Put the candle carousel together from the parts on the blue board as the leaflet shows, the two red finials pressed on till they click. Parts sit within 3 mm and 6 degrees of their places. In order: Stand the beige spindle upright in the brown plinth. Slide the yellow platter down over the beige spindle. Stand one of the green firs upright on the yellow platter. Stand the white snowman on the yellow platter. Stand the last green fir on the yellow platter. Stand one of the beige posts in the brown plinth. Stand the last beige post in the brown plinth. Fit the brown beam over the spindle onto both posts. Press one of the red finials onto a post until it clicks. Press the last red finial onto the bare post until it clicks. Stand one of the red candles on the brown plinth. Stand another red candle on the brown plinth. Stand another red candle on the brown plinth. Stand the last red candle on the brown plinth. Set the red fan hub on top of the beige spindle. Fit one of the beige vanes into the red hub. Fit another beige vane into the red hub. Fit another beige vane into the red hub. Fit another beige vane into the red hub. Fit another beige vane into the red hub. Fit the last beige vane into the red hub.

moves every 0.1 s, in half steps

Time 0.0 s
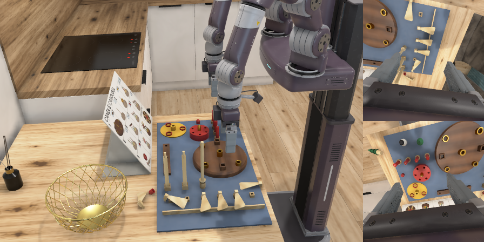C532 R522674583501600500504500400094e546553600 L523665480499600500504500400094e554549503

R502498501500500500460 L502498501500500500460
R495502506500500500460 L497500508500500500460
R487510515500500500460 L491502516500500500460
R469524527500500500482 L478506531500498500476
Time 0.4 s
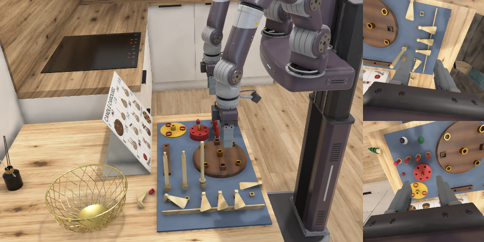C532 R520676585501600501504501400044e545554600 L522666482500600500504500400034e553550504

R449536540 L462510549
R435548549 L450518563499498502500
R429556555 L444524571499496502500
R433560553 L447528568500496500500
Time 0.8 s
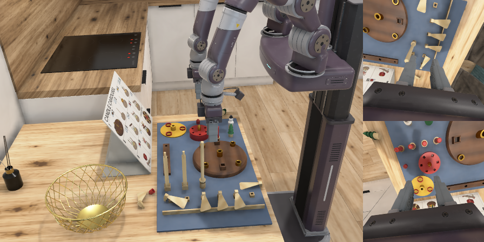C532 R506687594502600500504500400044e534564605 L511670495500600499507499400032e546553510

R441562548 L451530561502496501500
R457554536 L465530546
R476540520 L481526526
R491522509 L495516511
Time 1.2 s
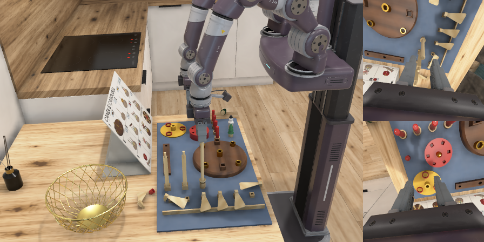C532 R498697600502600500504500400044e525576609 L504677503500600500508500400032e538559515

L502506504
hold
R502498501
hold
hold
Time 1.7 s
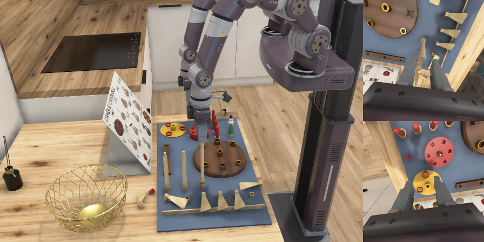C532 R498698600501600500504500400044e525577609 L504677503499600500508500400032e538560515

hold
L503496502
R503496502
hold
hold
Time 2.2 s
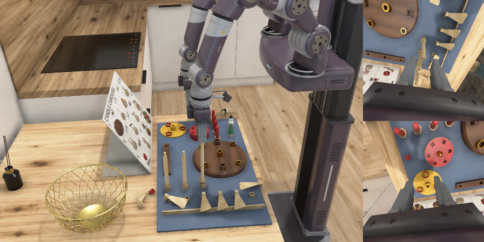C532 R498698601501600500504500400044e525576609 L504677504499600500508500400032e538559515

L500500503
L500506503
L503516502
L503528502
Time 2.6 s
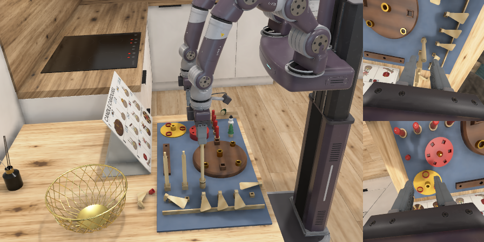C532 R498698601501600500504500400044e525576609 L504679504499600500508500400032e537561515

L503534502
L503532502
L502524501
L502514501
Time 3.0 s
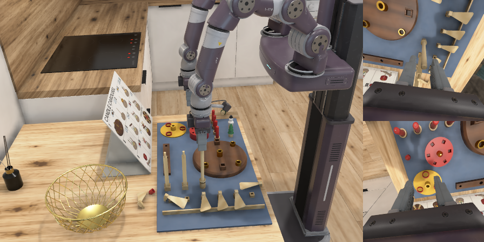C532 R498698601501600500504500400044e525576609 L504686504500600500508500400032e534566514

L503506502
hold
hold
L502498501500498500474
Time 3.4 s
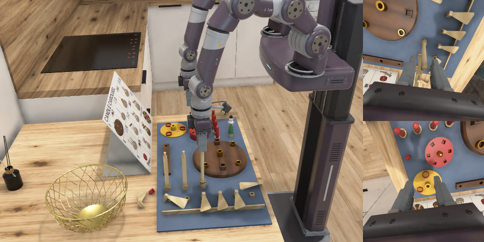C532 R498698601501600500504500400044e525576609 L504687504499600500508500400032e534567514

hold
hold
hold
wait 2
L502488501500502500500
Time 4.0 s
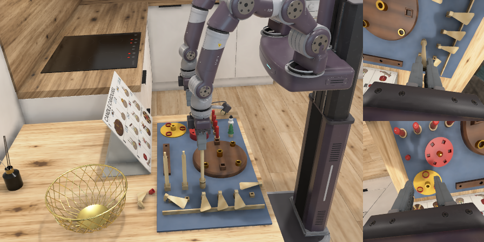C532 R498698601501600500504500400044e525576609 L504687504500600500509500400011e534567514

L503478500
L504466501
L504456505
L509448519
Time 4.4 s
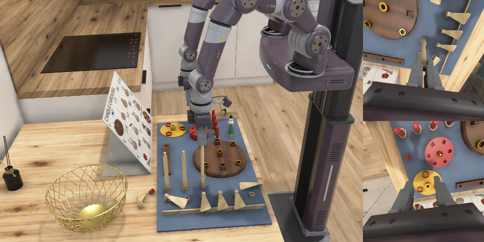C532 R498698600501600501504500400044e525576609 L504681504499600500508500400011e537562515

L519444536500498500500
L531450559500494500500
L540462578500494500500
L546474587501494498500
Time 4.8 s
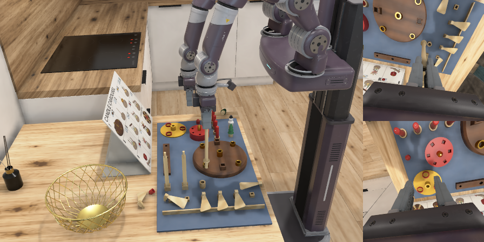C532 R498698601501600501504501400044e525576609 L510671515499600500511500401011e543552523

L546482590501494498500
L546492590501494498500
L546502587501494498500
L540510575503494500500
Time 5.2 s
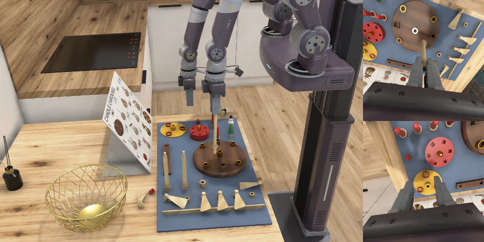C532 R498698601501600501504500400044e525576609 L519669533499600499516499401011e547547535

L531514559
L522516538
L512518521500498500500
L506512509
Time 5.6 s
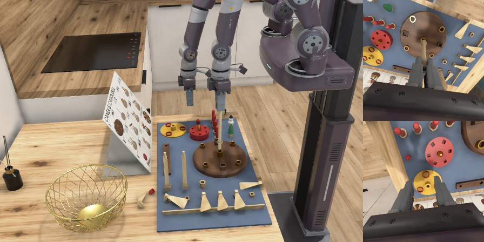C532 R498698601501600500504500400044e525576609 L524672542500600500518500402011e546549540

hold
hold
hold
hold
L502500501
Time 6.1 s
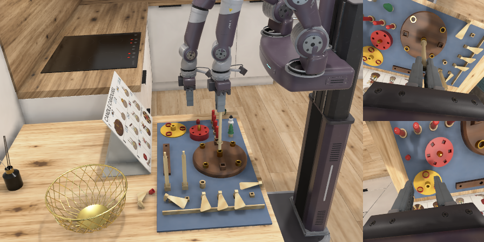C532 R498698601501600500504500400044e525576609 L524673543499600500518500402011e546549541

hold
L503502502
L503506502
L502510501
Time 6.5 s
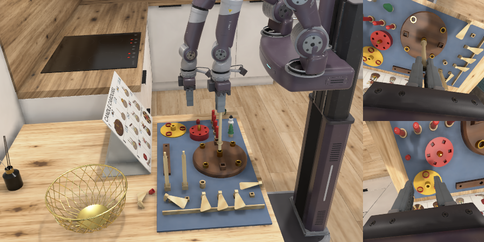C532 R498698601501600500504500400044e525576609 L524674543499600500518500402011e545550541

L502510501
L503510500
L503508500
L502510501
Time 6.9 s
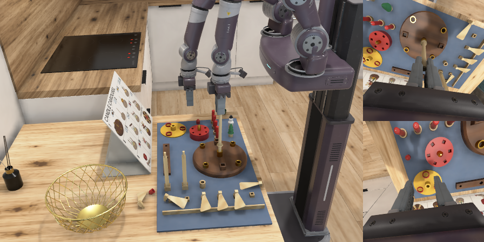C532 R498698601501600500504500400044e525576609 L524676543500600499518500402011e544552541

L502510501
L502510501502500501500
L502508501
L502508501
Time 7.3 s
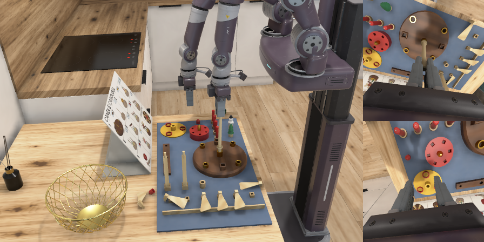C532 R498698601501600500504500400044e525576609 L524679543499600500518500402011e542554541

L502508501
L502508501
L502506501
hold
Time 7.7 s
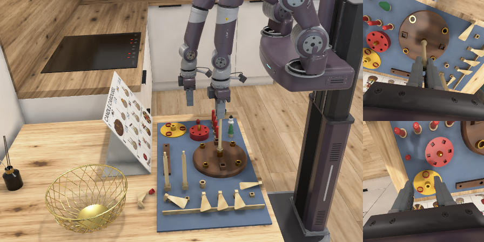C532 R498698601501600500504500400044e525576609 L524681543499600500518500402011e541556541

hold
hold
L503498502500500500515
L503498502500500500510
hold
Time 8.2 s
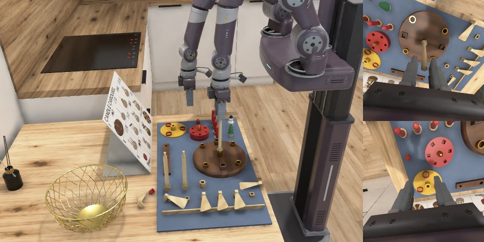C532 R498698601501600500504500400044e525576609 L524681543500600500518500402026e541556541

hold
R497504500500498503492 L502494501
R489512502498492506500 L500486500
R479522502497482515500 L500472500
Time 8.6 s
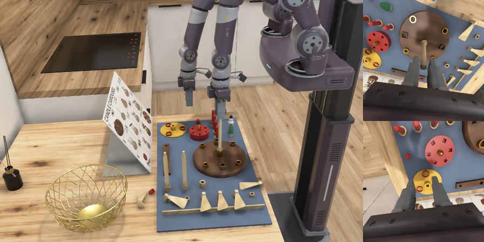C532 R497699601499600500507500400036e524578610 L523680543499600500518500402021e542555541

R464532502495470524500 L502458501
R460536501496464529500 L496456485500500500513
R460536501498462533500e507546510 L487466453e510486485
R460534498498460533500 L476482426e499494450
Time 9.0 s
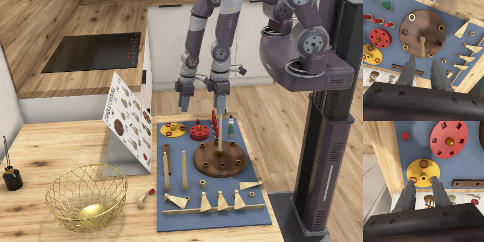C532 R488707601481598495530501405036e524585611 L522672539499600500518500402034e546549538

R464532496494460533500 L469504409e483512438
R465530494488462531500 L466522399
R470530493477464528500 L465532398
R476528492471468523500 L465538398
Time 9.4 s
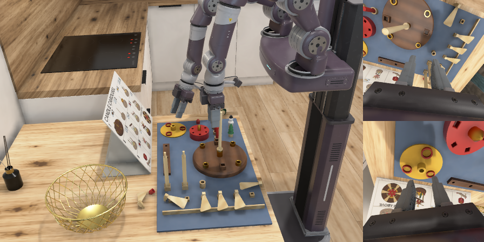C532 R481713600465592482552503415036e521595616 L516674521500600501518501402034e542553524

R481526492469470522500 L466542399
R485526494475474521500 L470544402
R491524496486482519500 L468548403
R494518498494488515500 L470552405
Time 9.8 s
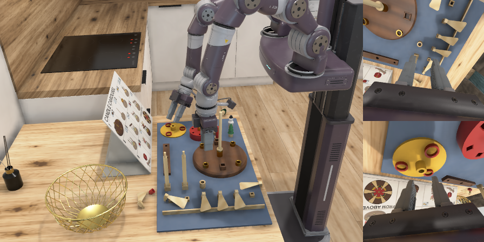C532 R477720598458580457569498428036e518606625 L507684498500600501518501402034e537565510

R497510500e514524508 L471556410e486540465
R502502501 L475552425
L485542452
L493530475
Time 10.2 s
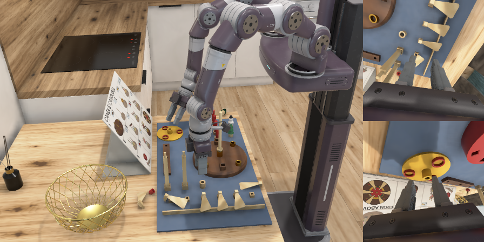C532 R476721598456578456571500430036e520609626 L502695482500600501518501402034e533577500

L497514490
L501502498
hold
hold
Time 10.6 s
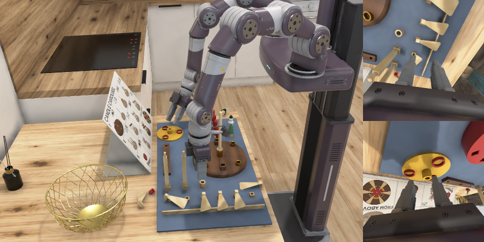C532 R476721598456578456571500430036e520609626 L502697481499600500518500402034e533579499

R495496487500498500500
R489494475500494500500
R486498468500494500500
R487500471500494500500
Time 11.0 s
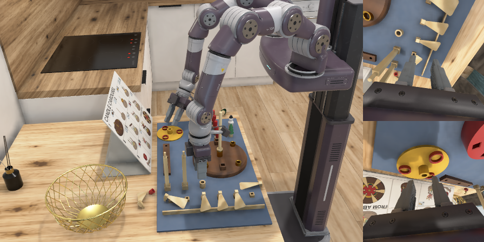C532 R475721594457578455573500431036e519609623 L502697481499600500518500402034e533579499

R493500483
hold
hold
hold
R502498501
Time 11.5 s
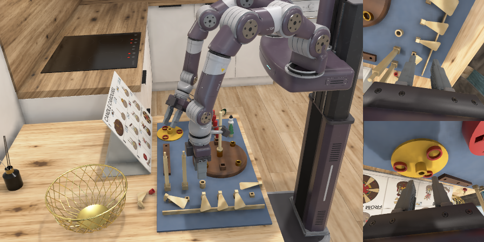C532 R473721591458578454574500433036e519610621 L502697481499600500518500402034e533579499

R502504501
R502516501
R502526501
R502530501
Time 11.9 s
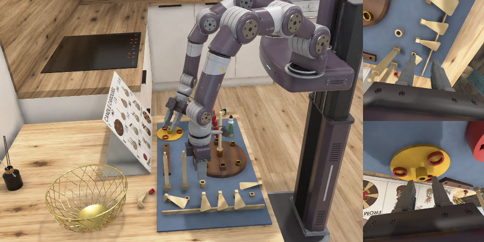C532 R473726591459578454574499433036e519613621 L502697481499600500518500402034e533579499

R503526502
R502516501
R502508501
hold
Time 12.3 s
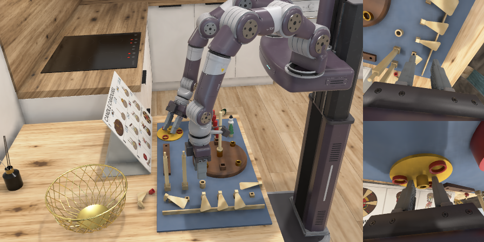C532 R473729591458578454574500433036e519618621 L502697481499600500518500402034e533579499

hold
hold
R503498502500500500479
hold
R502498501
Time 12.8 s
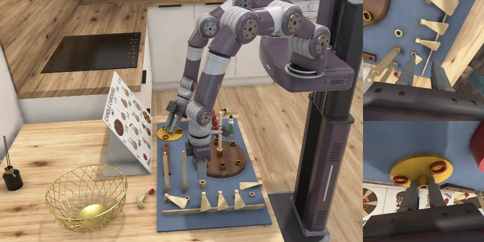C532 R473729591458578454574500433023e519618621 L502697481499600500518500402034e533579499

hold
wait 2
R502482501
R503464500
R511440491502500501500
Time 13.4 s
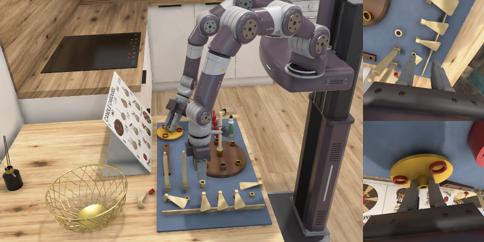C532 R473726591458578454574500433023e519614621 L502697481499600500518500402034e533579499

R521422481
R531412471503500500500
R540410462503500500500
R546412457503500500500
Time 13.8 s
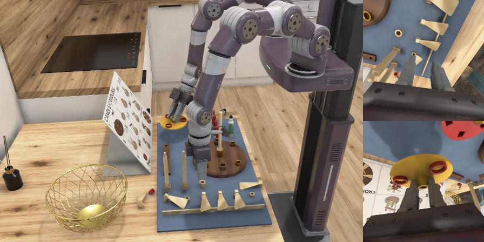C532 R479708585457579456573502432023e523596616 L502697481499600500518500402034e533579499

R549416452503500500500
R551420450503500500500
R553422447
R556422446500500500500
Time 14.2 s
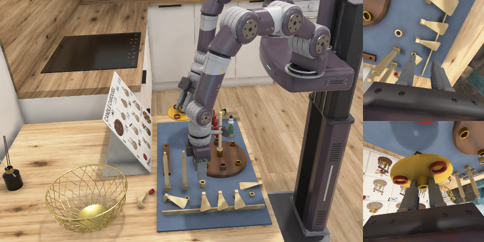C532 R488693576457580458573504432023e532578607 L502697481499600500518500402034e533579499

R557424445500500500500
R558428443
R560432440
R563434439
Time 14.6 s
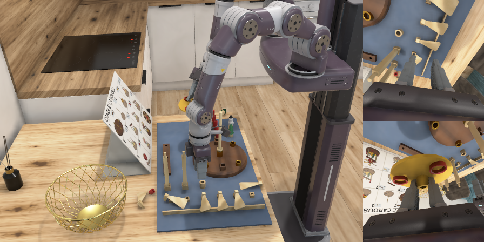C532 R501676563456580459573504431023e546564600 L502697481499600500518500402034e533579499

R565436436497498500500
R568444433496498499500
R569454431494498498500
R568476433492498497500
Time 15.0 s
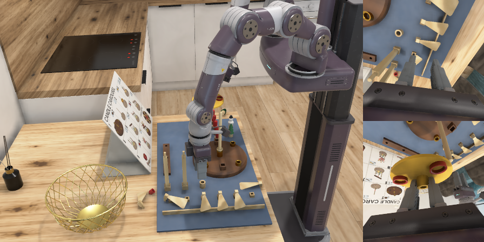C532 R513666551456579458573504432023e559555595 L502697481499600500518500402034e533579499

R560498440492498497500
R541516460
R520524482
R508522496
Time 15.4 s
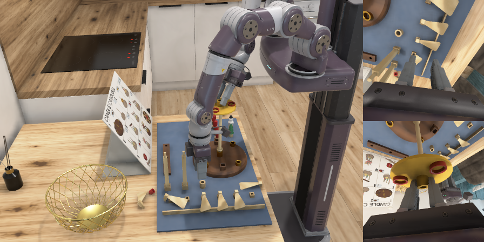C532 R524667541458579455574500432023e563557589 L502697481499600500518500402034e533579499

R504514501
hold
R503502502
hold
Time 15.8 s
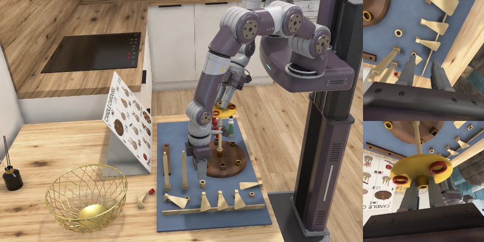C532 R524669541458578454574500432023e563559588 L502697481499600500518500402034e533579499

R502498501
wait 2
R503498502
R503500502
R503504502
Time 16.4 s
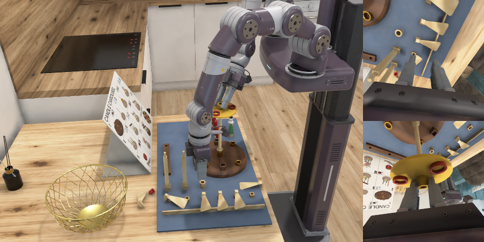C532 R524670540458578454574500432023e563559588 L502697481499600500518500402034e533579499

R503508502
R503510502
R503510502
R502510501
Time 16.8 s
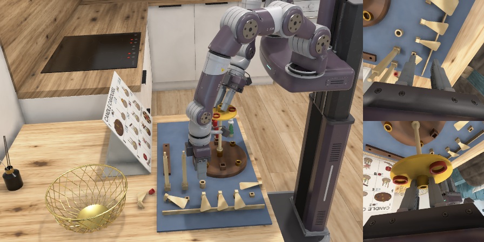C532 R524672540458578454574500432023e562561587 L502697481499600500518500402034e533579499

R502510501
R503508502
R503506502
R502504504
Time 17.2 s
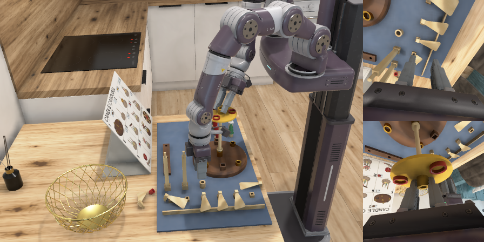C532 R524674540458578454574500432023e561563586 L502697481499600500518500402034e533579499

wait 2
R502498501
hold
R503506502
R503518502
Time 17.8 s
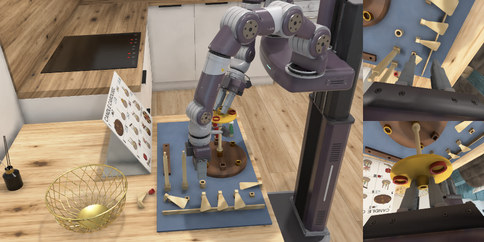C532 R524675540458579454574500432023e561564585 L502697481499600500518500402034e533579499

R502534501
R503552502
R503560502
R503564502
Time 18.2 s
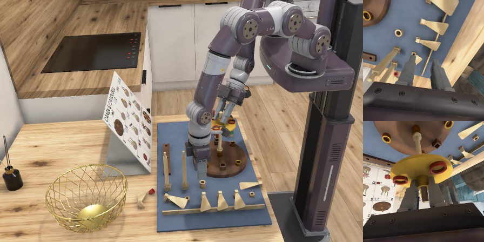C532 R524687540458579454574500432023e558573581 L502697481499600500518500402034e533579499

R503564502
R502564504
R504564505
R505562503
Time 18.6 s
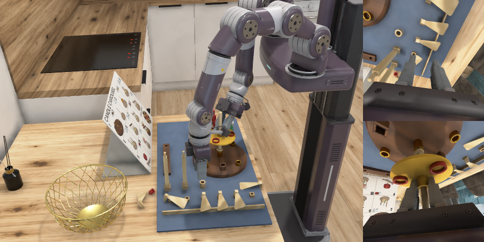C532 R524700540458578454574500432023e556586577 L502697481499600500518500402034e533579499

R503558502
R503548502
R503536502
R503524502
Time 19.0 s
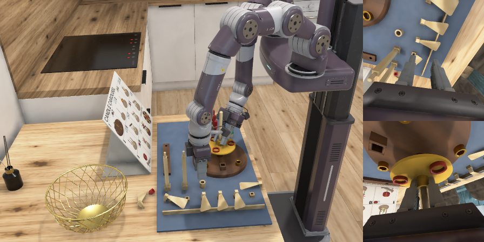C532 R525711540458578454574500432023e554596575 L502697481499600500518500402034e533579499

R503514502
R503508502
R502504501
R500504503
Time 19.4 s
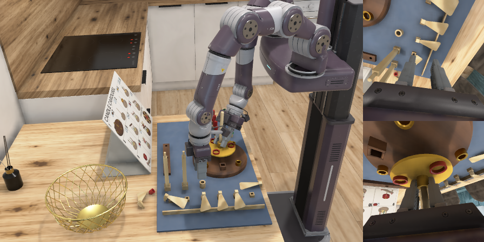C532 R525713540458578454574500432023e554599575 L502697481499600500518500402034e533579499

hold
R502500501
hold
hold
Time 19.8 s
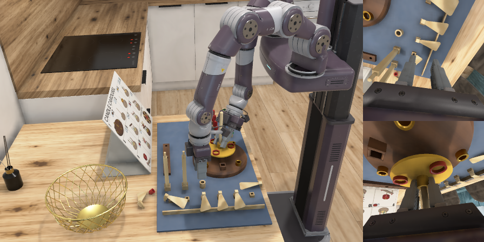C532 R525714540458578454574500432023e554600575 L502697481499600500518500402034e533579499

hold
R503498502499502502514
R502498504499502502510
R500498503500500500500
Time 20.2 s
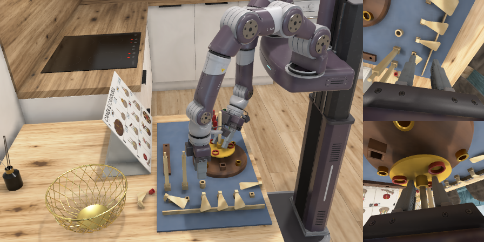C532 R525714541457578454573500432036e554600575 L502697481499600500518500402034e533579499

hold
R503496502
R508490506
R512482511
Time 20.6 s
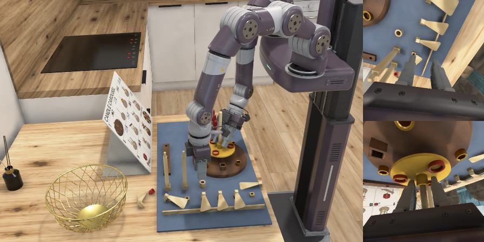C532 R525713541458578454573500432033e555599575 L502697481499600500518500402034e533579499

R517474517
R522468535502498497514
R525466565510492493500
R526474590515486489500
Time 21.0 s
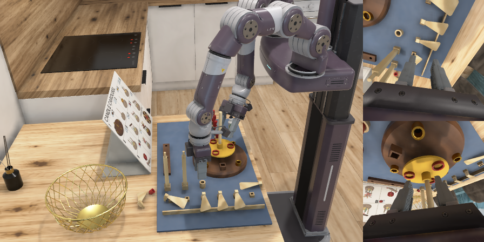C532 R530706551462582457576501435047e554591578 L502697481499600500518500402034e533579499

R525486609520484485500
R523496615523480482500
R520500616522478479500
R519504617518476478500
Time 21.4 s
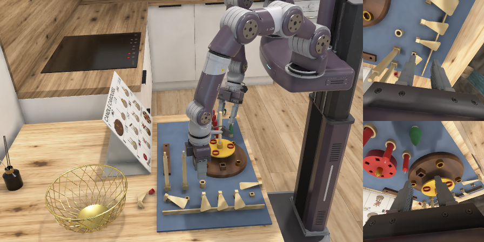C532 R534705574480591465585499447047e545583591 L502697481499600500518500402034e533579499

R519508617514474478500
R519512617510476480500
R518514616506478482500
R514516614502480487500
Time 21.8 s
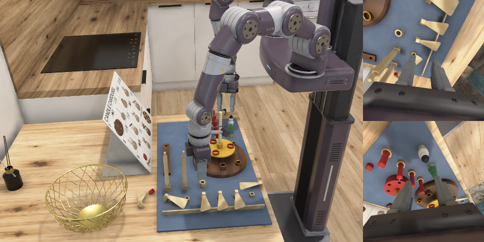C532 R537707595497595468591490461047e532583613 L502697481499600500518500402034e533579499

R512518614499484494500
R510524613500490503500
R507530611502498511500
R504538604504502515500
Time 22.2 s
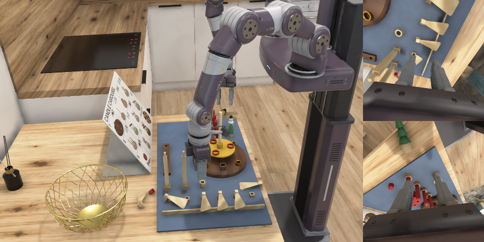C532 R538712618498594466594490468047e529589640 L502697481499600500518500402034e533579499

R503548596506504516500
R504550574505502513500
R502542546
R500528520505502503500
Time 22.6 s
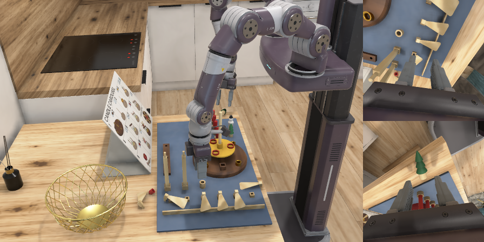C532 R539722633490594467594499467047e535599657 L502697481499600500518500402034e533579499

hold
hold
hold
hold
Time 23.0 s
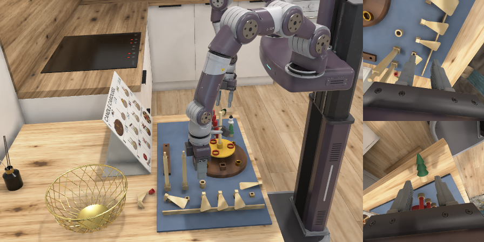C532 R539723634489594469594500466047e536600657 L502697481499600500518500402034e533579499

R502514501500498500500
R502528501
R502534501498498499500
R502534501
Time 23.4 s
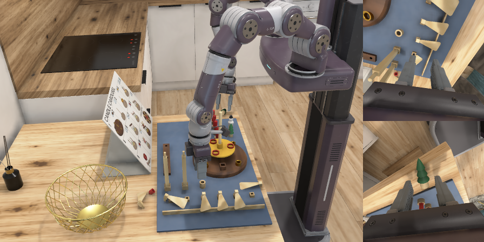C532 R539728634490594468595499467047e535605657 L502697481499600500518500402034e533579499

R502526501
R502516501
hold
hold
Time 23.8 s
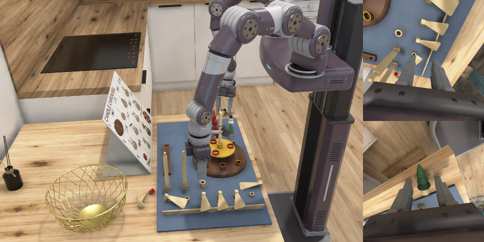C532 R539732634490594468595499467047e535609658 L502697481499600500518500402034e533579499

hold
R502500501502500501472
hold
R503498500
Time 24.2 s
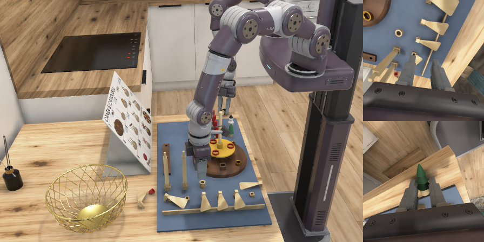C532 R539732634490594469595500467026e535609657 L502697481499600500518500402034e533579499

hold
hold
R502498501499500502492
hold
hold
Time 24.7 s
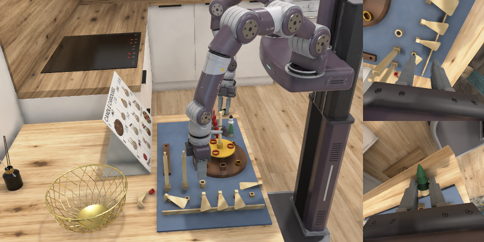C532 R539732634489594468595500467026e536609658 L502697481499600500518500402034e533579499

R501484498498506499500
R498464496498514499500
R489444485494530501500
R484432471490544500500
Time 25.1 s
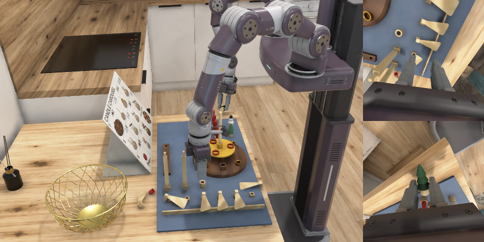C532 R537726632486594468590499457026e536603656 L502697481499600500518500402034e533579499

R478434455482554497500
R476444444477558494500
R476456438473558493500
R478464438470556493500
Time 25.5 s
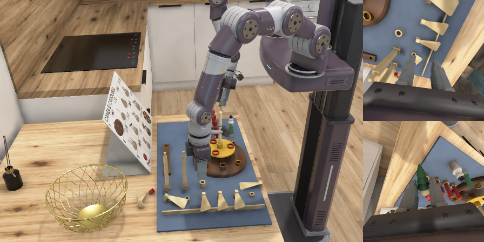C532 R533715623477591465569490428026e532594647 L502697481499600500518500402034e533579499

R482472436467554491500
R486476438464554489500
R488478437462552488500
R490480439461548486500
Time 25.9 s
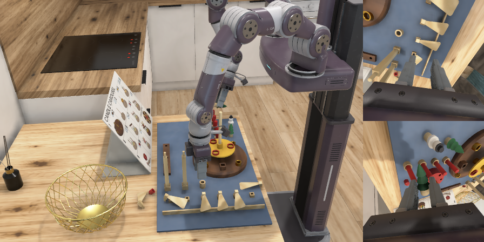C532 R529708608467583456530465411026e529594637 L502697481499600500518500402034e533579499

R492484440458546482500
R496486440457544481500
R500486441455542480500
R499488443455540477500
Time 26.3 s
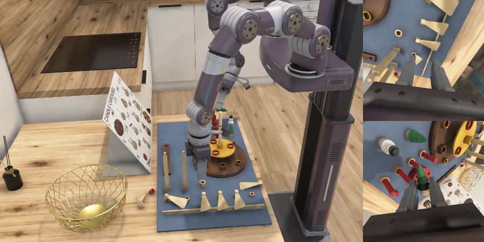C532 R528706596461574445495438421026e528598628 L502697481499600500518500402034e533579499

R501490444454538475500
R502490442454536472500
R505490442454532472500
R508492444453530469500
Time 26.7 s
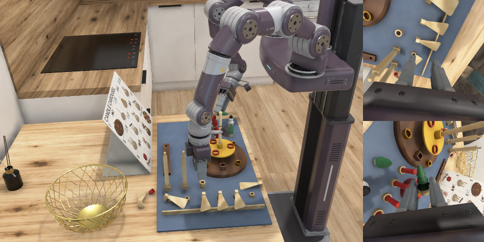C532 R528704584459562434463422450026e528603618 L502697481499600500518500402034e533579499

R510494445453528466500
R511494444454526465500
R511494444452522463500
R514496443454520462500
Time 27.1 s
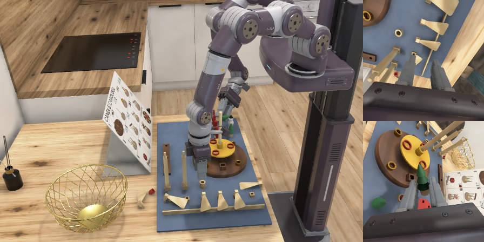C532 R529703573459551425439423481026e529610609 L502697481499600500518500402034e533579499

R515498444456516459500
R518498444454514457500
R519498442455512456500
R520500441457510454500
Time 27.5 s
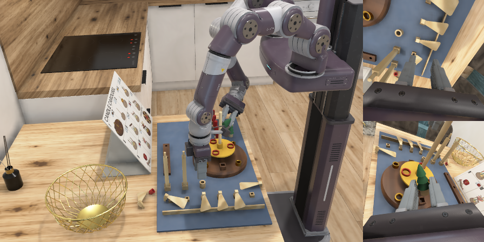C532 R533703559464536414415449514026e533618599 L502697481499600500518500402034e533579499

R522502439459506454500
R522506439461504452500
R519510442465502456500
R515514449471502462500
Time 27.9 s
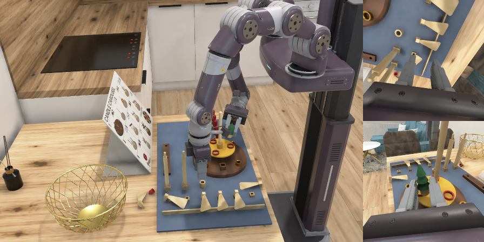C532 R536704548469524408405481527026e539625590 L502697481499600500518500402034e533579499

R505512466480502473500
R496510485489502485500
R495506497
R497502500498502499500
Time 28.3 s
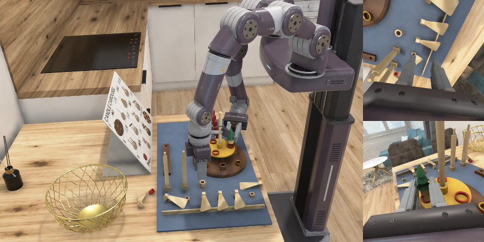C532 R536707541472517406404501529026e541630587 L502697481499600500518500402034e533579499

hold
hold
R503500502
R503502502500500503500
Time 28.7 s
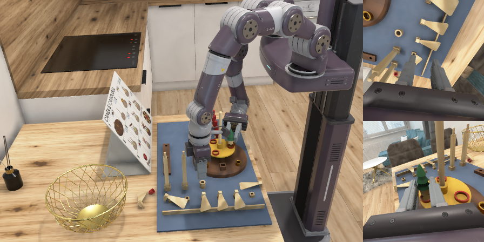C532 R536707541471517406405501530026e542630587 L502697481499600500518500402034e533579499

R503504502
R503506502
R502508501
R500510503
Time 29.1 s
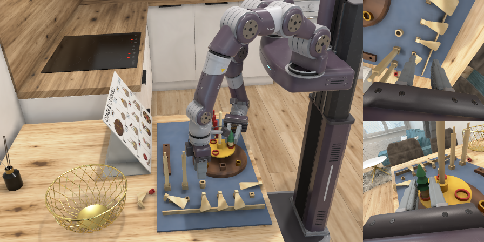C532 R536709541471516406404500530026e542632587 L502697481499600500518500402034e533579499

R502510504
R502508501
R502506501
R503504502
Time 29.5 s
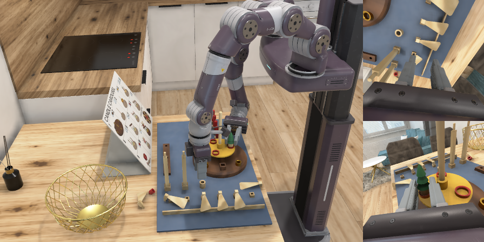C532 R536711541471517406404500530026e543634588 L502697481499600500518500402034e533579499

hold
hold
hold
R502498501500500500515
R502498501500500500511
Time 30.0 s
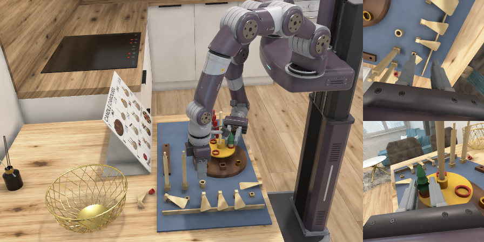C532 R536711541471517406405500530026e543634588 L502697481499600500518500402034e533579499

hold
hold
R501498506
R505498511
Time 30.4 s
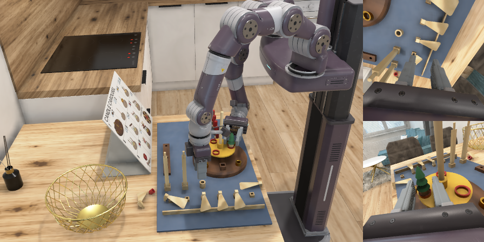C532 R536711541471517406405500530037e543634588 L502697481499600500518500402034e533579499

R509496519
R512492531
R509488539507500510500
R504482540519498528500
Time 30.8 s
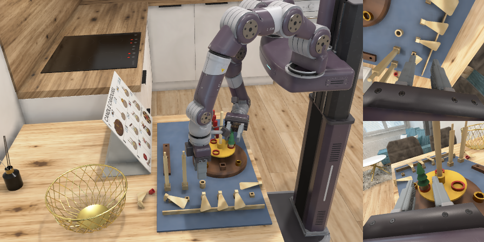C532 R538710547470518406405497530037e541633591 L502697481499600500518500402034e533579499

R493478537530496544509
R486480537537494548500
R484486536538492550500
R484488536538490550500
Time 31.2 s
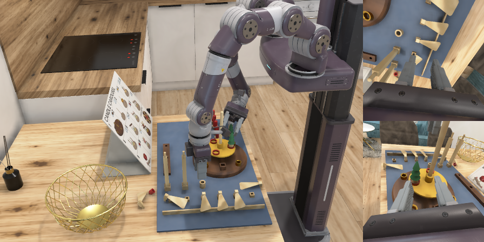C532 R535706555466530411411459520046e536624596 L502697481499600500518500402034e533579499

R484490536539490548500
R484492536539488545500
R485496534540484544500
R487496532541482542500
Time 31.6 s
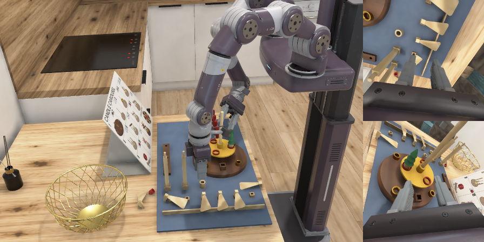C532 R532705562462542418430429496046e533616600 L502697481499600500518500402034e533579499

R487496532542480540500
R488496533542478540500
R490498535544474539500
R492498536543472536500
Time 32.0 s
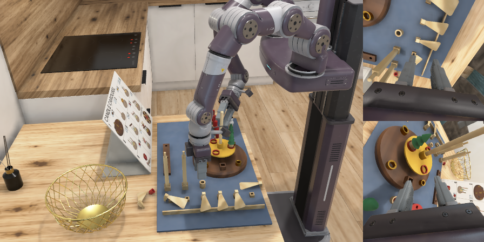C532 R529704569461555426457418462046e532608603 L502697481499600500518500402034e533579499

R494498535542472535500
R497498535543470533500
R500500537544466531500
R500500537542464530500
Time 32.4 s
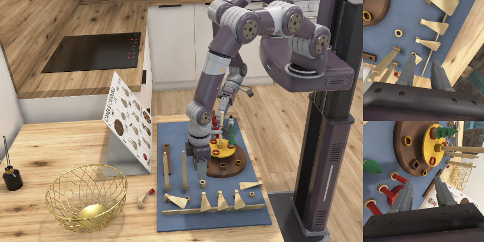C532 R528704575461565435485426435046e531600606 L502697481499600500518500402034e533579499

R503500537540462526500
R508502537541460525500
R512504538540458524500
R515504538539456521500
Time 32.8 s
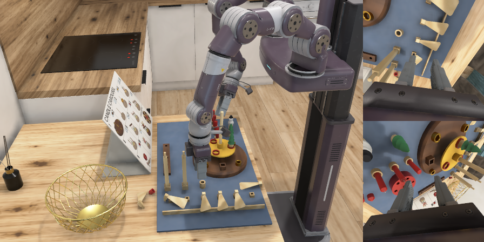C532 R529705583465576445520449417046e531594610 L502697481499600500518500402034e533579499

R520504537538454520500
R523506536537452517500
R529508535534450515500
R532510535532448513500
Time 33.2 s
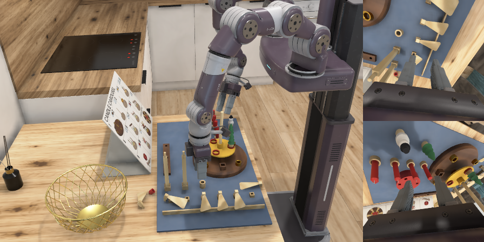C532 R533706591471585455555476420046e532591612 L502697481499600500518500402034e533579499

R535512533532448511500
R539516531529450508500
R534518524524458505500
R526516516515470503500
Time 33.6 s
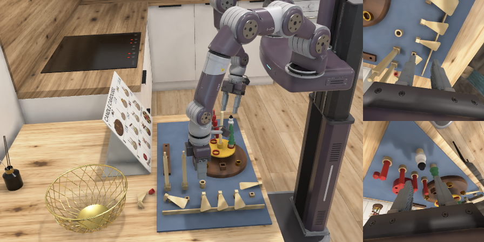C532 R541710598481592465584497446046e533591613 L502697481499600500518500402034e533579499

R514512508509484501500
hold
hold
R500498503500500500500
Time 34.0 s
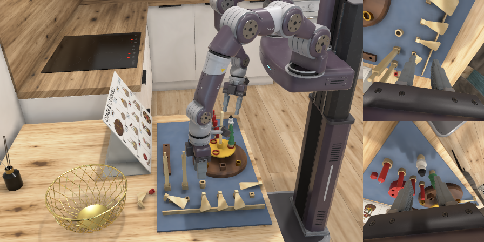C532 R543711599482593468588500452046e533592612 L502697481499600500518500402034e533579499

hold
hold
R502510501
R502522501
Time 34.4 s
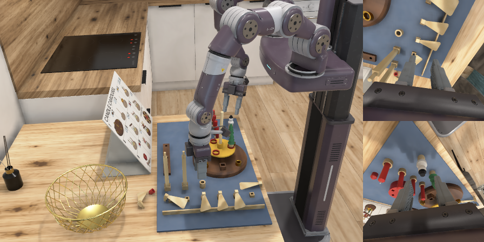C532 R543712599483593468588500452046e533592612 L502697481499600500518500402034e533579499

R503536502
R503544502
R503546502
R503540502
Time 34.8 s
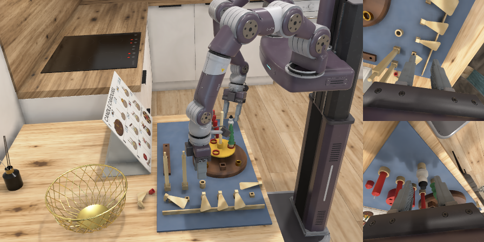C532 R543721599483593467588500452046e532602612 L502697481499600500518500402034e533579499

R503528502
R502518501
R500510503
R500506503
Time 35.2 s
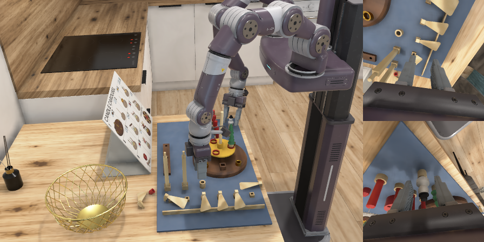C532 R543726599483593467588500452046e532607611 L502697481499600500518500402034e533579499

hold
hold
R502500501500498500471
hold
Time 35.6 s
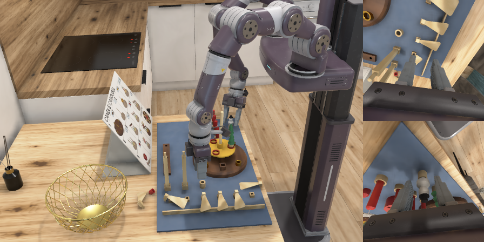C532 R543727599483593467588500453036e532607612 L502697481499600500518500402034e533579499

R502498501
hold
hold
R502500501500500500492
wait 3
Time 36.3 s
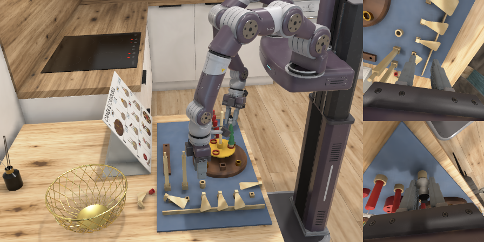C532 R543727599483593468588500453025e532607611 L502697481499600500518500402034e533579499

R502482501499502502500
R500464500
R489444487
R476430468
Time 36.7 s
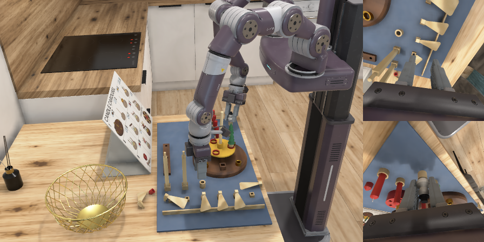C532 R543722598482593467588500452025e532600610 L502697481499600500518500402034e533579499

R461428448
R451438431500498500500
R444452420
R443464415500498500500
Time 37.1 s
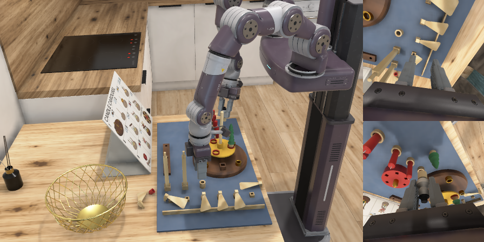C532 R532707584482593468588501452025e537584600 L502697481499600500518500402034e533579499

R443472412
R447480410
R452490406
R460498408499498502500
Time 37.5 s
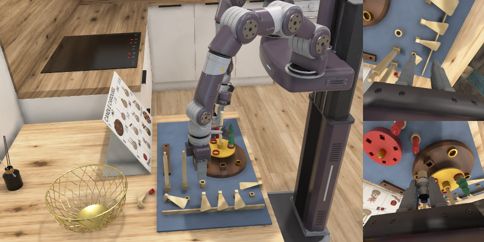C532 R520704564482593468588501453025e539581590 L502697481499600500518500402034e533579499

R480506419
R498512437497498500500
R510512463
R512510484498500499500
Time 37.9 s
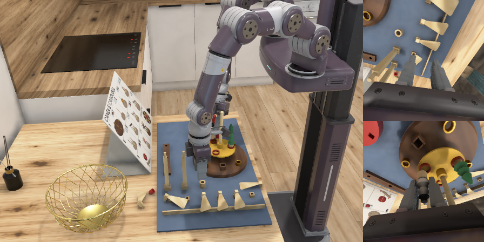C532 R518706551482593468589501454025e542585582 L502697481499600500518500402034e533579499

R511504495498500499500
hold
hold
hold
R500500503
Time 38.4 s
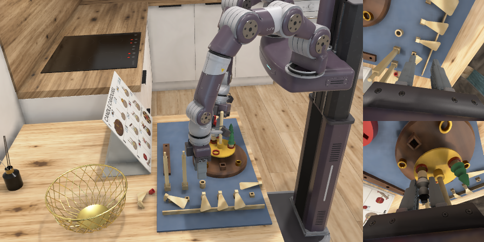C532 R519707549483593467589500454025e542586581 L502697481499600500518500402034e533579499

R502502504
R503504502
R503508502
R502508501
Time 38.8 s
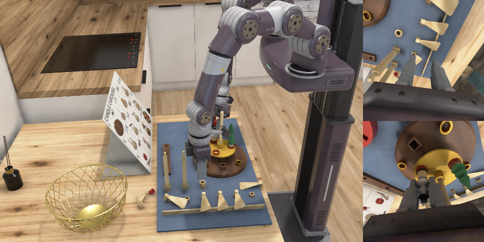C532 R519708549483593467589500454025e542587581 L502697481499600500518500402034e533579499

R502508501
R502508501
R502508501
R502504501
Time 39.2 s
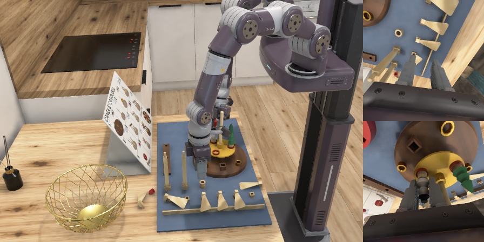C532 R519710549483593467589500454025e541589581 L502697481499600500518500402034e533579499

hold
hold
R502498504500500500514
R502498504500500500510
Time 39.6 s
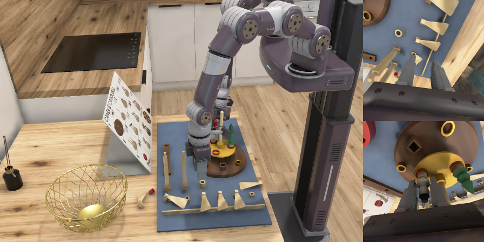C532 R519711549483593467589500454029e541589581 L502697481499600500518500402034e533579499

hold
hold
R503490502 L501492498
R506476509 L502480494
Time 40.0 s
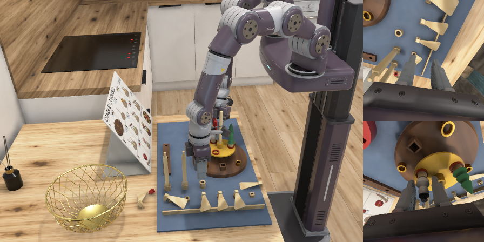C532 R519710550483593467589500454035e541589581 L502697481499600500518500402034e533579499

R510458517 L504462484
R514442522 L504440471
R522440535501504498513 L504426464
R533454551505510496500 L505422459
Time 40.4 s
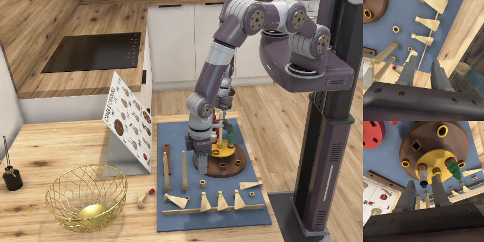C532 R522699554483593467588500453039e544578585 L502686475499600500518500402034e537572497

R544478566507518493500 L504438464
R553504577509522491500 L503464472
R555524581511526491500 L502486484
R553538580511526491500
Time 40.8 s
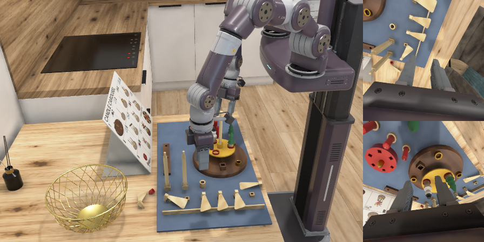C532 R532699569483596476580499440048e546574589 L503677469499600500518500402034e541567496

R551546573511526491500
R545550564510522493500
R535546547508516496500
R520534527504510498500
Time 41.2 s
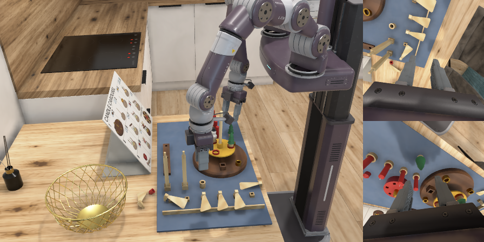C532 R540709582485598485569499428048e545583588 L502677468499600500518500402034e541568495

R511520513
R504508505
hold
hold
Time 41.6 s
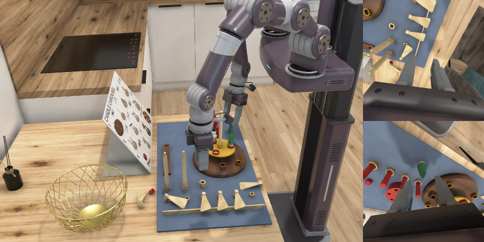C532 R541712584485598486568500427048e545586588 L502677468499600500518500402034e541568495

hold
R502512501
R502528501
R503542502
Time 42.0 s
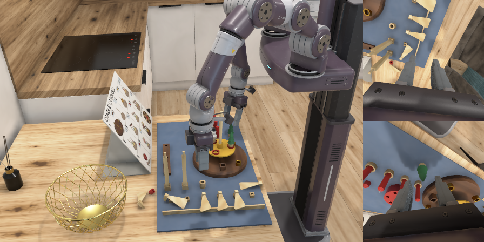C532 R541716584485598486568500427048e544589587 L503677468499600500518500402034e541568495

R503550502
R502552501
R500546503
R502532504
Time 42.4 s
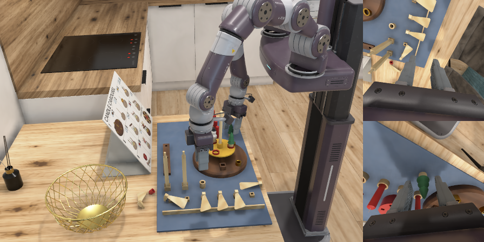C532 R541727584485598486568500427048e543600586 L502677468499600500518500402034e541568496

R503520502
R502512501
R502506501
R500502500
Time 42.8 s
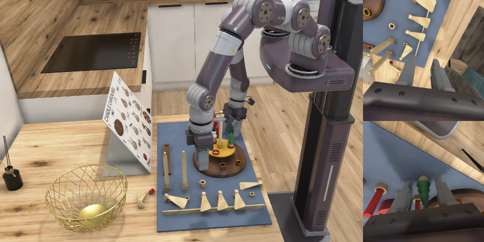C532 R542729584485598486568500427048e543604586 L503677468499600500518500402034e541568495

hold
hold
R502498501500502500471
hold
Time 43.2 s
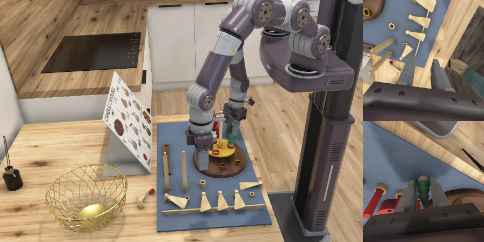C532 R541729584485598486567500426027e543604586 L502677468499600500518500402034e541568495

hold
hold
hold
R502498504500500500491
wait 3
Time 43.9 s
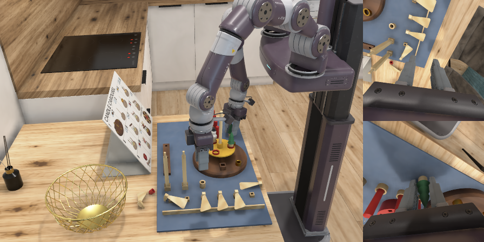C532 R542729584485598486567500426027e543604586 L502677468499600500518500402034e541568495

R502486497498502499500
R507470490498508496500
R518460471497528490500
R529460449496546485500
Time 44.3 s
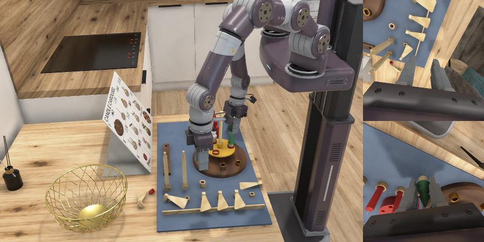C532 R543724581487598486560497420027e545598584 L502677468499600500518500402034e541568495

R534464436498556482500
R532470435500560480500
R529476439500562483500
R523480440502564484500
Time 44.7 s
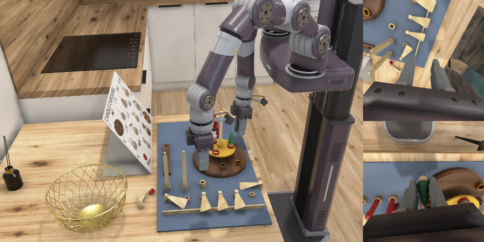C532 R549718567494599490520492402027e554591575 L503677468499600500518500402034e541568495

R520482441505564486500
R518482441507564487500e519486457 Le500500500
R515482442506564492500e515486449 Le500502500
R512484442508564496500e515490454 Le502502501
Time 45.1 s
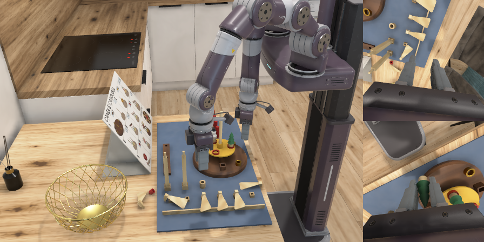C532 R553714556498600496479496402027e559587566 L502677468499600500518500402034e541568496

R508484444510562503500
R502484445511560508500
R493482441509560514500
R487482439510560517500
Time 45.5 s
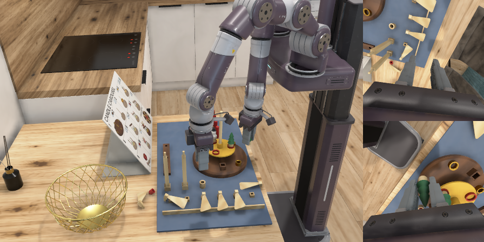C532 R553711542494600507434501425027e565588561 L503677468499600500518500402034e541568496

R475482433508560516500
R459484431507558515500
R434486441506542509500
R413490460503520502500
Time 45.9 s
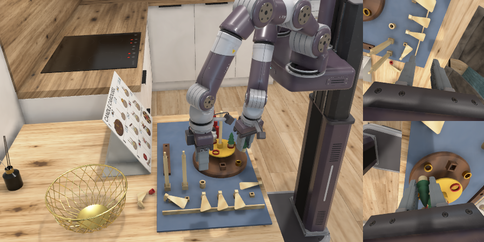C532 R544708528489598517410498456027e565596558 L503677468499600500518500402034e541568496

R407498492501506498500
R410504522
R432506533500500500500
R456506530501500498500
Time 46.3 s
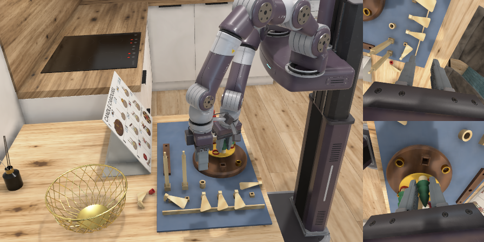C532 R526708529492598518409500459027e554602561 L502677468499600500518500402034e541568496

R475504524
R486502519
R491502516
R491500513
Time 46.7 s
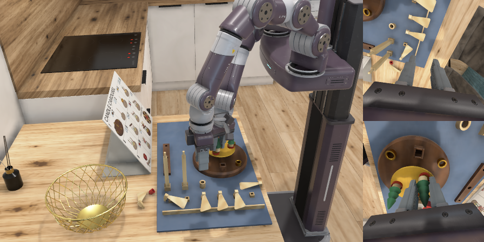C532 R522709532492598519409500459027e551603563 L503677468499600500518500402034e541568496

hold
R499498504502500501500
hold
hold
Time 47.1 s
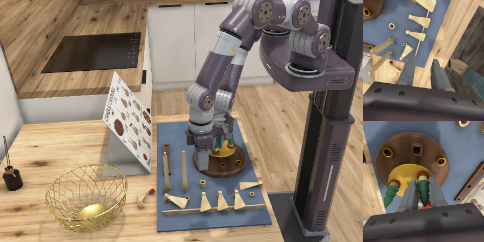C532 R521710533492598519409501459027e551603563 L502677468499600500518500402034e541568496

hold
R502500504
R502502501500500503500
R502506501
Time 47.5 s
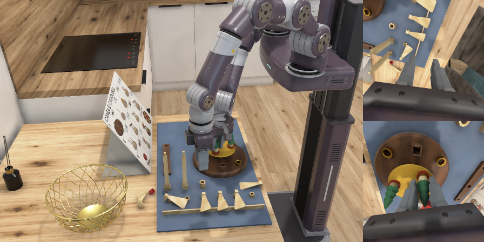C532 R521710533491598520409500459027e551603563 L502677468499600500518500402034e541568496

R502508501500500503500
R502508504
R503508502
R503506502
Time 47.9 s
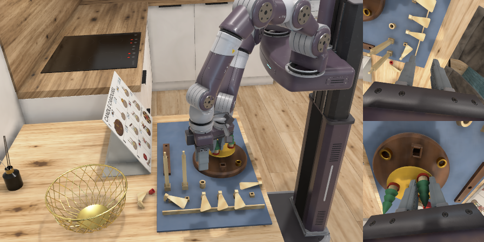C532 R521712533490597520409499459027e551605563 L502677468499600500518500402034e541568496

R502504501
R500502503
hold
hold
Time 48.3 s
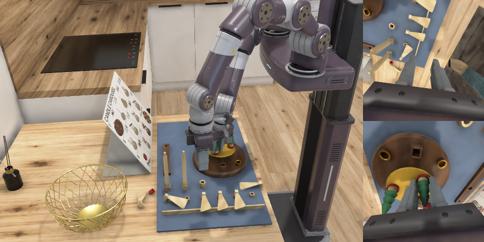C532 R521713533490597520409499459027e551606563 L502677468499600500518500402034e541568496

hold
hold
R503498502500500500514
R502498501500500500510
hold
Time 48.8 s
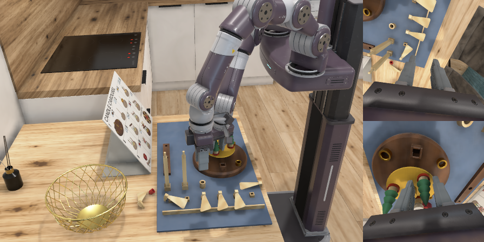C532 R521713533490597520409499459039e551606563 L502677468499600500518500402034e541568496

hold
R503494502
R504486501
R504472498 L503496502
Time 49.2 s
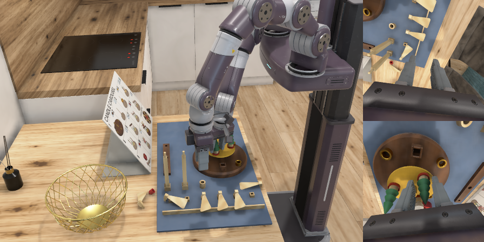C532 R521712533490597520409499459037e552605563 L502677468499600500518500402034e541568496

R505456494
R506446492
R507442490
R494444501501498498505 L500498507
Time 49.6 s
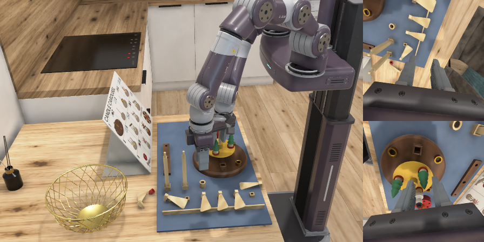C532 R522700531490598520409499459038e553597563 L503677468499600500518500402034e541567496

R466446523500490493500 L495500521
R443454548498480489496 L485502541500502500500
R431466569497474488500 L473504569500506500500
R433480583495470489500 L466508589500510500500
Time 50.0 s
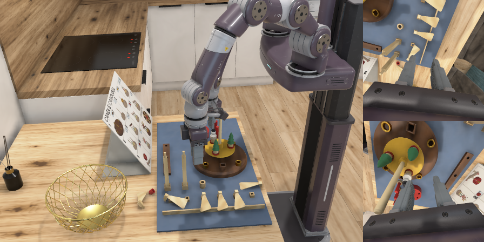C532 R509692541495598517416505445042e545588570 L498678479500600500515500401034e538567500

R439488592495466489507 L463510596500512500500
R448492596495464489500 L463516596500510500500
R458496600494464491500 L465524593500510500500
R467500604493462493500 L471528575502508501500
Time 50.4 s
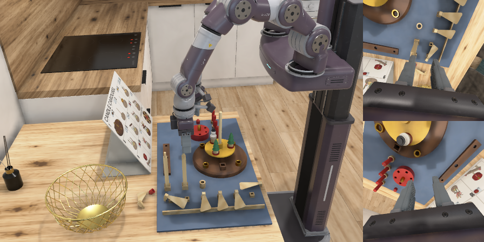C532 R498691562499599511434507425039e535582582 L490683498501600500507499400034e531570512

R475502607492462494500 L482526549500506503500
R483504609492464494500 L492520524
R495508610492466497500
R503512608494468498500
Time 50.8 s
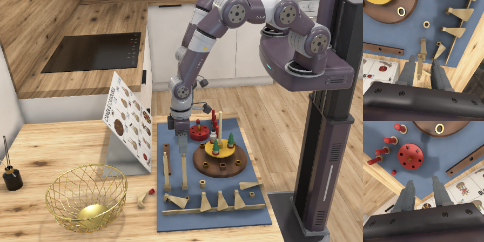C532 R495693584500600504456503410039e529576597 L488686503500600500506500400034e529573515

R513516603496472499500 L502498501
R515520585496478499500
R512520558497486500500
R509516531499492502500
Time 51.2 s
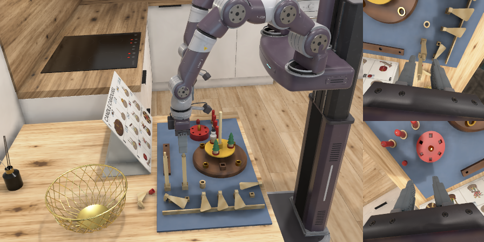C532 R497697599501600500469500405039e525576609 L488686503499600500506500400034e529573515

R506508512
hold
hold
hold
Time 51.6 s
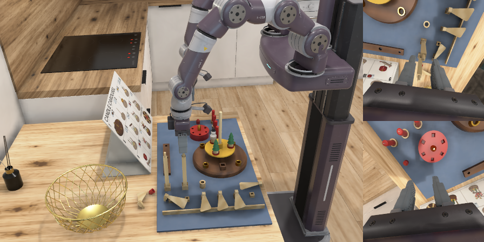C532 R497698600500600500470500405039e525576609 L488686503499600500506500400034e529573515

L503512502
L503528502
L502544501
L502550501
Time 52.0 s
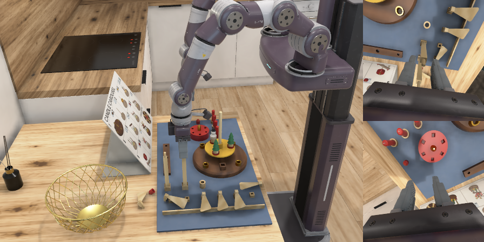C532 R497698600500600500470500405039e525576609 L488694503500600500506500400034e527578515

L502544501
L502530501
L502516501
L503508502
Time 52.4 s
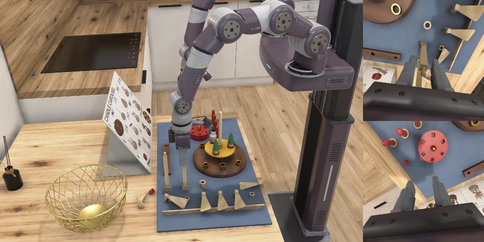C532 R497698600500600500470500405039e525576609 L488700503500600500506500400034e525584514

hold
L502500501
hold
L502498501500500500474
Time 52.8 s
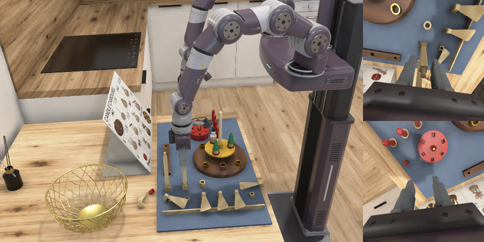C532 R497698600500600500470500405039e525576609 L488701503499600500506500400034e525585514

hold
hold
hold
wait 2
L502490501
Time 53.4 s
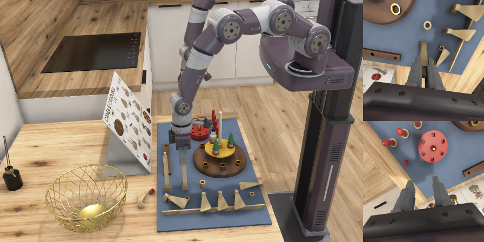C532 R497698600500600500470500405039e525576609 L488700503499600500506500400013e525585514

L502482501500502500500
L502470501
L506462505
L523448512
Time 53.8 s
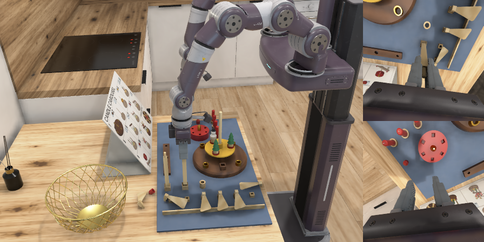C532 R497698600500600500470500405039e525576609 L488695503499600500505500400013e526580514

L545438523
L574446538
R503498502500500500500 L593460549
L602476553
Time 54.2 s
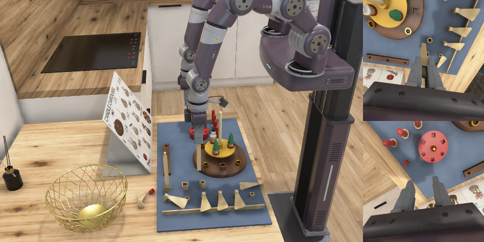C532 R498698600500600500470500405039e525576609 L504684511498600499505499400013e534565519

L604490555
L594504550
L581512541
L556518528
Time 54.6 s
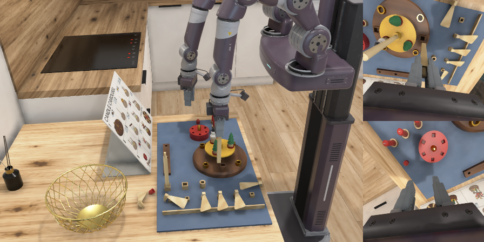C532 R497698600500600500470500405039e525577609 L522685521499600499505499400013e539560524

L531520515
L514514508
hold
hold
hold
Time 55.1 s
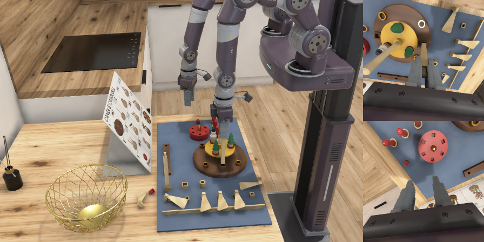C532 R497698600500600500470500405039e525577609 L525688522500600500505500400013e538562524

hold
hold
L502500501
L502502501500498500500
L502506501
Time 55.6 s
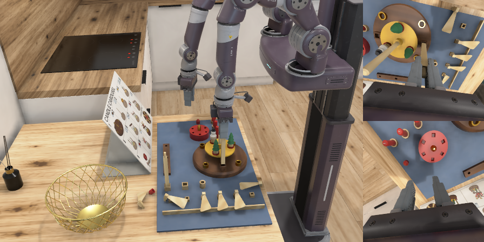C532 R497698600500600500470500405039e525577609 L525688522500600500506500400013e538562524

L502508501
L502508501
L502508501
L502510501
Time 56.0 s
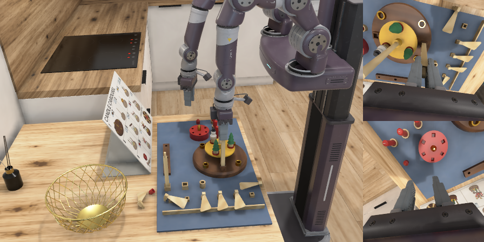C532 R497698600500600500470500405039e525577609 L524690522500600500506500400013e537564524

L502510501
L502512501
L503508500
L503508500
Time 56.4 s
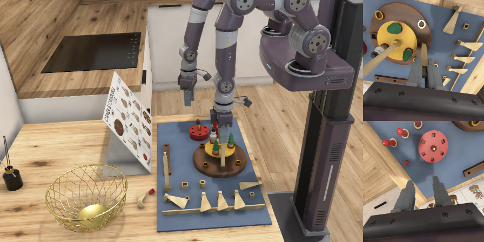C532 R497698600500600500470500405039e525577609 L525693522500600500506500400013e536567524

L502508501
L502506501
L502504501
hold
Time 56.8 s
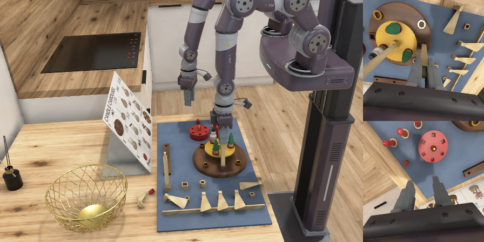C532 R497698600500600500470500405039e525577609 L524695522500600500506500400013e536568524

hold
hold
L502498501500500500515e485498497
L502498501500500500510e485498497
Le490500497
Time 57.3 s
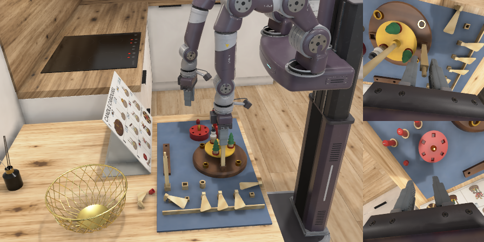C532 R497698600500600500470500405039e525577609 L524695522500600500506500400023e535568523

hold
R501496508 L504490501
R501494523 L504474501
R501492547 L502456501e522462504
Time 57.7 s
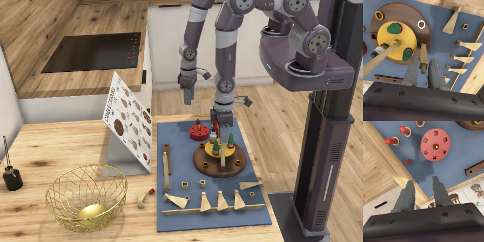C532 R497697604500600500470500405039e525576611 L525691521500600500506500400023e536566524

R498488575 L500438503e536448508
R497488594 L487432498500500500511
R499494600 L458438487
R498502585 L428456473
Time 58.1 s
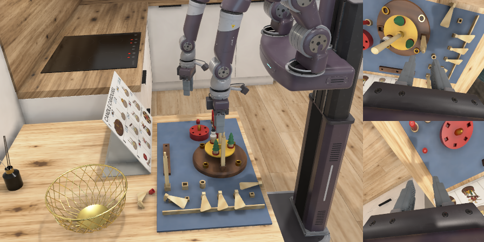C532 R496696623500600499470499405039e523574624 L519678520499600500506500400034e542556525

R498510555 L408476463
R500512527 L399494459
L397504458
R503500502 L397512458
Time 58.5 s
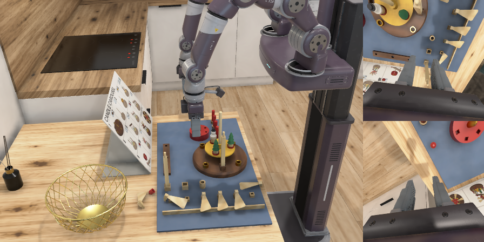C532 R496698628500600500470500405039e522575629 L500677513500600500506500400034e536561521

L398516461
L402522464
L407530465
L427532472
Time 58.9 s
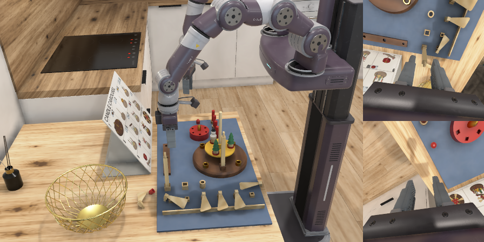C532 R496698628500600500470500405039e522575629 L476682504501600501506501400034e527576517

L454530482
L479520492
L494508498
hold
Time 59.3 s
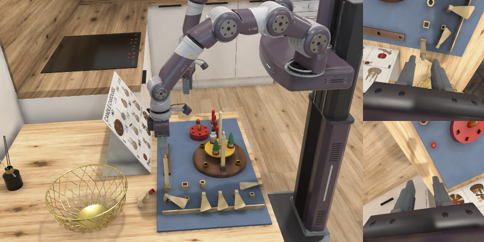C532 R496698628500600500470500405039e522575629 L472686502500600500506500400034e523584516

hold
hold
L502514501500502500500
L502530501
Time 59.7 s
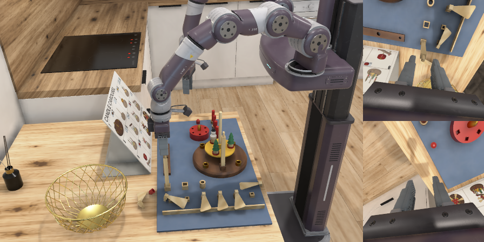C532 R496698628500600500470500405039e522575629 L472688502500600500505500400034e523584516

L502544501
L502550501499500502500
L503544502
L502530501
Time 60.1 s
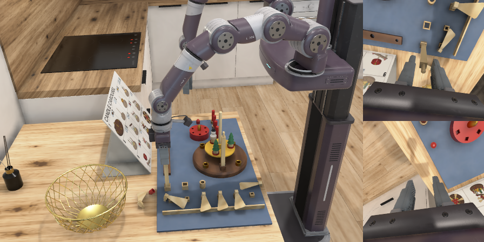C532 R496698628500600500470500405039e522575629 L472698502500600500505500400034e522593515

L502518501
L502510501
hold
hold
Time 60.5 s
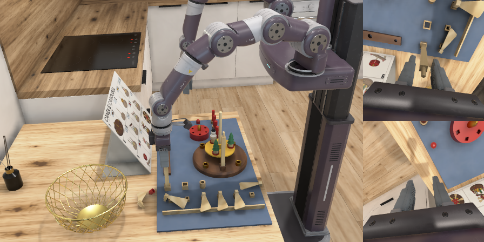C532 R496698628500600500470500405039e522575629 L472700502500600500505500400034e521595515

L503498500500500500473
hold
hold
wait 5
L504498501
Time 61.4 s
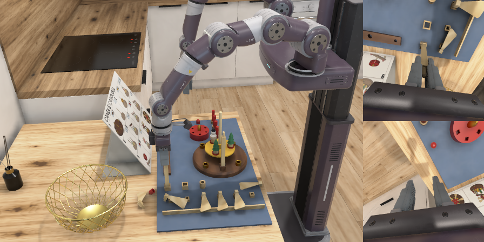C532 R496698628500600500470500405039e522575629 L472700502500600500505500400013e521595515

hold
hold
hold
hold
L502490501
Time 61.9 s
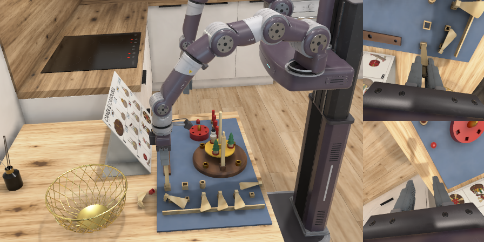C532 R496698628500600500470500405039e522575629 L472700502499600500505500400013e521595515

L502482501
L502470501
L506462505
L515454523
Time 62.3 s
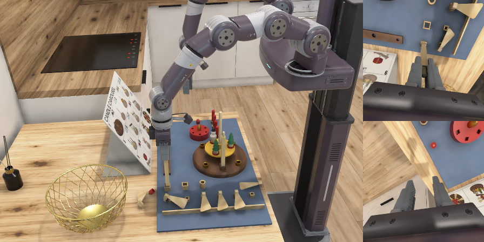C532 R496698628500600500470500405039e522575629 L473694503499600500505500400013e522590516

L528454547
L539460570
L548468584
L555476591
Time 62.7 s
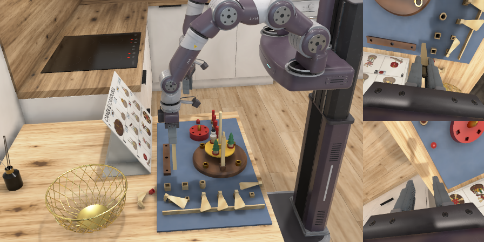C532 R496698628500600500470500405039e522575629 L479687515499600499505499400013e525577523

L557482592
L558486591
L558488591
L559490589
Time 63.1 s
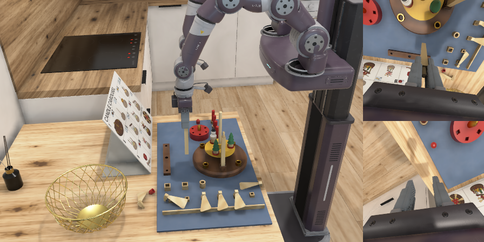C532 R496698628500600500470500405039e522575629 L492684537499600499505499400013e530568535

L561494590
L563496590
L566498587
L568500583
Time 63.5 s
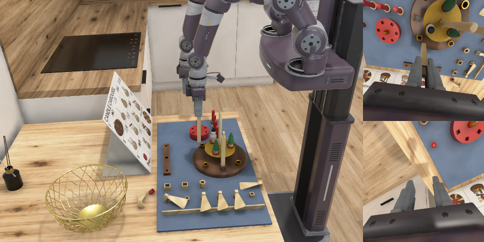C532 R496698628500600500470500405039e522575629 L505684556499600499505499400013e535564548

L570504577
L576510559
L575516539
L556516511
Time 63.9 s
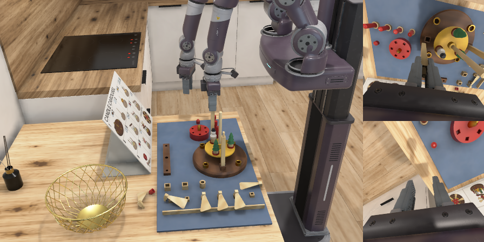C532 R496698628500600500470500405039e522575629 L520686567499600499505499400013e540562558

L534514487
L515508479
L507504483500498500500
L503502492
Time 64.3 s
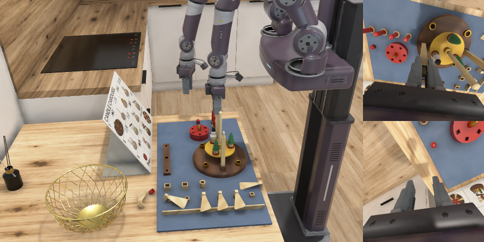C532 R496698628500600500470500405039e522575629 L523688563500600500506500400013e540563557

L504500498
hold
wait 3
L501500498
hold
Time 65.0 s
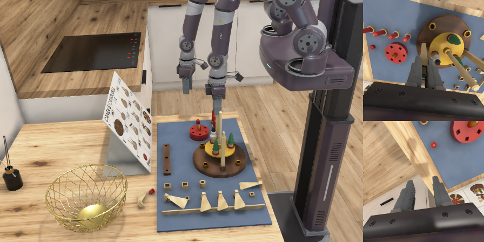C532 R496698628500600500470500405039e522575629 L523688563500600500506500400013e540564557

L501498498
L501498498
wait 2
L501500498
L501502498500502500500
L500506500
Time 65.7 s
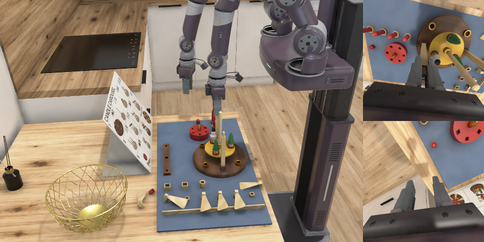C532 R496698628500600500470500405039e522575629 L523689563500600500505500400013e540564557

L502508501
L503508500
L503508500
L503508500
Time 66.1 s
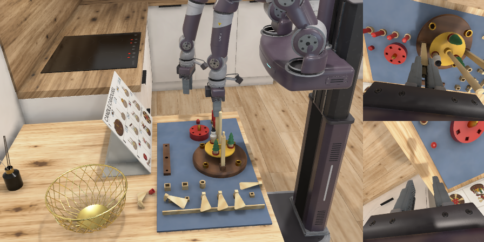C532 R496698628500600500470500405039e522575629 L523691563500600500505500400013e539566557

L501510498
L501508498
L501508498
L503508500
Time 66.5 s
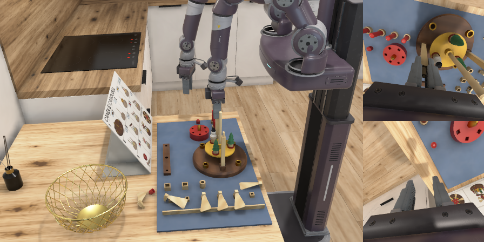C532 R496698628500600500470500405039e522575629 L523693563500600500505500400013e538568557

L503508500
L501508498
L501506498
hold
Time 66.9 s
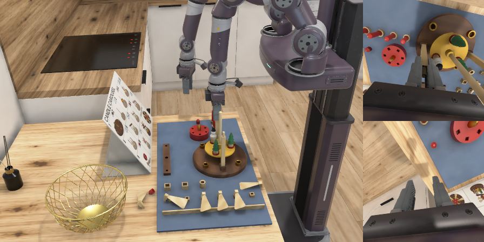C532 R496698628500600500470500405039e522575629 L523695563500600500505500400013e537569558

hold
L501500498500500500514
L501500498500500500510
hold
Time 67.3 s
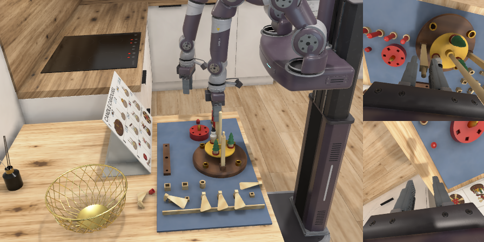C532 R496698628500600500470500405039e522575629 L523695563500600500505500400026e537570557

hold
L502490501
L503476500
L503456500
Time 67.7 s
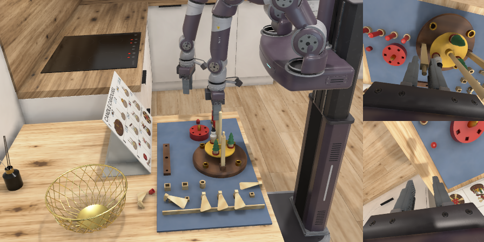C532 R496698628500600500470500405039e522575629 L523693563500600500505500400023e538568557

L503438500
L485444494500510500525
L454470485500528500500
L429506476500544500500
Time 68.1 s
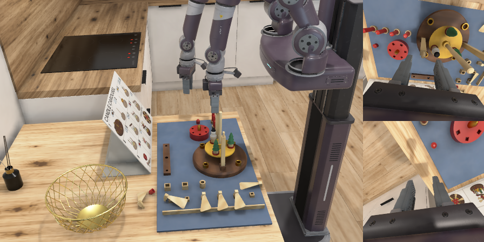C532 R496698628500600500470500405039e522575629 L520683562499600500500500400047e541560554

L418534473500554500500
L421548473500560500500
L427552475499564502500
L433552477499564502500
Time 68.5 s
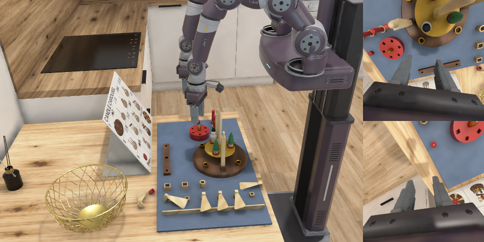C532 R496698628500600500470500405039e522575629 L501692556500600500455501411048e531571549

R503498500 L439554478499564502500
L438554477499564502500
L436556479500564503500
L436560479500562503500
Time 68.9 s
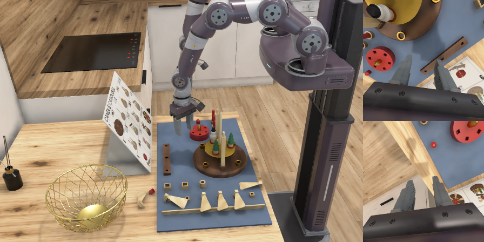C532 R496698628500600500470500405039e522575629 L489702552501600500423501437048e523586546

L436564479500562503500
L436566479499560502500
L438570480500556503500
L450562484500544503500
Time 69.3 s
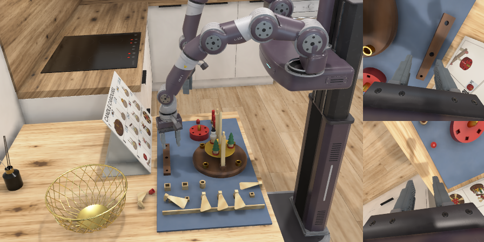C532 R496698628500600500470500405039e522575629 L474717547501600500402501481048e519607543

L471546489499528504500
L488526496499514504500
L497510500
hold
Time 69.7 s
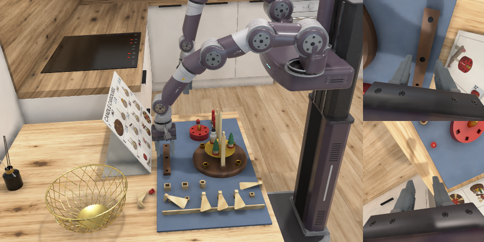C532 R496698628500600500470500405039e522575629 L470724546500600500400500495048e519617542

hold
hold
L503508500
L503518502
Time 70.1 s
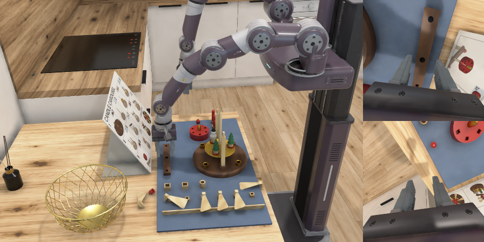C532 R496698628500600500470500405039e522575629 L470726546500600500400500494048e519618542

L503526502
L503526502
L504520501
L503512500
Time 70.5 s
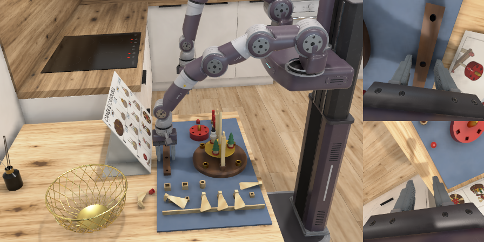C532 R496698628500600500470500405039e522575629 L470730546500600500400500494048e520624542

hold
hold
hold
L502498501500500500471
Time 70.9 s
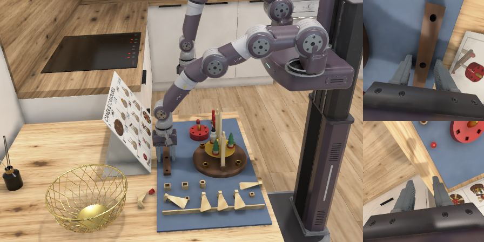C532 R496698628500600500470500405039e522575629 L470731546500600500400500494048e520625542

hold
hold
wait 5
L503496500
hold
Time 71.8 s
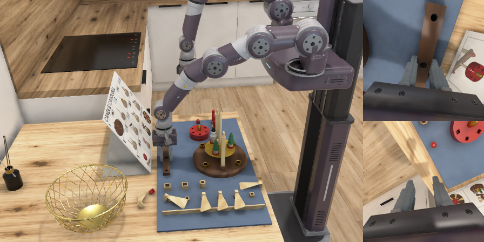C532 R496698628500600500470500405039e522575629 L470731547500600500400500494028e520625542

hold
L503498500
hold
L503494500
L504482501
L506464499
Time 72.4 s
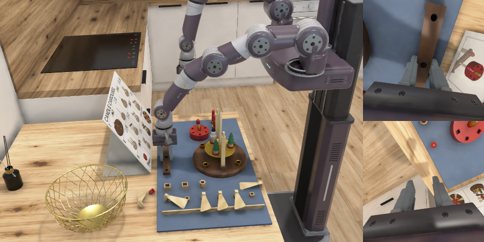C532 R496698628500600500470500405039e522575629 L470730547499600500400499494028e520623542

L516440499
L526420499
L541408498
L554404497
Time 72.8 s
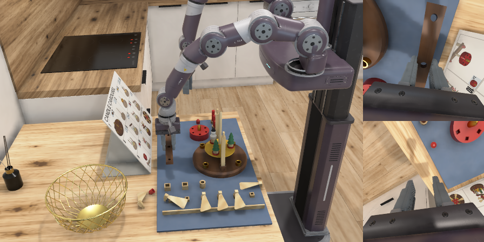C532 R496698628500600500470500405039e522575629 L475715546498600500400498494028e519603542

L561406497
L564410497
L568412495
L572416495
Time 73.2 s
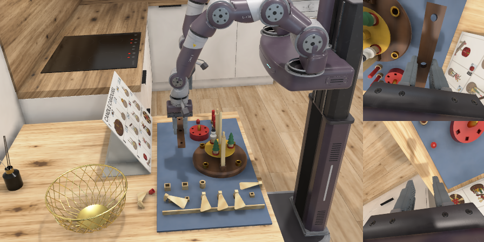C532 R496698628500600500470500405039e522575629 L487696545498600500400498494028e525579542

L577418496
L578420494
L581424494
L585430495
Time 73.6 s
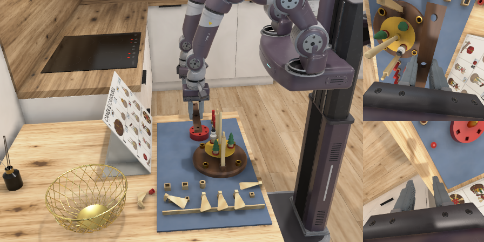C532 R496698628500600500470500405039e522576629 L503680544498600500400498494028e537561541

L587438496
L585448495
L572472495
L557496496
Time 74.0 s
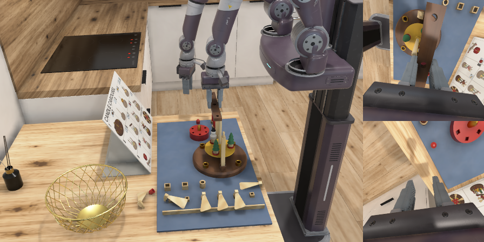C532 R496698628500600500470500405039e522576629 L520669544499600500400499494028e549549541

L534512497
L514514498
hold
L503502500
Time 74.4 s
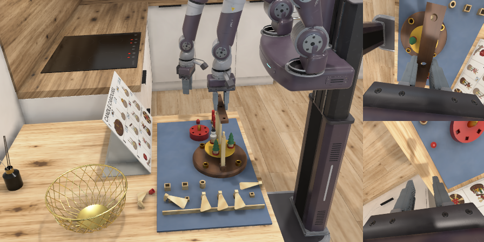C532 R496698628500600500470500405039e522576629 L524672543500600500400500494028e549549541

hold
hold
hold
L501500498
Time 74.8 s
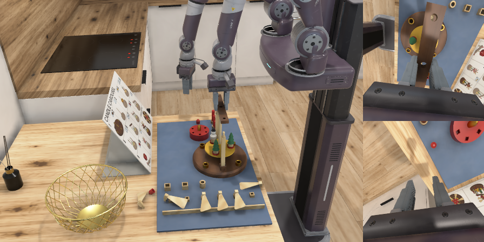C532 R496698628500600500470500405039e522576629 L524672543500600500400500494028e549550541

L501504498500498500500
L501508498
L503508500
L503508500
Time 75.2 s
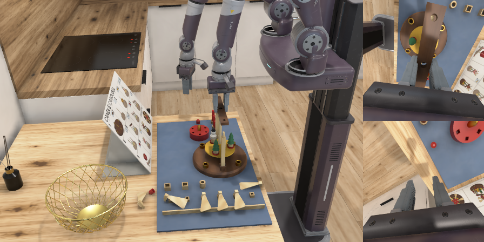C532 R496698628500600500470500405039e522576629 L524674543500600500400500493028e548551541

L503510500
L503510500
L503510500
L503510500
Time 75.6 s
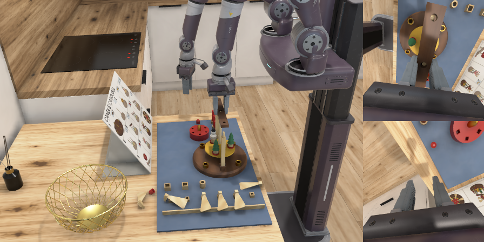C532 R496698628500600500470500405039e522576629 L524676543500600500400500493028e546553541

L503510500
L503510500
L500510500
L500510500
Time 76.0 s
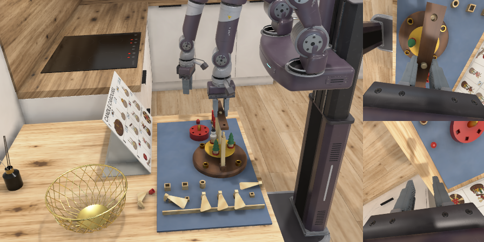C532 R496698628500600500470500405039e522576629 L524679543500600500400500493028e544555541

L503510500
L504510498
L503508500
L503508500
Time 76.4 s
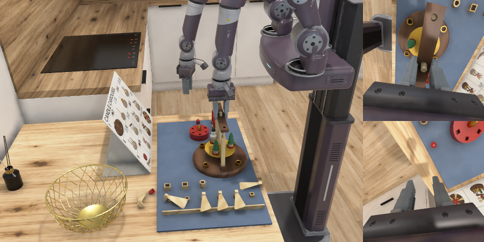C532 R496698628500600500470500405039e522576629 L524682543500600500400500493028e543557541

L503510500
L503510500
L502510501
L500510500
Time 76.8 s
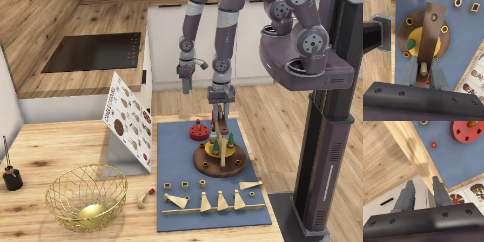C532 R496698628500600500470500405039e522576629 L524684543500600500400500493028e542559541

L500510500
L503510500
L503510500
L503508500
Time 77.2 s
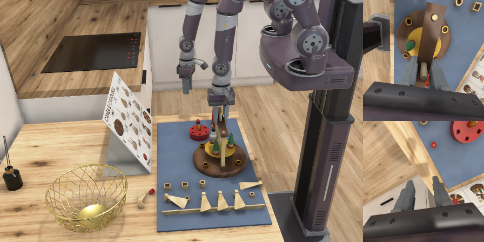C532 R496698628500600500470500405039e522576629 L524686543500600500400500493028e540561541

L503508500
L503508500
L502506501
hold
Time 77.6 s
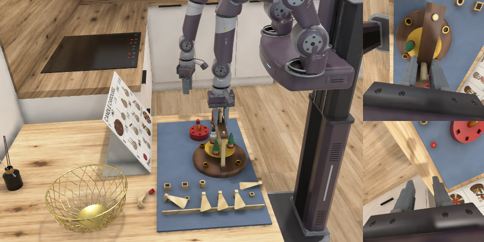C532 R496698628500600500470500405039e522576629 L524688543500600500400500493028e539563541

hold
hold
L501500498502500501515
L501500498502500501509
hold
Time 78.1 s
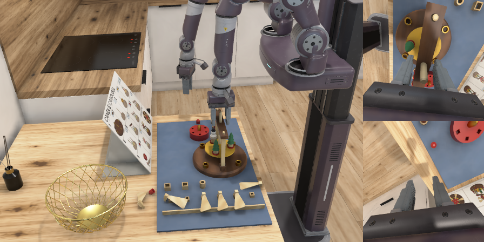C532 R496698628500600500470500405039e522576629 L524689543499600500400499493037e539563541

hold
R504502498 L504494501
R509510491 L503490502
R516526482 L502482501
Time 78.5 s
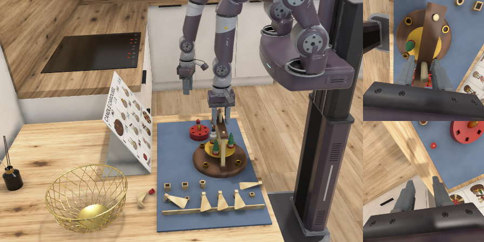C532 R496698628500600500470500405039e522576628 L524688543499600500400499493037e539562541

R522542469 L503472500
R529558459 L504464484500492500504
R535568454500502500500 L508458454498478499500
R534570456 L508462424500462500500
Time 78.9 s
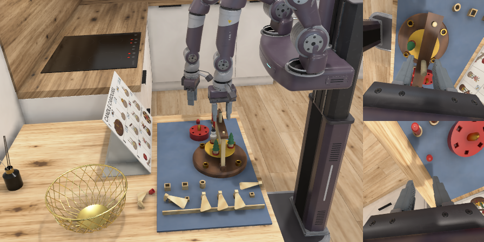C532 R502711620501600500470501405039e520586622 L525681539499600500401499486041e544556538

R531568461 L504476405500452500497
R523556472 L495492398500444500500
R513538485 L482502398498440499500
R506522495 L471508403498438499500
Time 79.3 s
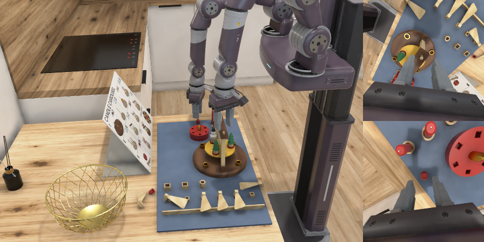C532 R506723614501600501469501405039e519597616 L523678518499600501413500450038e546554523

L465512408498436499500
L459518414498436499500
R503498500 L451522418497438500500
L444528420497438500500
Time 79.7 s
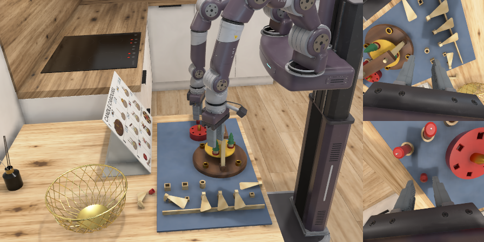C532 R507724613500600500469500405039e519598616 L514682499500600501445501417038e542561511

L440536422497440500500
L444544430497444500500
L453554439497452500500
L471552455497462500500
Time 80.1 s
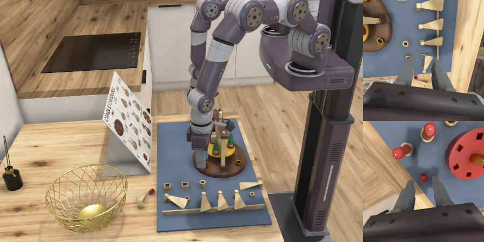C532 R507724613500600500469500405039e519598616 L504689486500600501478501402038e536575502

L491540474499476502500
L504524491498488503500
L507510497
hold
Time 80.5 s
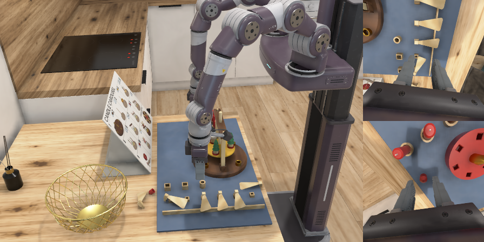C532 R507724613500600500469501405039e519598616 L502697481500600500493500400038e535581499

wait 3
L500498503
hold
hold
L500498503
hold
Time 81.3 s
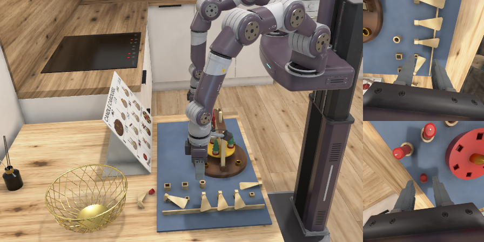C532 R507724613500600500469501405039e519598616 L502697481500600500493500400038e534581500

hold
R500510503
R500522503
R502528501
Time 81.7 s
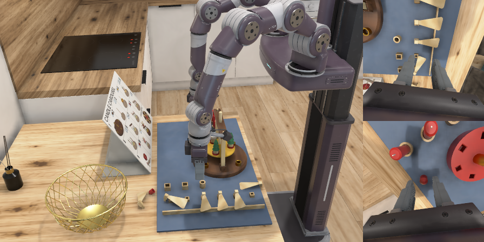C532 R507727613501600500469501405039e519600616 L502697481500600500493500400038e534581500

R502526501
R502520501
R502512501
hold
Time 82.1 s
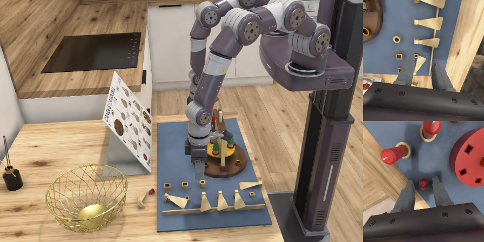C532 R507731613501600500469501405039e519605616 L502697481500600500493500400038e534581500

R502500501
R502500501500500500471
hold
hold
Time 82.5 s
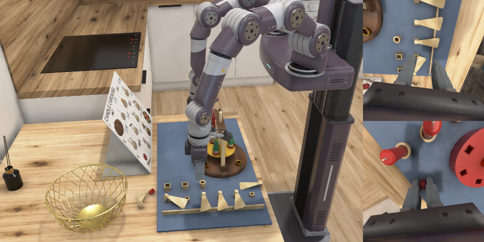C532 R507732613501600500469501405016e519605616 L502697481500600500493500400038e534581500

hold
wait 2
R502482501
R503462500
R505438494
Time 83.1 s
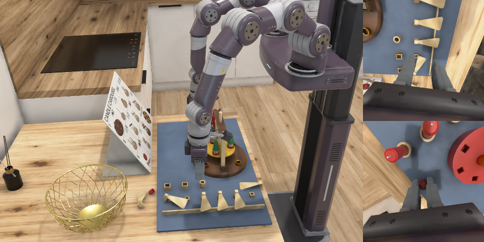C532 R507728613500600500469500405017e519602616 L501697481500600500493500400038e534581500

R506420485
R511410471500498500500
R517408456
R521410444498496499500
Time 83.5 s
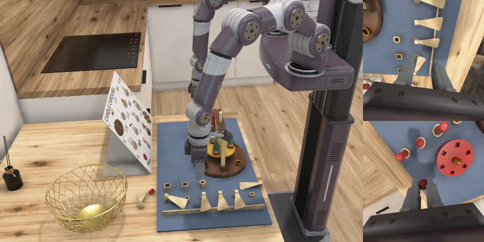C532 R509710607499600500470500405017e524584611 L502697481500600500493500400038e534581500

R524416436
R527424428500498497500
R528428424501498498500
R530434418498496499500
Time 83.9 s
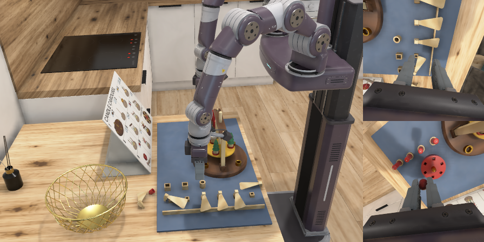C532 R514694592500600501472501404017e533569602 L502697481500600500493500400038e534581500

R532440415498496499500
R533446413
R531454412498498499500
R528466419
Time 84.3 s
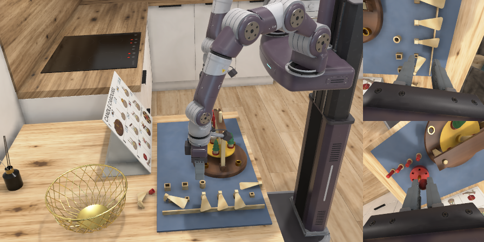C532 R519683576499600501473501404017e544561592 L502697481500600500493500400038e534581500

R526480433498498499500
R519494452
R513506472
R507506487
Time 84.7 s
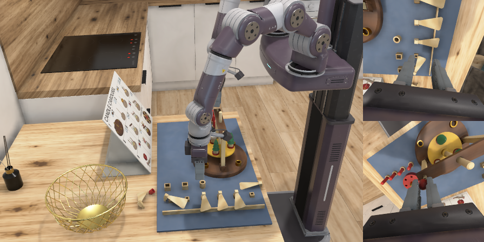C532 R524681563500600501475501403017e548561587 L502697481500600500493500400038e534581500

hold
hold
L503496502
hold
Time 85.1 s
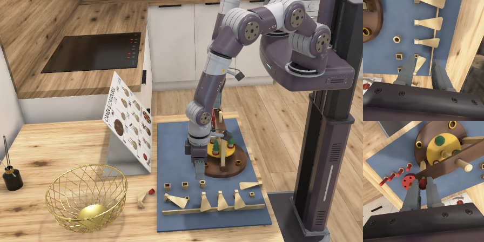C532 R524681563500600500475500403017e548562586 L502697481500600500493500400038e534581500

R503500502
R503502502
R503506502500498500500
R502508501
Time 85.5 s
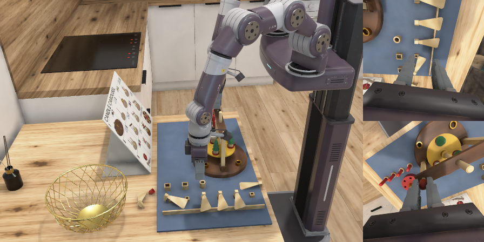C532 R524682563500600500475500403017e547562586 L502697481500600500493500400038e534581500

R502510501500500500500
R503510502
R503508502
R500508503
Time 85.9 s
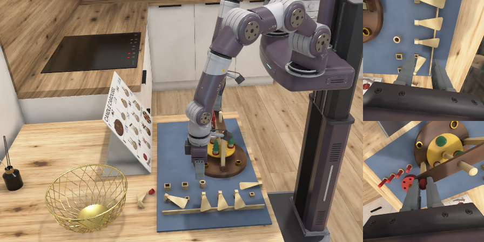C532 R524684562500600500475500403017e547564585 L502697481500600500493500400038e534581500

R500510503
R503510502
R503506502
R502506501
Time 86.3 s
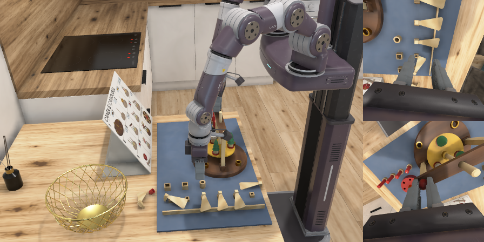C532 R524686562500600500475500403017e546565585 L502697481499600500493500400038e534581500

hold
R502506504
R502502504
R502498504
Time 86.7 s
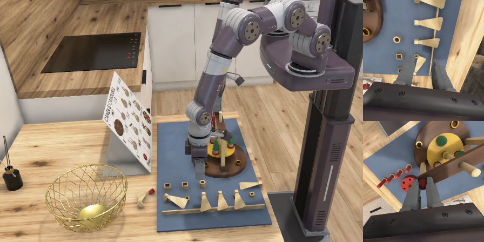C532 R524686562500600500475500403017e546565585 L502697481500600500493500400038e534581500

R503494502
hold
R502494501
hold
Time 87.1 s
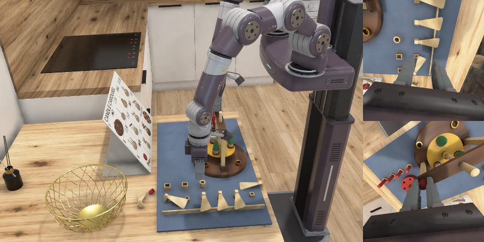C532 R524685562500600500475500403017e546565585 L502697481500600500493500400038e534581500

hold
hold
R503502502
R503504502
hold
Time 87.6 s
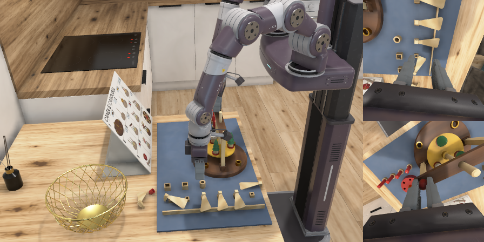C532 R525686563500600500475500403017e546565585 L502697481500600500493500400038e534581500

hold
R502500501500500500515
R502500501500500500510
hold
hold
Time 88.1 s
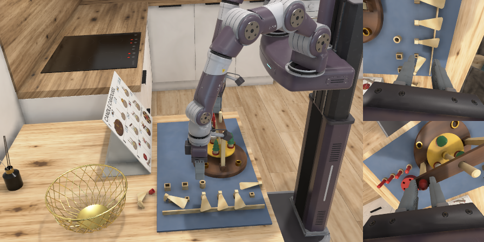C532 R524686562500600501475501403027e546566585 L502697481500600500493500400038e534581500

R500496503 L500500503500500500492
R500492503 L488504506499498502500
R503486502 L471510513498498506500
R503476502 L444524524498498513500
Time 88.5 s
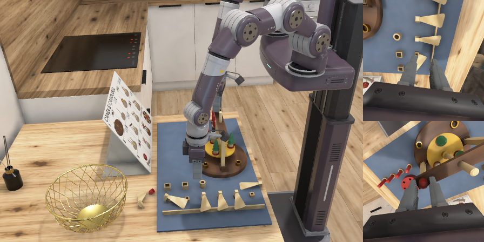C532 R524684562500600500475500403027e547564585 L499698482498600499494499400030e533582501

R501464506500500500507 L419536533498496520500
R497452528 L406542538497492525500
R493446554 L400546539498492530500
R489456581 L399548541498492533500
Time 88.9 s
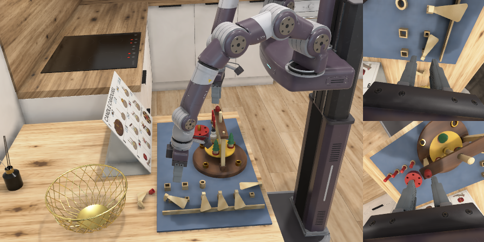C532 R523675568500600500475500403034e549556591 L479708489482598497499497400030e527594506

R484474597500498500500 L401548542501494533500
R484490604 L406552538502494531500
R484500604 L417552534503494527500
R486514598 L441544524503496520500
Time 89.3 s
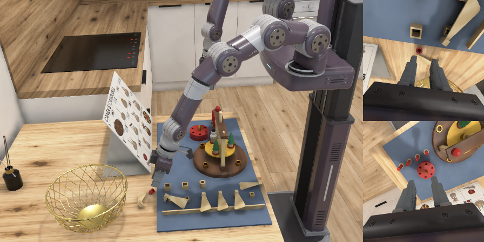C532 R520672588500600499476499403034e546551604 L460719497463593497504499400030e524612512

R487522589503498500500 L467532515502498514500
R494526563 L487516505
R497524535
R499514514 L500496500
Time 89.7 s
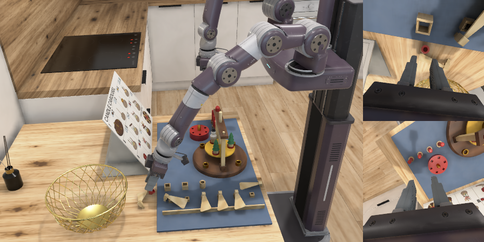C532 R517677601501600500477500403034e541554611 L455723498458591498505500400030e524620513

hold
hold
hold
L503508502500502500500
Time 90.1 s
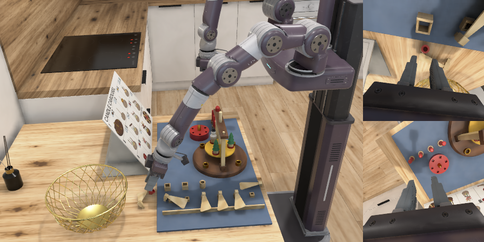C532 R517678602501600500477500403034e540555611 L455723498458591498505500400030e525620513

L503520502
L504528501
L502526501
L502520501
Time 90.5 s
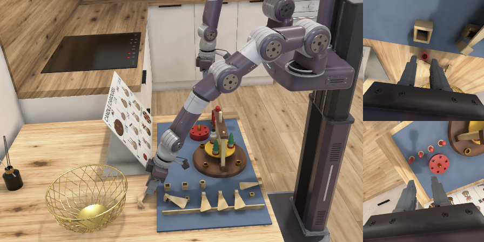C532 R517678602500600500477500403034e540555611 L455729499458591498504500400030e525626513

L502512501
hold
hold
hold
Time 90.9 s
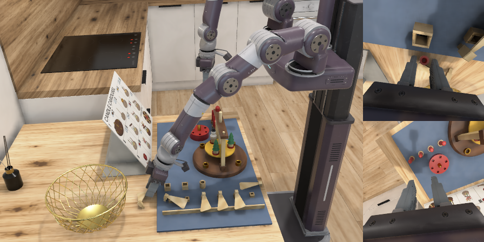C532 R517678602500600500477500403034e540555611 L455731499458591498504500400030e526628514

L503498502500500500480
hold
hold
L502496501
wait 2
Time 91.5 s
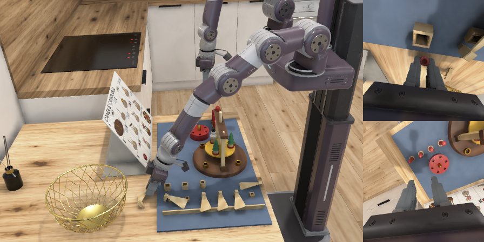C532 R517678602500600500477500403034e540555611 L455731499458591498504500400017e526628514

hold
L506482502498504499500
L510468503494506495500
L523458509485516487500
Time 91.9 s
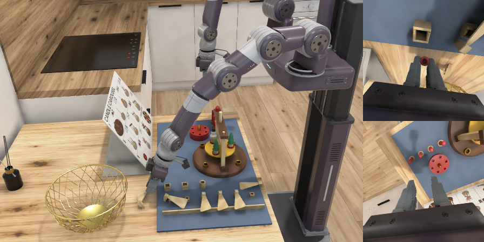C532 R517678602501600500477500403034e540555611 L456727499460592497501497400017e525624514

L540458516477524481500
L542464520476528492500
L536474521481530506500
Re502502501 L535480523485530514500e521470512
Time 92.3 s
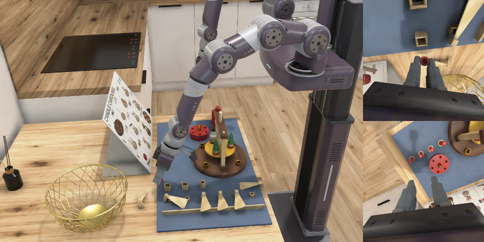C532 R517678602501600500477500403034e540555611 L464721502460591490480481404017e522609517

Re503502502 L540482524488532521500e536482508
Re503502502 L547486531493536527500e534486497
L543492536509532529500
L538500537529522525500
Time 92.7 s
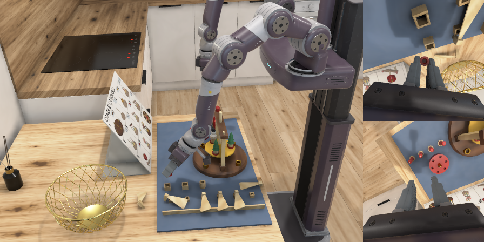C532 R517678602500600500477500403034e541555611 L473718508442582500464474410017e528606516

L533506533542516520500
L531510529548514519500
L526518526545514520500
L522524521538514522500
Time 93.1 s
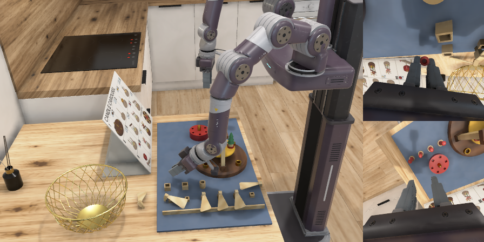C532 R517678602500600500477500403034e541555611 L478722514433568529457496410017e531613505

L517524514526510521500
L509520509514504518500
L503512502505502511500
hold
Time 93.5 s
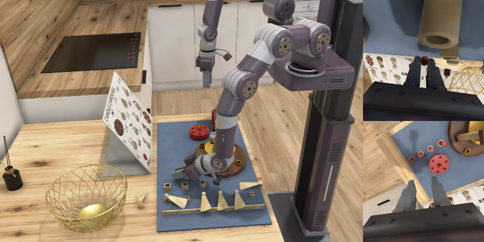C532 R517678602500600500477500403034e541555611 L479726515428558538453500412017e535625500

hold
L502500501
L502502501
L501504498500498500500
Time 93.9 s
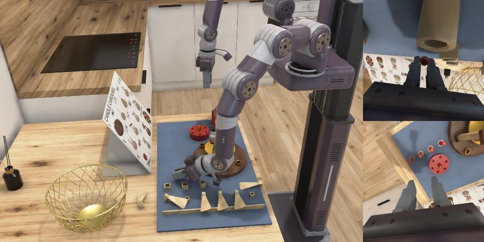C532 R517678602500600500477500403034e541555611 L479726515428558538453500412017e535626500

L501504498
L500506500
L502506501
L502506501
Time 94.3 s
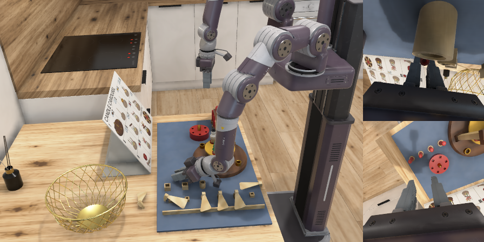C532 R517678602500600500477500403034e541555611 L479728514428558538454500411017e536627500

hold
hold
hold
L503498502500500500514
L503498502500500500511
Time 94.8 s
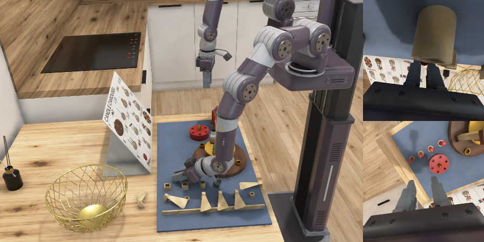C532 R517678602500600500477500403034e541555611 L479728514428558537454500411017e536628500

hold
hold
L500496503
L500492500
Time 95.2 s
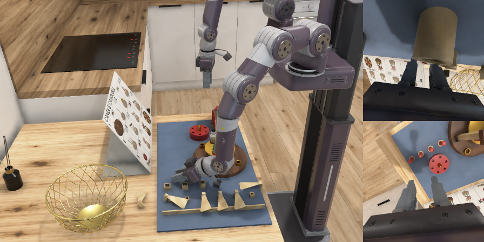C532 R517678602500600500477500403034e541555611 L479728515428558537454500411028e536628501

L500484500
L502472501
L502468501498500496500
L500478500487498483500
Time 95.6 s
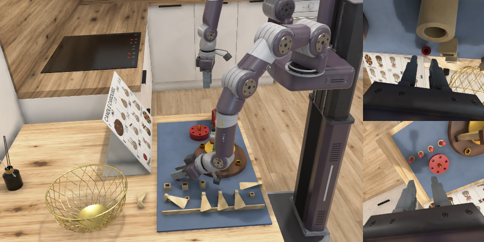C532 R517678602501600500477500403034e541555611 L479724514428559537454500411028e535623500

L500490500477496474500
L500498500467494471500
L500502497462492470500
L501502496459490471500
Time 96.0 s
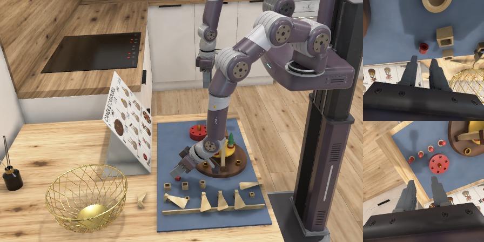C532 R517678602501600500477500403034e541555611 L479723514440578519457490410028e530611508

L502500494459490471500
L503498495465492473500
L503498495471494475500
L503500500481496474500
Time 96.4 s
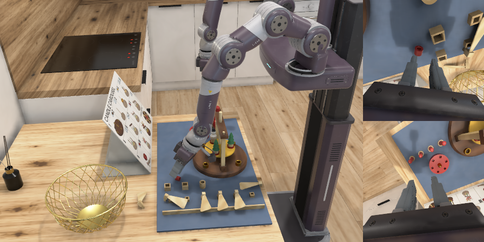C532 R517678602501600500477500403034e541555611 L479723512456590496459476412028e528606520

L503500507492498477500
L498498506501500478500e465490504
Re499500502 L500498507504500481500e443480494
L503498507504500481500e449484493
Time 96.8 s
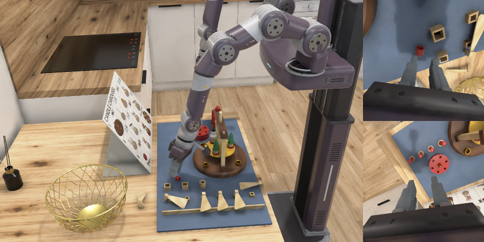C532 R517678602500600500477500403034e541555611 L478723514471596494456482412028e522604522

L504500505505500476510
L499498504506500467500
L498498506505500466500
L500500507504500474500
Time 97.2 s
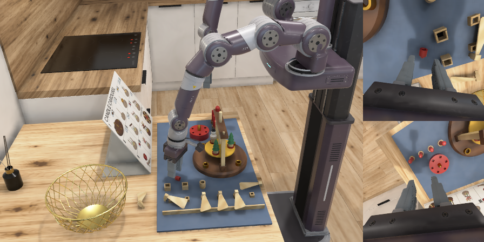C532 R517678602500600500477500403034e541555611 L479724515492600499454495412038e518607522

L499500504502500484500
L500498503500500493500
L502498501
hold
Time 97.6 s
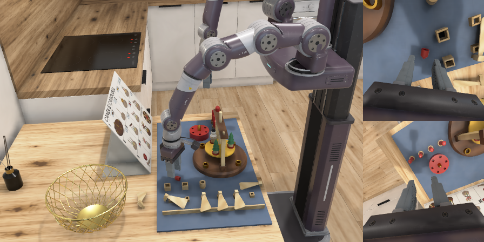C532 R517678602500600500477500403034e541555611 L479724516500600500453500411038e518609522

hold
L503508500500498500500
L504518498
Re490498497 L504524498500498500500e500516497
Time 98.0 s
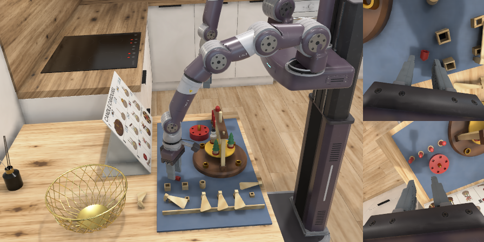C532 R517678602500600500477500403034e541555611 L479727516500600500454500411038e518612522

L503526500e496526499
L503522500e502526501
L502512501
hold
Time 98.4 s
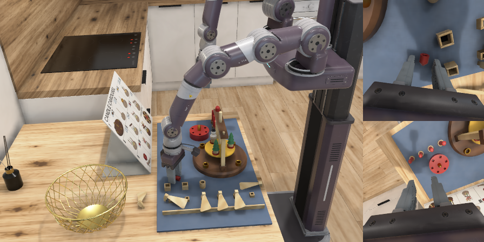C532 R517678602501600500477500403034e540555611 L479731515501600500455500411038e518616522

hold
hold
L502498501500500500471
hold
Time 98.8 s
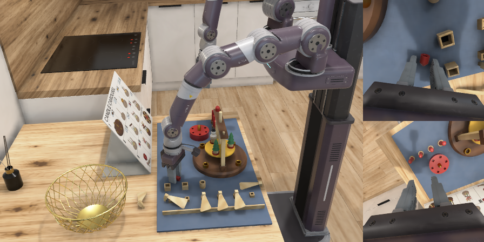C532 R517678602501600500477500403034e540555611 L479731515500600500455500411031e518616522

hold
hold
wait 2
L503480500
L504460501
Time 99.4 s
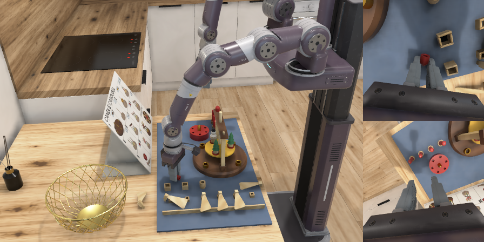C532 R517678602501600500477500403034e540555611 L479730515500600500455500411017e518615522

L510436503
L520420502
L536408504500500500500
L548406505499500504500
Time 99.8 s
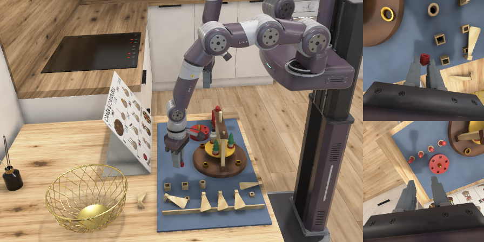C532 R517678602501600500477500403034e540555611 L484712516498600499455499411017e518596522

L551418505497498518500
Re498502499 L546432504495496534500e536412501
Re497502498 L543442506494494543500e545434503
Re496500499 L539450504493494544500e542452503
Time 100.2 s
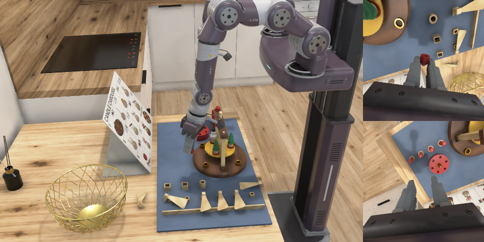C532 R517678602501600500477500403034e540555610 L493698516473596495460484410017e525577522

L538456502493496544500
L535460503495496545500
L535462503495496545500
L536462504495496545500
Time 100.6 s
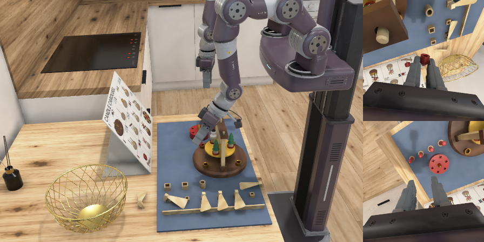C532 R517678602501600500477500403034e539555610 L501690516444582489470468410017e530573522

L536466504502498546500
L535470506509500546500
L529474508520504541500
L525476510529510538500
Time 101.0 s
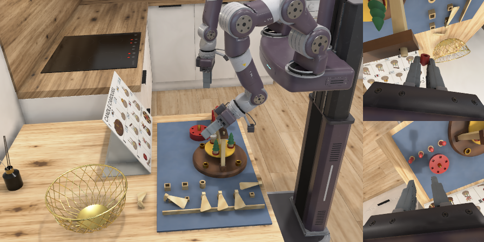C532 R517678602501600500477500403034e539555610 L507684517424565493479466408017e533581515

L525480510533514536500
L525480510536516536500
L525480510536516536500
L526480511534516534500
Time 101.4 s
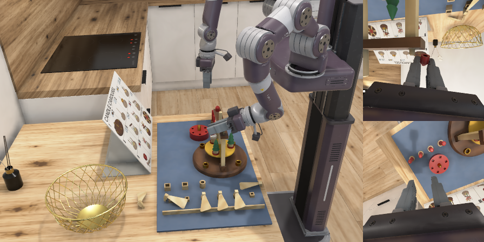C532 R517678602500600500477500403034e539555610 L512681519411543515476484404017e544592493

L529480511534514534500
L535480510532514535500
L541482508528512537500
L544484507522508535500
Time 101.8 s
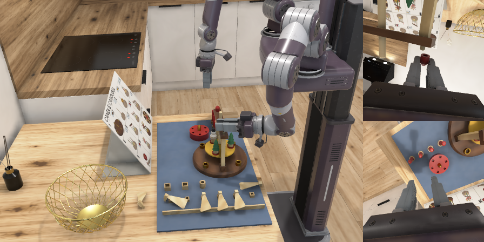C532 R517678602501600500477500403034e539555610 L519677521406515530469498405017e559606479

L538494505513502527500
L526504504507500517500
L515506503
L505504503500500503500
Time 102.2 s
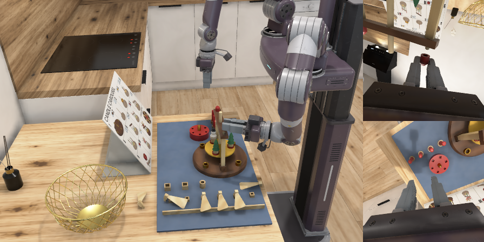C532 R517678602500600500477500403034e539555610 L525677521405500531469500405017e568616475

hold
hold
hold
L502500501498498499500
L502504501497498498500
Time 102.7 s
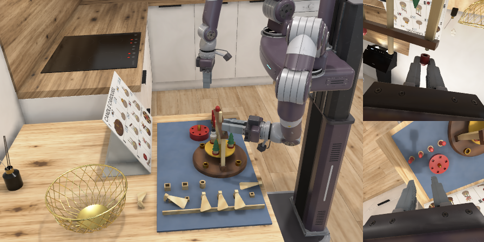C532 R517678602501600500477500403034e539555610 L525677521405500531469500405017e568616475

L502508504498500496500
L502508504
L500508503
L502508501
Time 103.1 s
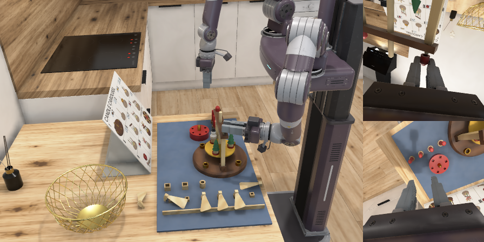C532 R517678602500600500477500403034e539555610 L524679522405502531469500405017e568617475

L502508501
L503508502
L503510502
L502508501
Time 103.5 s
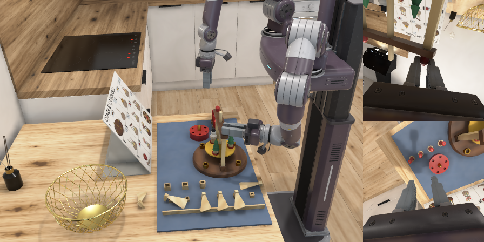C532 R517678602500600500477500403034e539555610 L525681522405502531469500405017e568619476

L502506501
L500506503
L500506503498500499500
hold
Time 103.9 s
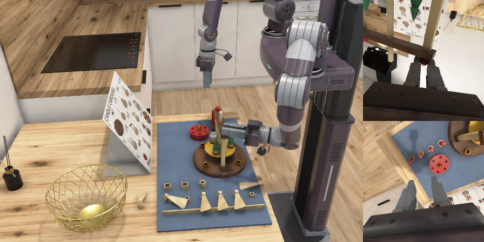C532 R517678602500600500477500403034e539555610 L525682522405501531469499405017e568620476

L502502501
L502498501
L502494501
hold
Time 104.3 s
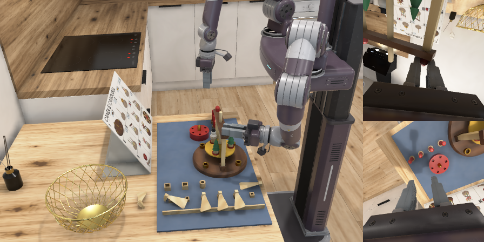C532 R517678602501600500477500403034e539555610 L525682521405502531469499405017e568619476

L503494502
hold
hold
L500498503
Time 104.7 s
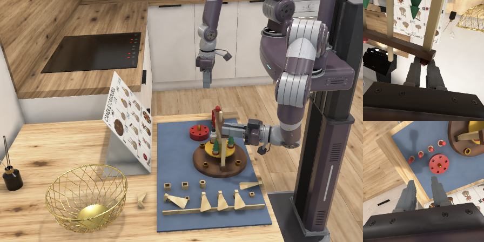C532 R517678602500600500477500403034e539555610 L525681521405502531469499405017e568619476

hold
hold
L503500502
L503502502
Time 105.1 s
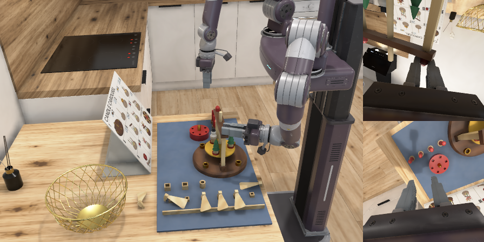C532 R517678602501600500477500403034e539555610 L524681522405502531469499405017e568619476

L502502501
hold
hold
hold
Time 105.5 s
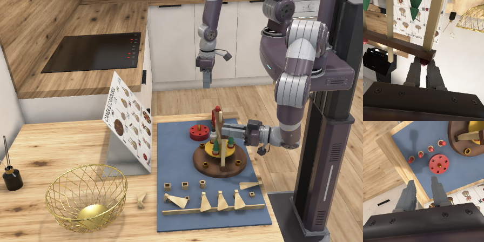C532 R517678602500600500477500403034e539555610 L524682521405502531469499405017e568620476

L503498502500500500514
L503498502500500500510
hold
hold
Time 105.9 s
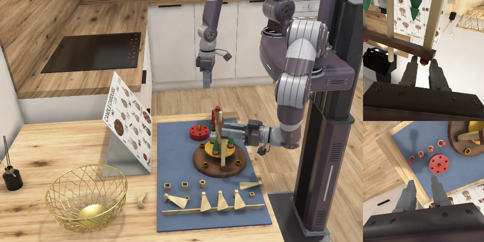C532 R517678602500600500477500403034e539555610 L525682521405502531469499405027e568620476

R504504505500496500500 L503498502
R506514509500488500500 L507498500
R509528514500474500500 L517498497
R514542522499458502500 L527498493
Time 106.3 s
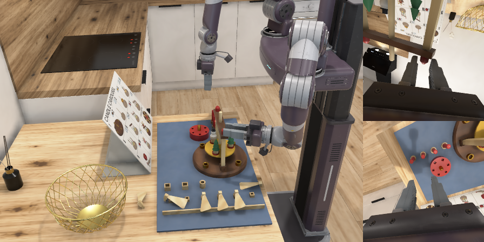C532 R518682603501600500491500400034e537557610 L527682521405502531469499405027e571620475

R519550526499446502500 L533500485503496492500
R519550526500440500500 L531504473510488480500
R517550524502438501500 L523506465505486469505
R515548523502436501500 L512508462494490461500
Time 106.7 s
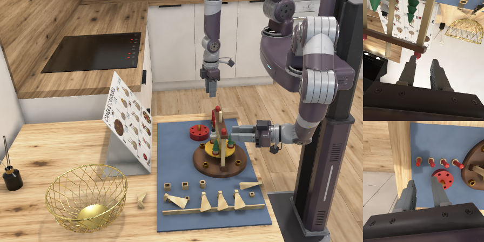C532 R522693608500600500534500406034e532566612 L533683514404517523477507403032e583615470

R514548522499436502500 L505510462483494458500
R514550522500436500500 L500512466478498459500
R512550521500438500500 L499510470475502460500
R513552519500442503500 L500510473474504461500
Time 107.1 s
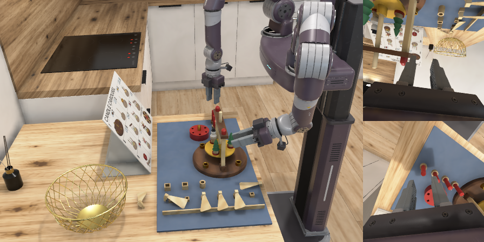C532 R524703612501600500569499428034e531577615 L533686507412544518480499402032e577597471

R511548515500452503500 L500508473471506462500
R507536510500468500500 L500508473468508462500
R504520505500482500500 L500508473467508464500
R500508503 L499508474466510466500
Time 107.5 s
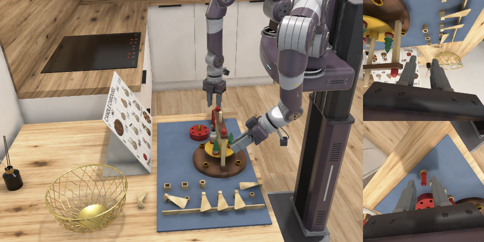C532 R526712614501600500586499449034e533585617 L532688501428569509473484405032e566581479

L498506472466512466500
L499506470464512464500
R503498502500500500500 L498506464465508463500
L496506460468504462500
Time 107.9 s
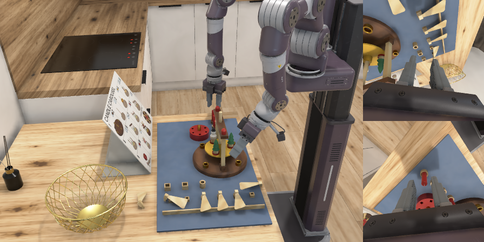C532 R526712614500600500586500449034e534585617 L531689493451587492459469414032e557571491

R502500501 L494506457478494462500
L492506453488480462500
L488506452499468467500
L485508452512458477500
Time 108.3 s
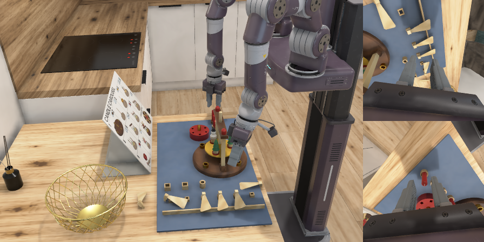C532 R526712614500600500586500449034e534585617 L529690485473595482463473411032e550567499

L484508454520452482500
L484510454523450482500
L482512453522452484500
L481516454519454484500
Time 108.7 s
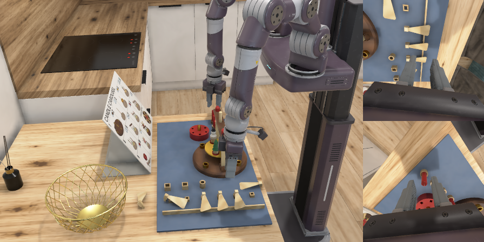C532 R526712614500600500586500449034e534585617 L525693474492599494499494400032e547570494

L486518461515462486500
L493518475510474490500
L498514489505486494500
hold
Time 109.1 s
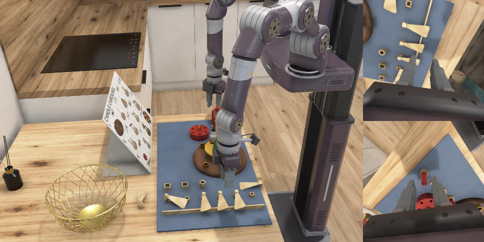C532 R526712614500600500586500449034e534585617 L523697469500600500515500401032e545576489

hold
hold
R502512501
R502528501
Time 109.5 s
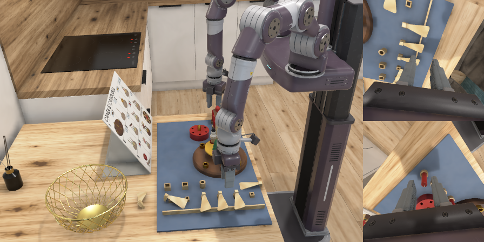C532 R526713614500600500586500449034e534586617 L523697469500600500515500401032e545576489

R502536501
R502532501
R502524501
R502514501
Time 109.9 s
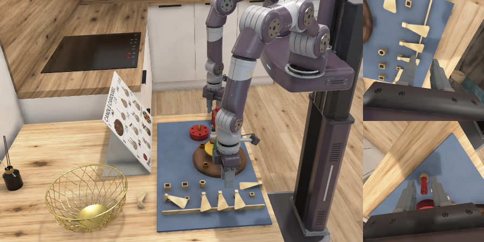C532 R526721614501600500586499449034e534593617 L523697469500600500515500401032e545576489

hold
R502500501
hold
R500500503500500500474
hold
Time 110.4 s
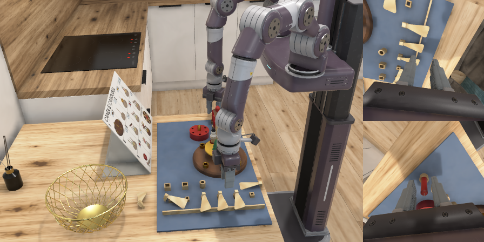C532 R526721614501600500586500449034e534594617 L523697469500600500515500401032e545576489

hold
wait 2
R502498501499500502494
hold
hold
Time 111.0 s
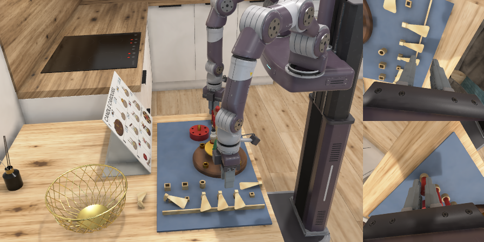C532 R525721614500600500586500449013e534594617 L523697469500600500515500401032e545576489

hold
R503494502
R503488502
R502478501
R498470499500496500500
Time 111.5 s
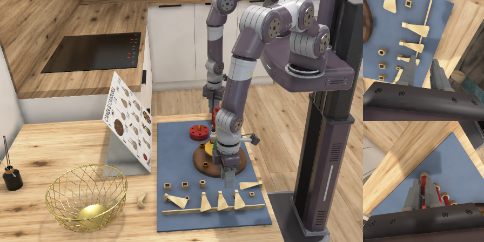C532 R526719614500600500586500449013e534592617 L523697469500600500515500401032e545576489

R486458482500484500500
R471450465501472498500
R465458456501468498500
R468470452500466500500
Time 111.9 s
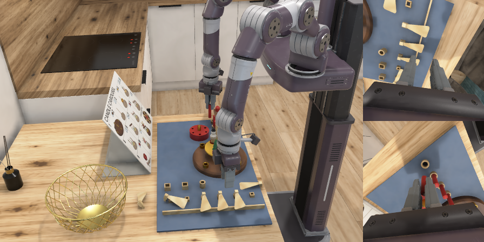C532 R521710609500600501592500461013e529583611 L523697469500600500515500401032e545576489

R469474453500466500500
R476478458498470499500
R483486468497476500500
R487490473499478502500
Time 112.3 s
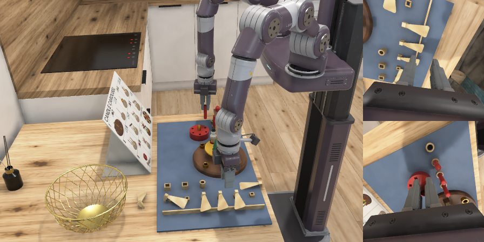C532 R514705599500600501599500485013e523578603 L523697469500600500515500401032e545576489

R490490473500480500500
R490490473498480499500
R488490472498480499500
R484486461498470499500
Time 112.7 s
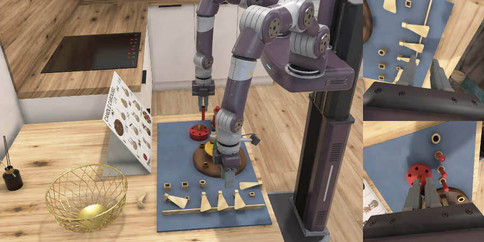C532 R512703593500600501600500500013e524577599 L523697469500600500515500401032e545576489

R476480438498452499500
R473478421498442499500
R477480415500438500500 L502498501
R480482414499436502500
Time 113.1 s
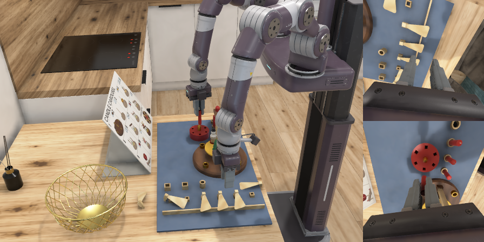C532 R506699577501600501592499539013e528577591 L523697469500600500515500401032e545576489

R485484415497436500500
R490488414497438500500
R494492412499438502500
R499496408499438502500
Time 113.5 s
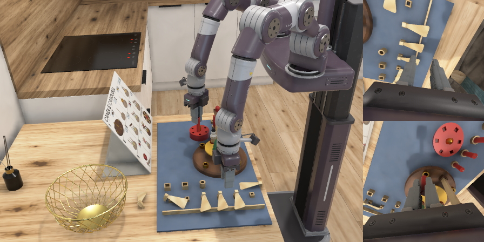C532 R504697561501600501569499572013e533581582 L523697469500600500515500401032e545576489

R504498405499438502500
R510506404497438500500
R516518403497440500500
R520530411497446500500
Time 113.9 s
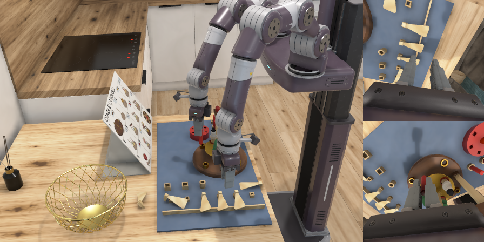C532 R505698540500600501529499596013e538591573 L523697469500600500515500401032e545576489

R520540428499454502500
R518542451499466502500
R512536477497480500500
R506526492497490500500
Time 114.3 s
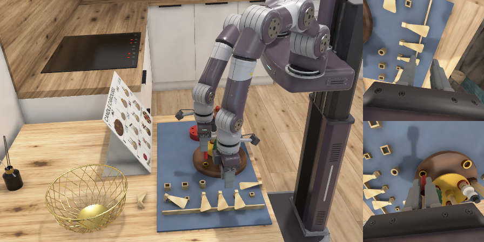C532 R509707526500600501498499600013e542605568 L523697469500600500515500401032e545576489

R503520500497494500500
R502512501500496500500
R500504503500498500500
hold
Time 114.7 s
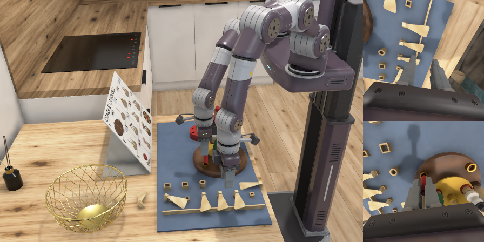C532 R509710525501600500494500600013e542608568 L523697469500600500515500401032e545576489

R502498504
hold
hold
R502502501
R502506501
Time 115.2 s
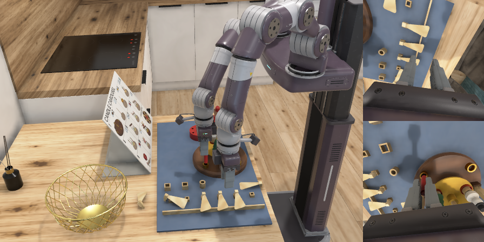C532 R509710525501600500494500600013e542609568 L523697469500600500515500401032e545576489

R502508501
R502508504
R502510504
R502510501
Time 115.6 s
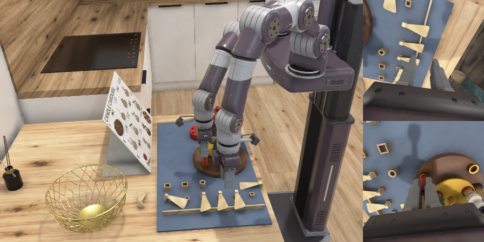C532 R509712525501600500494500600013e542611568 L523697469500600500515500401032e545576489

R502510501
R503508502
R503506502
R503504502
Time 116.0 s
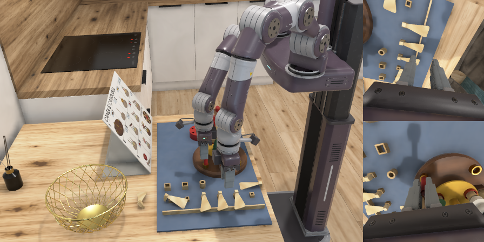C532 R509715525500600500494500600013e542614568 L523697469500600500515500401032e545576489

hold
hold
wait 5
R503498502500500500515
R503498502500500500510
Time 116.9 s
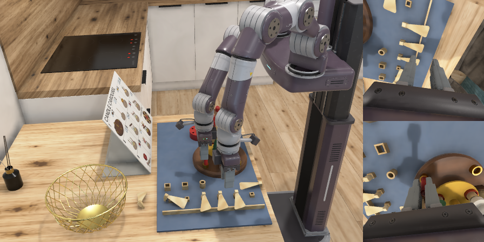C532 R509715525500600500494500600026e543614568 L523697469500600500515500401032e545576489

hold
R502498504
R502494504
R503486502
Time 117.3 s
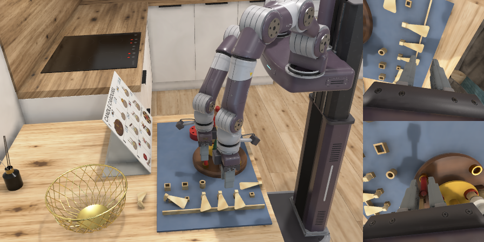C532 R509715525500600500494500600023e543614568 L523697469500600500515500401032e545576489

R502474501
R502460501
R501448516500510500511
R498438540500524500500
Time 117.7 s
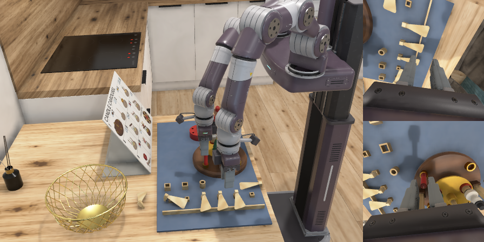C532 R509709525500600500495500600023e542605568 L523697469500600500515500401032e545576489

R495440568500540500500
R496450588500550500500
R498462599501558498500
R501474602501562498500
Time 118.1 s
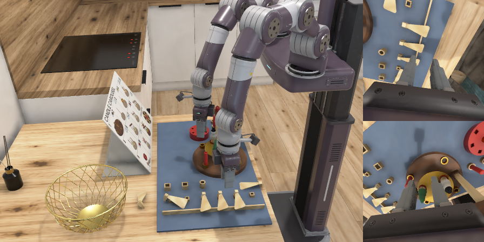C532 R508698542500600499531501595034e538585575 L523697469500600500515500401032e545576489

R504482601501562498500
R508490599501562498500
R514500597501564498500
R522510597503564500500
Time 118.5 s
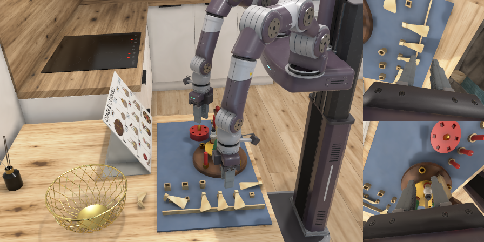C532 R509695563500600499570501571034e534576584 L523697469500600500515500401032e545576489

R533522591503562500500
R546538580501562498500
R557552561501558498500
R563560535501550498500
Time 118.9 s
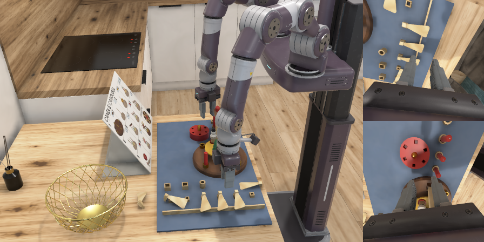C532 R517703579500600500594500534034e530577589 L523697469500600500515500401032e545576489

R557554514500536500500
R540538502500522500500
R523520499500512500500
R510508500
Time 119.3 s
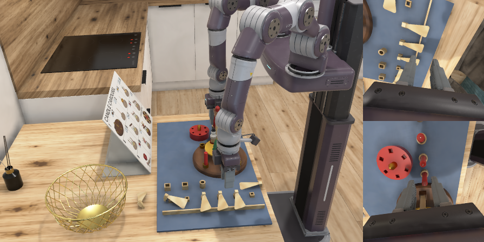C532 R526712580500600501599500515034e531585584 L523697469500600500515500401032e545576489

hold
hold
hold
hold
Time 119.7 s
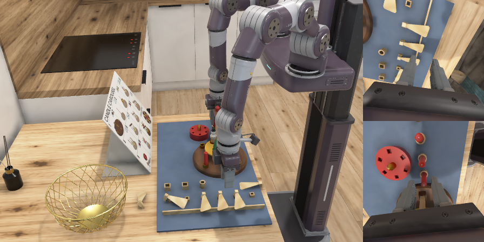C532 R526712580500600500599500514034e531585584 L523697469500600500515500401032e545576489

R503512502
R503526502
R502534501
R502534501
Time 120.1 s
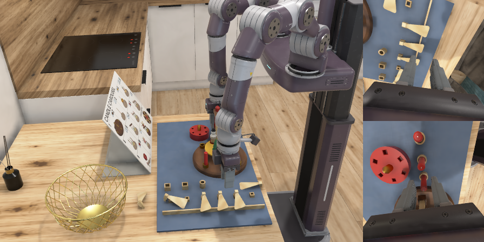C532 R526717580501600501599499514034e530590584 L523697469500600500515500401032e545576489

R502526501
R502514501
hold
hold
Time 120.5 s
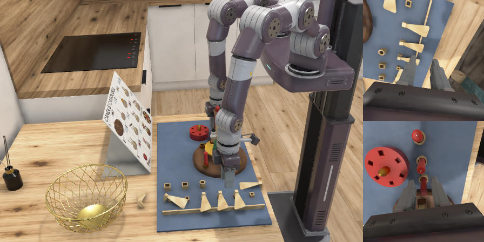C532 R526721580500600500599499515034e530594583 L523697469500600500515500401032e545576489

R502498501499500502474
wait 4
R502498501500500500494
hold
hold
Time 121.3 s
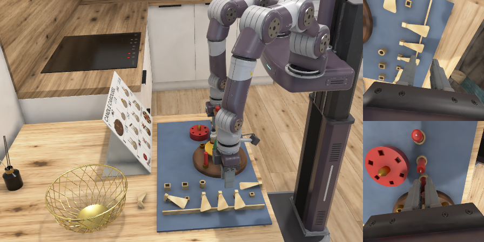C532 R527721580500600500599500515013e530594583 L523697469500600500515500401032e545576489

R502500504
R502498504
R502494501
R502488501
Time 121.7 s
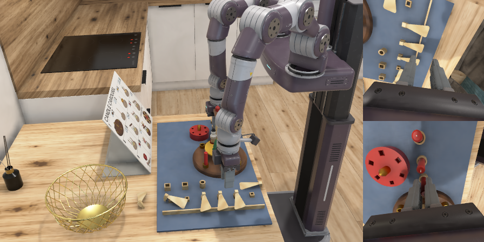C532 R526720580500600500599500515013e530593583 L523697469500600500515500401032e545576489

R502478501
R498470503500496500500
R479462505500476500500
R460458508500456500500
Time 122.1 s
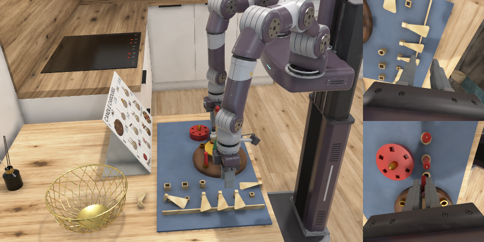C532 R523714580500600500597500526013e530588585 L523697469500600500515500401032e545576489

R446464503500442500500
R440472498502436501500
R442478488500434500500
R448482480500434500500
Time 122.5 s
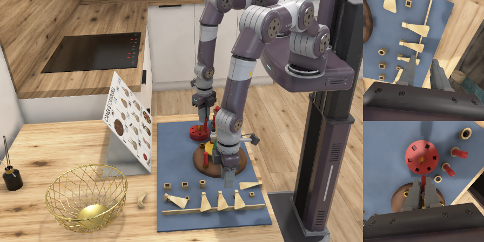C532 R511708579500600500574500567013e527584590 L523697469500600500515500401032e545576489

R459488468500432500500
R469490458502432501500
R481494447500432503500
R493498441499434502500
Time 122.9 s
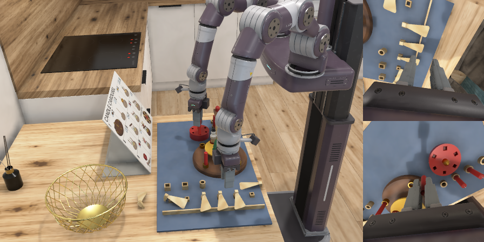C532 R505707569500600501533499595013e528585587 L523697469500600500515500401032e545576489

R506502437497438500500
R514508443498446499500
R513512458500460500500
R511512474499474502500
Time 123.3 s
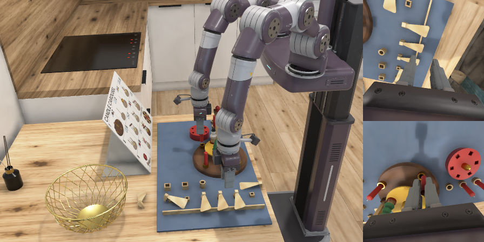C532 R507709558500600501498499600013e532590580 L523697469500600500515500401032e545576489

R507506487497488500500
R504502498
hold
R503498502500500500500
R503498502
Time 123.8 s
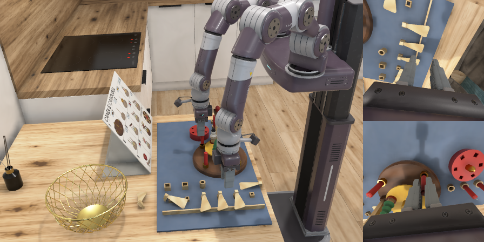C532 R508710557500600500494500600013e533591579 L523697469500600500515500401032e545576489

R502500504
R502502504
R502506504
R500508503
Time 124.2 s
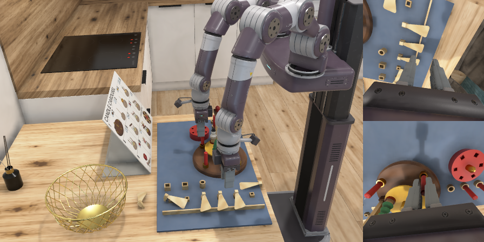C532 R508711557501600500494500600013e532592579 L523697469500600500515500401032e545576489

R500508503
R502506501
R502508501
R503508502
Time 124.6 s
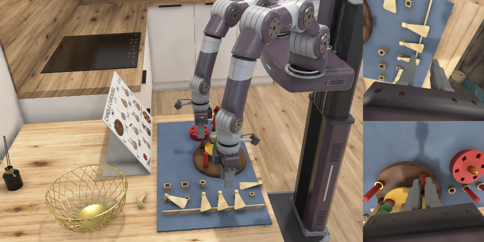C532 R508713557501600500494500600013e532594579 L523697469500600500515500401032e545576489

R503508502
R503508502
R503506502
R503504502
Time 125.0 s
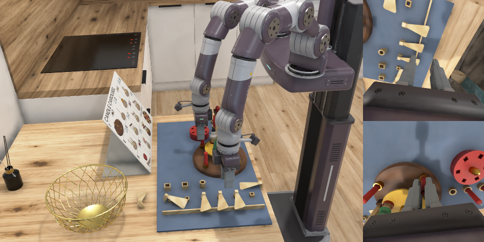C532 R508715557500600500494500600013e532595579 L523697469500600500515500401032e545576489

hold
hold
hold
R503498502500500500514
R503498502500500500510
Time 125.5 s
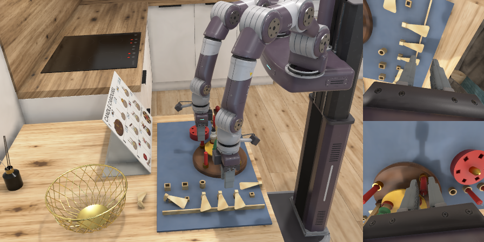C532 R508715557500600500494500600027e532595579 L523697469500600500515500401032e545576489

hold
R499498502
R499492502
R502478501
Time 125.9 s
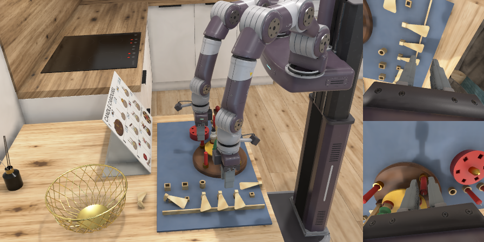C532 R508714557500600500494500600023e532595579 L523697469500600500515500401032e545576489

R503468502
R503464502
R502472501
hold
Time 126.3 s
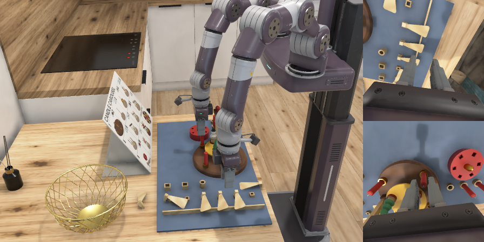C532 R508708557500600500494500600023e533589579 L523697469500600500515500401032e545576489

hold
hold
hold
R503496502e498500499 Le498500496
R503490502e498492499 L502490501e498492496
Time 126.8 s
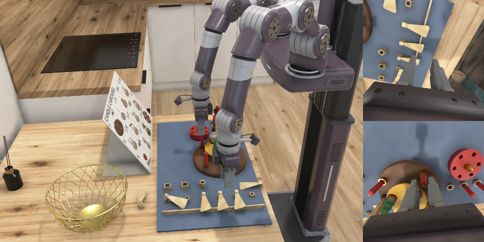C532 R508708557500600500494500600023e533589579 L523697469500600500515500401032e545576489

R500478503e498480499 L502476501e497480498
R500462503e498466499 L502460501e498464499
R503450502e500452500 L502448504e498452499
R503440502e502446501 L502440504e502446501
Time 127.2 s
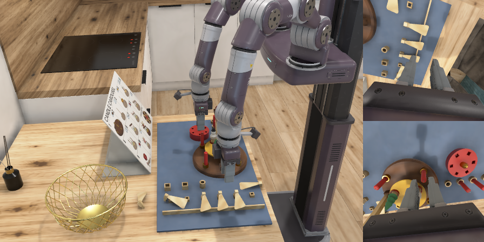C532 R508701557500600500494500600023e533582579 L523690469500600500515500401032e545569489

R502444501e502448501 L502444501e503450502
R503450502e500454500 L502450501e502456501
R502454501e500458500 L503452502e498458499
R500458503e500462500 L502456501e498460499
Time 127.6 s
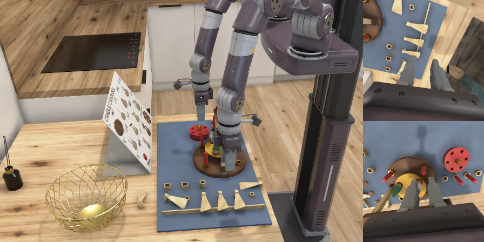C532 R508690557500600500494500600023e533571579 L523679469500600500515500401032e545558489

R500460503e500464500 L502460501e498464499
R502462501e500466500 L503464502e498468499
R502464501e500468500 L502466504e498470499
R503470502e498474499 L502470504e498474499
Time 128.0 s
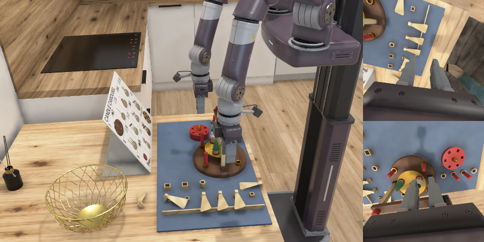C532 R508683557500600500494500600023e533563580 L523672469500600500515500401032e545550489

R503482502e497484498 L502480501e496484495
hold
hold
hold
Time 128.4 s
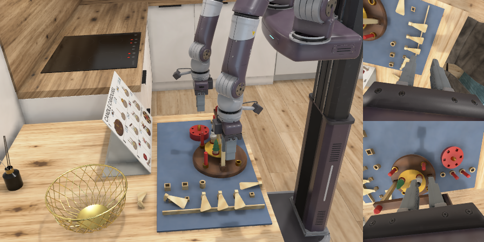C532 R508680557500600500494500600023e533561579 L523669469500600500515500401032e545548489

hold
R507504515500508500511
R512512528500516500500
R519524548500532500500
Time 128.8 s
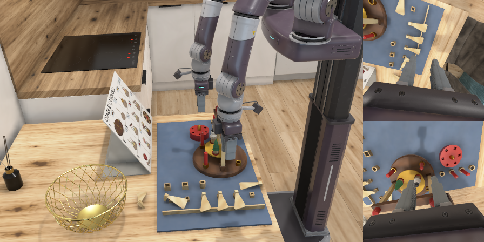C532 R508681559500600500498500600034e532561580 L523669469500600500515500401032e545548489

R527532566500548500500
R529536573500558500500
R530536571500562500500
R528536567500564500500
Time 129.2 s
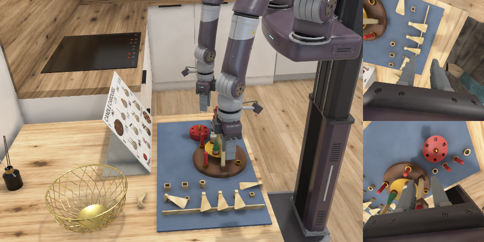C532 R514689574501600500539500592034e528564585 L523669469500600500515500401032e545548489

R526536563500564500500
R524536562500562500500
R524536562500562500500
R526538563499562502500
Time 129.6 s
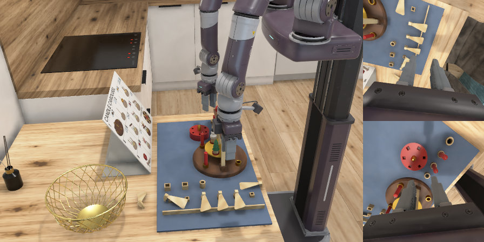C532 R519697587500600500577499564034e524570590 L523669469500600500515500401032e545548489

R529542565499562502500
R528546567500560500500
R524548562500556500500
R519542546500540500500
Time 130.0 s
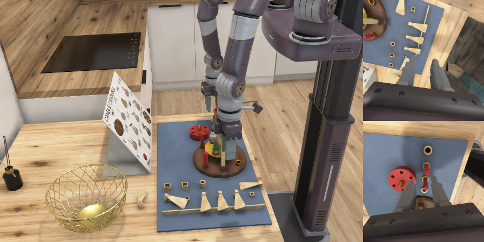C532 R524707600500600500597500525034e520580599 L523669469500600500515500401032e545548489

R511530525500524500500
R505516511
hold
hold
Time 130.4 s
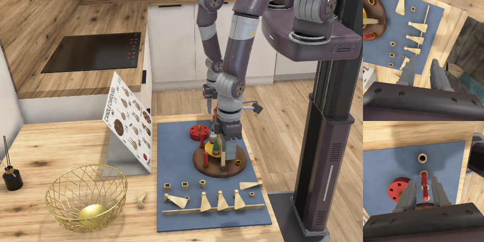C532 R525712603501600500599499515034e520585602 L523669469500600500515500401032e545548488

hold
L502498504
hold
hold
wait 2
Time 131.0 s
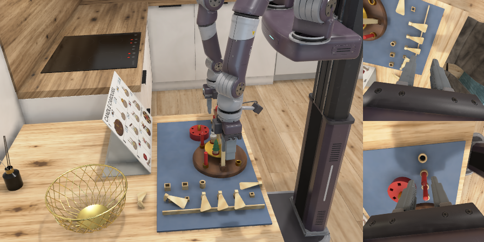C532 R525712603500600500599500515034e520585602 L523669469500600500515500401032e545548489

R502514501
R502528501500502500500
R502534501
R502534501
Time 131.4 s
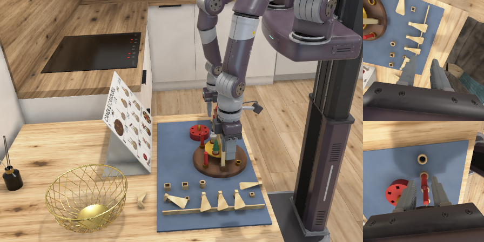C532 R525717603501600500599499514034e520590602 L523669469500600500515500401032e545548489

R502526501
R502514501
R502506501
hold
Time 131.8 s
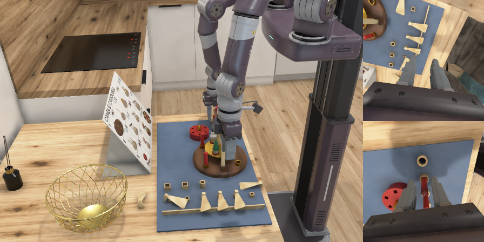C532 R525721603501600500599499514034e521594602 L523669469500600500515500401032e545548489

hold
R502498501499500502474
hold
hold
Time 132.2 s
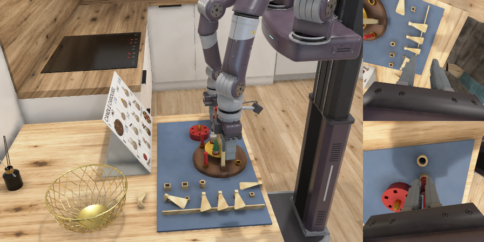C532 R525721603500600500599500514013e521594602 L523669469500600500515500401032e545548489

hold
hold
R502498504500500500494
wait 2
R502498501
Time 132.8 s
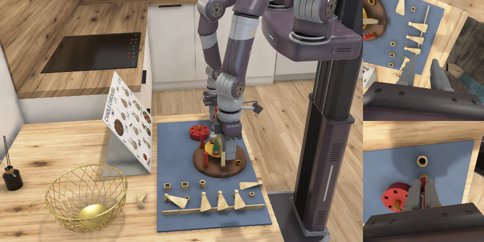C532 R525721603500600500599500514013e521594602 L523669469500600500515500401032e545548489

hold
R502494501500498500500
R502488501
R502478501
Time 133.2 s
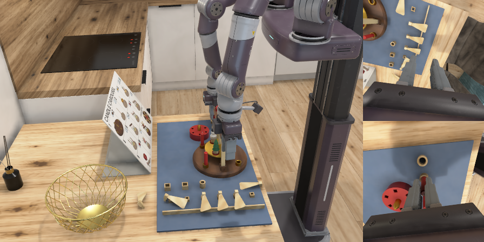C532 R525720603500600500599500515013e521593602 L523669469500600500515500401032e545548489

R504470498500502500500
R522460486500512500500
R544456470500524500500
R561460450500538500500
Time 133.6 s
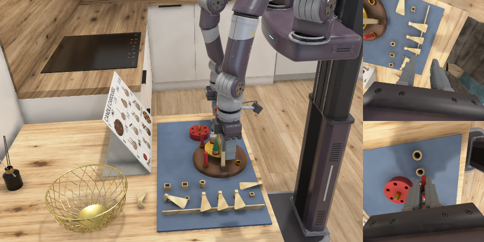C532 R529712600499600500600501506013e522585596 L523669469500600500515500401032e545548489

R571470435500546497500
R571478425498554499500
R564482421497558498500
R558486416497560498500
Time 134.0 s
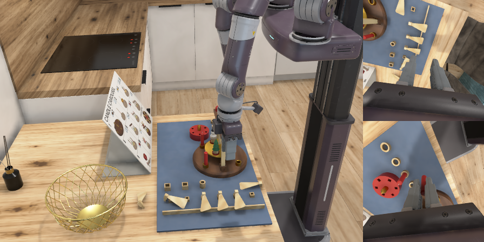C532 R543707585499600501595501469013e536581577 L523669469500600500515500401032e545548489

R550488413497562498500
R541492409498564499500
R533494406498564499500
R524496401497562498500
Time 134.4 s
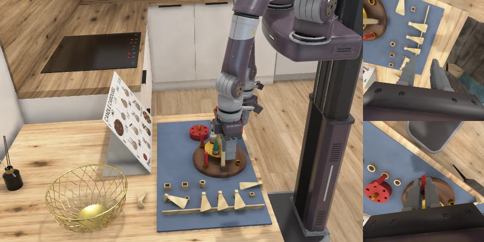C532 R552705566499600501571501430013e551578564 L523669469500600500515500401032e544548489

R516498398497562498500
R500500397498560499500
R490504397498558499500
R478508403500552500500
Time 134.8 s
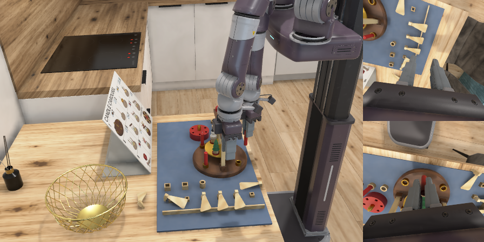C532 R553706547500600501540501408013e559580559 L523669469500600500515500401032e544548489

R471510413497546500500
R468510435497534500500
R472510457497524500500
R479508478499514502500
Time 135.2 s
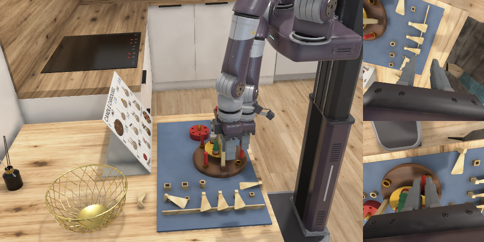C532 R547709529501600501509501400013e559589559 L523669469500600500515500401032e544548489

R489504492
hold
R500500500
hold
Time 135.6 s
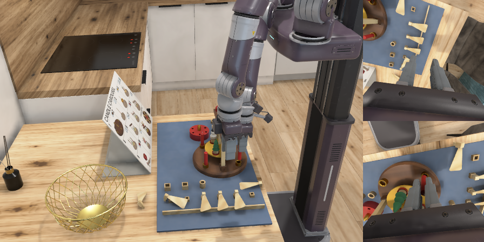C532 R545709528500600500507500400013e559591559 L523669469500600500515500401032e544548489

hold
hold
R500498503500502500500
hold
R502500501500502500500
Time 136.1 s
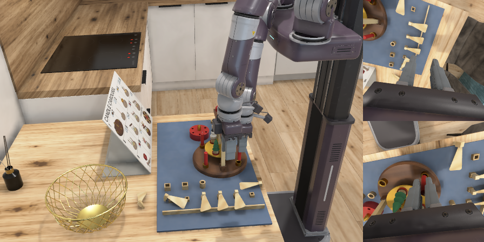C532 R545710528500600501506501400013e559591559 L523669469500600500515500401032e544548489

R502500501
hold
hold
R500494503
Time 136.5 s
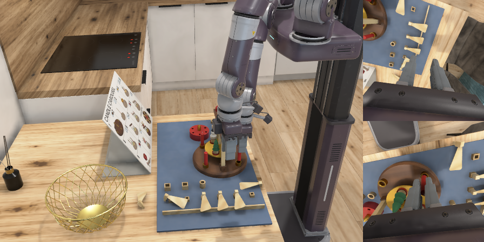C532 R545710528500600501506501400013e559592559 L523669469500600500515500401032e544548489

R500492503
hold
R503496502
hold
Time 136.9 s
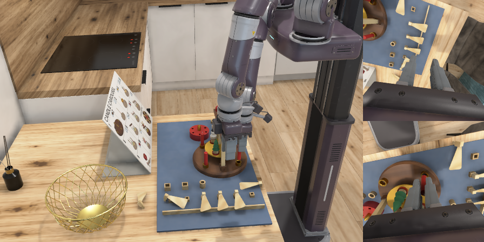C532 R545709528500600501506501400013e559591559 L523669469500600500515500401032e544548489

hold
R502500501
R499502502497500500500
R497502500
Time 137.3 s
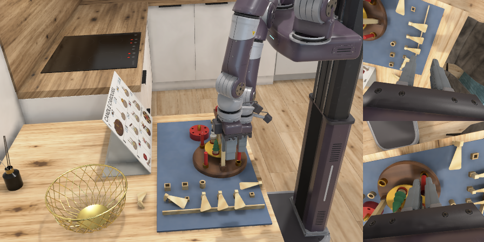C532 R545709528500600500506500400013e559591559 L523669469500600500515500401032e544548489

hold
R500500500
hold
hold
hold
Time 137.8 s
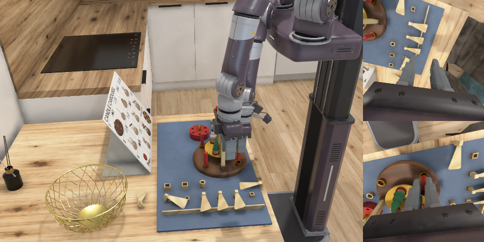C532 R544710527500600500506500400013e559592559 L523669469500600500515500401032e544548489

R502494504
R502492504
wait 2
R502498501
hold
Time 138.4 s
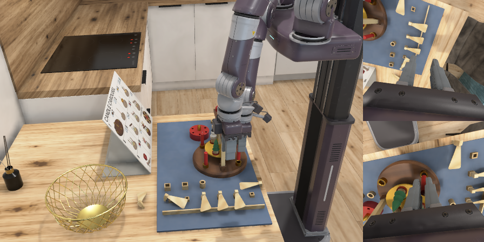C532 R544709527500600500506500400013e559591559 L523669469500600500515500401032e544548489

hold
R503500502
R503502502
R503502502
hold
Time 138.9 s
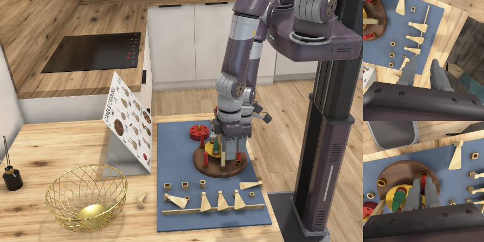C532 R544709527500600500506500400013e559591559 L523669469500600500515500401032e544548489

hold
R502500501
R502508501e501512498 L502508501e501512498
R500520503e501524498 L502520501e501526498
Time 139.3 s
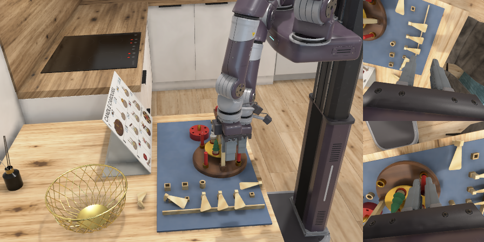C532 R544711528500600500506500400013e559592559 L523671469500600500515500401032e544549489

R500528503e501530498 L503528502e501532498
R500522500 L502520501e498524496
L502510504e498514496
R502498501 Le500502497
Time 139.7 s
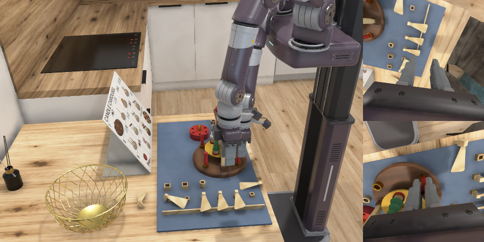C532 R544715527500600500506500400013e559597559 L523675469500600500515500401032e544553489

hold
hold
hold
R502498501500500500515 L502498501
R502498501500500500510
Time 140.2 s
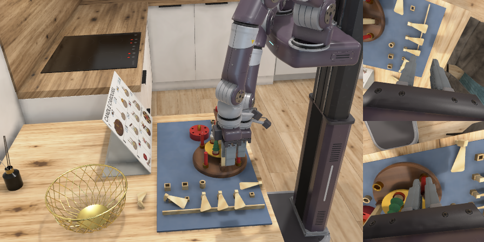C532 R544715527500600500506500400020e559597559 L523675469500600500515500401032e544553489

hold
hold
R502496504
R502490504
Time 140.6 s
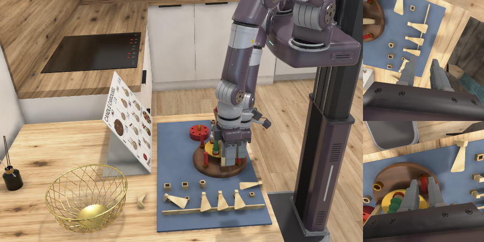C532 R544715527500600500506500400023e559597559 L523675469500600500515500401032e544553489

R502480501
R502466501
R506456512500500500511
R518450540502502501500
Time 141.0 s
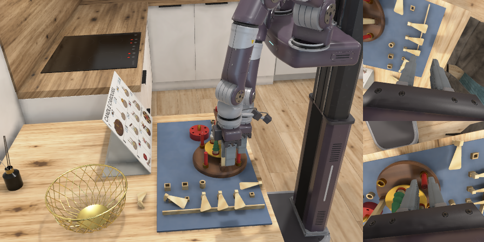C532 R544709528500600499506499400033e558589558 L523675469500600500515500401032e544553488

R527454571
R529468597
R521486611
R508498616501502498500
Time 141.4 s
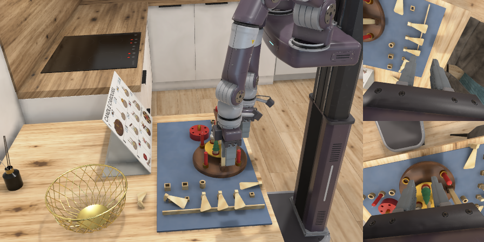C532 R549702543499600499505499400034e556576560 L523675469500600500515500401032e544554488

R495504617
R479508615503504500500
R465512610
R453518604502502501500
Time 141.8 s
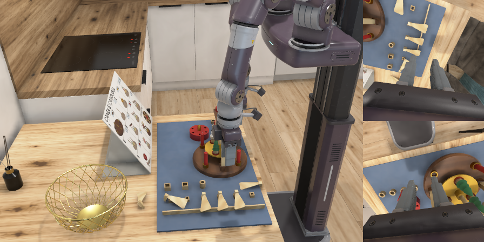C532 R546703567500600500503500400034e544576570 L523675469500600500515500401032e544554488

R444522595
R437526585502502501500
R438528569
R455528546
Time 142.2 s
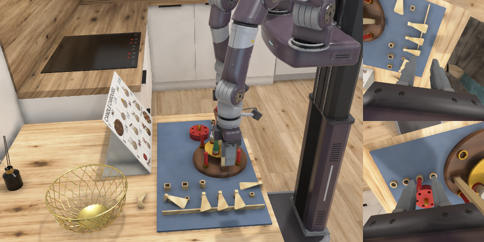C532 R533708585501600500502500400034e529582586 L523675469500600500515500401032e544554488

R473522525
R487510511
R498502503
hold
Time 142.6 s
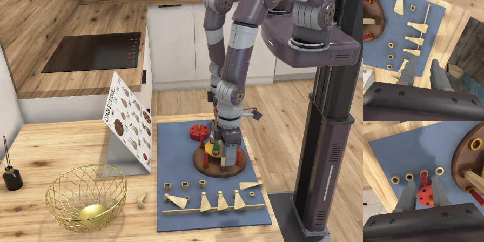C532 R528712590500600500502500400034e526585589 L523675469500600500515500401032e544554488

hold
R500512503
R500528503
R502536501
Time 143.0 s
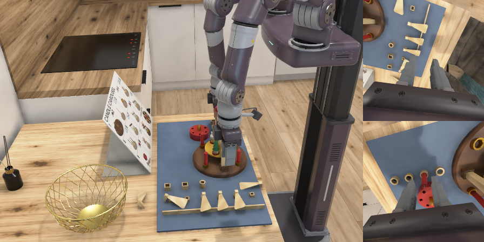C532 R528715590500600500502500400034e526588589 L523675469500600500515500401032e544554488

R502534501
R502524501
R502514501
R502506501
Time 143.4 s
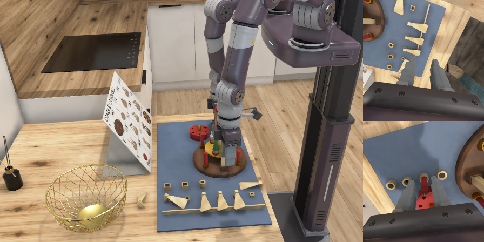C532 R528721590500600500502500400034e527593590 L523675469500600500515500401032e544554488

hold
hold
R502498501500502500474
hold
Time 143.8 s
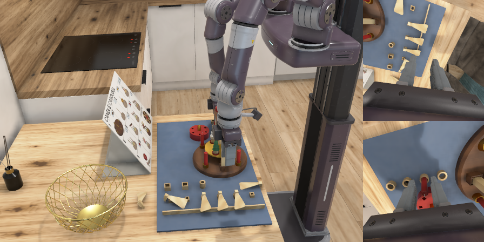C532 R528721590500600500501500400017e527594590 L523675469500600500515500401032e544554488

hold
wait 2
R500498503499500502494
hold
hold
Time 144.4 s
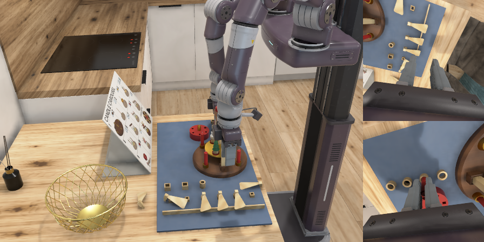C532 R528721590500600500501500400013e527594590 L523675469500600500515500401032e544554488

hold
R502494501500498500500
R502486501
R502478501
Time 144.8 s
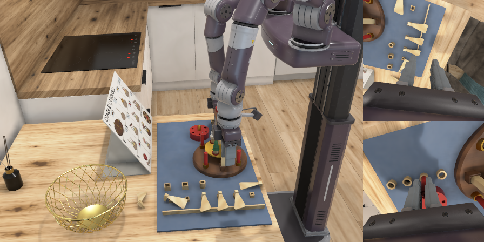C532 R528719590500600500502500400013e527592590 L523675469500600500515500401032e544554488

R504470498
R519456484
R536446467500498500500
R552450444
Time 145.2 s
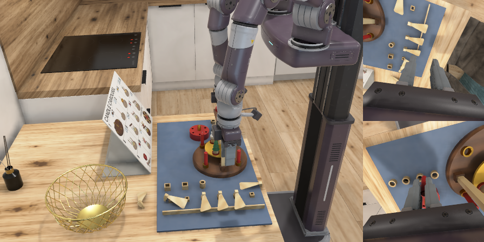C532 R531711586499600500502500400013e530584585 L523675469500600500515500401032e544554488

R561464426501496498500
R565480413500496497500
R555492409498496499500
R531506419
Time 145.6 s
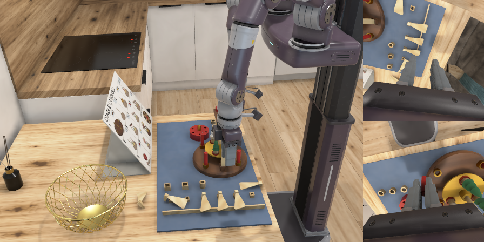C532 R544706567499600501505501400013e544579570 L523675469500600500515500401032e544554488

R507516436498498499500
R492516460
R487512481
hold
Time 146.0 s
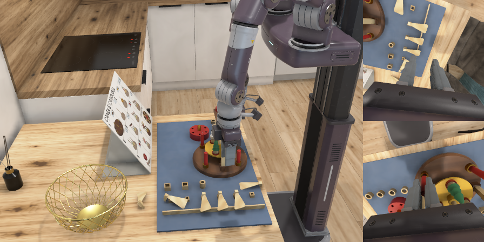C532 R543710559500600500506500400013e547583566 L522675469500600500515500401032e544553489

R498500499
hold
hold
hold
hold
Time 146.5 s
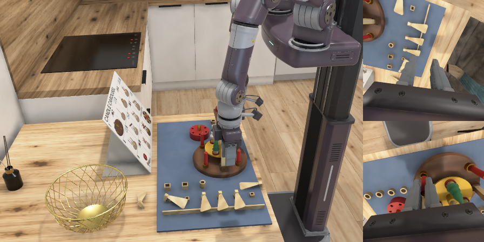C532 R543710559500600500506500400013e547583566 L523675469500600500515500401032e544554488

R502500504
R505502503
R505504503
R502506501
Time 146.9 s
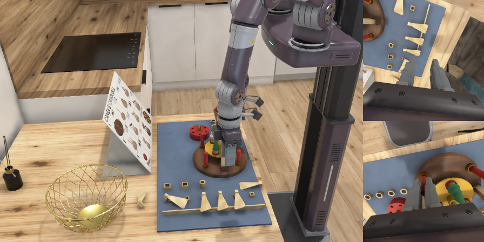C532 R543711559500600500506500400013e547583566 L523675469500600500515500401032e544554488

R502508501
R503508502
R502508501
R502508501
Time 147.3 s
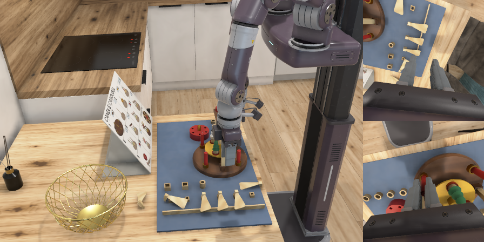C532 R543713559500600500506500400013e547585565 L523675469500600500515500401032e544554488

R502508504
R502508504
R503508502
R502506501
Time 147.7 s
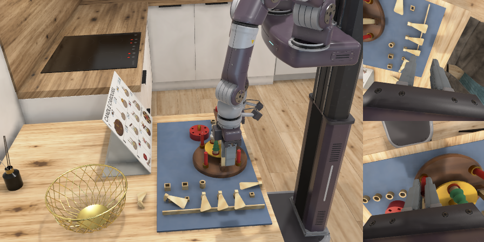C532 R543715559500600500506500400013e547588566 L523675469500600500515500401032e544554488

hold
hold
hold
R503498502500500500514
R503498502500500500510
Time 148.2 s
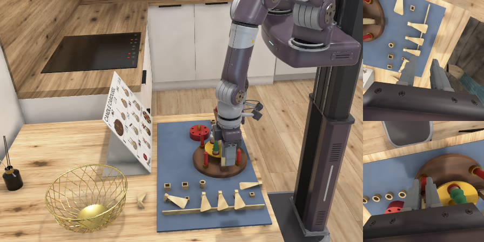C532 R543715559500600500506500400027e547588566 L523675469500600500515500401032e544554488

hold
hold
hold
R500492503
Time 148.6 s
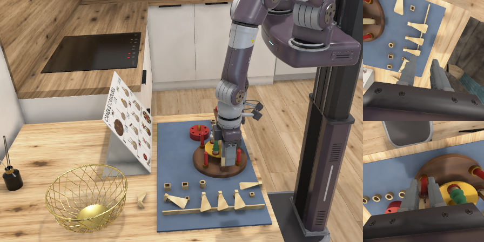C532 R543715559500600501506501400023e547588565 L523675469500600500515500401032e544554488

R500482503
R503468502
R504458508500500500513
R500452534500502500500
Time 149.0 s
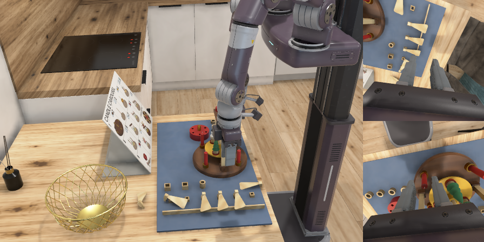C532 R543708560499600500506500400036e547582565 L523675469500600500515500401032e544554488

R494456567500504500500
R482472590498506499500
R466490599500506500500
R446506592503506500500
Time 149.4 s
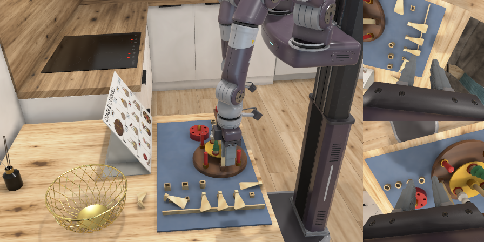C532 R537703578500600500502500400036e537576575 L523675469500600500515500401032e544554488

R430516577503508500500
R416524558502508501500
R409530541502508501500
R410534519500506500500
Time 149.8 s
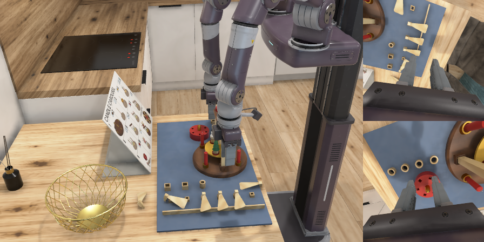C532 R518709588501600500496501400036e525581590 L523675469500600500515500401032e544554488

R418534505499504502500
R441530500499504502500
R466524500
R486514499
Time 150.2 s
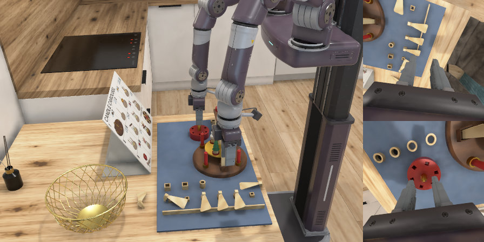C532 R508715587501600500494500400036e522589595 L523675469500600500515500401032e544553488

R496504502500500503500
hold
R502498501
hold
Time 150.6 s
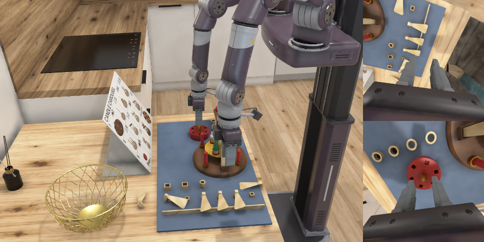C532 R507715587500600500494500400036e522590595 L523675469500600500515500401032e544554488

R502500501
R502514501
R502528501
R502534501
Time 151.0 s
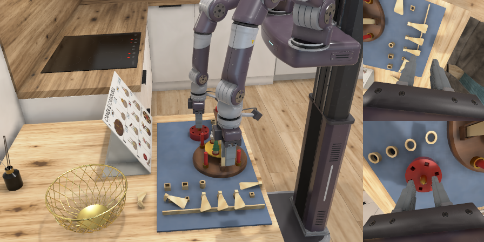C532 R507719587500600500494500400036e522593595 L523675469500600500515500401032e544554488

R502534501
R502526501
R502514501
R502504501
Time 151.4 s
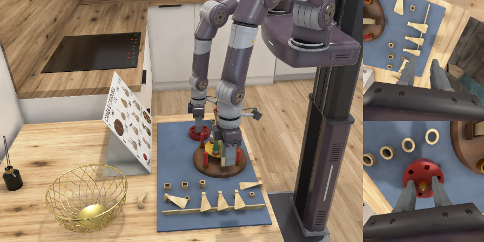C532 R507724587500600500494500400036e523599596 L523675469500600500515500401032e544553488

hold
hold
R502498504500500500473
hold
R502500501
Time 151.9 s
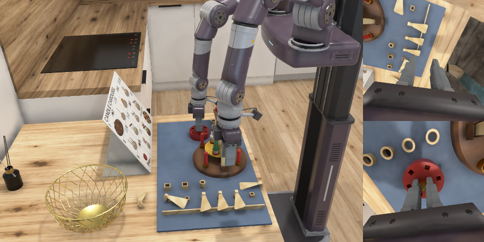C532 R507724587500600500494500400016e523599596 L523675469500600500515500401032e544554488

hold
hold
hold
R502476501
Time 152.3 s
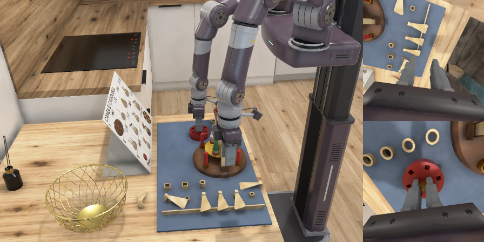C532 R507724587500600501494500400015e523599596 L523675469500600500515500401032e544554488

R502452501
R503432500
R504420498
R505404494
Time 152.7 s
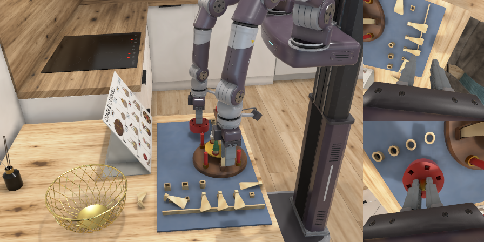C532 R507714587499600500494500400015e522586595 L523675469500600500515500401032e544554488

R505392489
R509388484
R512390477
R515392469
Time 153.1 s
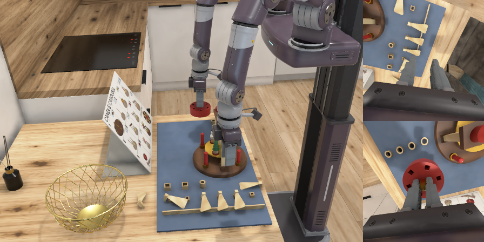C532 R508692584499600500494500400015e525564593 L523675469500600500515500401032e544554488

R518396461
R523404450
R527410438
R532424425
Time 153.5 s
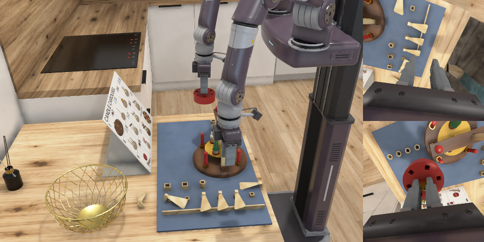C532 R513669573499600501494501400015e535547589 L523675469500600500515500401032e544554488

R537440414498498499500
R540460406
R540480403498500499500
R539502412
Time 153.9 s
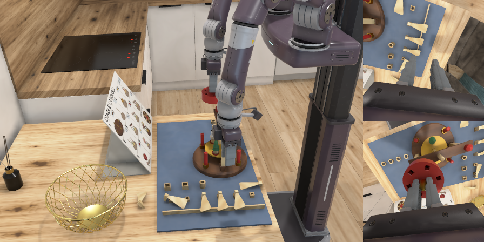C532 R521660553500600501494501400015e545543580 L523675469500600500515500401032e544554488

R532518427
R521522454
R512522477
R506512492
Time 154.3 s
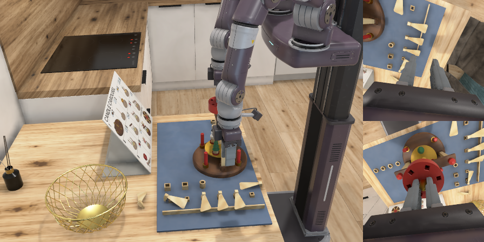C532 R525665542500600501494501400015e548549573 L523675469500600500515500401032e544553488

hold
hold
R503498502
hold
R503500502
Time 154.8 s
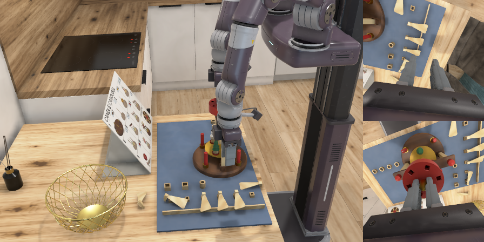C532 R525665542500600500494500400015e549549573 L523675469500600500515500401032e544553488

R503502502500502500500
R503506502
R502508501
R500508503
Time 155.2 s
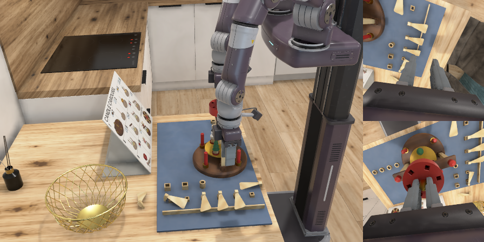C532 R526667542500600500493500400015e548550572 L523675469500600500515500401032e544553488

R500508503
R503508502
R503508502
R503508502
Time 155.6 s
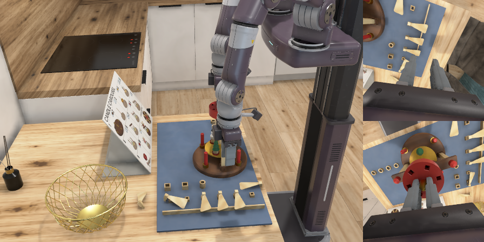C532 R526669542500600500493500400015e548552572 L523675469500600500515500401032e544553488

R502508501
R502506501
R502504504
R502502504
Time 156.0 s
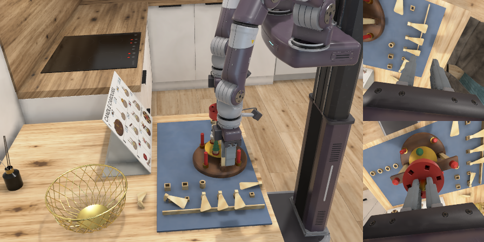C532 R526671542500600500493500400015e548554571 L523675469500600500515500401032e544553488

hold
hold
R502498501500500500514
R502498501500500500510
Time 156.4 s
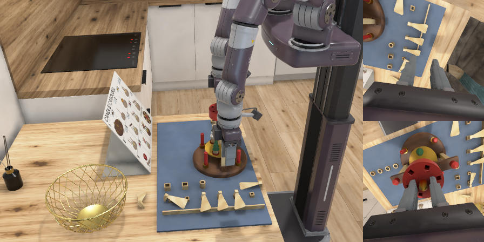C532 R526671542500600500493500400029e547554571 L523675469500600500515500401032e544553488

hold
hold
R503494502 L497494505498502499504
R503488502 L489490509496510499500
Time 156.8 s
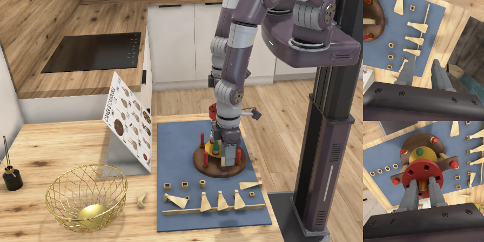C532 R526670542500600500493500400025e548553571 L522674469500600499514499401036e544553489

R502476504 L473484513491522496500
R502460504 L459480520485536494500
R495454521500500500515 L449476523481548492500
R485456551 L449476523481552489500
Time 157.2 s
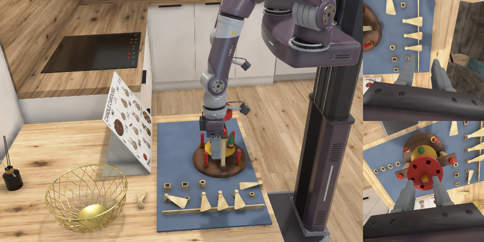C532 R525663545500600500493500400040e548548574 L513670473504599488485488402036e539552497

R474468580 L452476519479554488500
R469484598 L454476519478554486500
R469500605 L456478517479554485500
R467508607 L456480517480552483500
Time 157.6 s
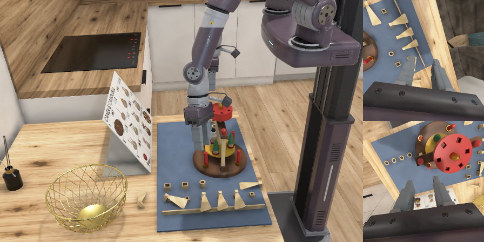C532 R519660562500600500493500400040e543541585 L504666476506596472451479415036e533551507

R467512607 L457480516478552482500
R467514607 L456480517480552480500
R469518608 L456480517478550479500
R467520607 L454480519479550478500
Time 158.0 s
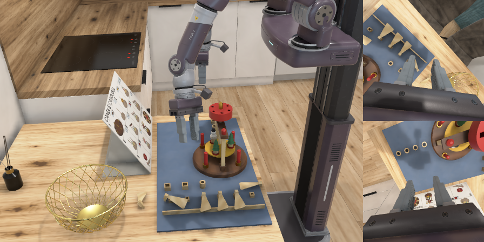C532 R510664587500600499493499400040e534541598 L493662480506588454417479448036e528554516

R467522607 L452480519478550476500
R467522607 L449480520476548475500
R469526605 L448482521477546474500
R469528605 L444484524479544475500
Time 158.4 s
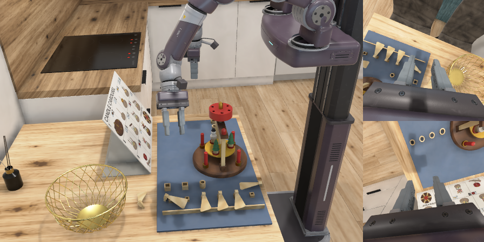C532 R503669608501600499493499400040e526544613 L481658484504579439402491483036e524558525

R469532601 L450492521482536480500
R471534595 L465502514488524486500
R477534577 L481506509493514493500
R485528551503500502500 L495504504497506498500
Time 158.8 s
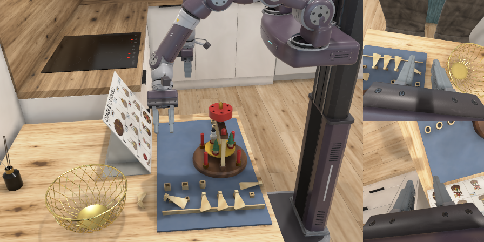C532 R497676626501600499493499400040e520551627 L474659487501573432400500499036e520565530

R494518525
R501508508
L504498498
hold
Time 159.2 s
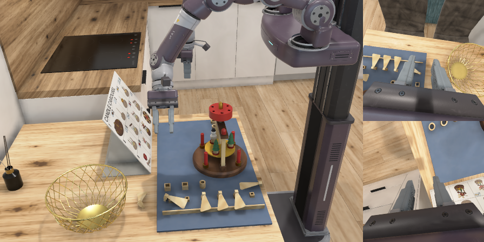C532 R496678628500600500493500400040e519554629 L474659487501573432400500499036e520565530

hold
hold
B501500500
R502498501 B508500500
B520500500
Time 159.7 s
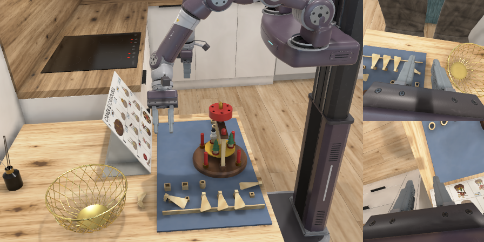C532 R496677628500600500493500400040e518554629 L474659487500573432400500499036e519565530

B533500501
B542500501
B544500500
B540500500
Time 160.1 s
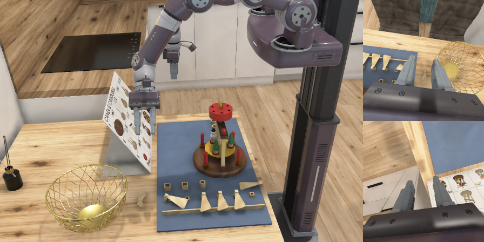C532 R478678627500600500494500400040e502554628 L457659486501573432400500499036e503565529

B530500500
B516500500
hold
hold
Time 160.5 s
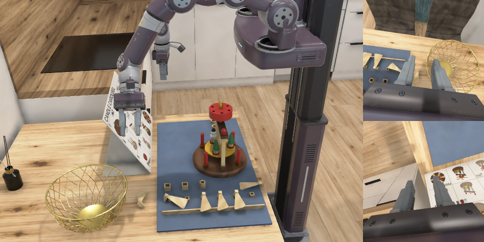C532 R470678627500600500494500400040e494553628 L448659486501573432400500499036e495564529

hold
hold
hold
hold
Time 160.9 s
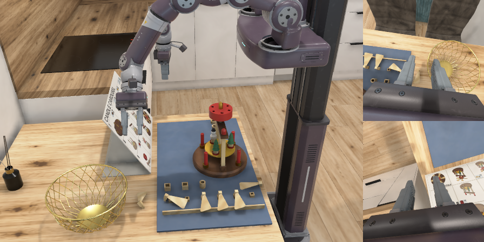C532 R471678627500600500494500400040e494554628 L450659486501573432400500499036e495565529

hold
hold
hold
hold
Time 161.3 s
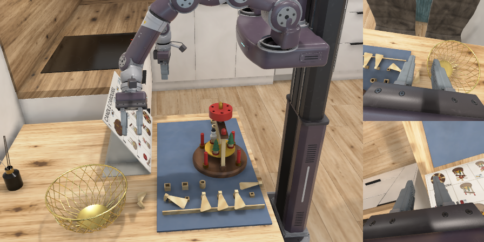C532 R471678627500600500494500400040e494554628 L449659486501573432400500499036e495565529

R500502500 L500500500
R500510500e500512500 L500510500e498514499
R502522501e500524500 L502522501e500526500
R503534500e500538500 L504536501e500540500
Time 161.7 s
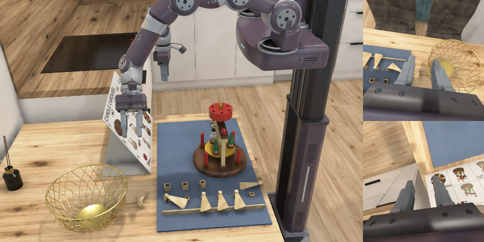C532 R471680627500600500494500400040e494557628 L449662486501573432400500499036e495568529

R503546500e497550500 L504546501e497550500
R503554500e496556499 L503554500e497558500
R502550501e497554500 L500550500e497554500
R502546501e497550500 L502546501e500550500
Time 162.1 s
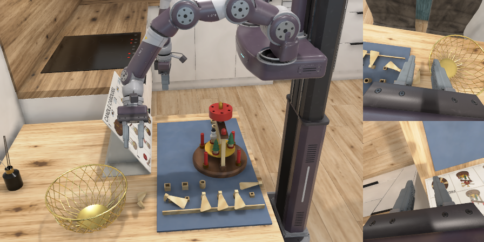C532 R471691627500600500494500400040e494567628 L449673486501573432400500499036e495578529

R502542501e500544500 L504540501e500546500
R504542501e500546500 L504540501e500546500
R503542500e500546500 L503542500e498548499
R503540500e500544500 L503540500e498546499
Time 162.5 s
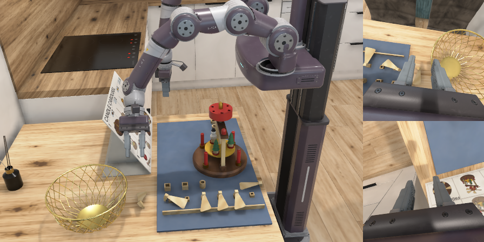C532 R471701627500600500493500400040e494577628 L449682486501573432400500499036e495588529

R503538500e500542500 L502538501e500544500
R502532501e502536501 L502530501e500538500
R502520501e503524500 L503518500e500526500
L503506500
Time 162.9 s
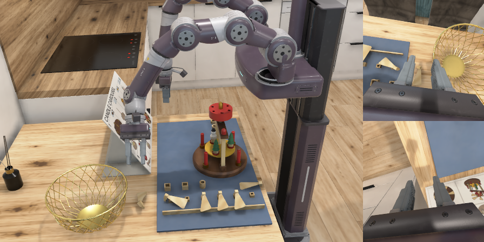C532 R471708627500600500494500400040e494584628 L449689486501573432400500499036e495595529

hold
hold
hold
hold
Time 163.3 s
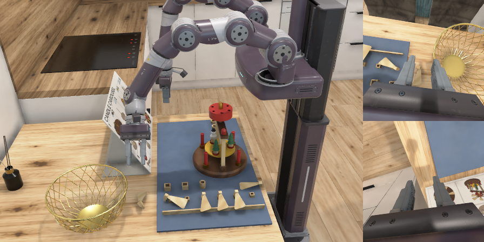C532 R471708627500600500494500400040e494584628 L449689486501573432400500499036e495595529

L505506513
L509518529500502503500
L511546543500504507500
L511572547500502507500
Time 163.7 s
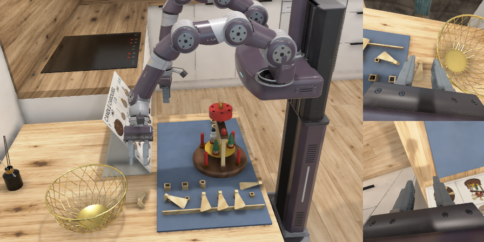C532 R471708627500600500494500400040e494584628 L451696492498573432400497500036e495597532

L504594525
L496602495
L493598465501500496500
L491586451502500494500
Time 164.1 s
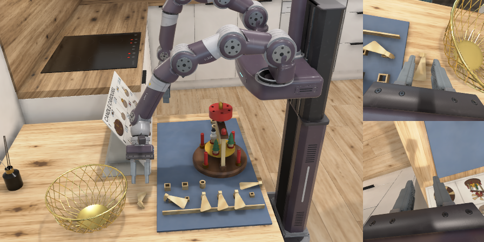C532 R471708627500600500494500400040e494584628 L450714491499573432400498499036e493618532

L495564462
L501540481500502500500
L502516494
hold
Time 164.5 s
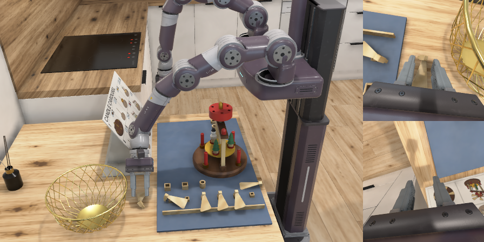C532 R471708627500600500494500400040e494584628 L449724486500573432400500500036e494630529

hold
L502498501
L501500498
L500506493
L501512486
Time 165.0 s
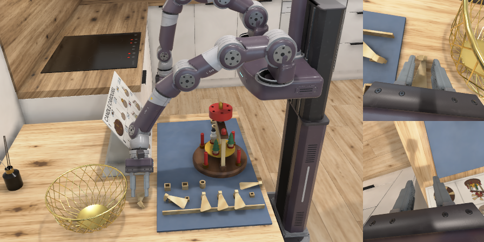C532 R471708627500600500494500400040e494584628 L449725486500573432400500500036e495631529

L501518481
L502520480
L502514484
L503508492
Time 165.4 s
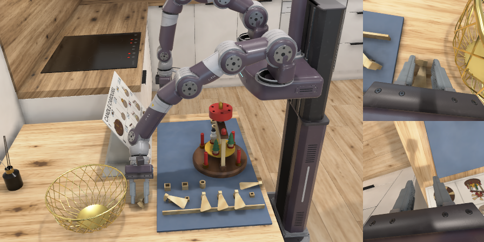C532 R471708627500600500494500400040e494584628 L449729482500574432400500500036e496636526

L502502497
hold
hold
L503498500500500500470
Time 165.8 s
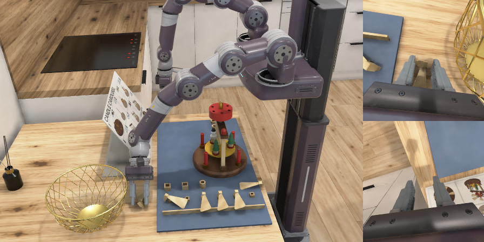C532 R471708627500600500494500400040e494584628 L449730481500574432400500500036e496637526

hold
hold
hold
hold
hold
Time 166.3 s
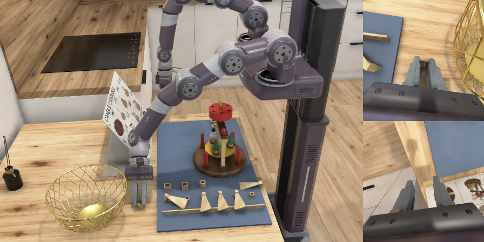C532 R471708627500600500494500400040e494584628 L449730481500573432400500500019e496637526

L504482501502502501500
L506464505
L518442516503500500500
L533430526505498496500
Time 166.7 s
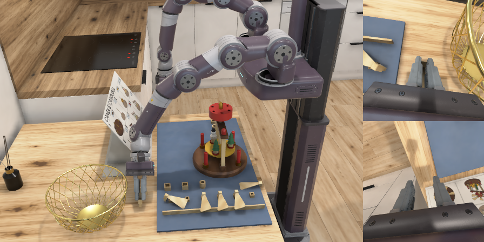C532 R471708627500600500494500400040e494584628 L450723482499574433400500501012e495627526

L547420541507498497500
L557420551508496496500
L564422555508494496500
L565424557507496493500
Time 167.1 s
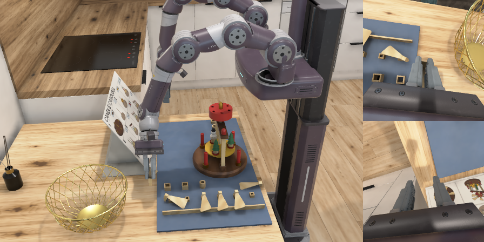C532 R471708627500600500494500400040e494584628 L461707492501577437400501500011e496603531

L565428557507496493500
L567430558509494494500
L568430559509494494500
L568430559507494493500
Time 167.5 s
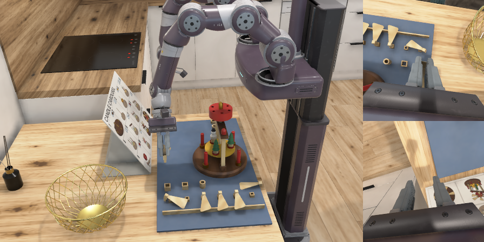C532 R471708627500600500494500400040e494584628 L472694503504581441400503498011e502583537

L570434560507494493500
L570436560507496493500
L572436561507496493500
L572438561506496495500
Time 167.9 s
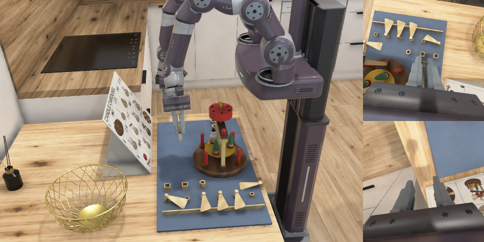C532 R471708627500600500494500400040e494584628 L488679518508584446400507496011e512568544

L571440563505496496500
L572440564505496496500
L573444562504496498500
L573448562
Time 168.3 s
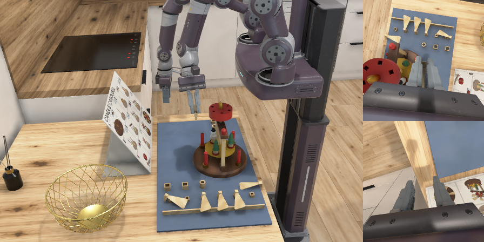C532 R471708627500600500494500400040e494584628 L503667531509585449400508495011e526555551

L574452565500498503500
L574460568501498506500
L572476564500500507500
L564494555499502509500
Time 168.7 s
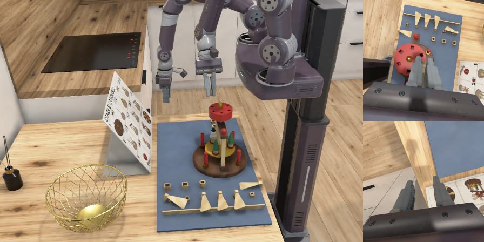C532 R471708627500600500494500400040e494584628 L518659545505585448400503495011e540548557

L544512539
L524522522500498503500
L511522508
R501498498 L506518502
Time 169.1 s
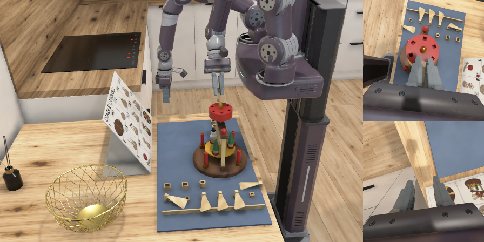C532 R471708627500600500494500400040e494584628 L524662551502585447400500495011e542550563

hold
hold
hold
hold
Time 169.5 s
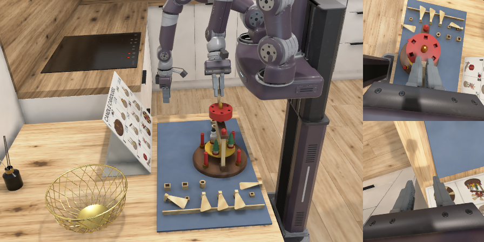C532 R471708627500600500494500400040e494584628 L524663551502585448400500495011e542550563

hold
hold
L502500497
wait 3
L503500500501500496500
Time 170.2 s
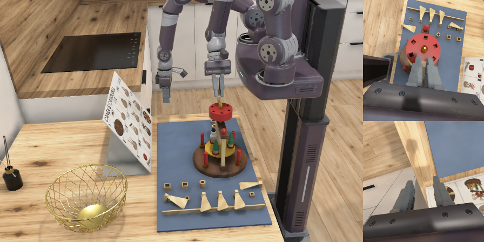C532 R471708627500600500494500400040e494584628 L524664551502585448400499495011e541550563

L502502501502498494500
L502502501500496493500
L504502501499496494500
L503500500500498497500
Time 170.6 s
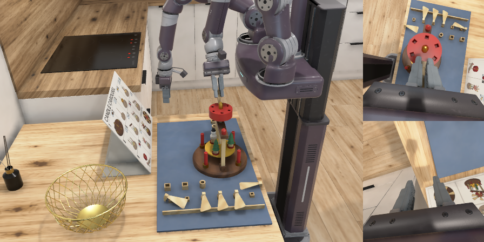C532 R471708627500600500494500400040e494584628 L524664551508585448400504493011e539551564

L503500500
hold
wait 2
L502498497
hold
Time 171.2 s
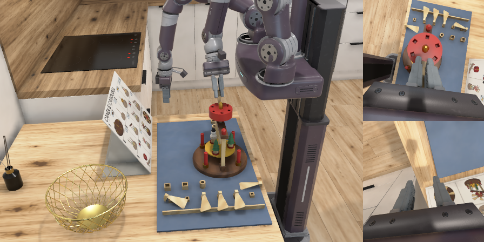C532 R471708627500600500494500400040e494584628 L524664551508585448400505492011e539551564

L504498498501500498500
L504500498
L501504498
L501508498
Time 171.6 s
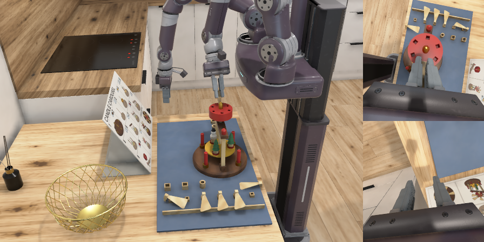C532 R471708627500600500494500400040e494584628 L524665551509585448400506492011e539552564

L503510500
L503510500
L503510500
L503510500
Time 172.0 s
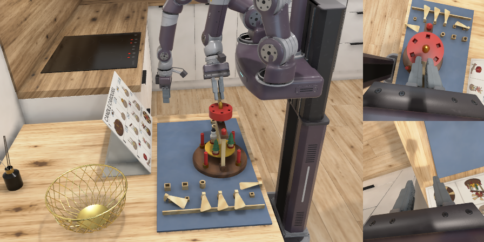C532 R471708627500600500494500400040e494584628 L524667551509585448400506492011e537553565

L501508498
L501508498
hold
hold
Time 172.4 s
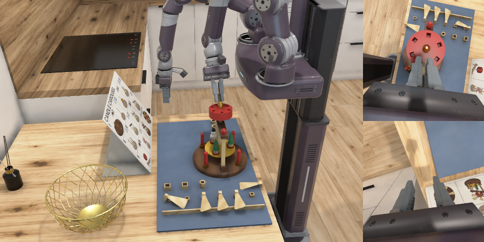C532 R471708627500600500494500400040e494584628 L524669551509585448400506492011e537555566

hold
L501500498500500500514
L501500498500500500506
hold
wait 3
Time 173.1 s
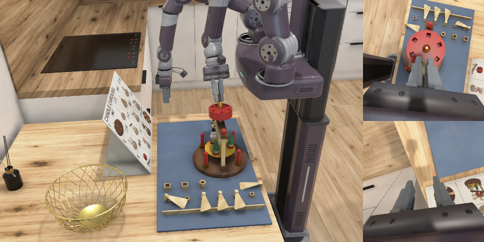C532 R471708627500600500494500400040e494584628 L524669551509585448400506492017e536555566

hold
hold
L502496501
L502492504
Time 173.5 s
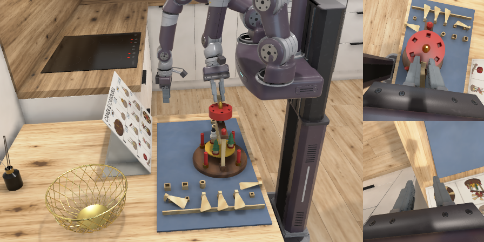C532 R471708627500600500494500400040e494584628 L524669551509585448400506492017e536555566

L503486507
L502478511
L496464509501498498514
L485444494505498496500
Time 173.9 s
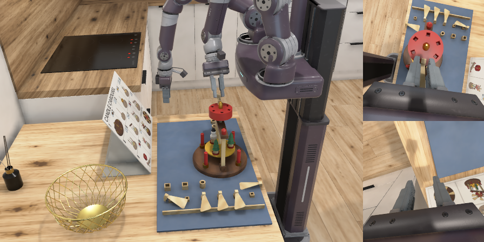C532 R471708627500600500494500400040e494584628 L524664553509585448400506492028e539551564

L472446467511496491500
L458480438517496487500
L450516419519496484500
L447540415521496488500
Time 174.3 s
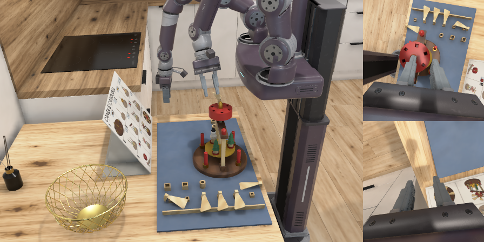C532 R471708627500600500494500400040e494584628 L515659542518589459402516491031e535547552

L450550419521496495500
L451556421520498500500
L453560422519500504500
L452564423519500508500
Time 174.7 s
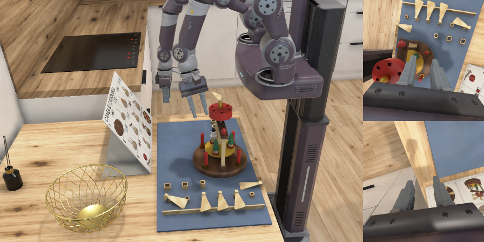C532 R471708627500600500494500400040e494584628 L504671526522594474402520491031e522554538

L453566425516500512500
L453568425513500512500
L454570427512500514500
L454574427511500515500
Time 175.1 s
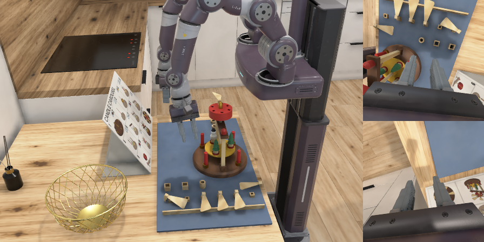C532 R471708627500600500494500400040e494584628 L494685510515598486401514493031e513566523

L455576429509502514500
L456578431507502515500
L459582436507500515500
L465584443505500513500
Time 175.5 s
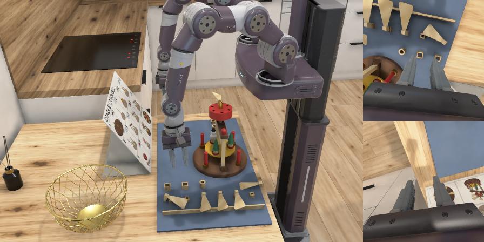C532 R471708627500600500494500400040e494584628 L485700497507599492400507494031e506581509

L474576454503500512500
L484558471
L494536488499500504500
L500516497499500504500
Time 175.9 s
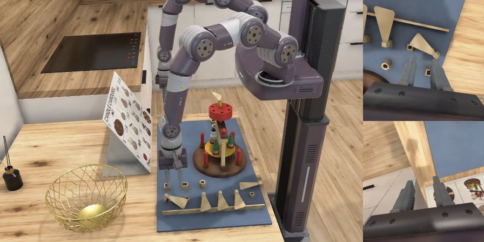C532 R471708627500600500494500400040e494584628 L480715488502600495400501494031e504594503

hold
hold
hold
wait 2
L500498503
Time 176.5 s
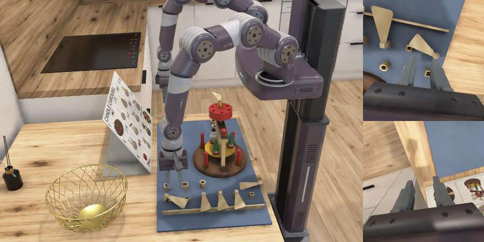C532 R471708627500600500494500400040e494584628 L480716488500600494400500494031e504594502

hold
L502498504
hold
hold
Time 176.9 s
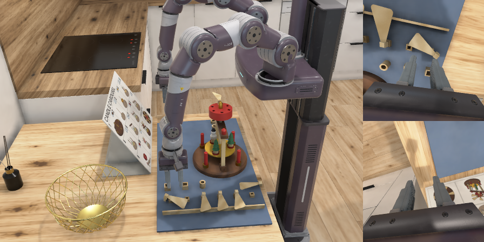C532 R471708627500600500494500400040e494584628 L480716488500600494400500494031e504594503

hold
B493500500
B478500500
B463500500
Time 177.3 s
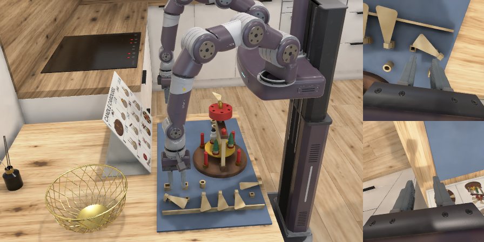C532 R475709627501600500494500400040e498584628 L484717489501600494400501494031e508594503

B454500500
B452500500
B460500500
B475500500
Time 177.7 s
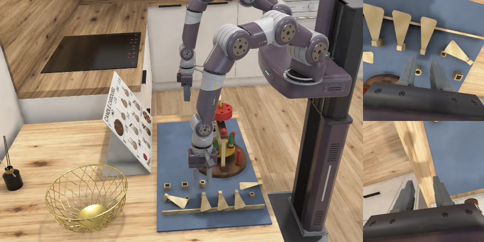C532 R496707628499600500494500400040e517584628 L505715489499600494400499494031e526594504

hold
hold
hold
hold
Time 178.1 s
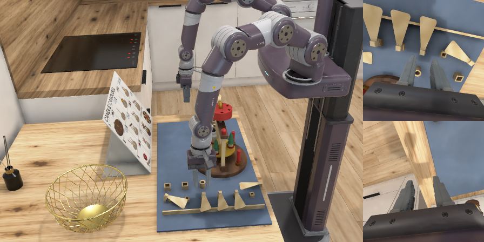C532 R495708628500600500494500400040e519584629 L503716489501600494400500494031e528594504

hold
hold
hold
hold
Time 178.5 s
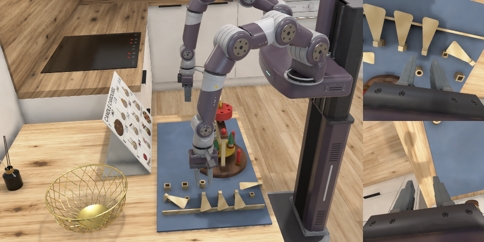C532 R496708628500600500494500400040e519584629 L505716489500600494400500494031e529594504

hold
hold
L504508501
L504518501
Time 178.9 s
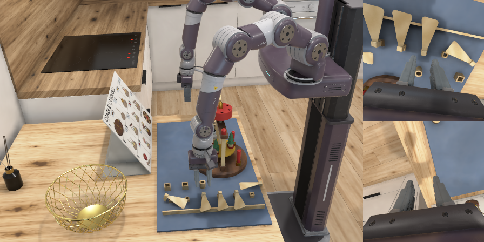C532 R496708628500600500494500400040e519584629 L505717489500600494400500494031e528595504

L503522500
L500518500
L502510501
L502502501
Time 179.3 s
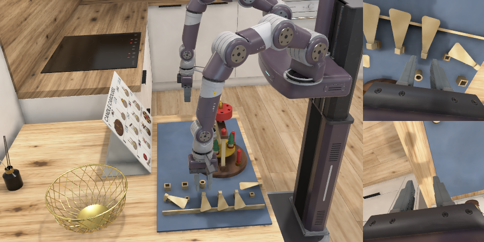C532 R496708628500600500494500400040e519584629 L505721489500600494400500494031e528598503

hold
hold
L503508500500502500500
L501520498
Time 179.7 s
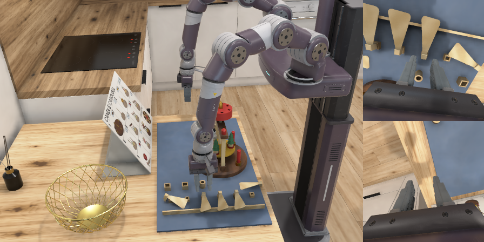C532 R496708628500600500494500400040e519584629 L505722489500600494400500494031e528599503

L501526498
L503524500
L503518500
L502512501
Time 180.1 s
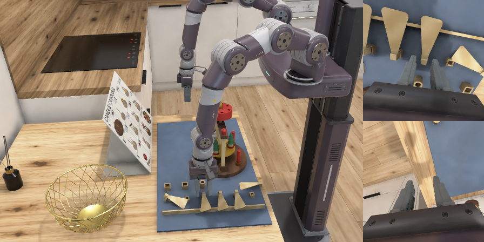C532 R496708628500600500494500400040e519584629 L505727489500600495400500495031e527604502

hold
hold
hold
L502498501500500500475
hold
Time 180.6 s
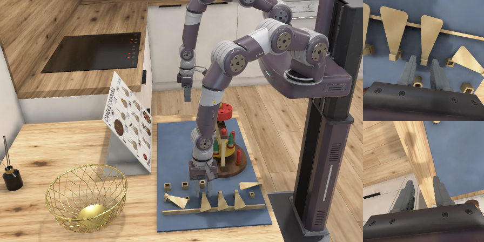C532 R496708628500600500494500400040e519584629 L505728489500600494400500495031e527605502

hold
hold
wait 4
L504498501
hold
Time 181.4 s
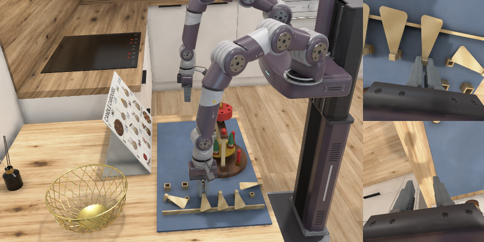C532 R496708628500600500494500400040e519584629 L505728489500600495400500495011e527605502

hold
L504480501
L506462502
L509440511
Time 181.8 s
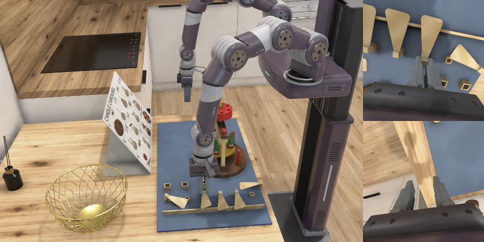C532 R496708628500600500494500400040e519584629 L505723489500600494400500495011e528602503

L511424523
L516412536502500501500
L521408547
L525408555503500500500
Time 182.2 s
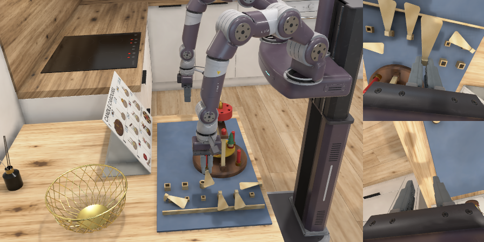C532 R496708628500600500494500400040e519584629 L508705497499600495400498495011e531584508

L525410557504500498500
L527412559504500498500
L528412560504500498500
L529414563506500499500
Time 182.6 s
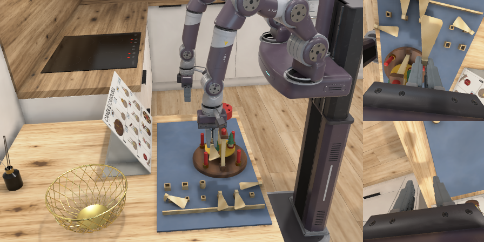C532 R496708628500600500494500400040e519584629 L513688508499600496400499495011e538566517

L529416565
L528416567
L530420568504500498500
L531428569
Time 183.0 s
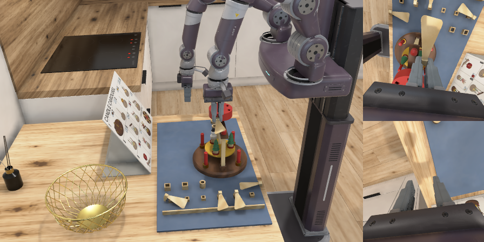C532 R496708628500600500494500400040e519584629 L520669523499600498400499495011e550551528

L531438567
L527460559504500498500
L521484547
L512502528
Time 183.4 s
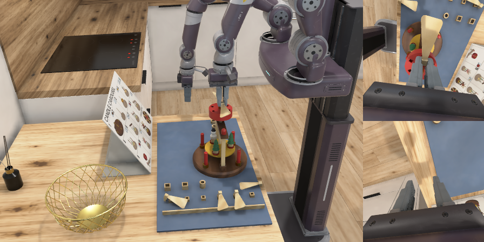C532 R496708628500600500494500400040e519584629 L524662534499600500400499495011e559544535

L505512513
hold
hold
hold
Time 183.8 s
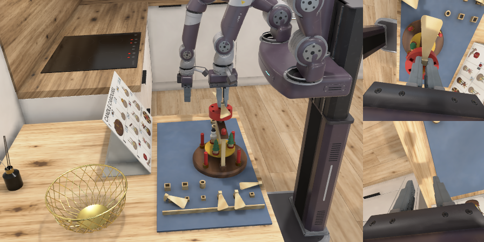C532 R496708628500600500494500400040e519584629 L525664536500600500400500495011e558545536

hold
L503500502
L503504502500498500500
L502506501
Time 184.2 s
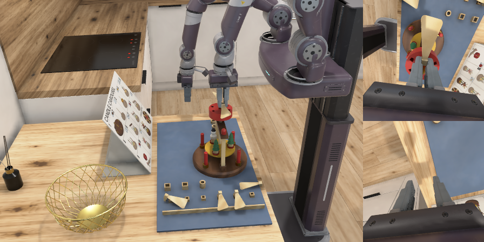C532 R496708628500600500494500400040e519584629 L525665536500600500400500494011e558545536

L502506501
L502508501
L503510500
L503508500
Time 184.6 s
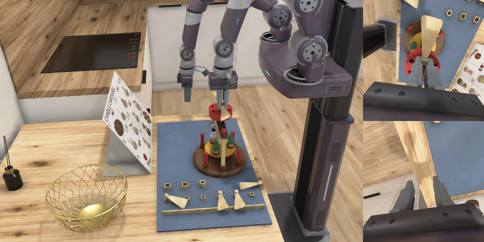C532 R496708628500600500494500400040e519584629 L525667536500600500400500494011e556547536

L502508501
L502508501
L501508498
L501508498
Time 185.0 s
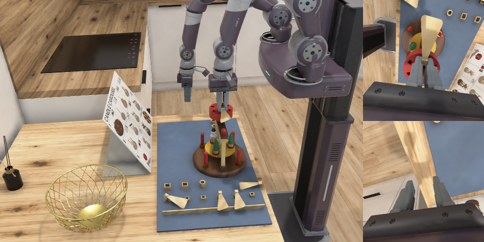C532 R496708628500600500494500400040e519584629 L525669536500600500400500494011e554548536

L503508500
L503508500
L503506500
hold
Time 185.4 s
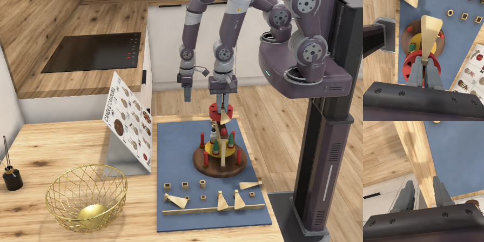C532 R496708628500600500494500400040e519584629 L525671536500600500400500494011e553549536

hold
hold
L502500501500500500514
L502500501500500500506
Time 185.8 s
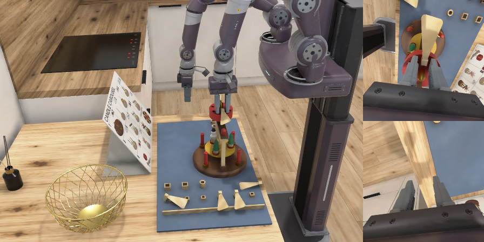C532 R496708628500600500494500400040e519584629 L525671536500600500400500494025e553549536

hold
hold
L503494500
L506490499
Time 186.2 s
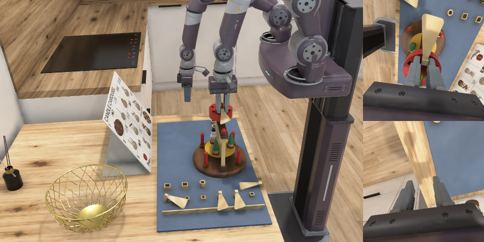C532 R496708628500600500494500400040e519584629 L525671536500600500400500494017e553549536

L506482499
L503472500
L488468486499496502515
L465470467500486503500
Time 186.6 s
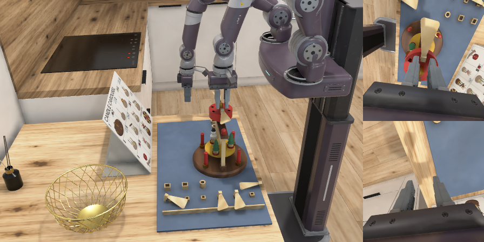C532 R496708628500600500494500400040e519584629 L524665535499600500400499493021e557546535

L443484449500478503500
L429506437499472504500
L425524434498468506500
L425534434500464507500
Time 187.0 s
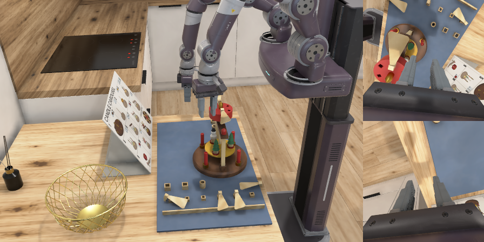C532 R496708628500600500494500400040e519584629 L508667521496600500404497471032e550550529

L428540436499462509500
L429546437499460509500
L430552440499458509500
L432556441499458509500
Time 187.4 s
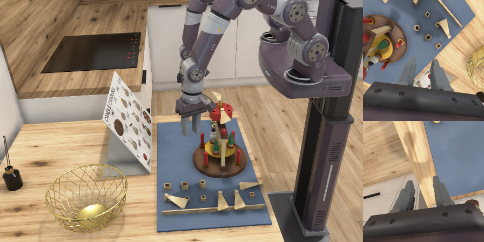C532 R496708628500600500494500400040e519584629 L493677508492600499417493444032e539562520

L435560443499458509500
L436564445499458512500
L441570448499460512500
L446576452500460510500
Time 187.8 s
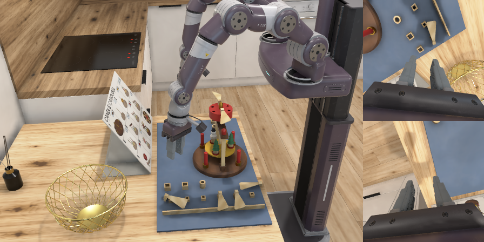C532 R496708628500600500494500400040e519584629 L480691496487599496438489422032e530578513

L450580459503462510500
L457586464505464511500
L465590473505470511500
L474588481506474512500
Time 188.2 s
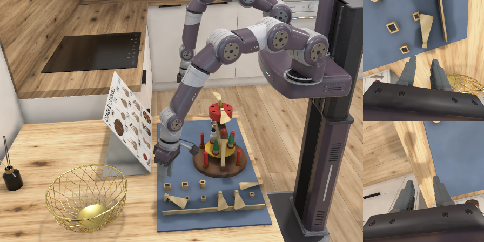C532 R496708628500600500494500400040e519584629 L471707490483599496457489410032e524598508

L485574490506480509500
L495554497504486505500
L500530500502492504500
hold
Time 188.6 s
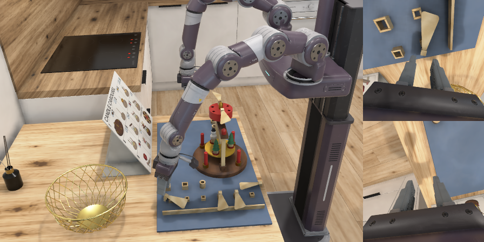C532 R496708628500600500494500400040e519584629 L469720488480598498468491406032e523610506

L502500501
hold
hold
L500508503
L499518502
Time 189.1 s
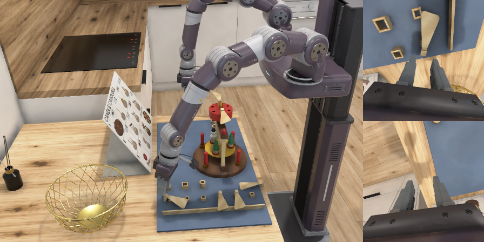C532 R496708628500600500494500400040e519584629 L469721488479598498468491406032e523611506

L502524501
L502524501499500502500
L502520501
L502512501
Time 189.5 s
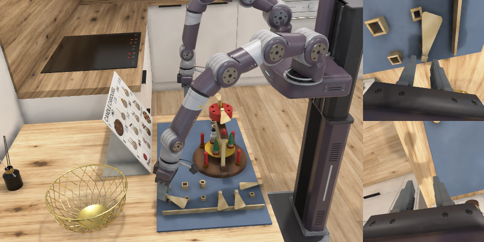C532 R496708628500600500494500400040e519584629 L469726488479598498468491406032e523617506

hold
hold
L502498501500500500474
hold
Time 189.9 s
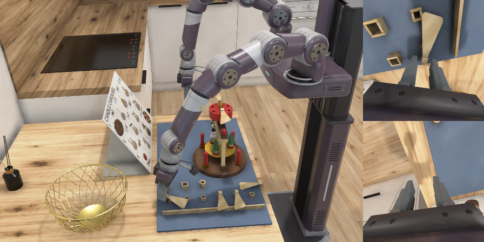C532 R496708628500600500494500400040e519584629 L469727488479598497468491406028e523618506

hold
hold
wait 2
L503476502
L505452503500502500500
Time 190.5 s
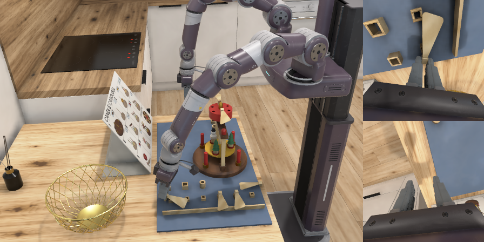C532 R496708628500600500494500400040e519584629 L469725488479598497468491406011e523616506

L506428505501502498500
L511414508501502496500
L519402514501502496500
L526394521500504493500
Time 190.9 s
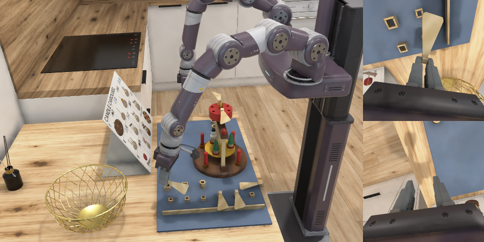C532 R496708628500600500494500400040e519584629 L470711489480598498467491406011e524599507

L536392528501504491500
L543396536501504491500
L551402542501504491500
L559408548501504491500
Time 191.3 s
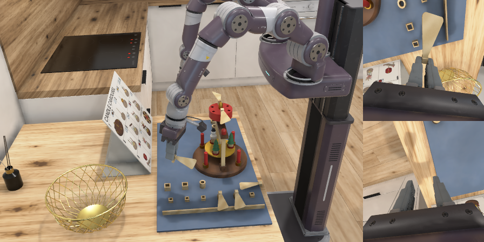C532 R496708628500600500494500400040e519584629 L479687496484599498463493407011e531577512

L565416554501504491500
L568422559503504490500
L573430562503504490500
L578436563501504491500
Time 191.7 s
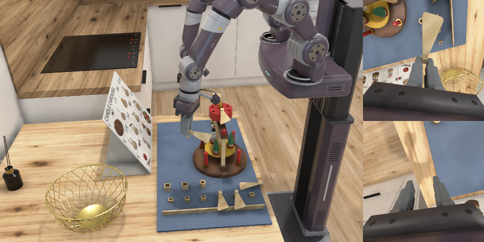C532 R496708628500600500494500400040e519584629 L491672507489599499461495408011e541559520

L581444568503504492500
L585452571503504492500
L586462572501504491500
L588470573501502491500
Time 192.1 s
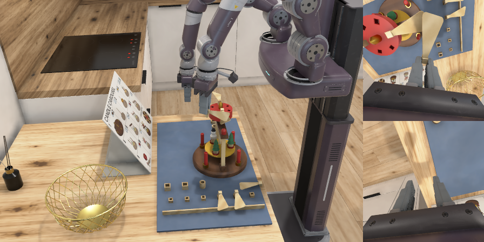C532 R496708628500600500494500400040e519584629 L510661523494600500458497409011e555548529

L587484575501502491500
L585498571500504493500e534480534
L568514556502504494500e513492527
L548526539e494504518
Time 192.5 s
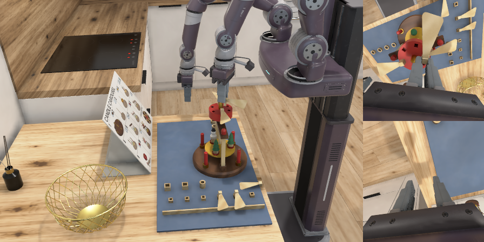C532 R496708628500600500494500400040e519584628 L526660537498600499456499410011e563543536

L526526521e487510511
L511520508501500498500e487510505
Le492506501
hold
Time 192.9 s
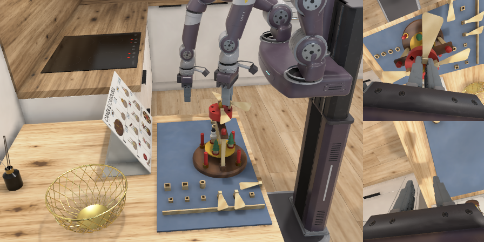C532 R496708628500600500494500400040e519584628 L530665540500600500456500410011e560545538

hold
hold
hold
L501502498
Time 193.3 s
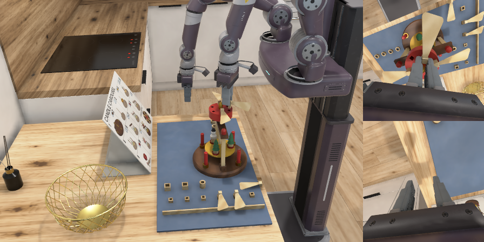C532 R496708628500600500494500400040e519584629 L530665540500600500456500410011e560545538

L501504498
L501506498
L502508501
L502508501
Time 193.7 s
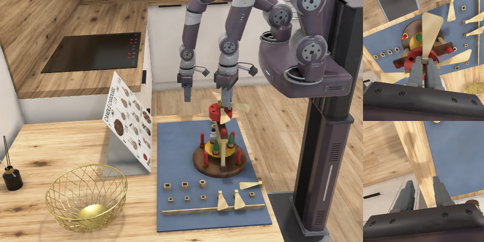C532 R496708628500600500494500400040e519584629 L530666540500600500456500410011e559546538

L503508500
L503510500
L503510500
L503510500
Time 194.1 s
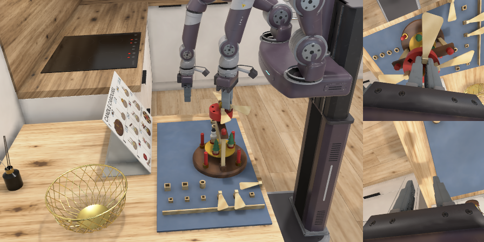C532 R496708628500600500494500400040e519584629 L530669540500600500456500410011e557547538

L502508501
L502508501
L503506500
L503504500
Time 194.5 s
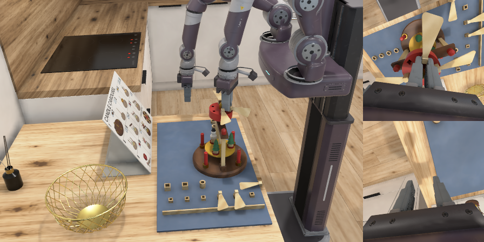C532 R496708628500600500494500400040e519584629 L530671540500600500456500410011e555548538

hold
hold
L501500498500500500515
L501500498500500500506
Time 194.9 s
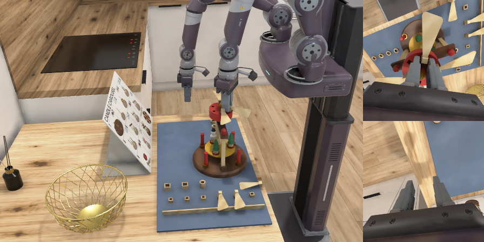C532 R496708628500600500494500400040e519584629 L529671540500600500456500410025e555548538

hold
hold
hold
L504492501
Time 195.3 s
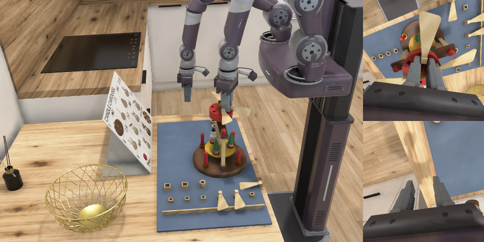C532 R496708628500600500494500400040e519584629 L530671540500600500456500410017e555548538

L504486501
L503476500
L505468496500500500507
L519454477502496497500
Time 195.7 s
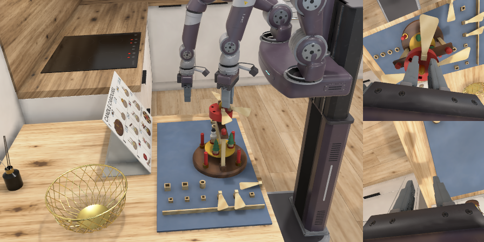C532 R496708628500600500494500400040e519584629 L530665539500600501456500410024e559545538

L539448452503490492500
L556468432507488490500
L567498420508486489500
L568526419511484488500
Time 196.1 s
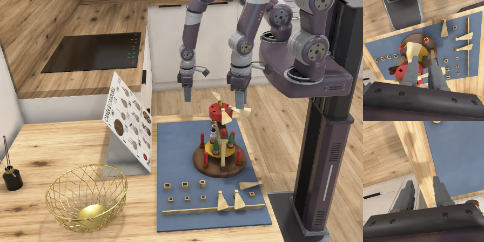C532 R496708628500600500494500400040e519584629 L542661524506600507465509407024e569541530

L563546422513482489500
L556564432514480491500
L552576441514480491500
L545588451513482492500
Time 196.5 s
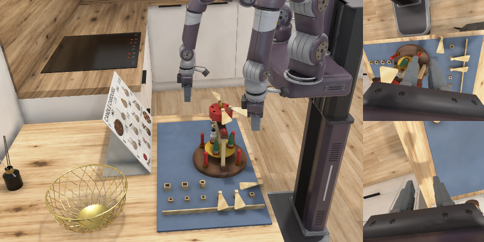C532 R496708628500600500494500400040e519584629 L553675510510597521479522405024e563550512

L539596459515482493500
L531600468515480493500
L525604476513480492500
L519608484512482494500
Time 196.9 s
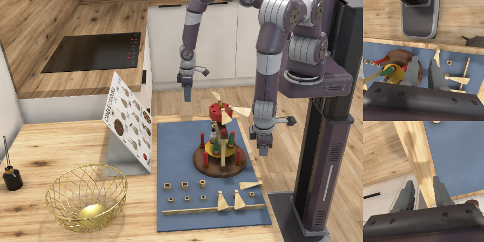C532 R496708628500600500494500400040e519584629 L558697504512593534494534406024e557571492

L515608489510484493500
L512600494509488494500e487608446
L508590499506490495500
L506572499503492495500
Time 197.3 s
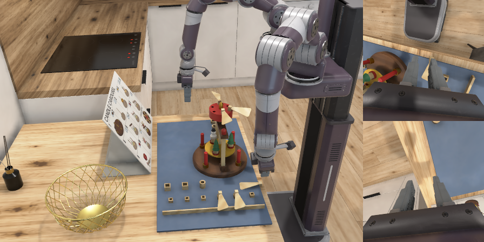C532 R496708627500600500494500400040e519584629 L560717502513590542504541409024e555594480

L504552501501494498500
L503526502
L502508501
L500500500
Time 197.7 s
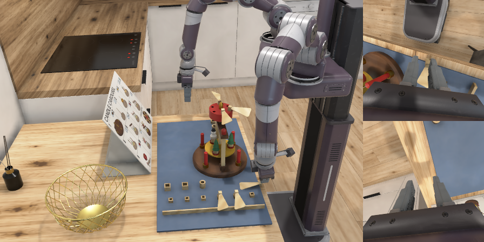C532 R496708628500600500494500400040e519584629 L560722502512590542505542409024e554601478

L502498501500500500500
hold
hold
L500510500
L500520497497500500500
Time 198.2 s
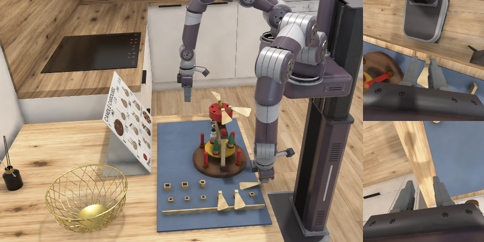C532 R496708628500600500494500400040e519584629 L560723502512590542505542409024e554602478

L501526498
L500526500
L502520501
L502510501
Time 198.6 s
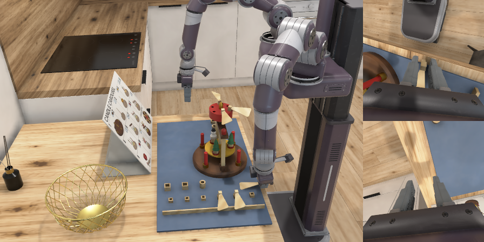C532 R496708628500600500494500400040e519584629 L560728501512590542505541409024e554607478

L502504501
hold
hold
L502498501500500500482
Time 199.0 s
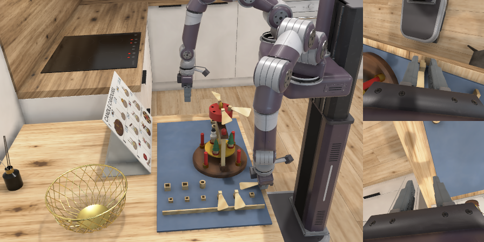C532 R496708628500600500494500400040e519584629 L560730501512590541505541409024e554608478

hold
hold
hold
hold
hold
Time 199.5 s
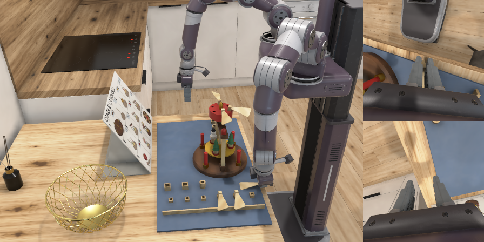C532 R496708628500600500494500400040e519584629 L560729501512590542506541409011e554608478

L499482502498502499500
L491464499497504500500
L467444494496506499500
L443432491491508499500
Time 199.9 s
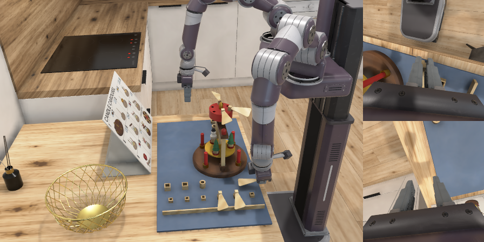C532 R496708627500600501494501400040e519584629 L557723500514591539503539408011e551601480

L424426492490510497500
L415426495490512500500
L412426499490512503500
L414426503489514505500
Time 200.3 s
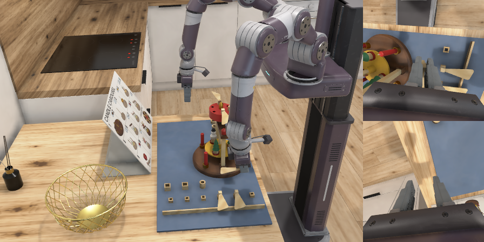C532 R496708628500600500494500400040e519584629 L539707499517594530496531405011e542586492

L414424510488514506500
L415422515487514508500
L418422525487514508500
L422422533490516507500
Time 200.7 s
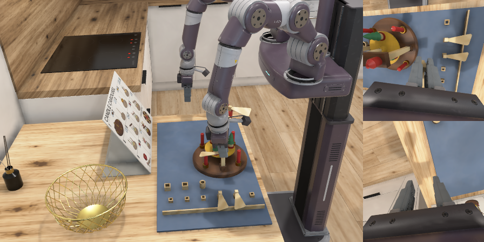C532 R496708628500600500494500400040e519584629 L521691502515597519484521403011e539572505

L431420544489516509500
L439420554489514509500
L455422569490514510500
L472426581491514509500
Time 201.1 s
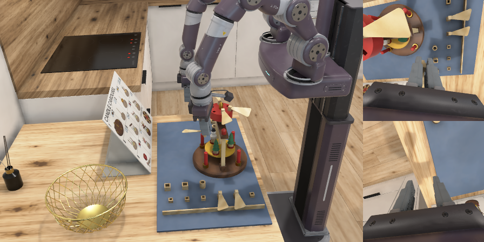C532 R496708628500600500494500400040e519584629 L508675514510599509472511405011e541561520

L493438591493514510500
L514450597493512510500
L534466593494512508500
L544480583497510508500
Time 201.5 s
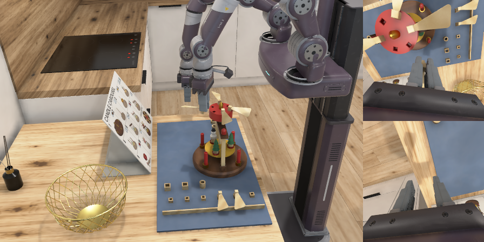C532 R496708628500600500494500400040e519584629 L510664533503600501463502407011e550551534

L543492560499506504500
L534498539500504503500
L524502522
L517502514
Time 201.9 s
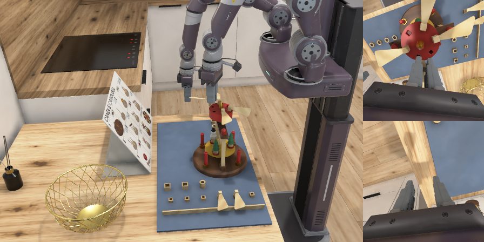C532 R496708628500600500494500400040e519584629 L516663543500600500460500408011e555548539

L513500512
L512500511500502500500
L508500506
L506500502
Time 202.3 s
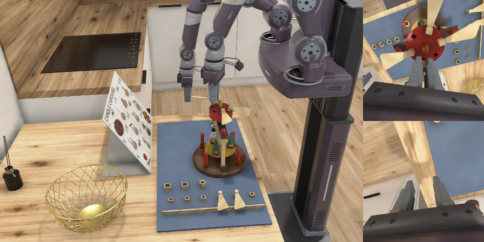C532 R496708628500600500494500400040e519584629 L518664545500600500459500409011e556548540

hold
hold
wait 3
L500500500
L500504500
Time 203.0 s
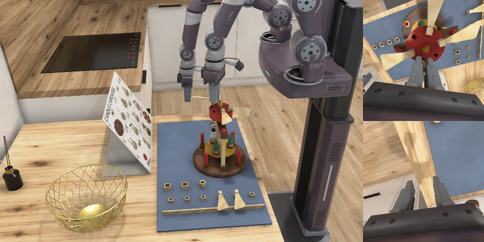C532 R496708628500600500494500400040e519584629 L519664545500600500459500409011e556548540

L502508501
L503510500
L503510500
L503510500
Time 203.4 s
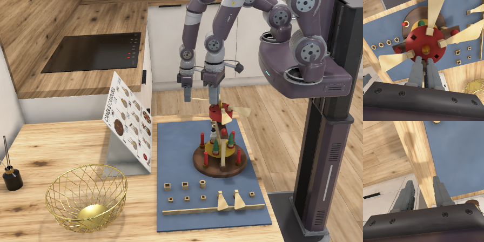C532 R496708628500600500494500400040e519584629 L518666545500600500459500409011e554549541

L503510500
L503510500
L502510501
L500510500
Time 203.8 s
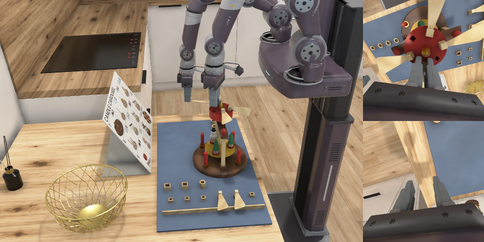C532 R496708628500600500494500400040e519584629 L519669545501600500459500409011e552550541

L500508500
L503504500
L503502500
hold
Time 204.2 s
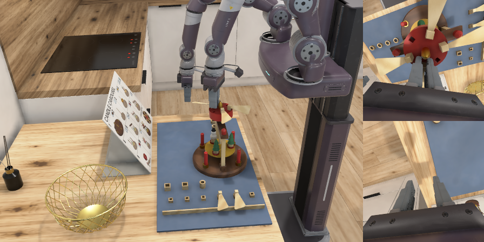C532 R496708628500600500494500400040e519584629 L518670545500600500459500409011e551551541

hold
L503500500500500500514
L503500500500500500506
hold
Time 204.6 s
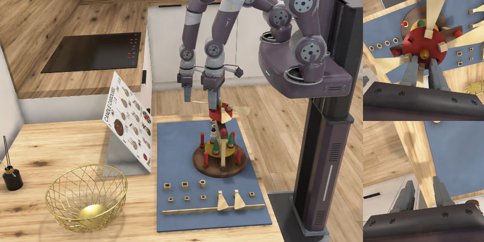C532 R496708628500600500494500400040e519584629 L518670545500600500459500409017e551551541

hold
L502496501
L502492501
L503486500
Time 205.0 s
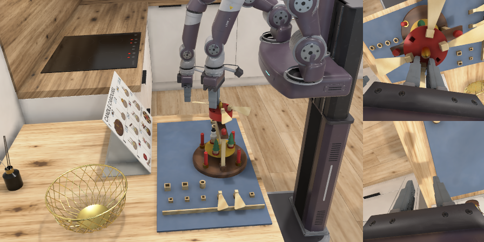C532 R496708628500600500494500400040e519584629 L518670545500600500459500409017e552551541

L501478498
L498468496499502502515
L484460478500510500500
L468464455501520498500
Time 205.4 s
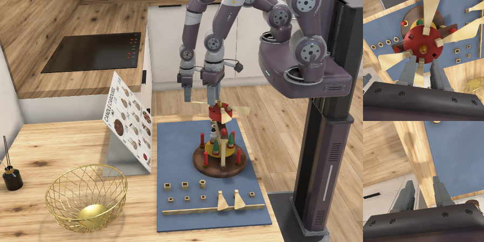C532 R496708628500600500494500400040e519584629 L517663543500600500456500410032e555548540

L456494434503528500500
L456532421503532500500
L465556416502536501500
L478566418502538501500
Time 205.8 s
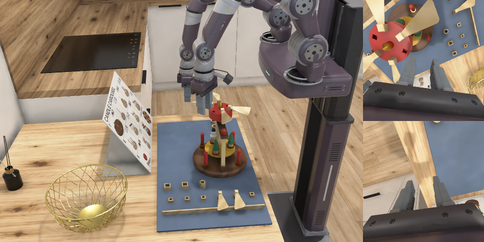C532 R496708628500600500494500400040e519584629 L508668528501600503437503422032e547553531

L491572420500540503500
L499576423500542503500
L508578427500544503500
L517582428500544503500
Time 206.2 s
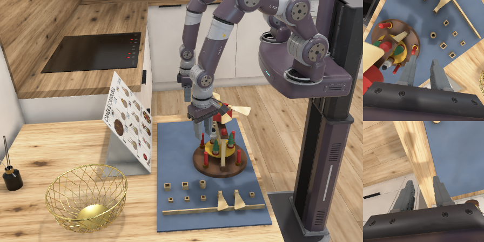C532 R496708628500600500494500400040e519584629 L507684512501600504416503445032e539565519

L522584432500544503500
L528584437502542504500
L533584440501538506500
L538586444499536504500
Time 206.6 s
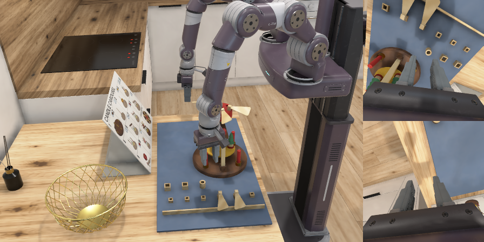C532 R496708628500600500494500400040e519584629 L511699499501600506405503470032e536580506

L539586452499532504500
L537582462500528503500
L526562477499520502500
L514542491498512503500
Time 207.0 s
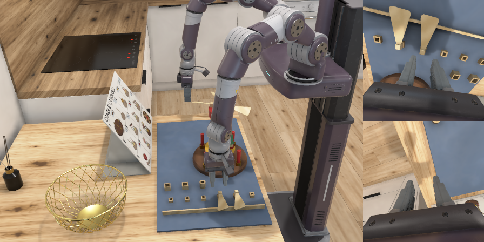C532 R496708627500600500494500400040e519584629 L518718489500600507400501492032e536594497

L508520499
hold
hold
hold
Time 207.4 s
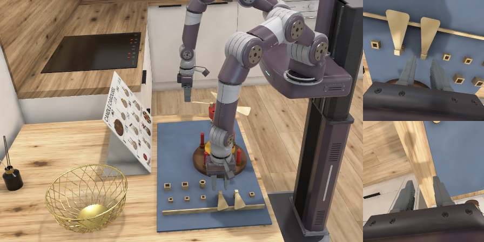C532 R496708628500600500494500400040e519584629 L519721489499600506400500495032e537597496

L500510503
L500520503
L502526504
L502524504
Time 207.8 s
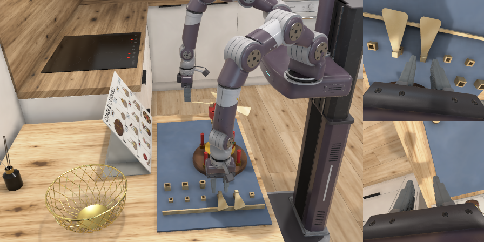C532 R496708628500600500494500400040e519584629 L519725489499600506400500495032e536600496

L502518504500498500500
L502512501
hold
L502500501
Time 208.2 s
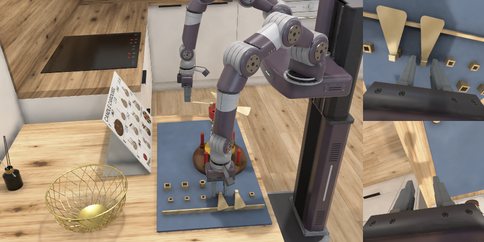C532 R496708628500600500494500400040e519584629 L519728489500600506400500494032e536604496

hold
L502498501500500500474
L502498501
hold
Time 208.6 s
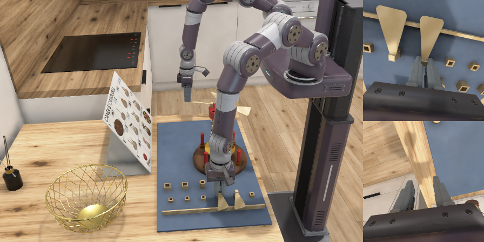C532 R496708628500600500494500400040e519584629 L519728489500600506400500494011e536604496

hold
hold
hold
L502482501
L500462503500502500500
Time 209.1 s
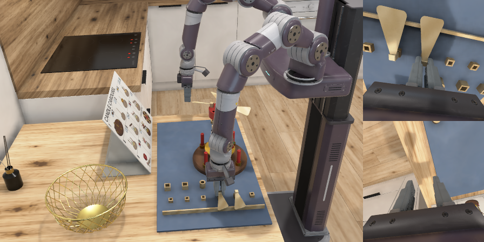C532 R496708628500600500494500400040e519584629 L519727489499600506400500494011e536602496

L490444510500510500500
L479432522500518500500
L469424537501526498500
L463420548504530498500
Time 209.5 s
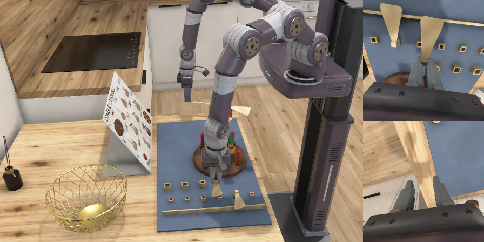C532 R496708628500600500494500400040e519584629 L515713494500600506400500505011e535590501

L465418556504536498500
L470418559503538500500
L477418562503540500500
L483418564504542498500
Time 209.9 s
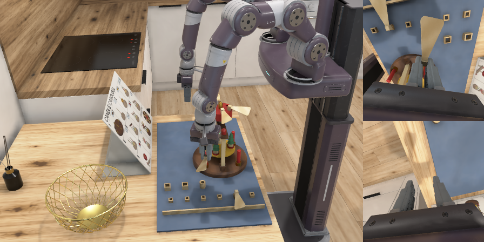C532 R496708628500600500494500400040e519584629 L508696506502600507405500532011e536576513

L493418569504544498500
L501420570504542498500
L511420570504540498500
L520422571505540496500
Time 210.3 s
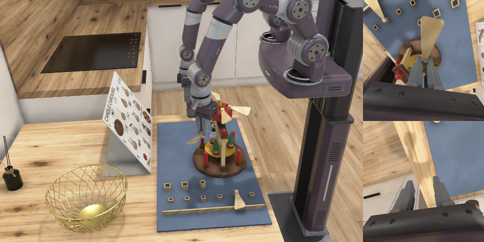C532 R496708628500600500494500400040e519584629 L507679520505600507419500559011e541563524

L530428571505538496500
L538436567504534498500
L541450556502526497500
L537466544502518497500
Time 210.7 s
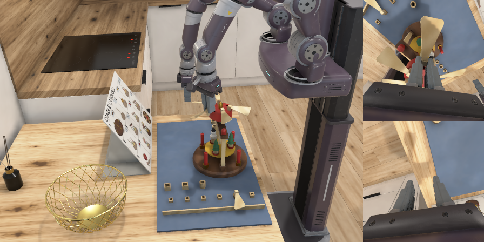C532 R496708628500600500494500400040e519584629 L513667533507599507434499575011e550553533

Re502502501 L529484531502512497500e511482515
L520496520501508498500
L513502509
hold
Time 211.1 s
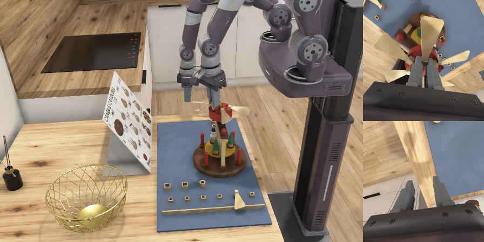C532 R496708628500600500494500400040e519584629 L518665539510599507441500580011e552550535

hold
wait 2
L502500501
L502504501
L503508500
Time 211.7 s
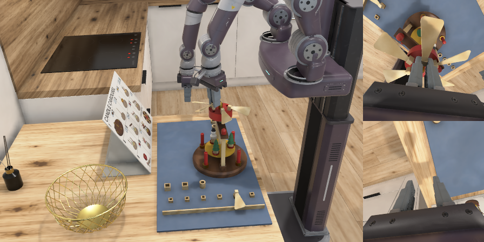C532 R496708628500600500494500400040e519584629 L519665539510599507441500580011e552550535

L503510500
L503510500
L503510500
L502508501
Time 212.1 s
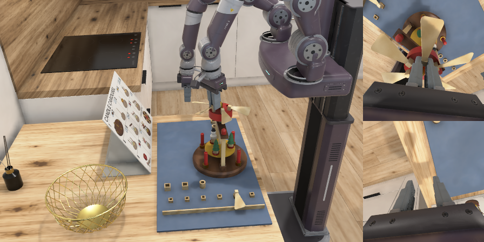C532 R496708628500600500494500400040e519584629 L519668539510599507441500580011e551552535

L502508501
L503510500
L503510500
L502508501
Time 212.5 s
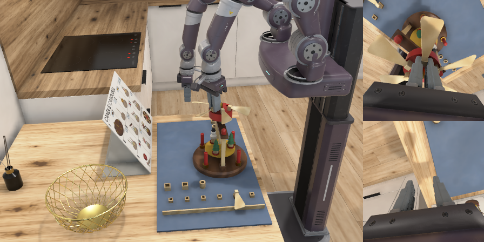C532 R496708628500600500494500400040e519584629 L519670539510599507441500580011e549553535

L502504501
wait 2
L503500500500500500514
L503500500500500500506
hold
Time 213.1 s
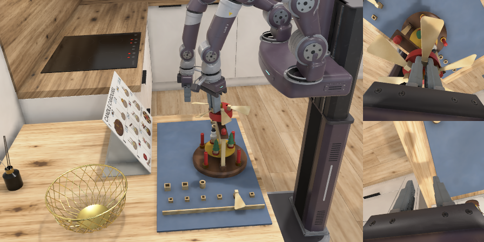C532 R496708628500600500494500400040e519584629 L519671539510599507441500580011e549554535

hold
hold
hold
L500494500
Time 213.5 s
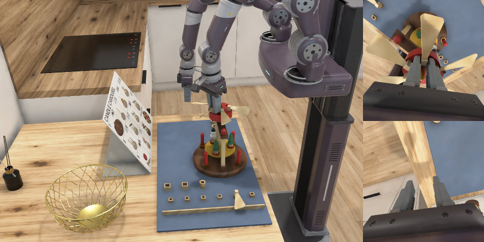C532 R496708628500600500494500400040e519584629 L519671539510599507441500580017e549554535

L500490500
L500482500
L501472498
L501460481500496500515
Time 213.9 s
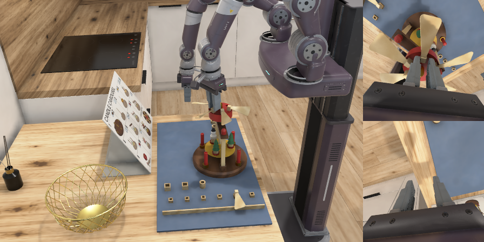C532 R496708628500600500494500400040e519584629 L518667539510599507441500580017e551552535

L501446454499488502500
L506454426498478503500
L513476403498472503500
L519506395496468502500
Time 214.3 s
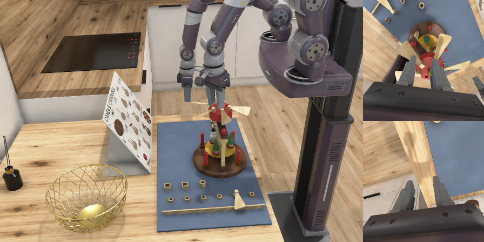C532 R496708628500600500494500400040e519584629 L519659524506600508430499571032e558547528

L520532396493466503500
L522554405490464503500
L523568416490462503500
L526582430492462501500
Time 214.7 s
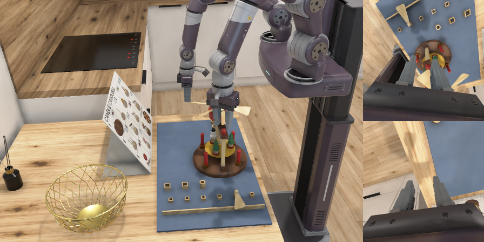C532 R496708628500600500494500400040e519584629 L523667506503600505416500554032e555552517

L526592443492462501500
L525598454490462503500
L523602465490462503500
L523606475490462503500
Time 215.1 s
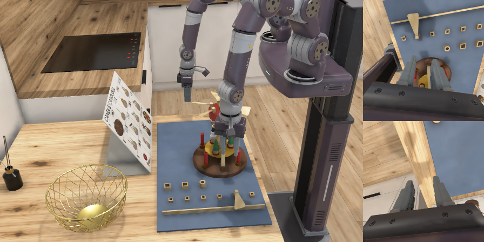C532 R496708628500600500494500400040e519584629 L527687494502600501404501528032e547567505

L523608482490464503500
L520604490492470504500
L518594496493474503500
L514576501496480502500
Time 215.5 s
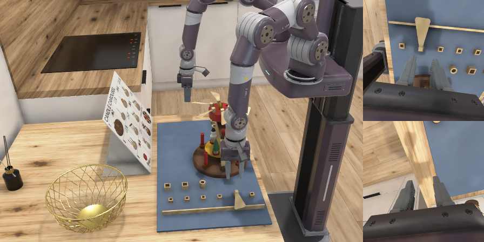C532 R496708628500600500494500400040e519584629 L532712490501600496400501502032e545587501

L512558501496486502500
L509538501496492502500
hold
hold
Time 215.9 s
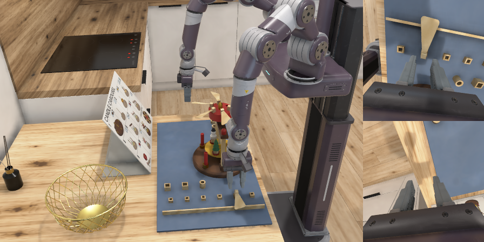C532 R496708628500600500494500400040e519584629 L534721490500600494400500495032e548596503

L500498503
hold
L500504500
L501514498500498500500
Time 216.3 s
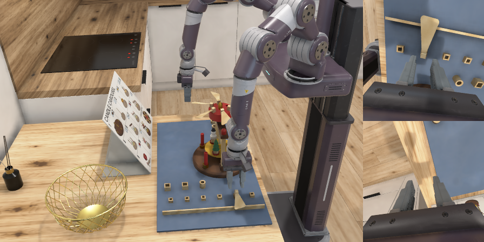C532 R496708628500600500494500400040e519584629 L533721490500600494400500495032e548596503

L502524497
L501528498
L503522500
L502514501
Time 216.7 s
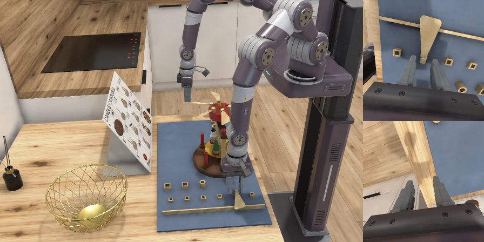C532 R496708628500600500494500400040e519584629 L533726490501600494400500494032e547602502

L500506500
L502502501
hold
hold
L502498501500500500474
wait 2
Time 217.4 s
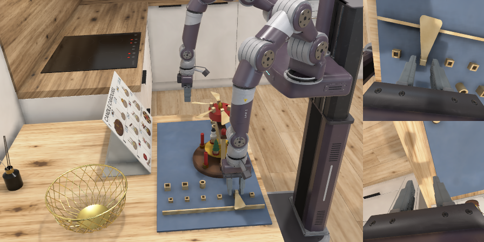C532 R496708628500600500494500400040e519584629 L533728490501600494400500494032e547603502

hold
hold
hold
hold
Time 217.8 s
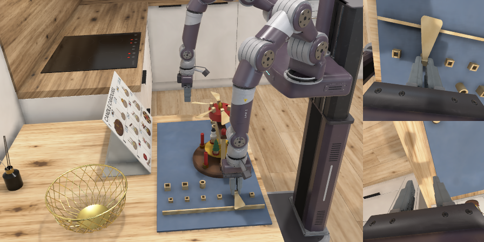C532 R496708628500600500494500400040e519584629 L533728490501600494400500494011e547603502

hold
hold
hold
L502482501
L502462501
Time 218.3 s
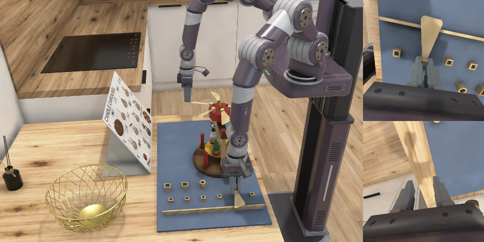C532 R496708628500600500494500400040e519584629 L533726490500600494400500494011e547602502

L503436502500486503500
L507418507500468503500
L511402513502454501500
L515394520504444501500
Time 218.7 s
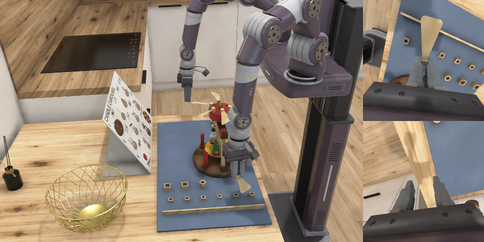C532 R496708628500600500494500400040e519584629 L534711491499600494403498474011e550586505

L516396529505438503500
L519402536505434503500
L520408541506432502500
L519414546509432501500
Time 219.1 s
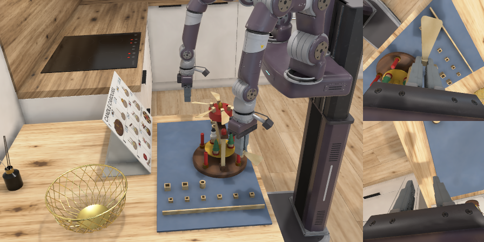C532 R496708628500600500494500400040e519584629 L538687499498600497430496429011e558566512

L515420550507434500500
L512424555506434499500
L510428561504432498500
L505432568504432498500
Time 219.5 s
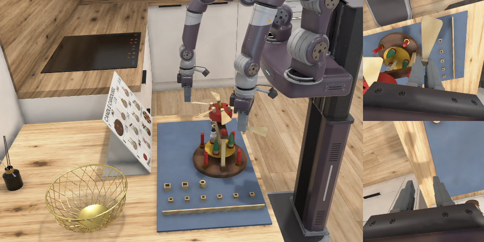C532 R496708628500600500494500400040e519584629 L540671511498600499472498404011e568553523

L499438573503432500500
L490444579503434500500
L478452585504434501500
L469460591506434499500
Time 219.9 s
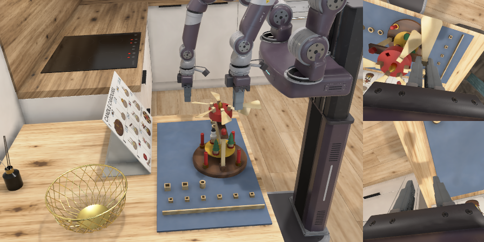C532 R496708628500600500494500400040e519584629 L537661526499600498514499401011e576546533

L461478592504436498500
L457496590503444500500
L471516571504456501500
L489528546504470501500
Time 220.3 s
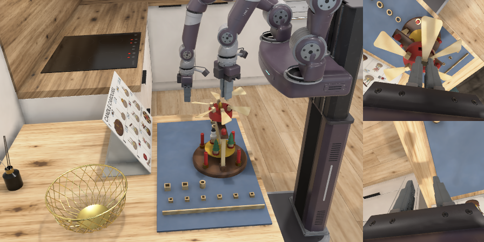C532 R496708628500600500494500400040e519584628 L529661544500600500554499416011e570547539

L502526524502482501500
L509516509502490501500
L509508501
hold
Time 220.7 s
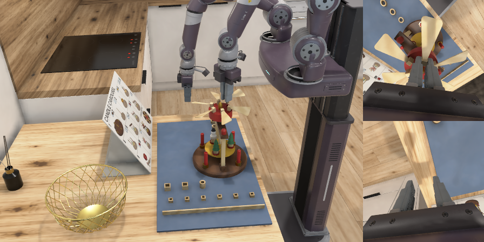C532 R496708628500600500494500400040e519584629 L530664546500600500559500419011e567549540

hold
L500498500
hold
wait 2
L501500498
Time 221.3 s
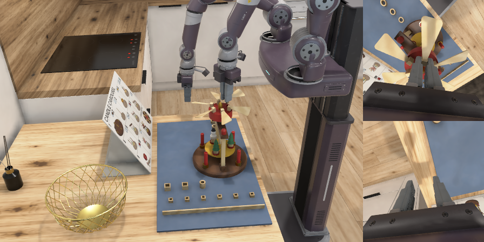C532 R496708628500600500494500400040e519584629 L530664546500600500559500419011e567549540

hold
hold
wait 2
L503502500499502502500
L503504500499504502500e490502503
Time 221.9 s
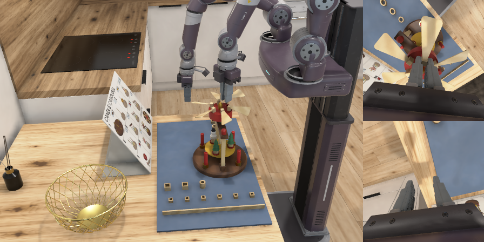C532 R496708628500600500494500400040e519584629 L530665546500600500559500419011e567549540

Re499500502 L503508500e483500503
Re502500501 L502510501e482502502
L503510500
L503510500
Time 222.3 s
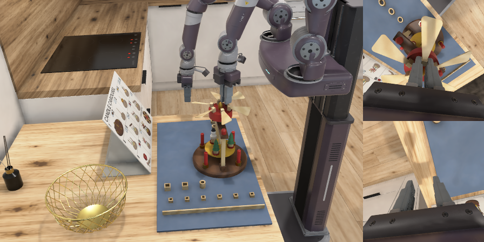C532 R496708628500600500494500400040e519584629 L529667546500600500558500418011e564549541

L503510500
L503510500
L503510500
L502510501
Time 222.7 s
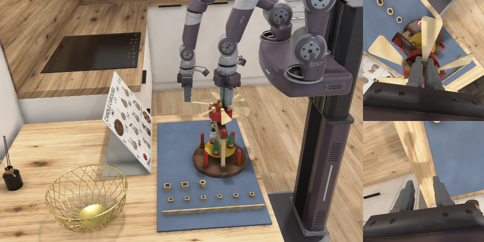C532 R496708628500600500494500400040e519584629 L530669546500600500558500418011e562551541

L502508501
L503504500
hold
hold
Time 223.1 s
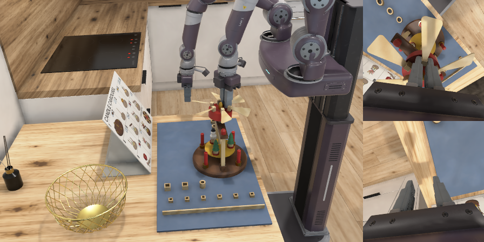C532 R496708628500600500494500400040e519584629 L530671546499600500558500418011e562551541

hold
L500500500501500498515
L500500500501500498506
L503500500500500500500
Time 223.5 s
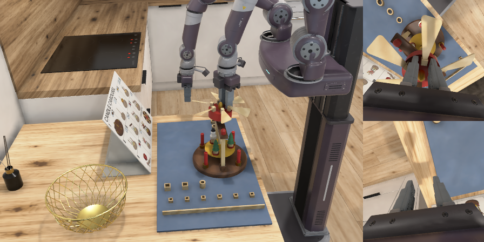C532 R496708628500600500494500400040e519584629 L529671546500600500558500418024e561551541

L503500500
hold
hold
hold
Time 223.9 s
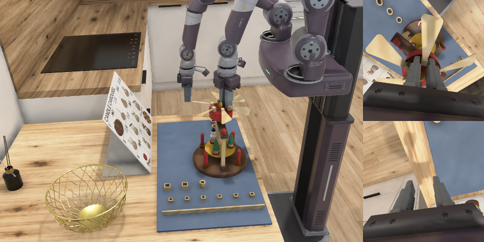C532 R496708628500600500494500400040e519584629 L530671546500600500558500418017e561552541

hold
L503494500
L503490500
L503482500
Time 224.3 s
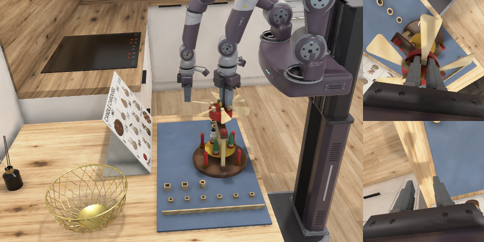C532 R496708628500600500494500400040e519584629 L530670546500600500558500418017e562551541

L502472501
L502454487500500500523
L504434464
L505428435
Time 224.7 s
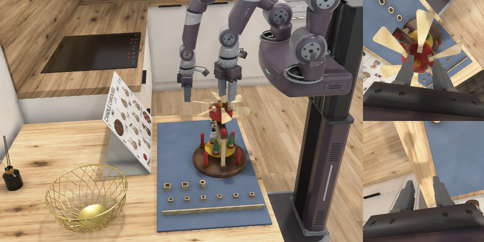C532 R496708628500600500494500400040e519584629 L530659541499600501558501418040e569546539

L505436410
L505450397
L504458395
L504466409
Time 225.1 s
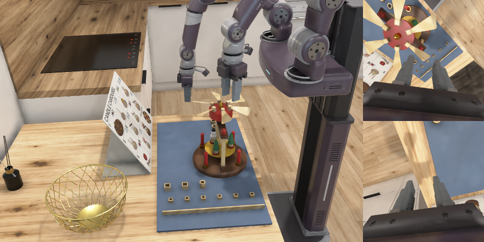C532 R496708628500600500494500400040e519584629 L530649523499600502558502418040e577541532

L505476435
L504484464
L503492485
hold
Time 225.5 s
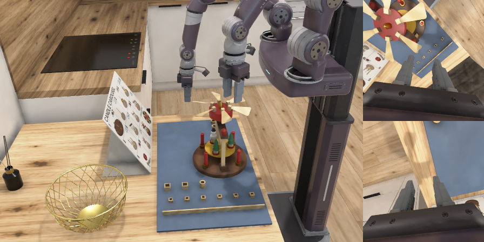C532 R496708628500600500494500400040e519584629 L531645514499600501558501418040e579540530

L503500500
hold
L501502506500502500483
L498504516500506500500
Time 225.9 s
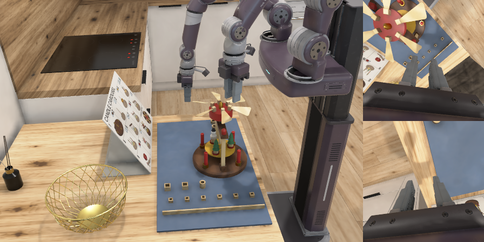C532 R496708628500600500494500400040e519584629 L531646514500600500557500418023e578540530

Re502500501 L494510535500514500500e484496506
L490518559500524500500
L484524577500536500500
L480532586502546501500
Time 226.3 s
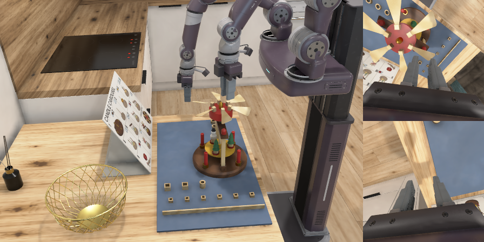C532 R496708628500600500494500400040e519584629 L528650525500600500543499410023e574541533

L481536585502546501500
L484540577502542501500
L490538559502532501500
L494532535503520502500
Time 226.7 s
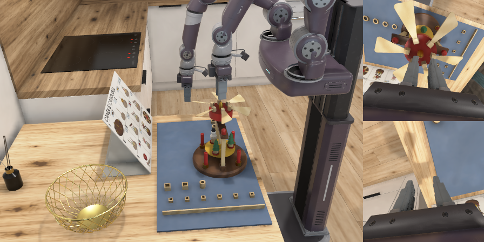C532 R496708628500600500494500400040e519584629 L524659542500600499513499401023e565545538

L498520516503510502500
hold
L502500501
hold
hold
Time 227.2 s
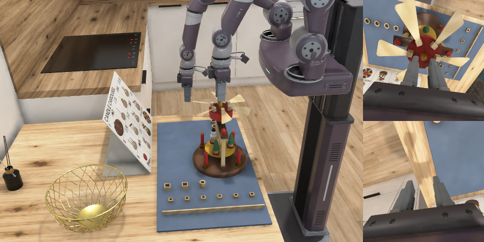C532 R496708628500600500494500400040e519584629 L524661543500600500510500401023e563546539

L503512500
L504526498
L504534498
L503532500
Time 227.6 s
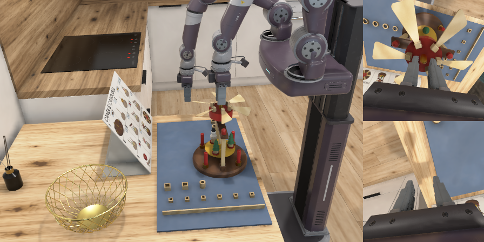C532 R496708628500600500494500400040e519584629 L524666543500600500510500401023e560549539

L503524500
L503514500
hold
hold
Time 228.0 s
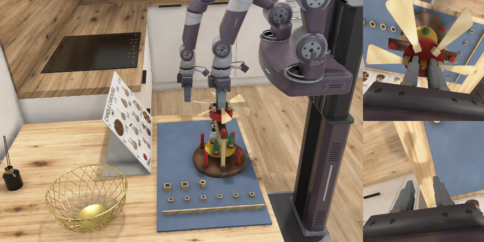C532 R496708628500600500494500400040e519584629 L524670543500600500510500401023e558551539

hold
L500498500500500500487
hold
hold
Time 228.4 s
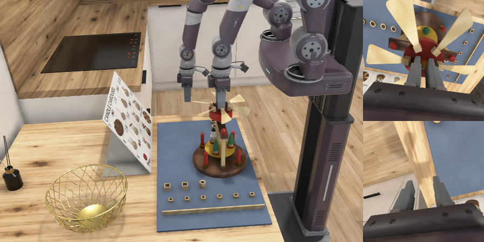C532 R496708628500600500494500400040e519584629 L524670543500600500510500401015e557551539

hold
L503498500500502500494
L503494500500504500500
L503494500500506500500
L502498501500506500500
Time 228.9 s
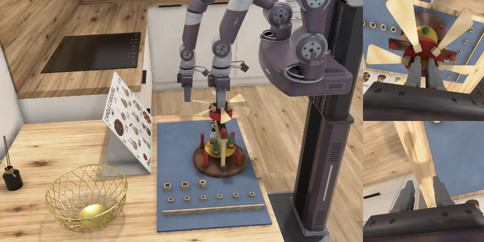C532 R496708628500600500494500400040e519584629 L524669543500600500508500400015e558551539

L502502501500504500500
L503500500500502500500
L503498500
hold
hold
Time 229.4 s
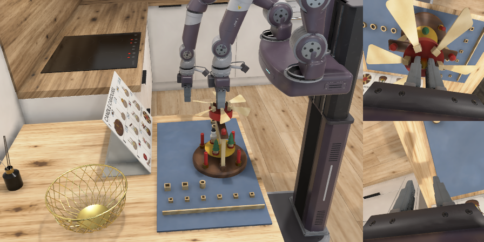C532 R496708628500600500494500400040e519584629 L524669543500600500505500400015e558551539

L503498500500500500514
L503498500500500500508
hold
hold
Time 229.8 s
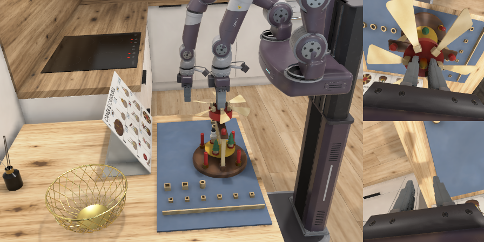C532 R496708628500600500494500400040e519584629 L524669543500600500505500400023e558551539

L500494500
L500488500
L503474500
L503460500
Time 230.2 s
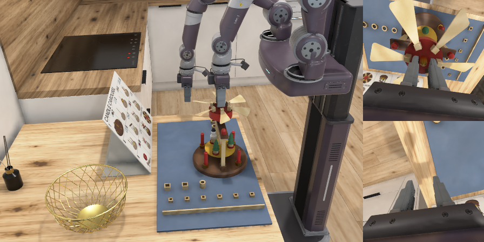C532 R496708628500600500494500400040e519584629 L524666543500600500505500400023e559549539

L502444487500500500517
L504428464
L504426436
L505438410
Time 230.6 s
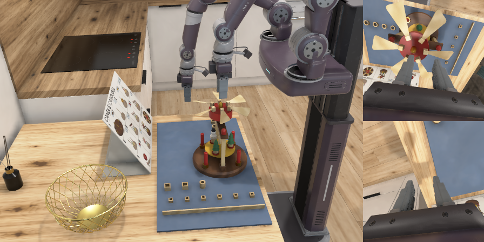C532 R496708628500600500494500400040e519584629 L524651533499600501505501400040e569542536

Re502500501 L505450397e522478466
L504458395
L504466409
L505476435
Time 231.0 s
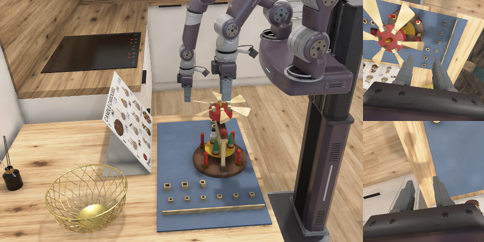C532 R496708628500600500494500400040e520585629 L525643513499600501505501400040e574539529

L504484464
L503492485
hold
hold
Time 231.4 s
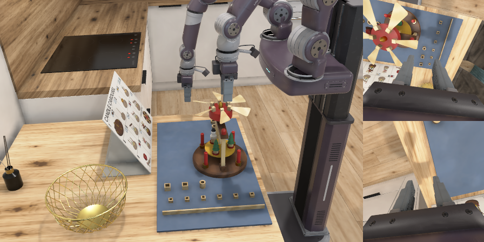C532 R496708628500600500494500400040e520584629 L525642510500600500505500400040e574538528

hold
hold
hold
hold
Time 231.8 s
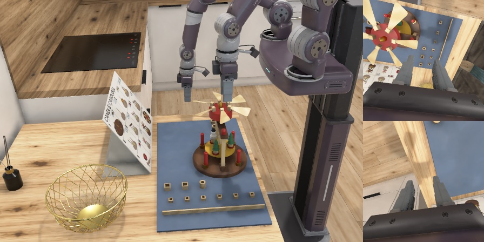C532 R496708628500600500494500400040e520584629 L525642510500600500505500400040e574538528

hold
hold
hold
hold
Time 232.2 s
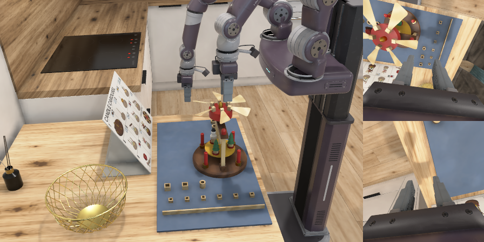C532 R496708628500600500494500400040e520584629 L525642510500600500505500400040e574538528

done
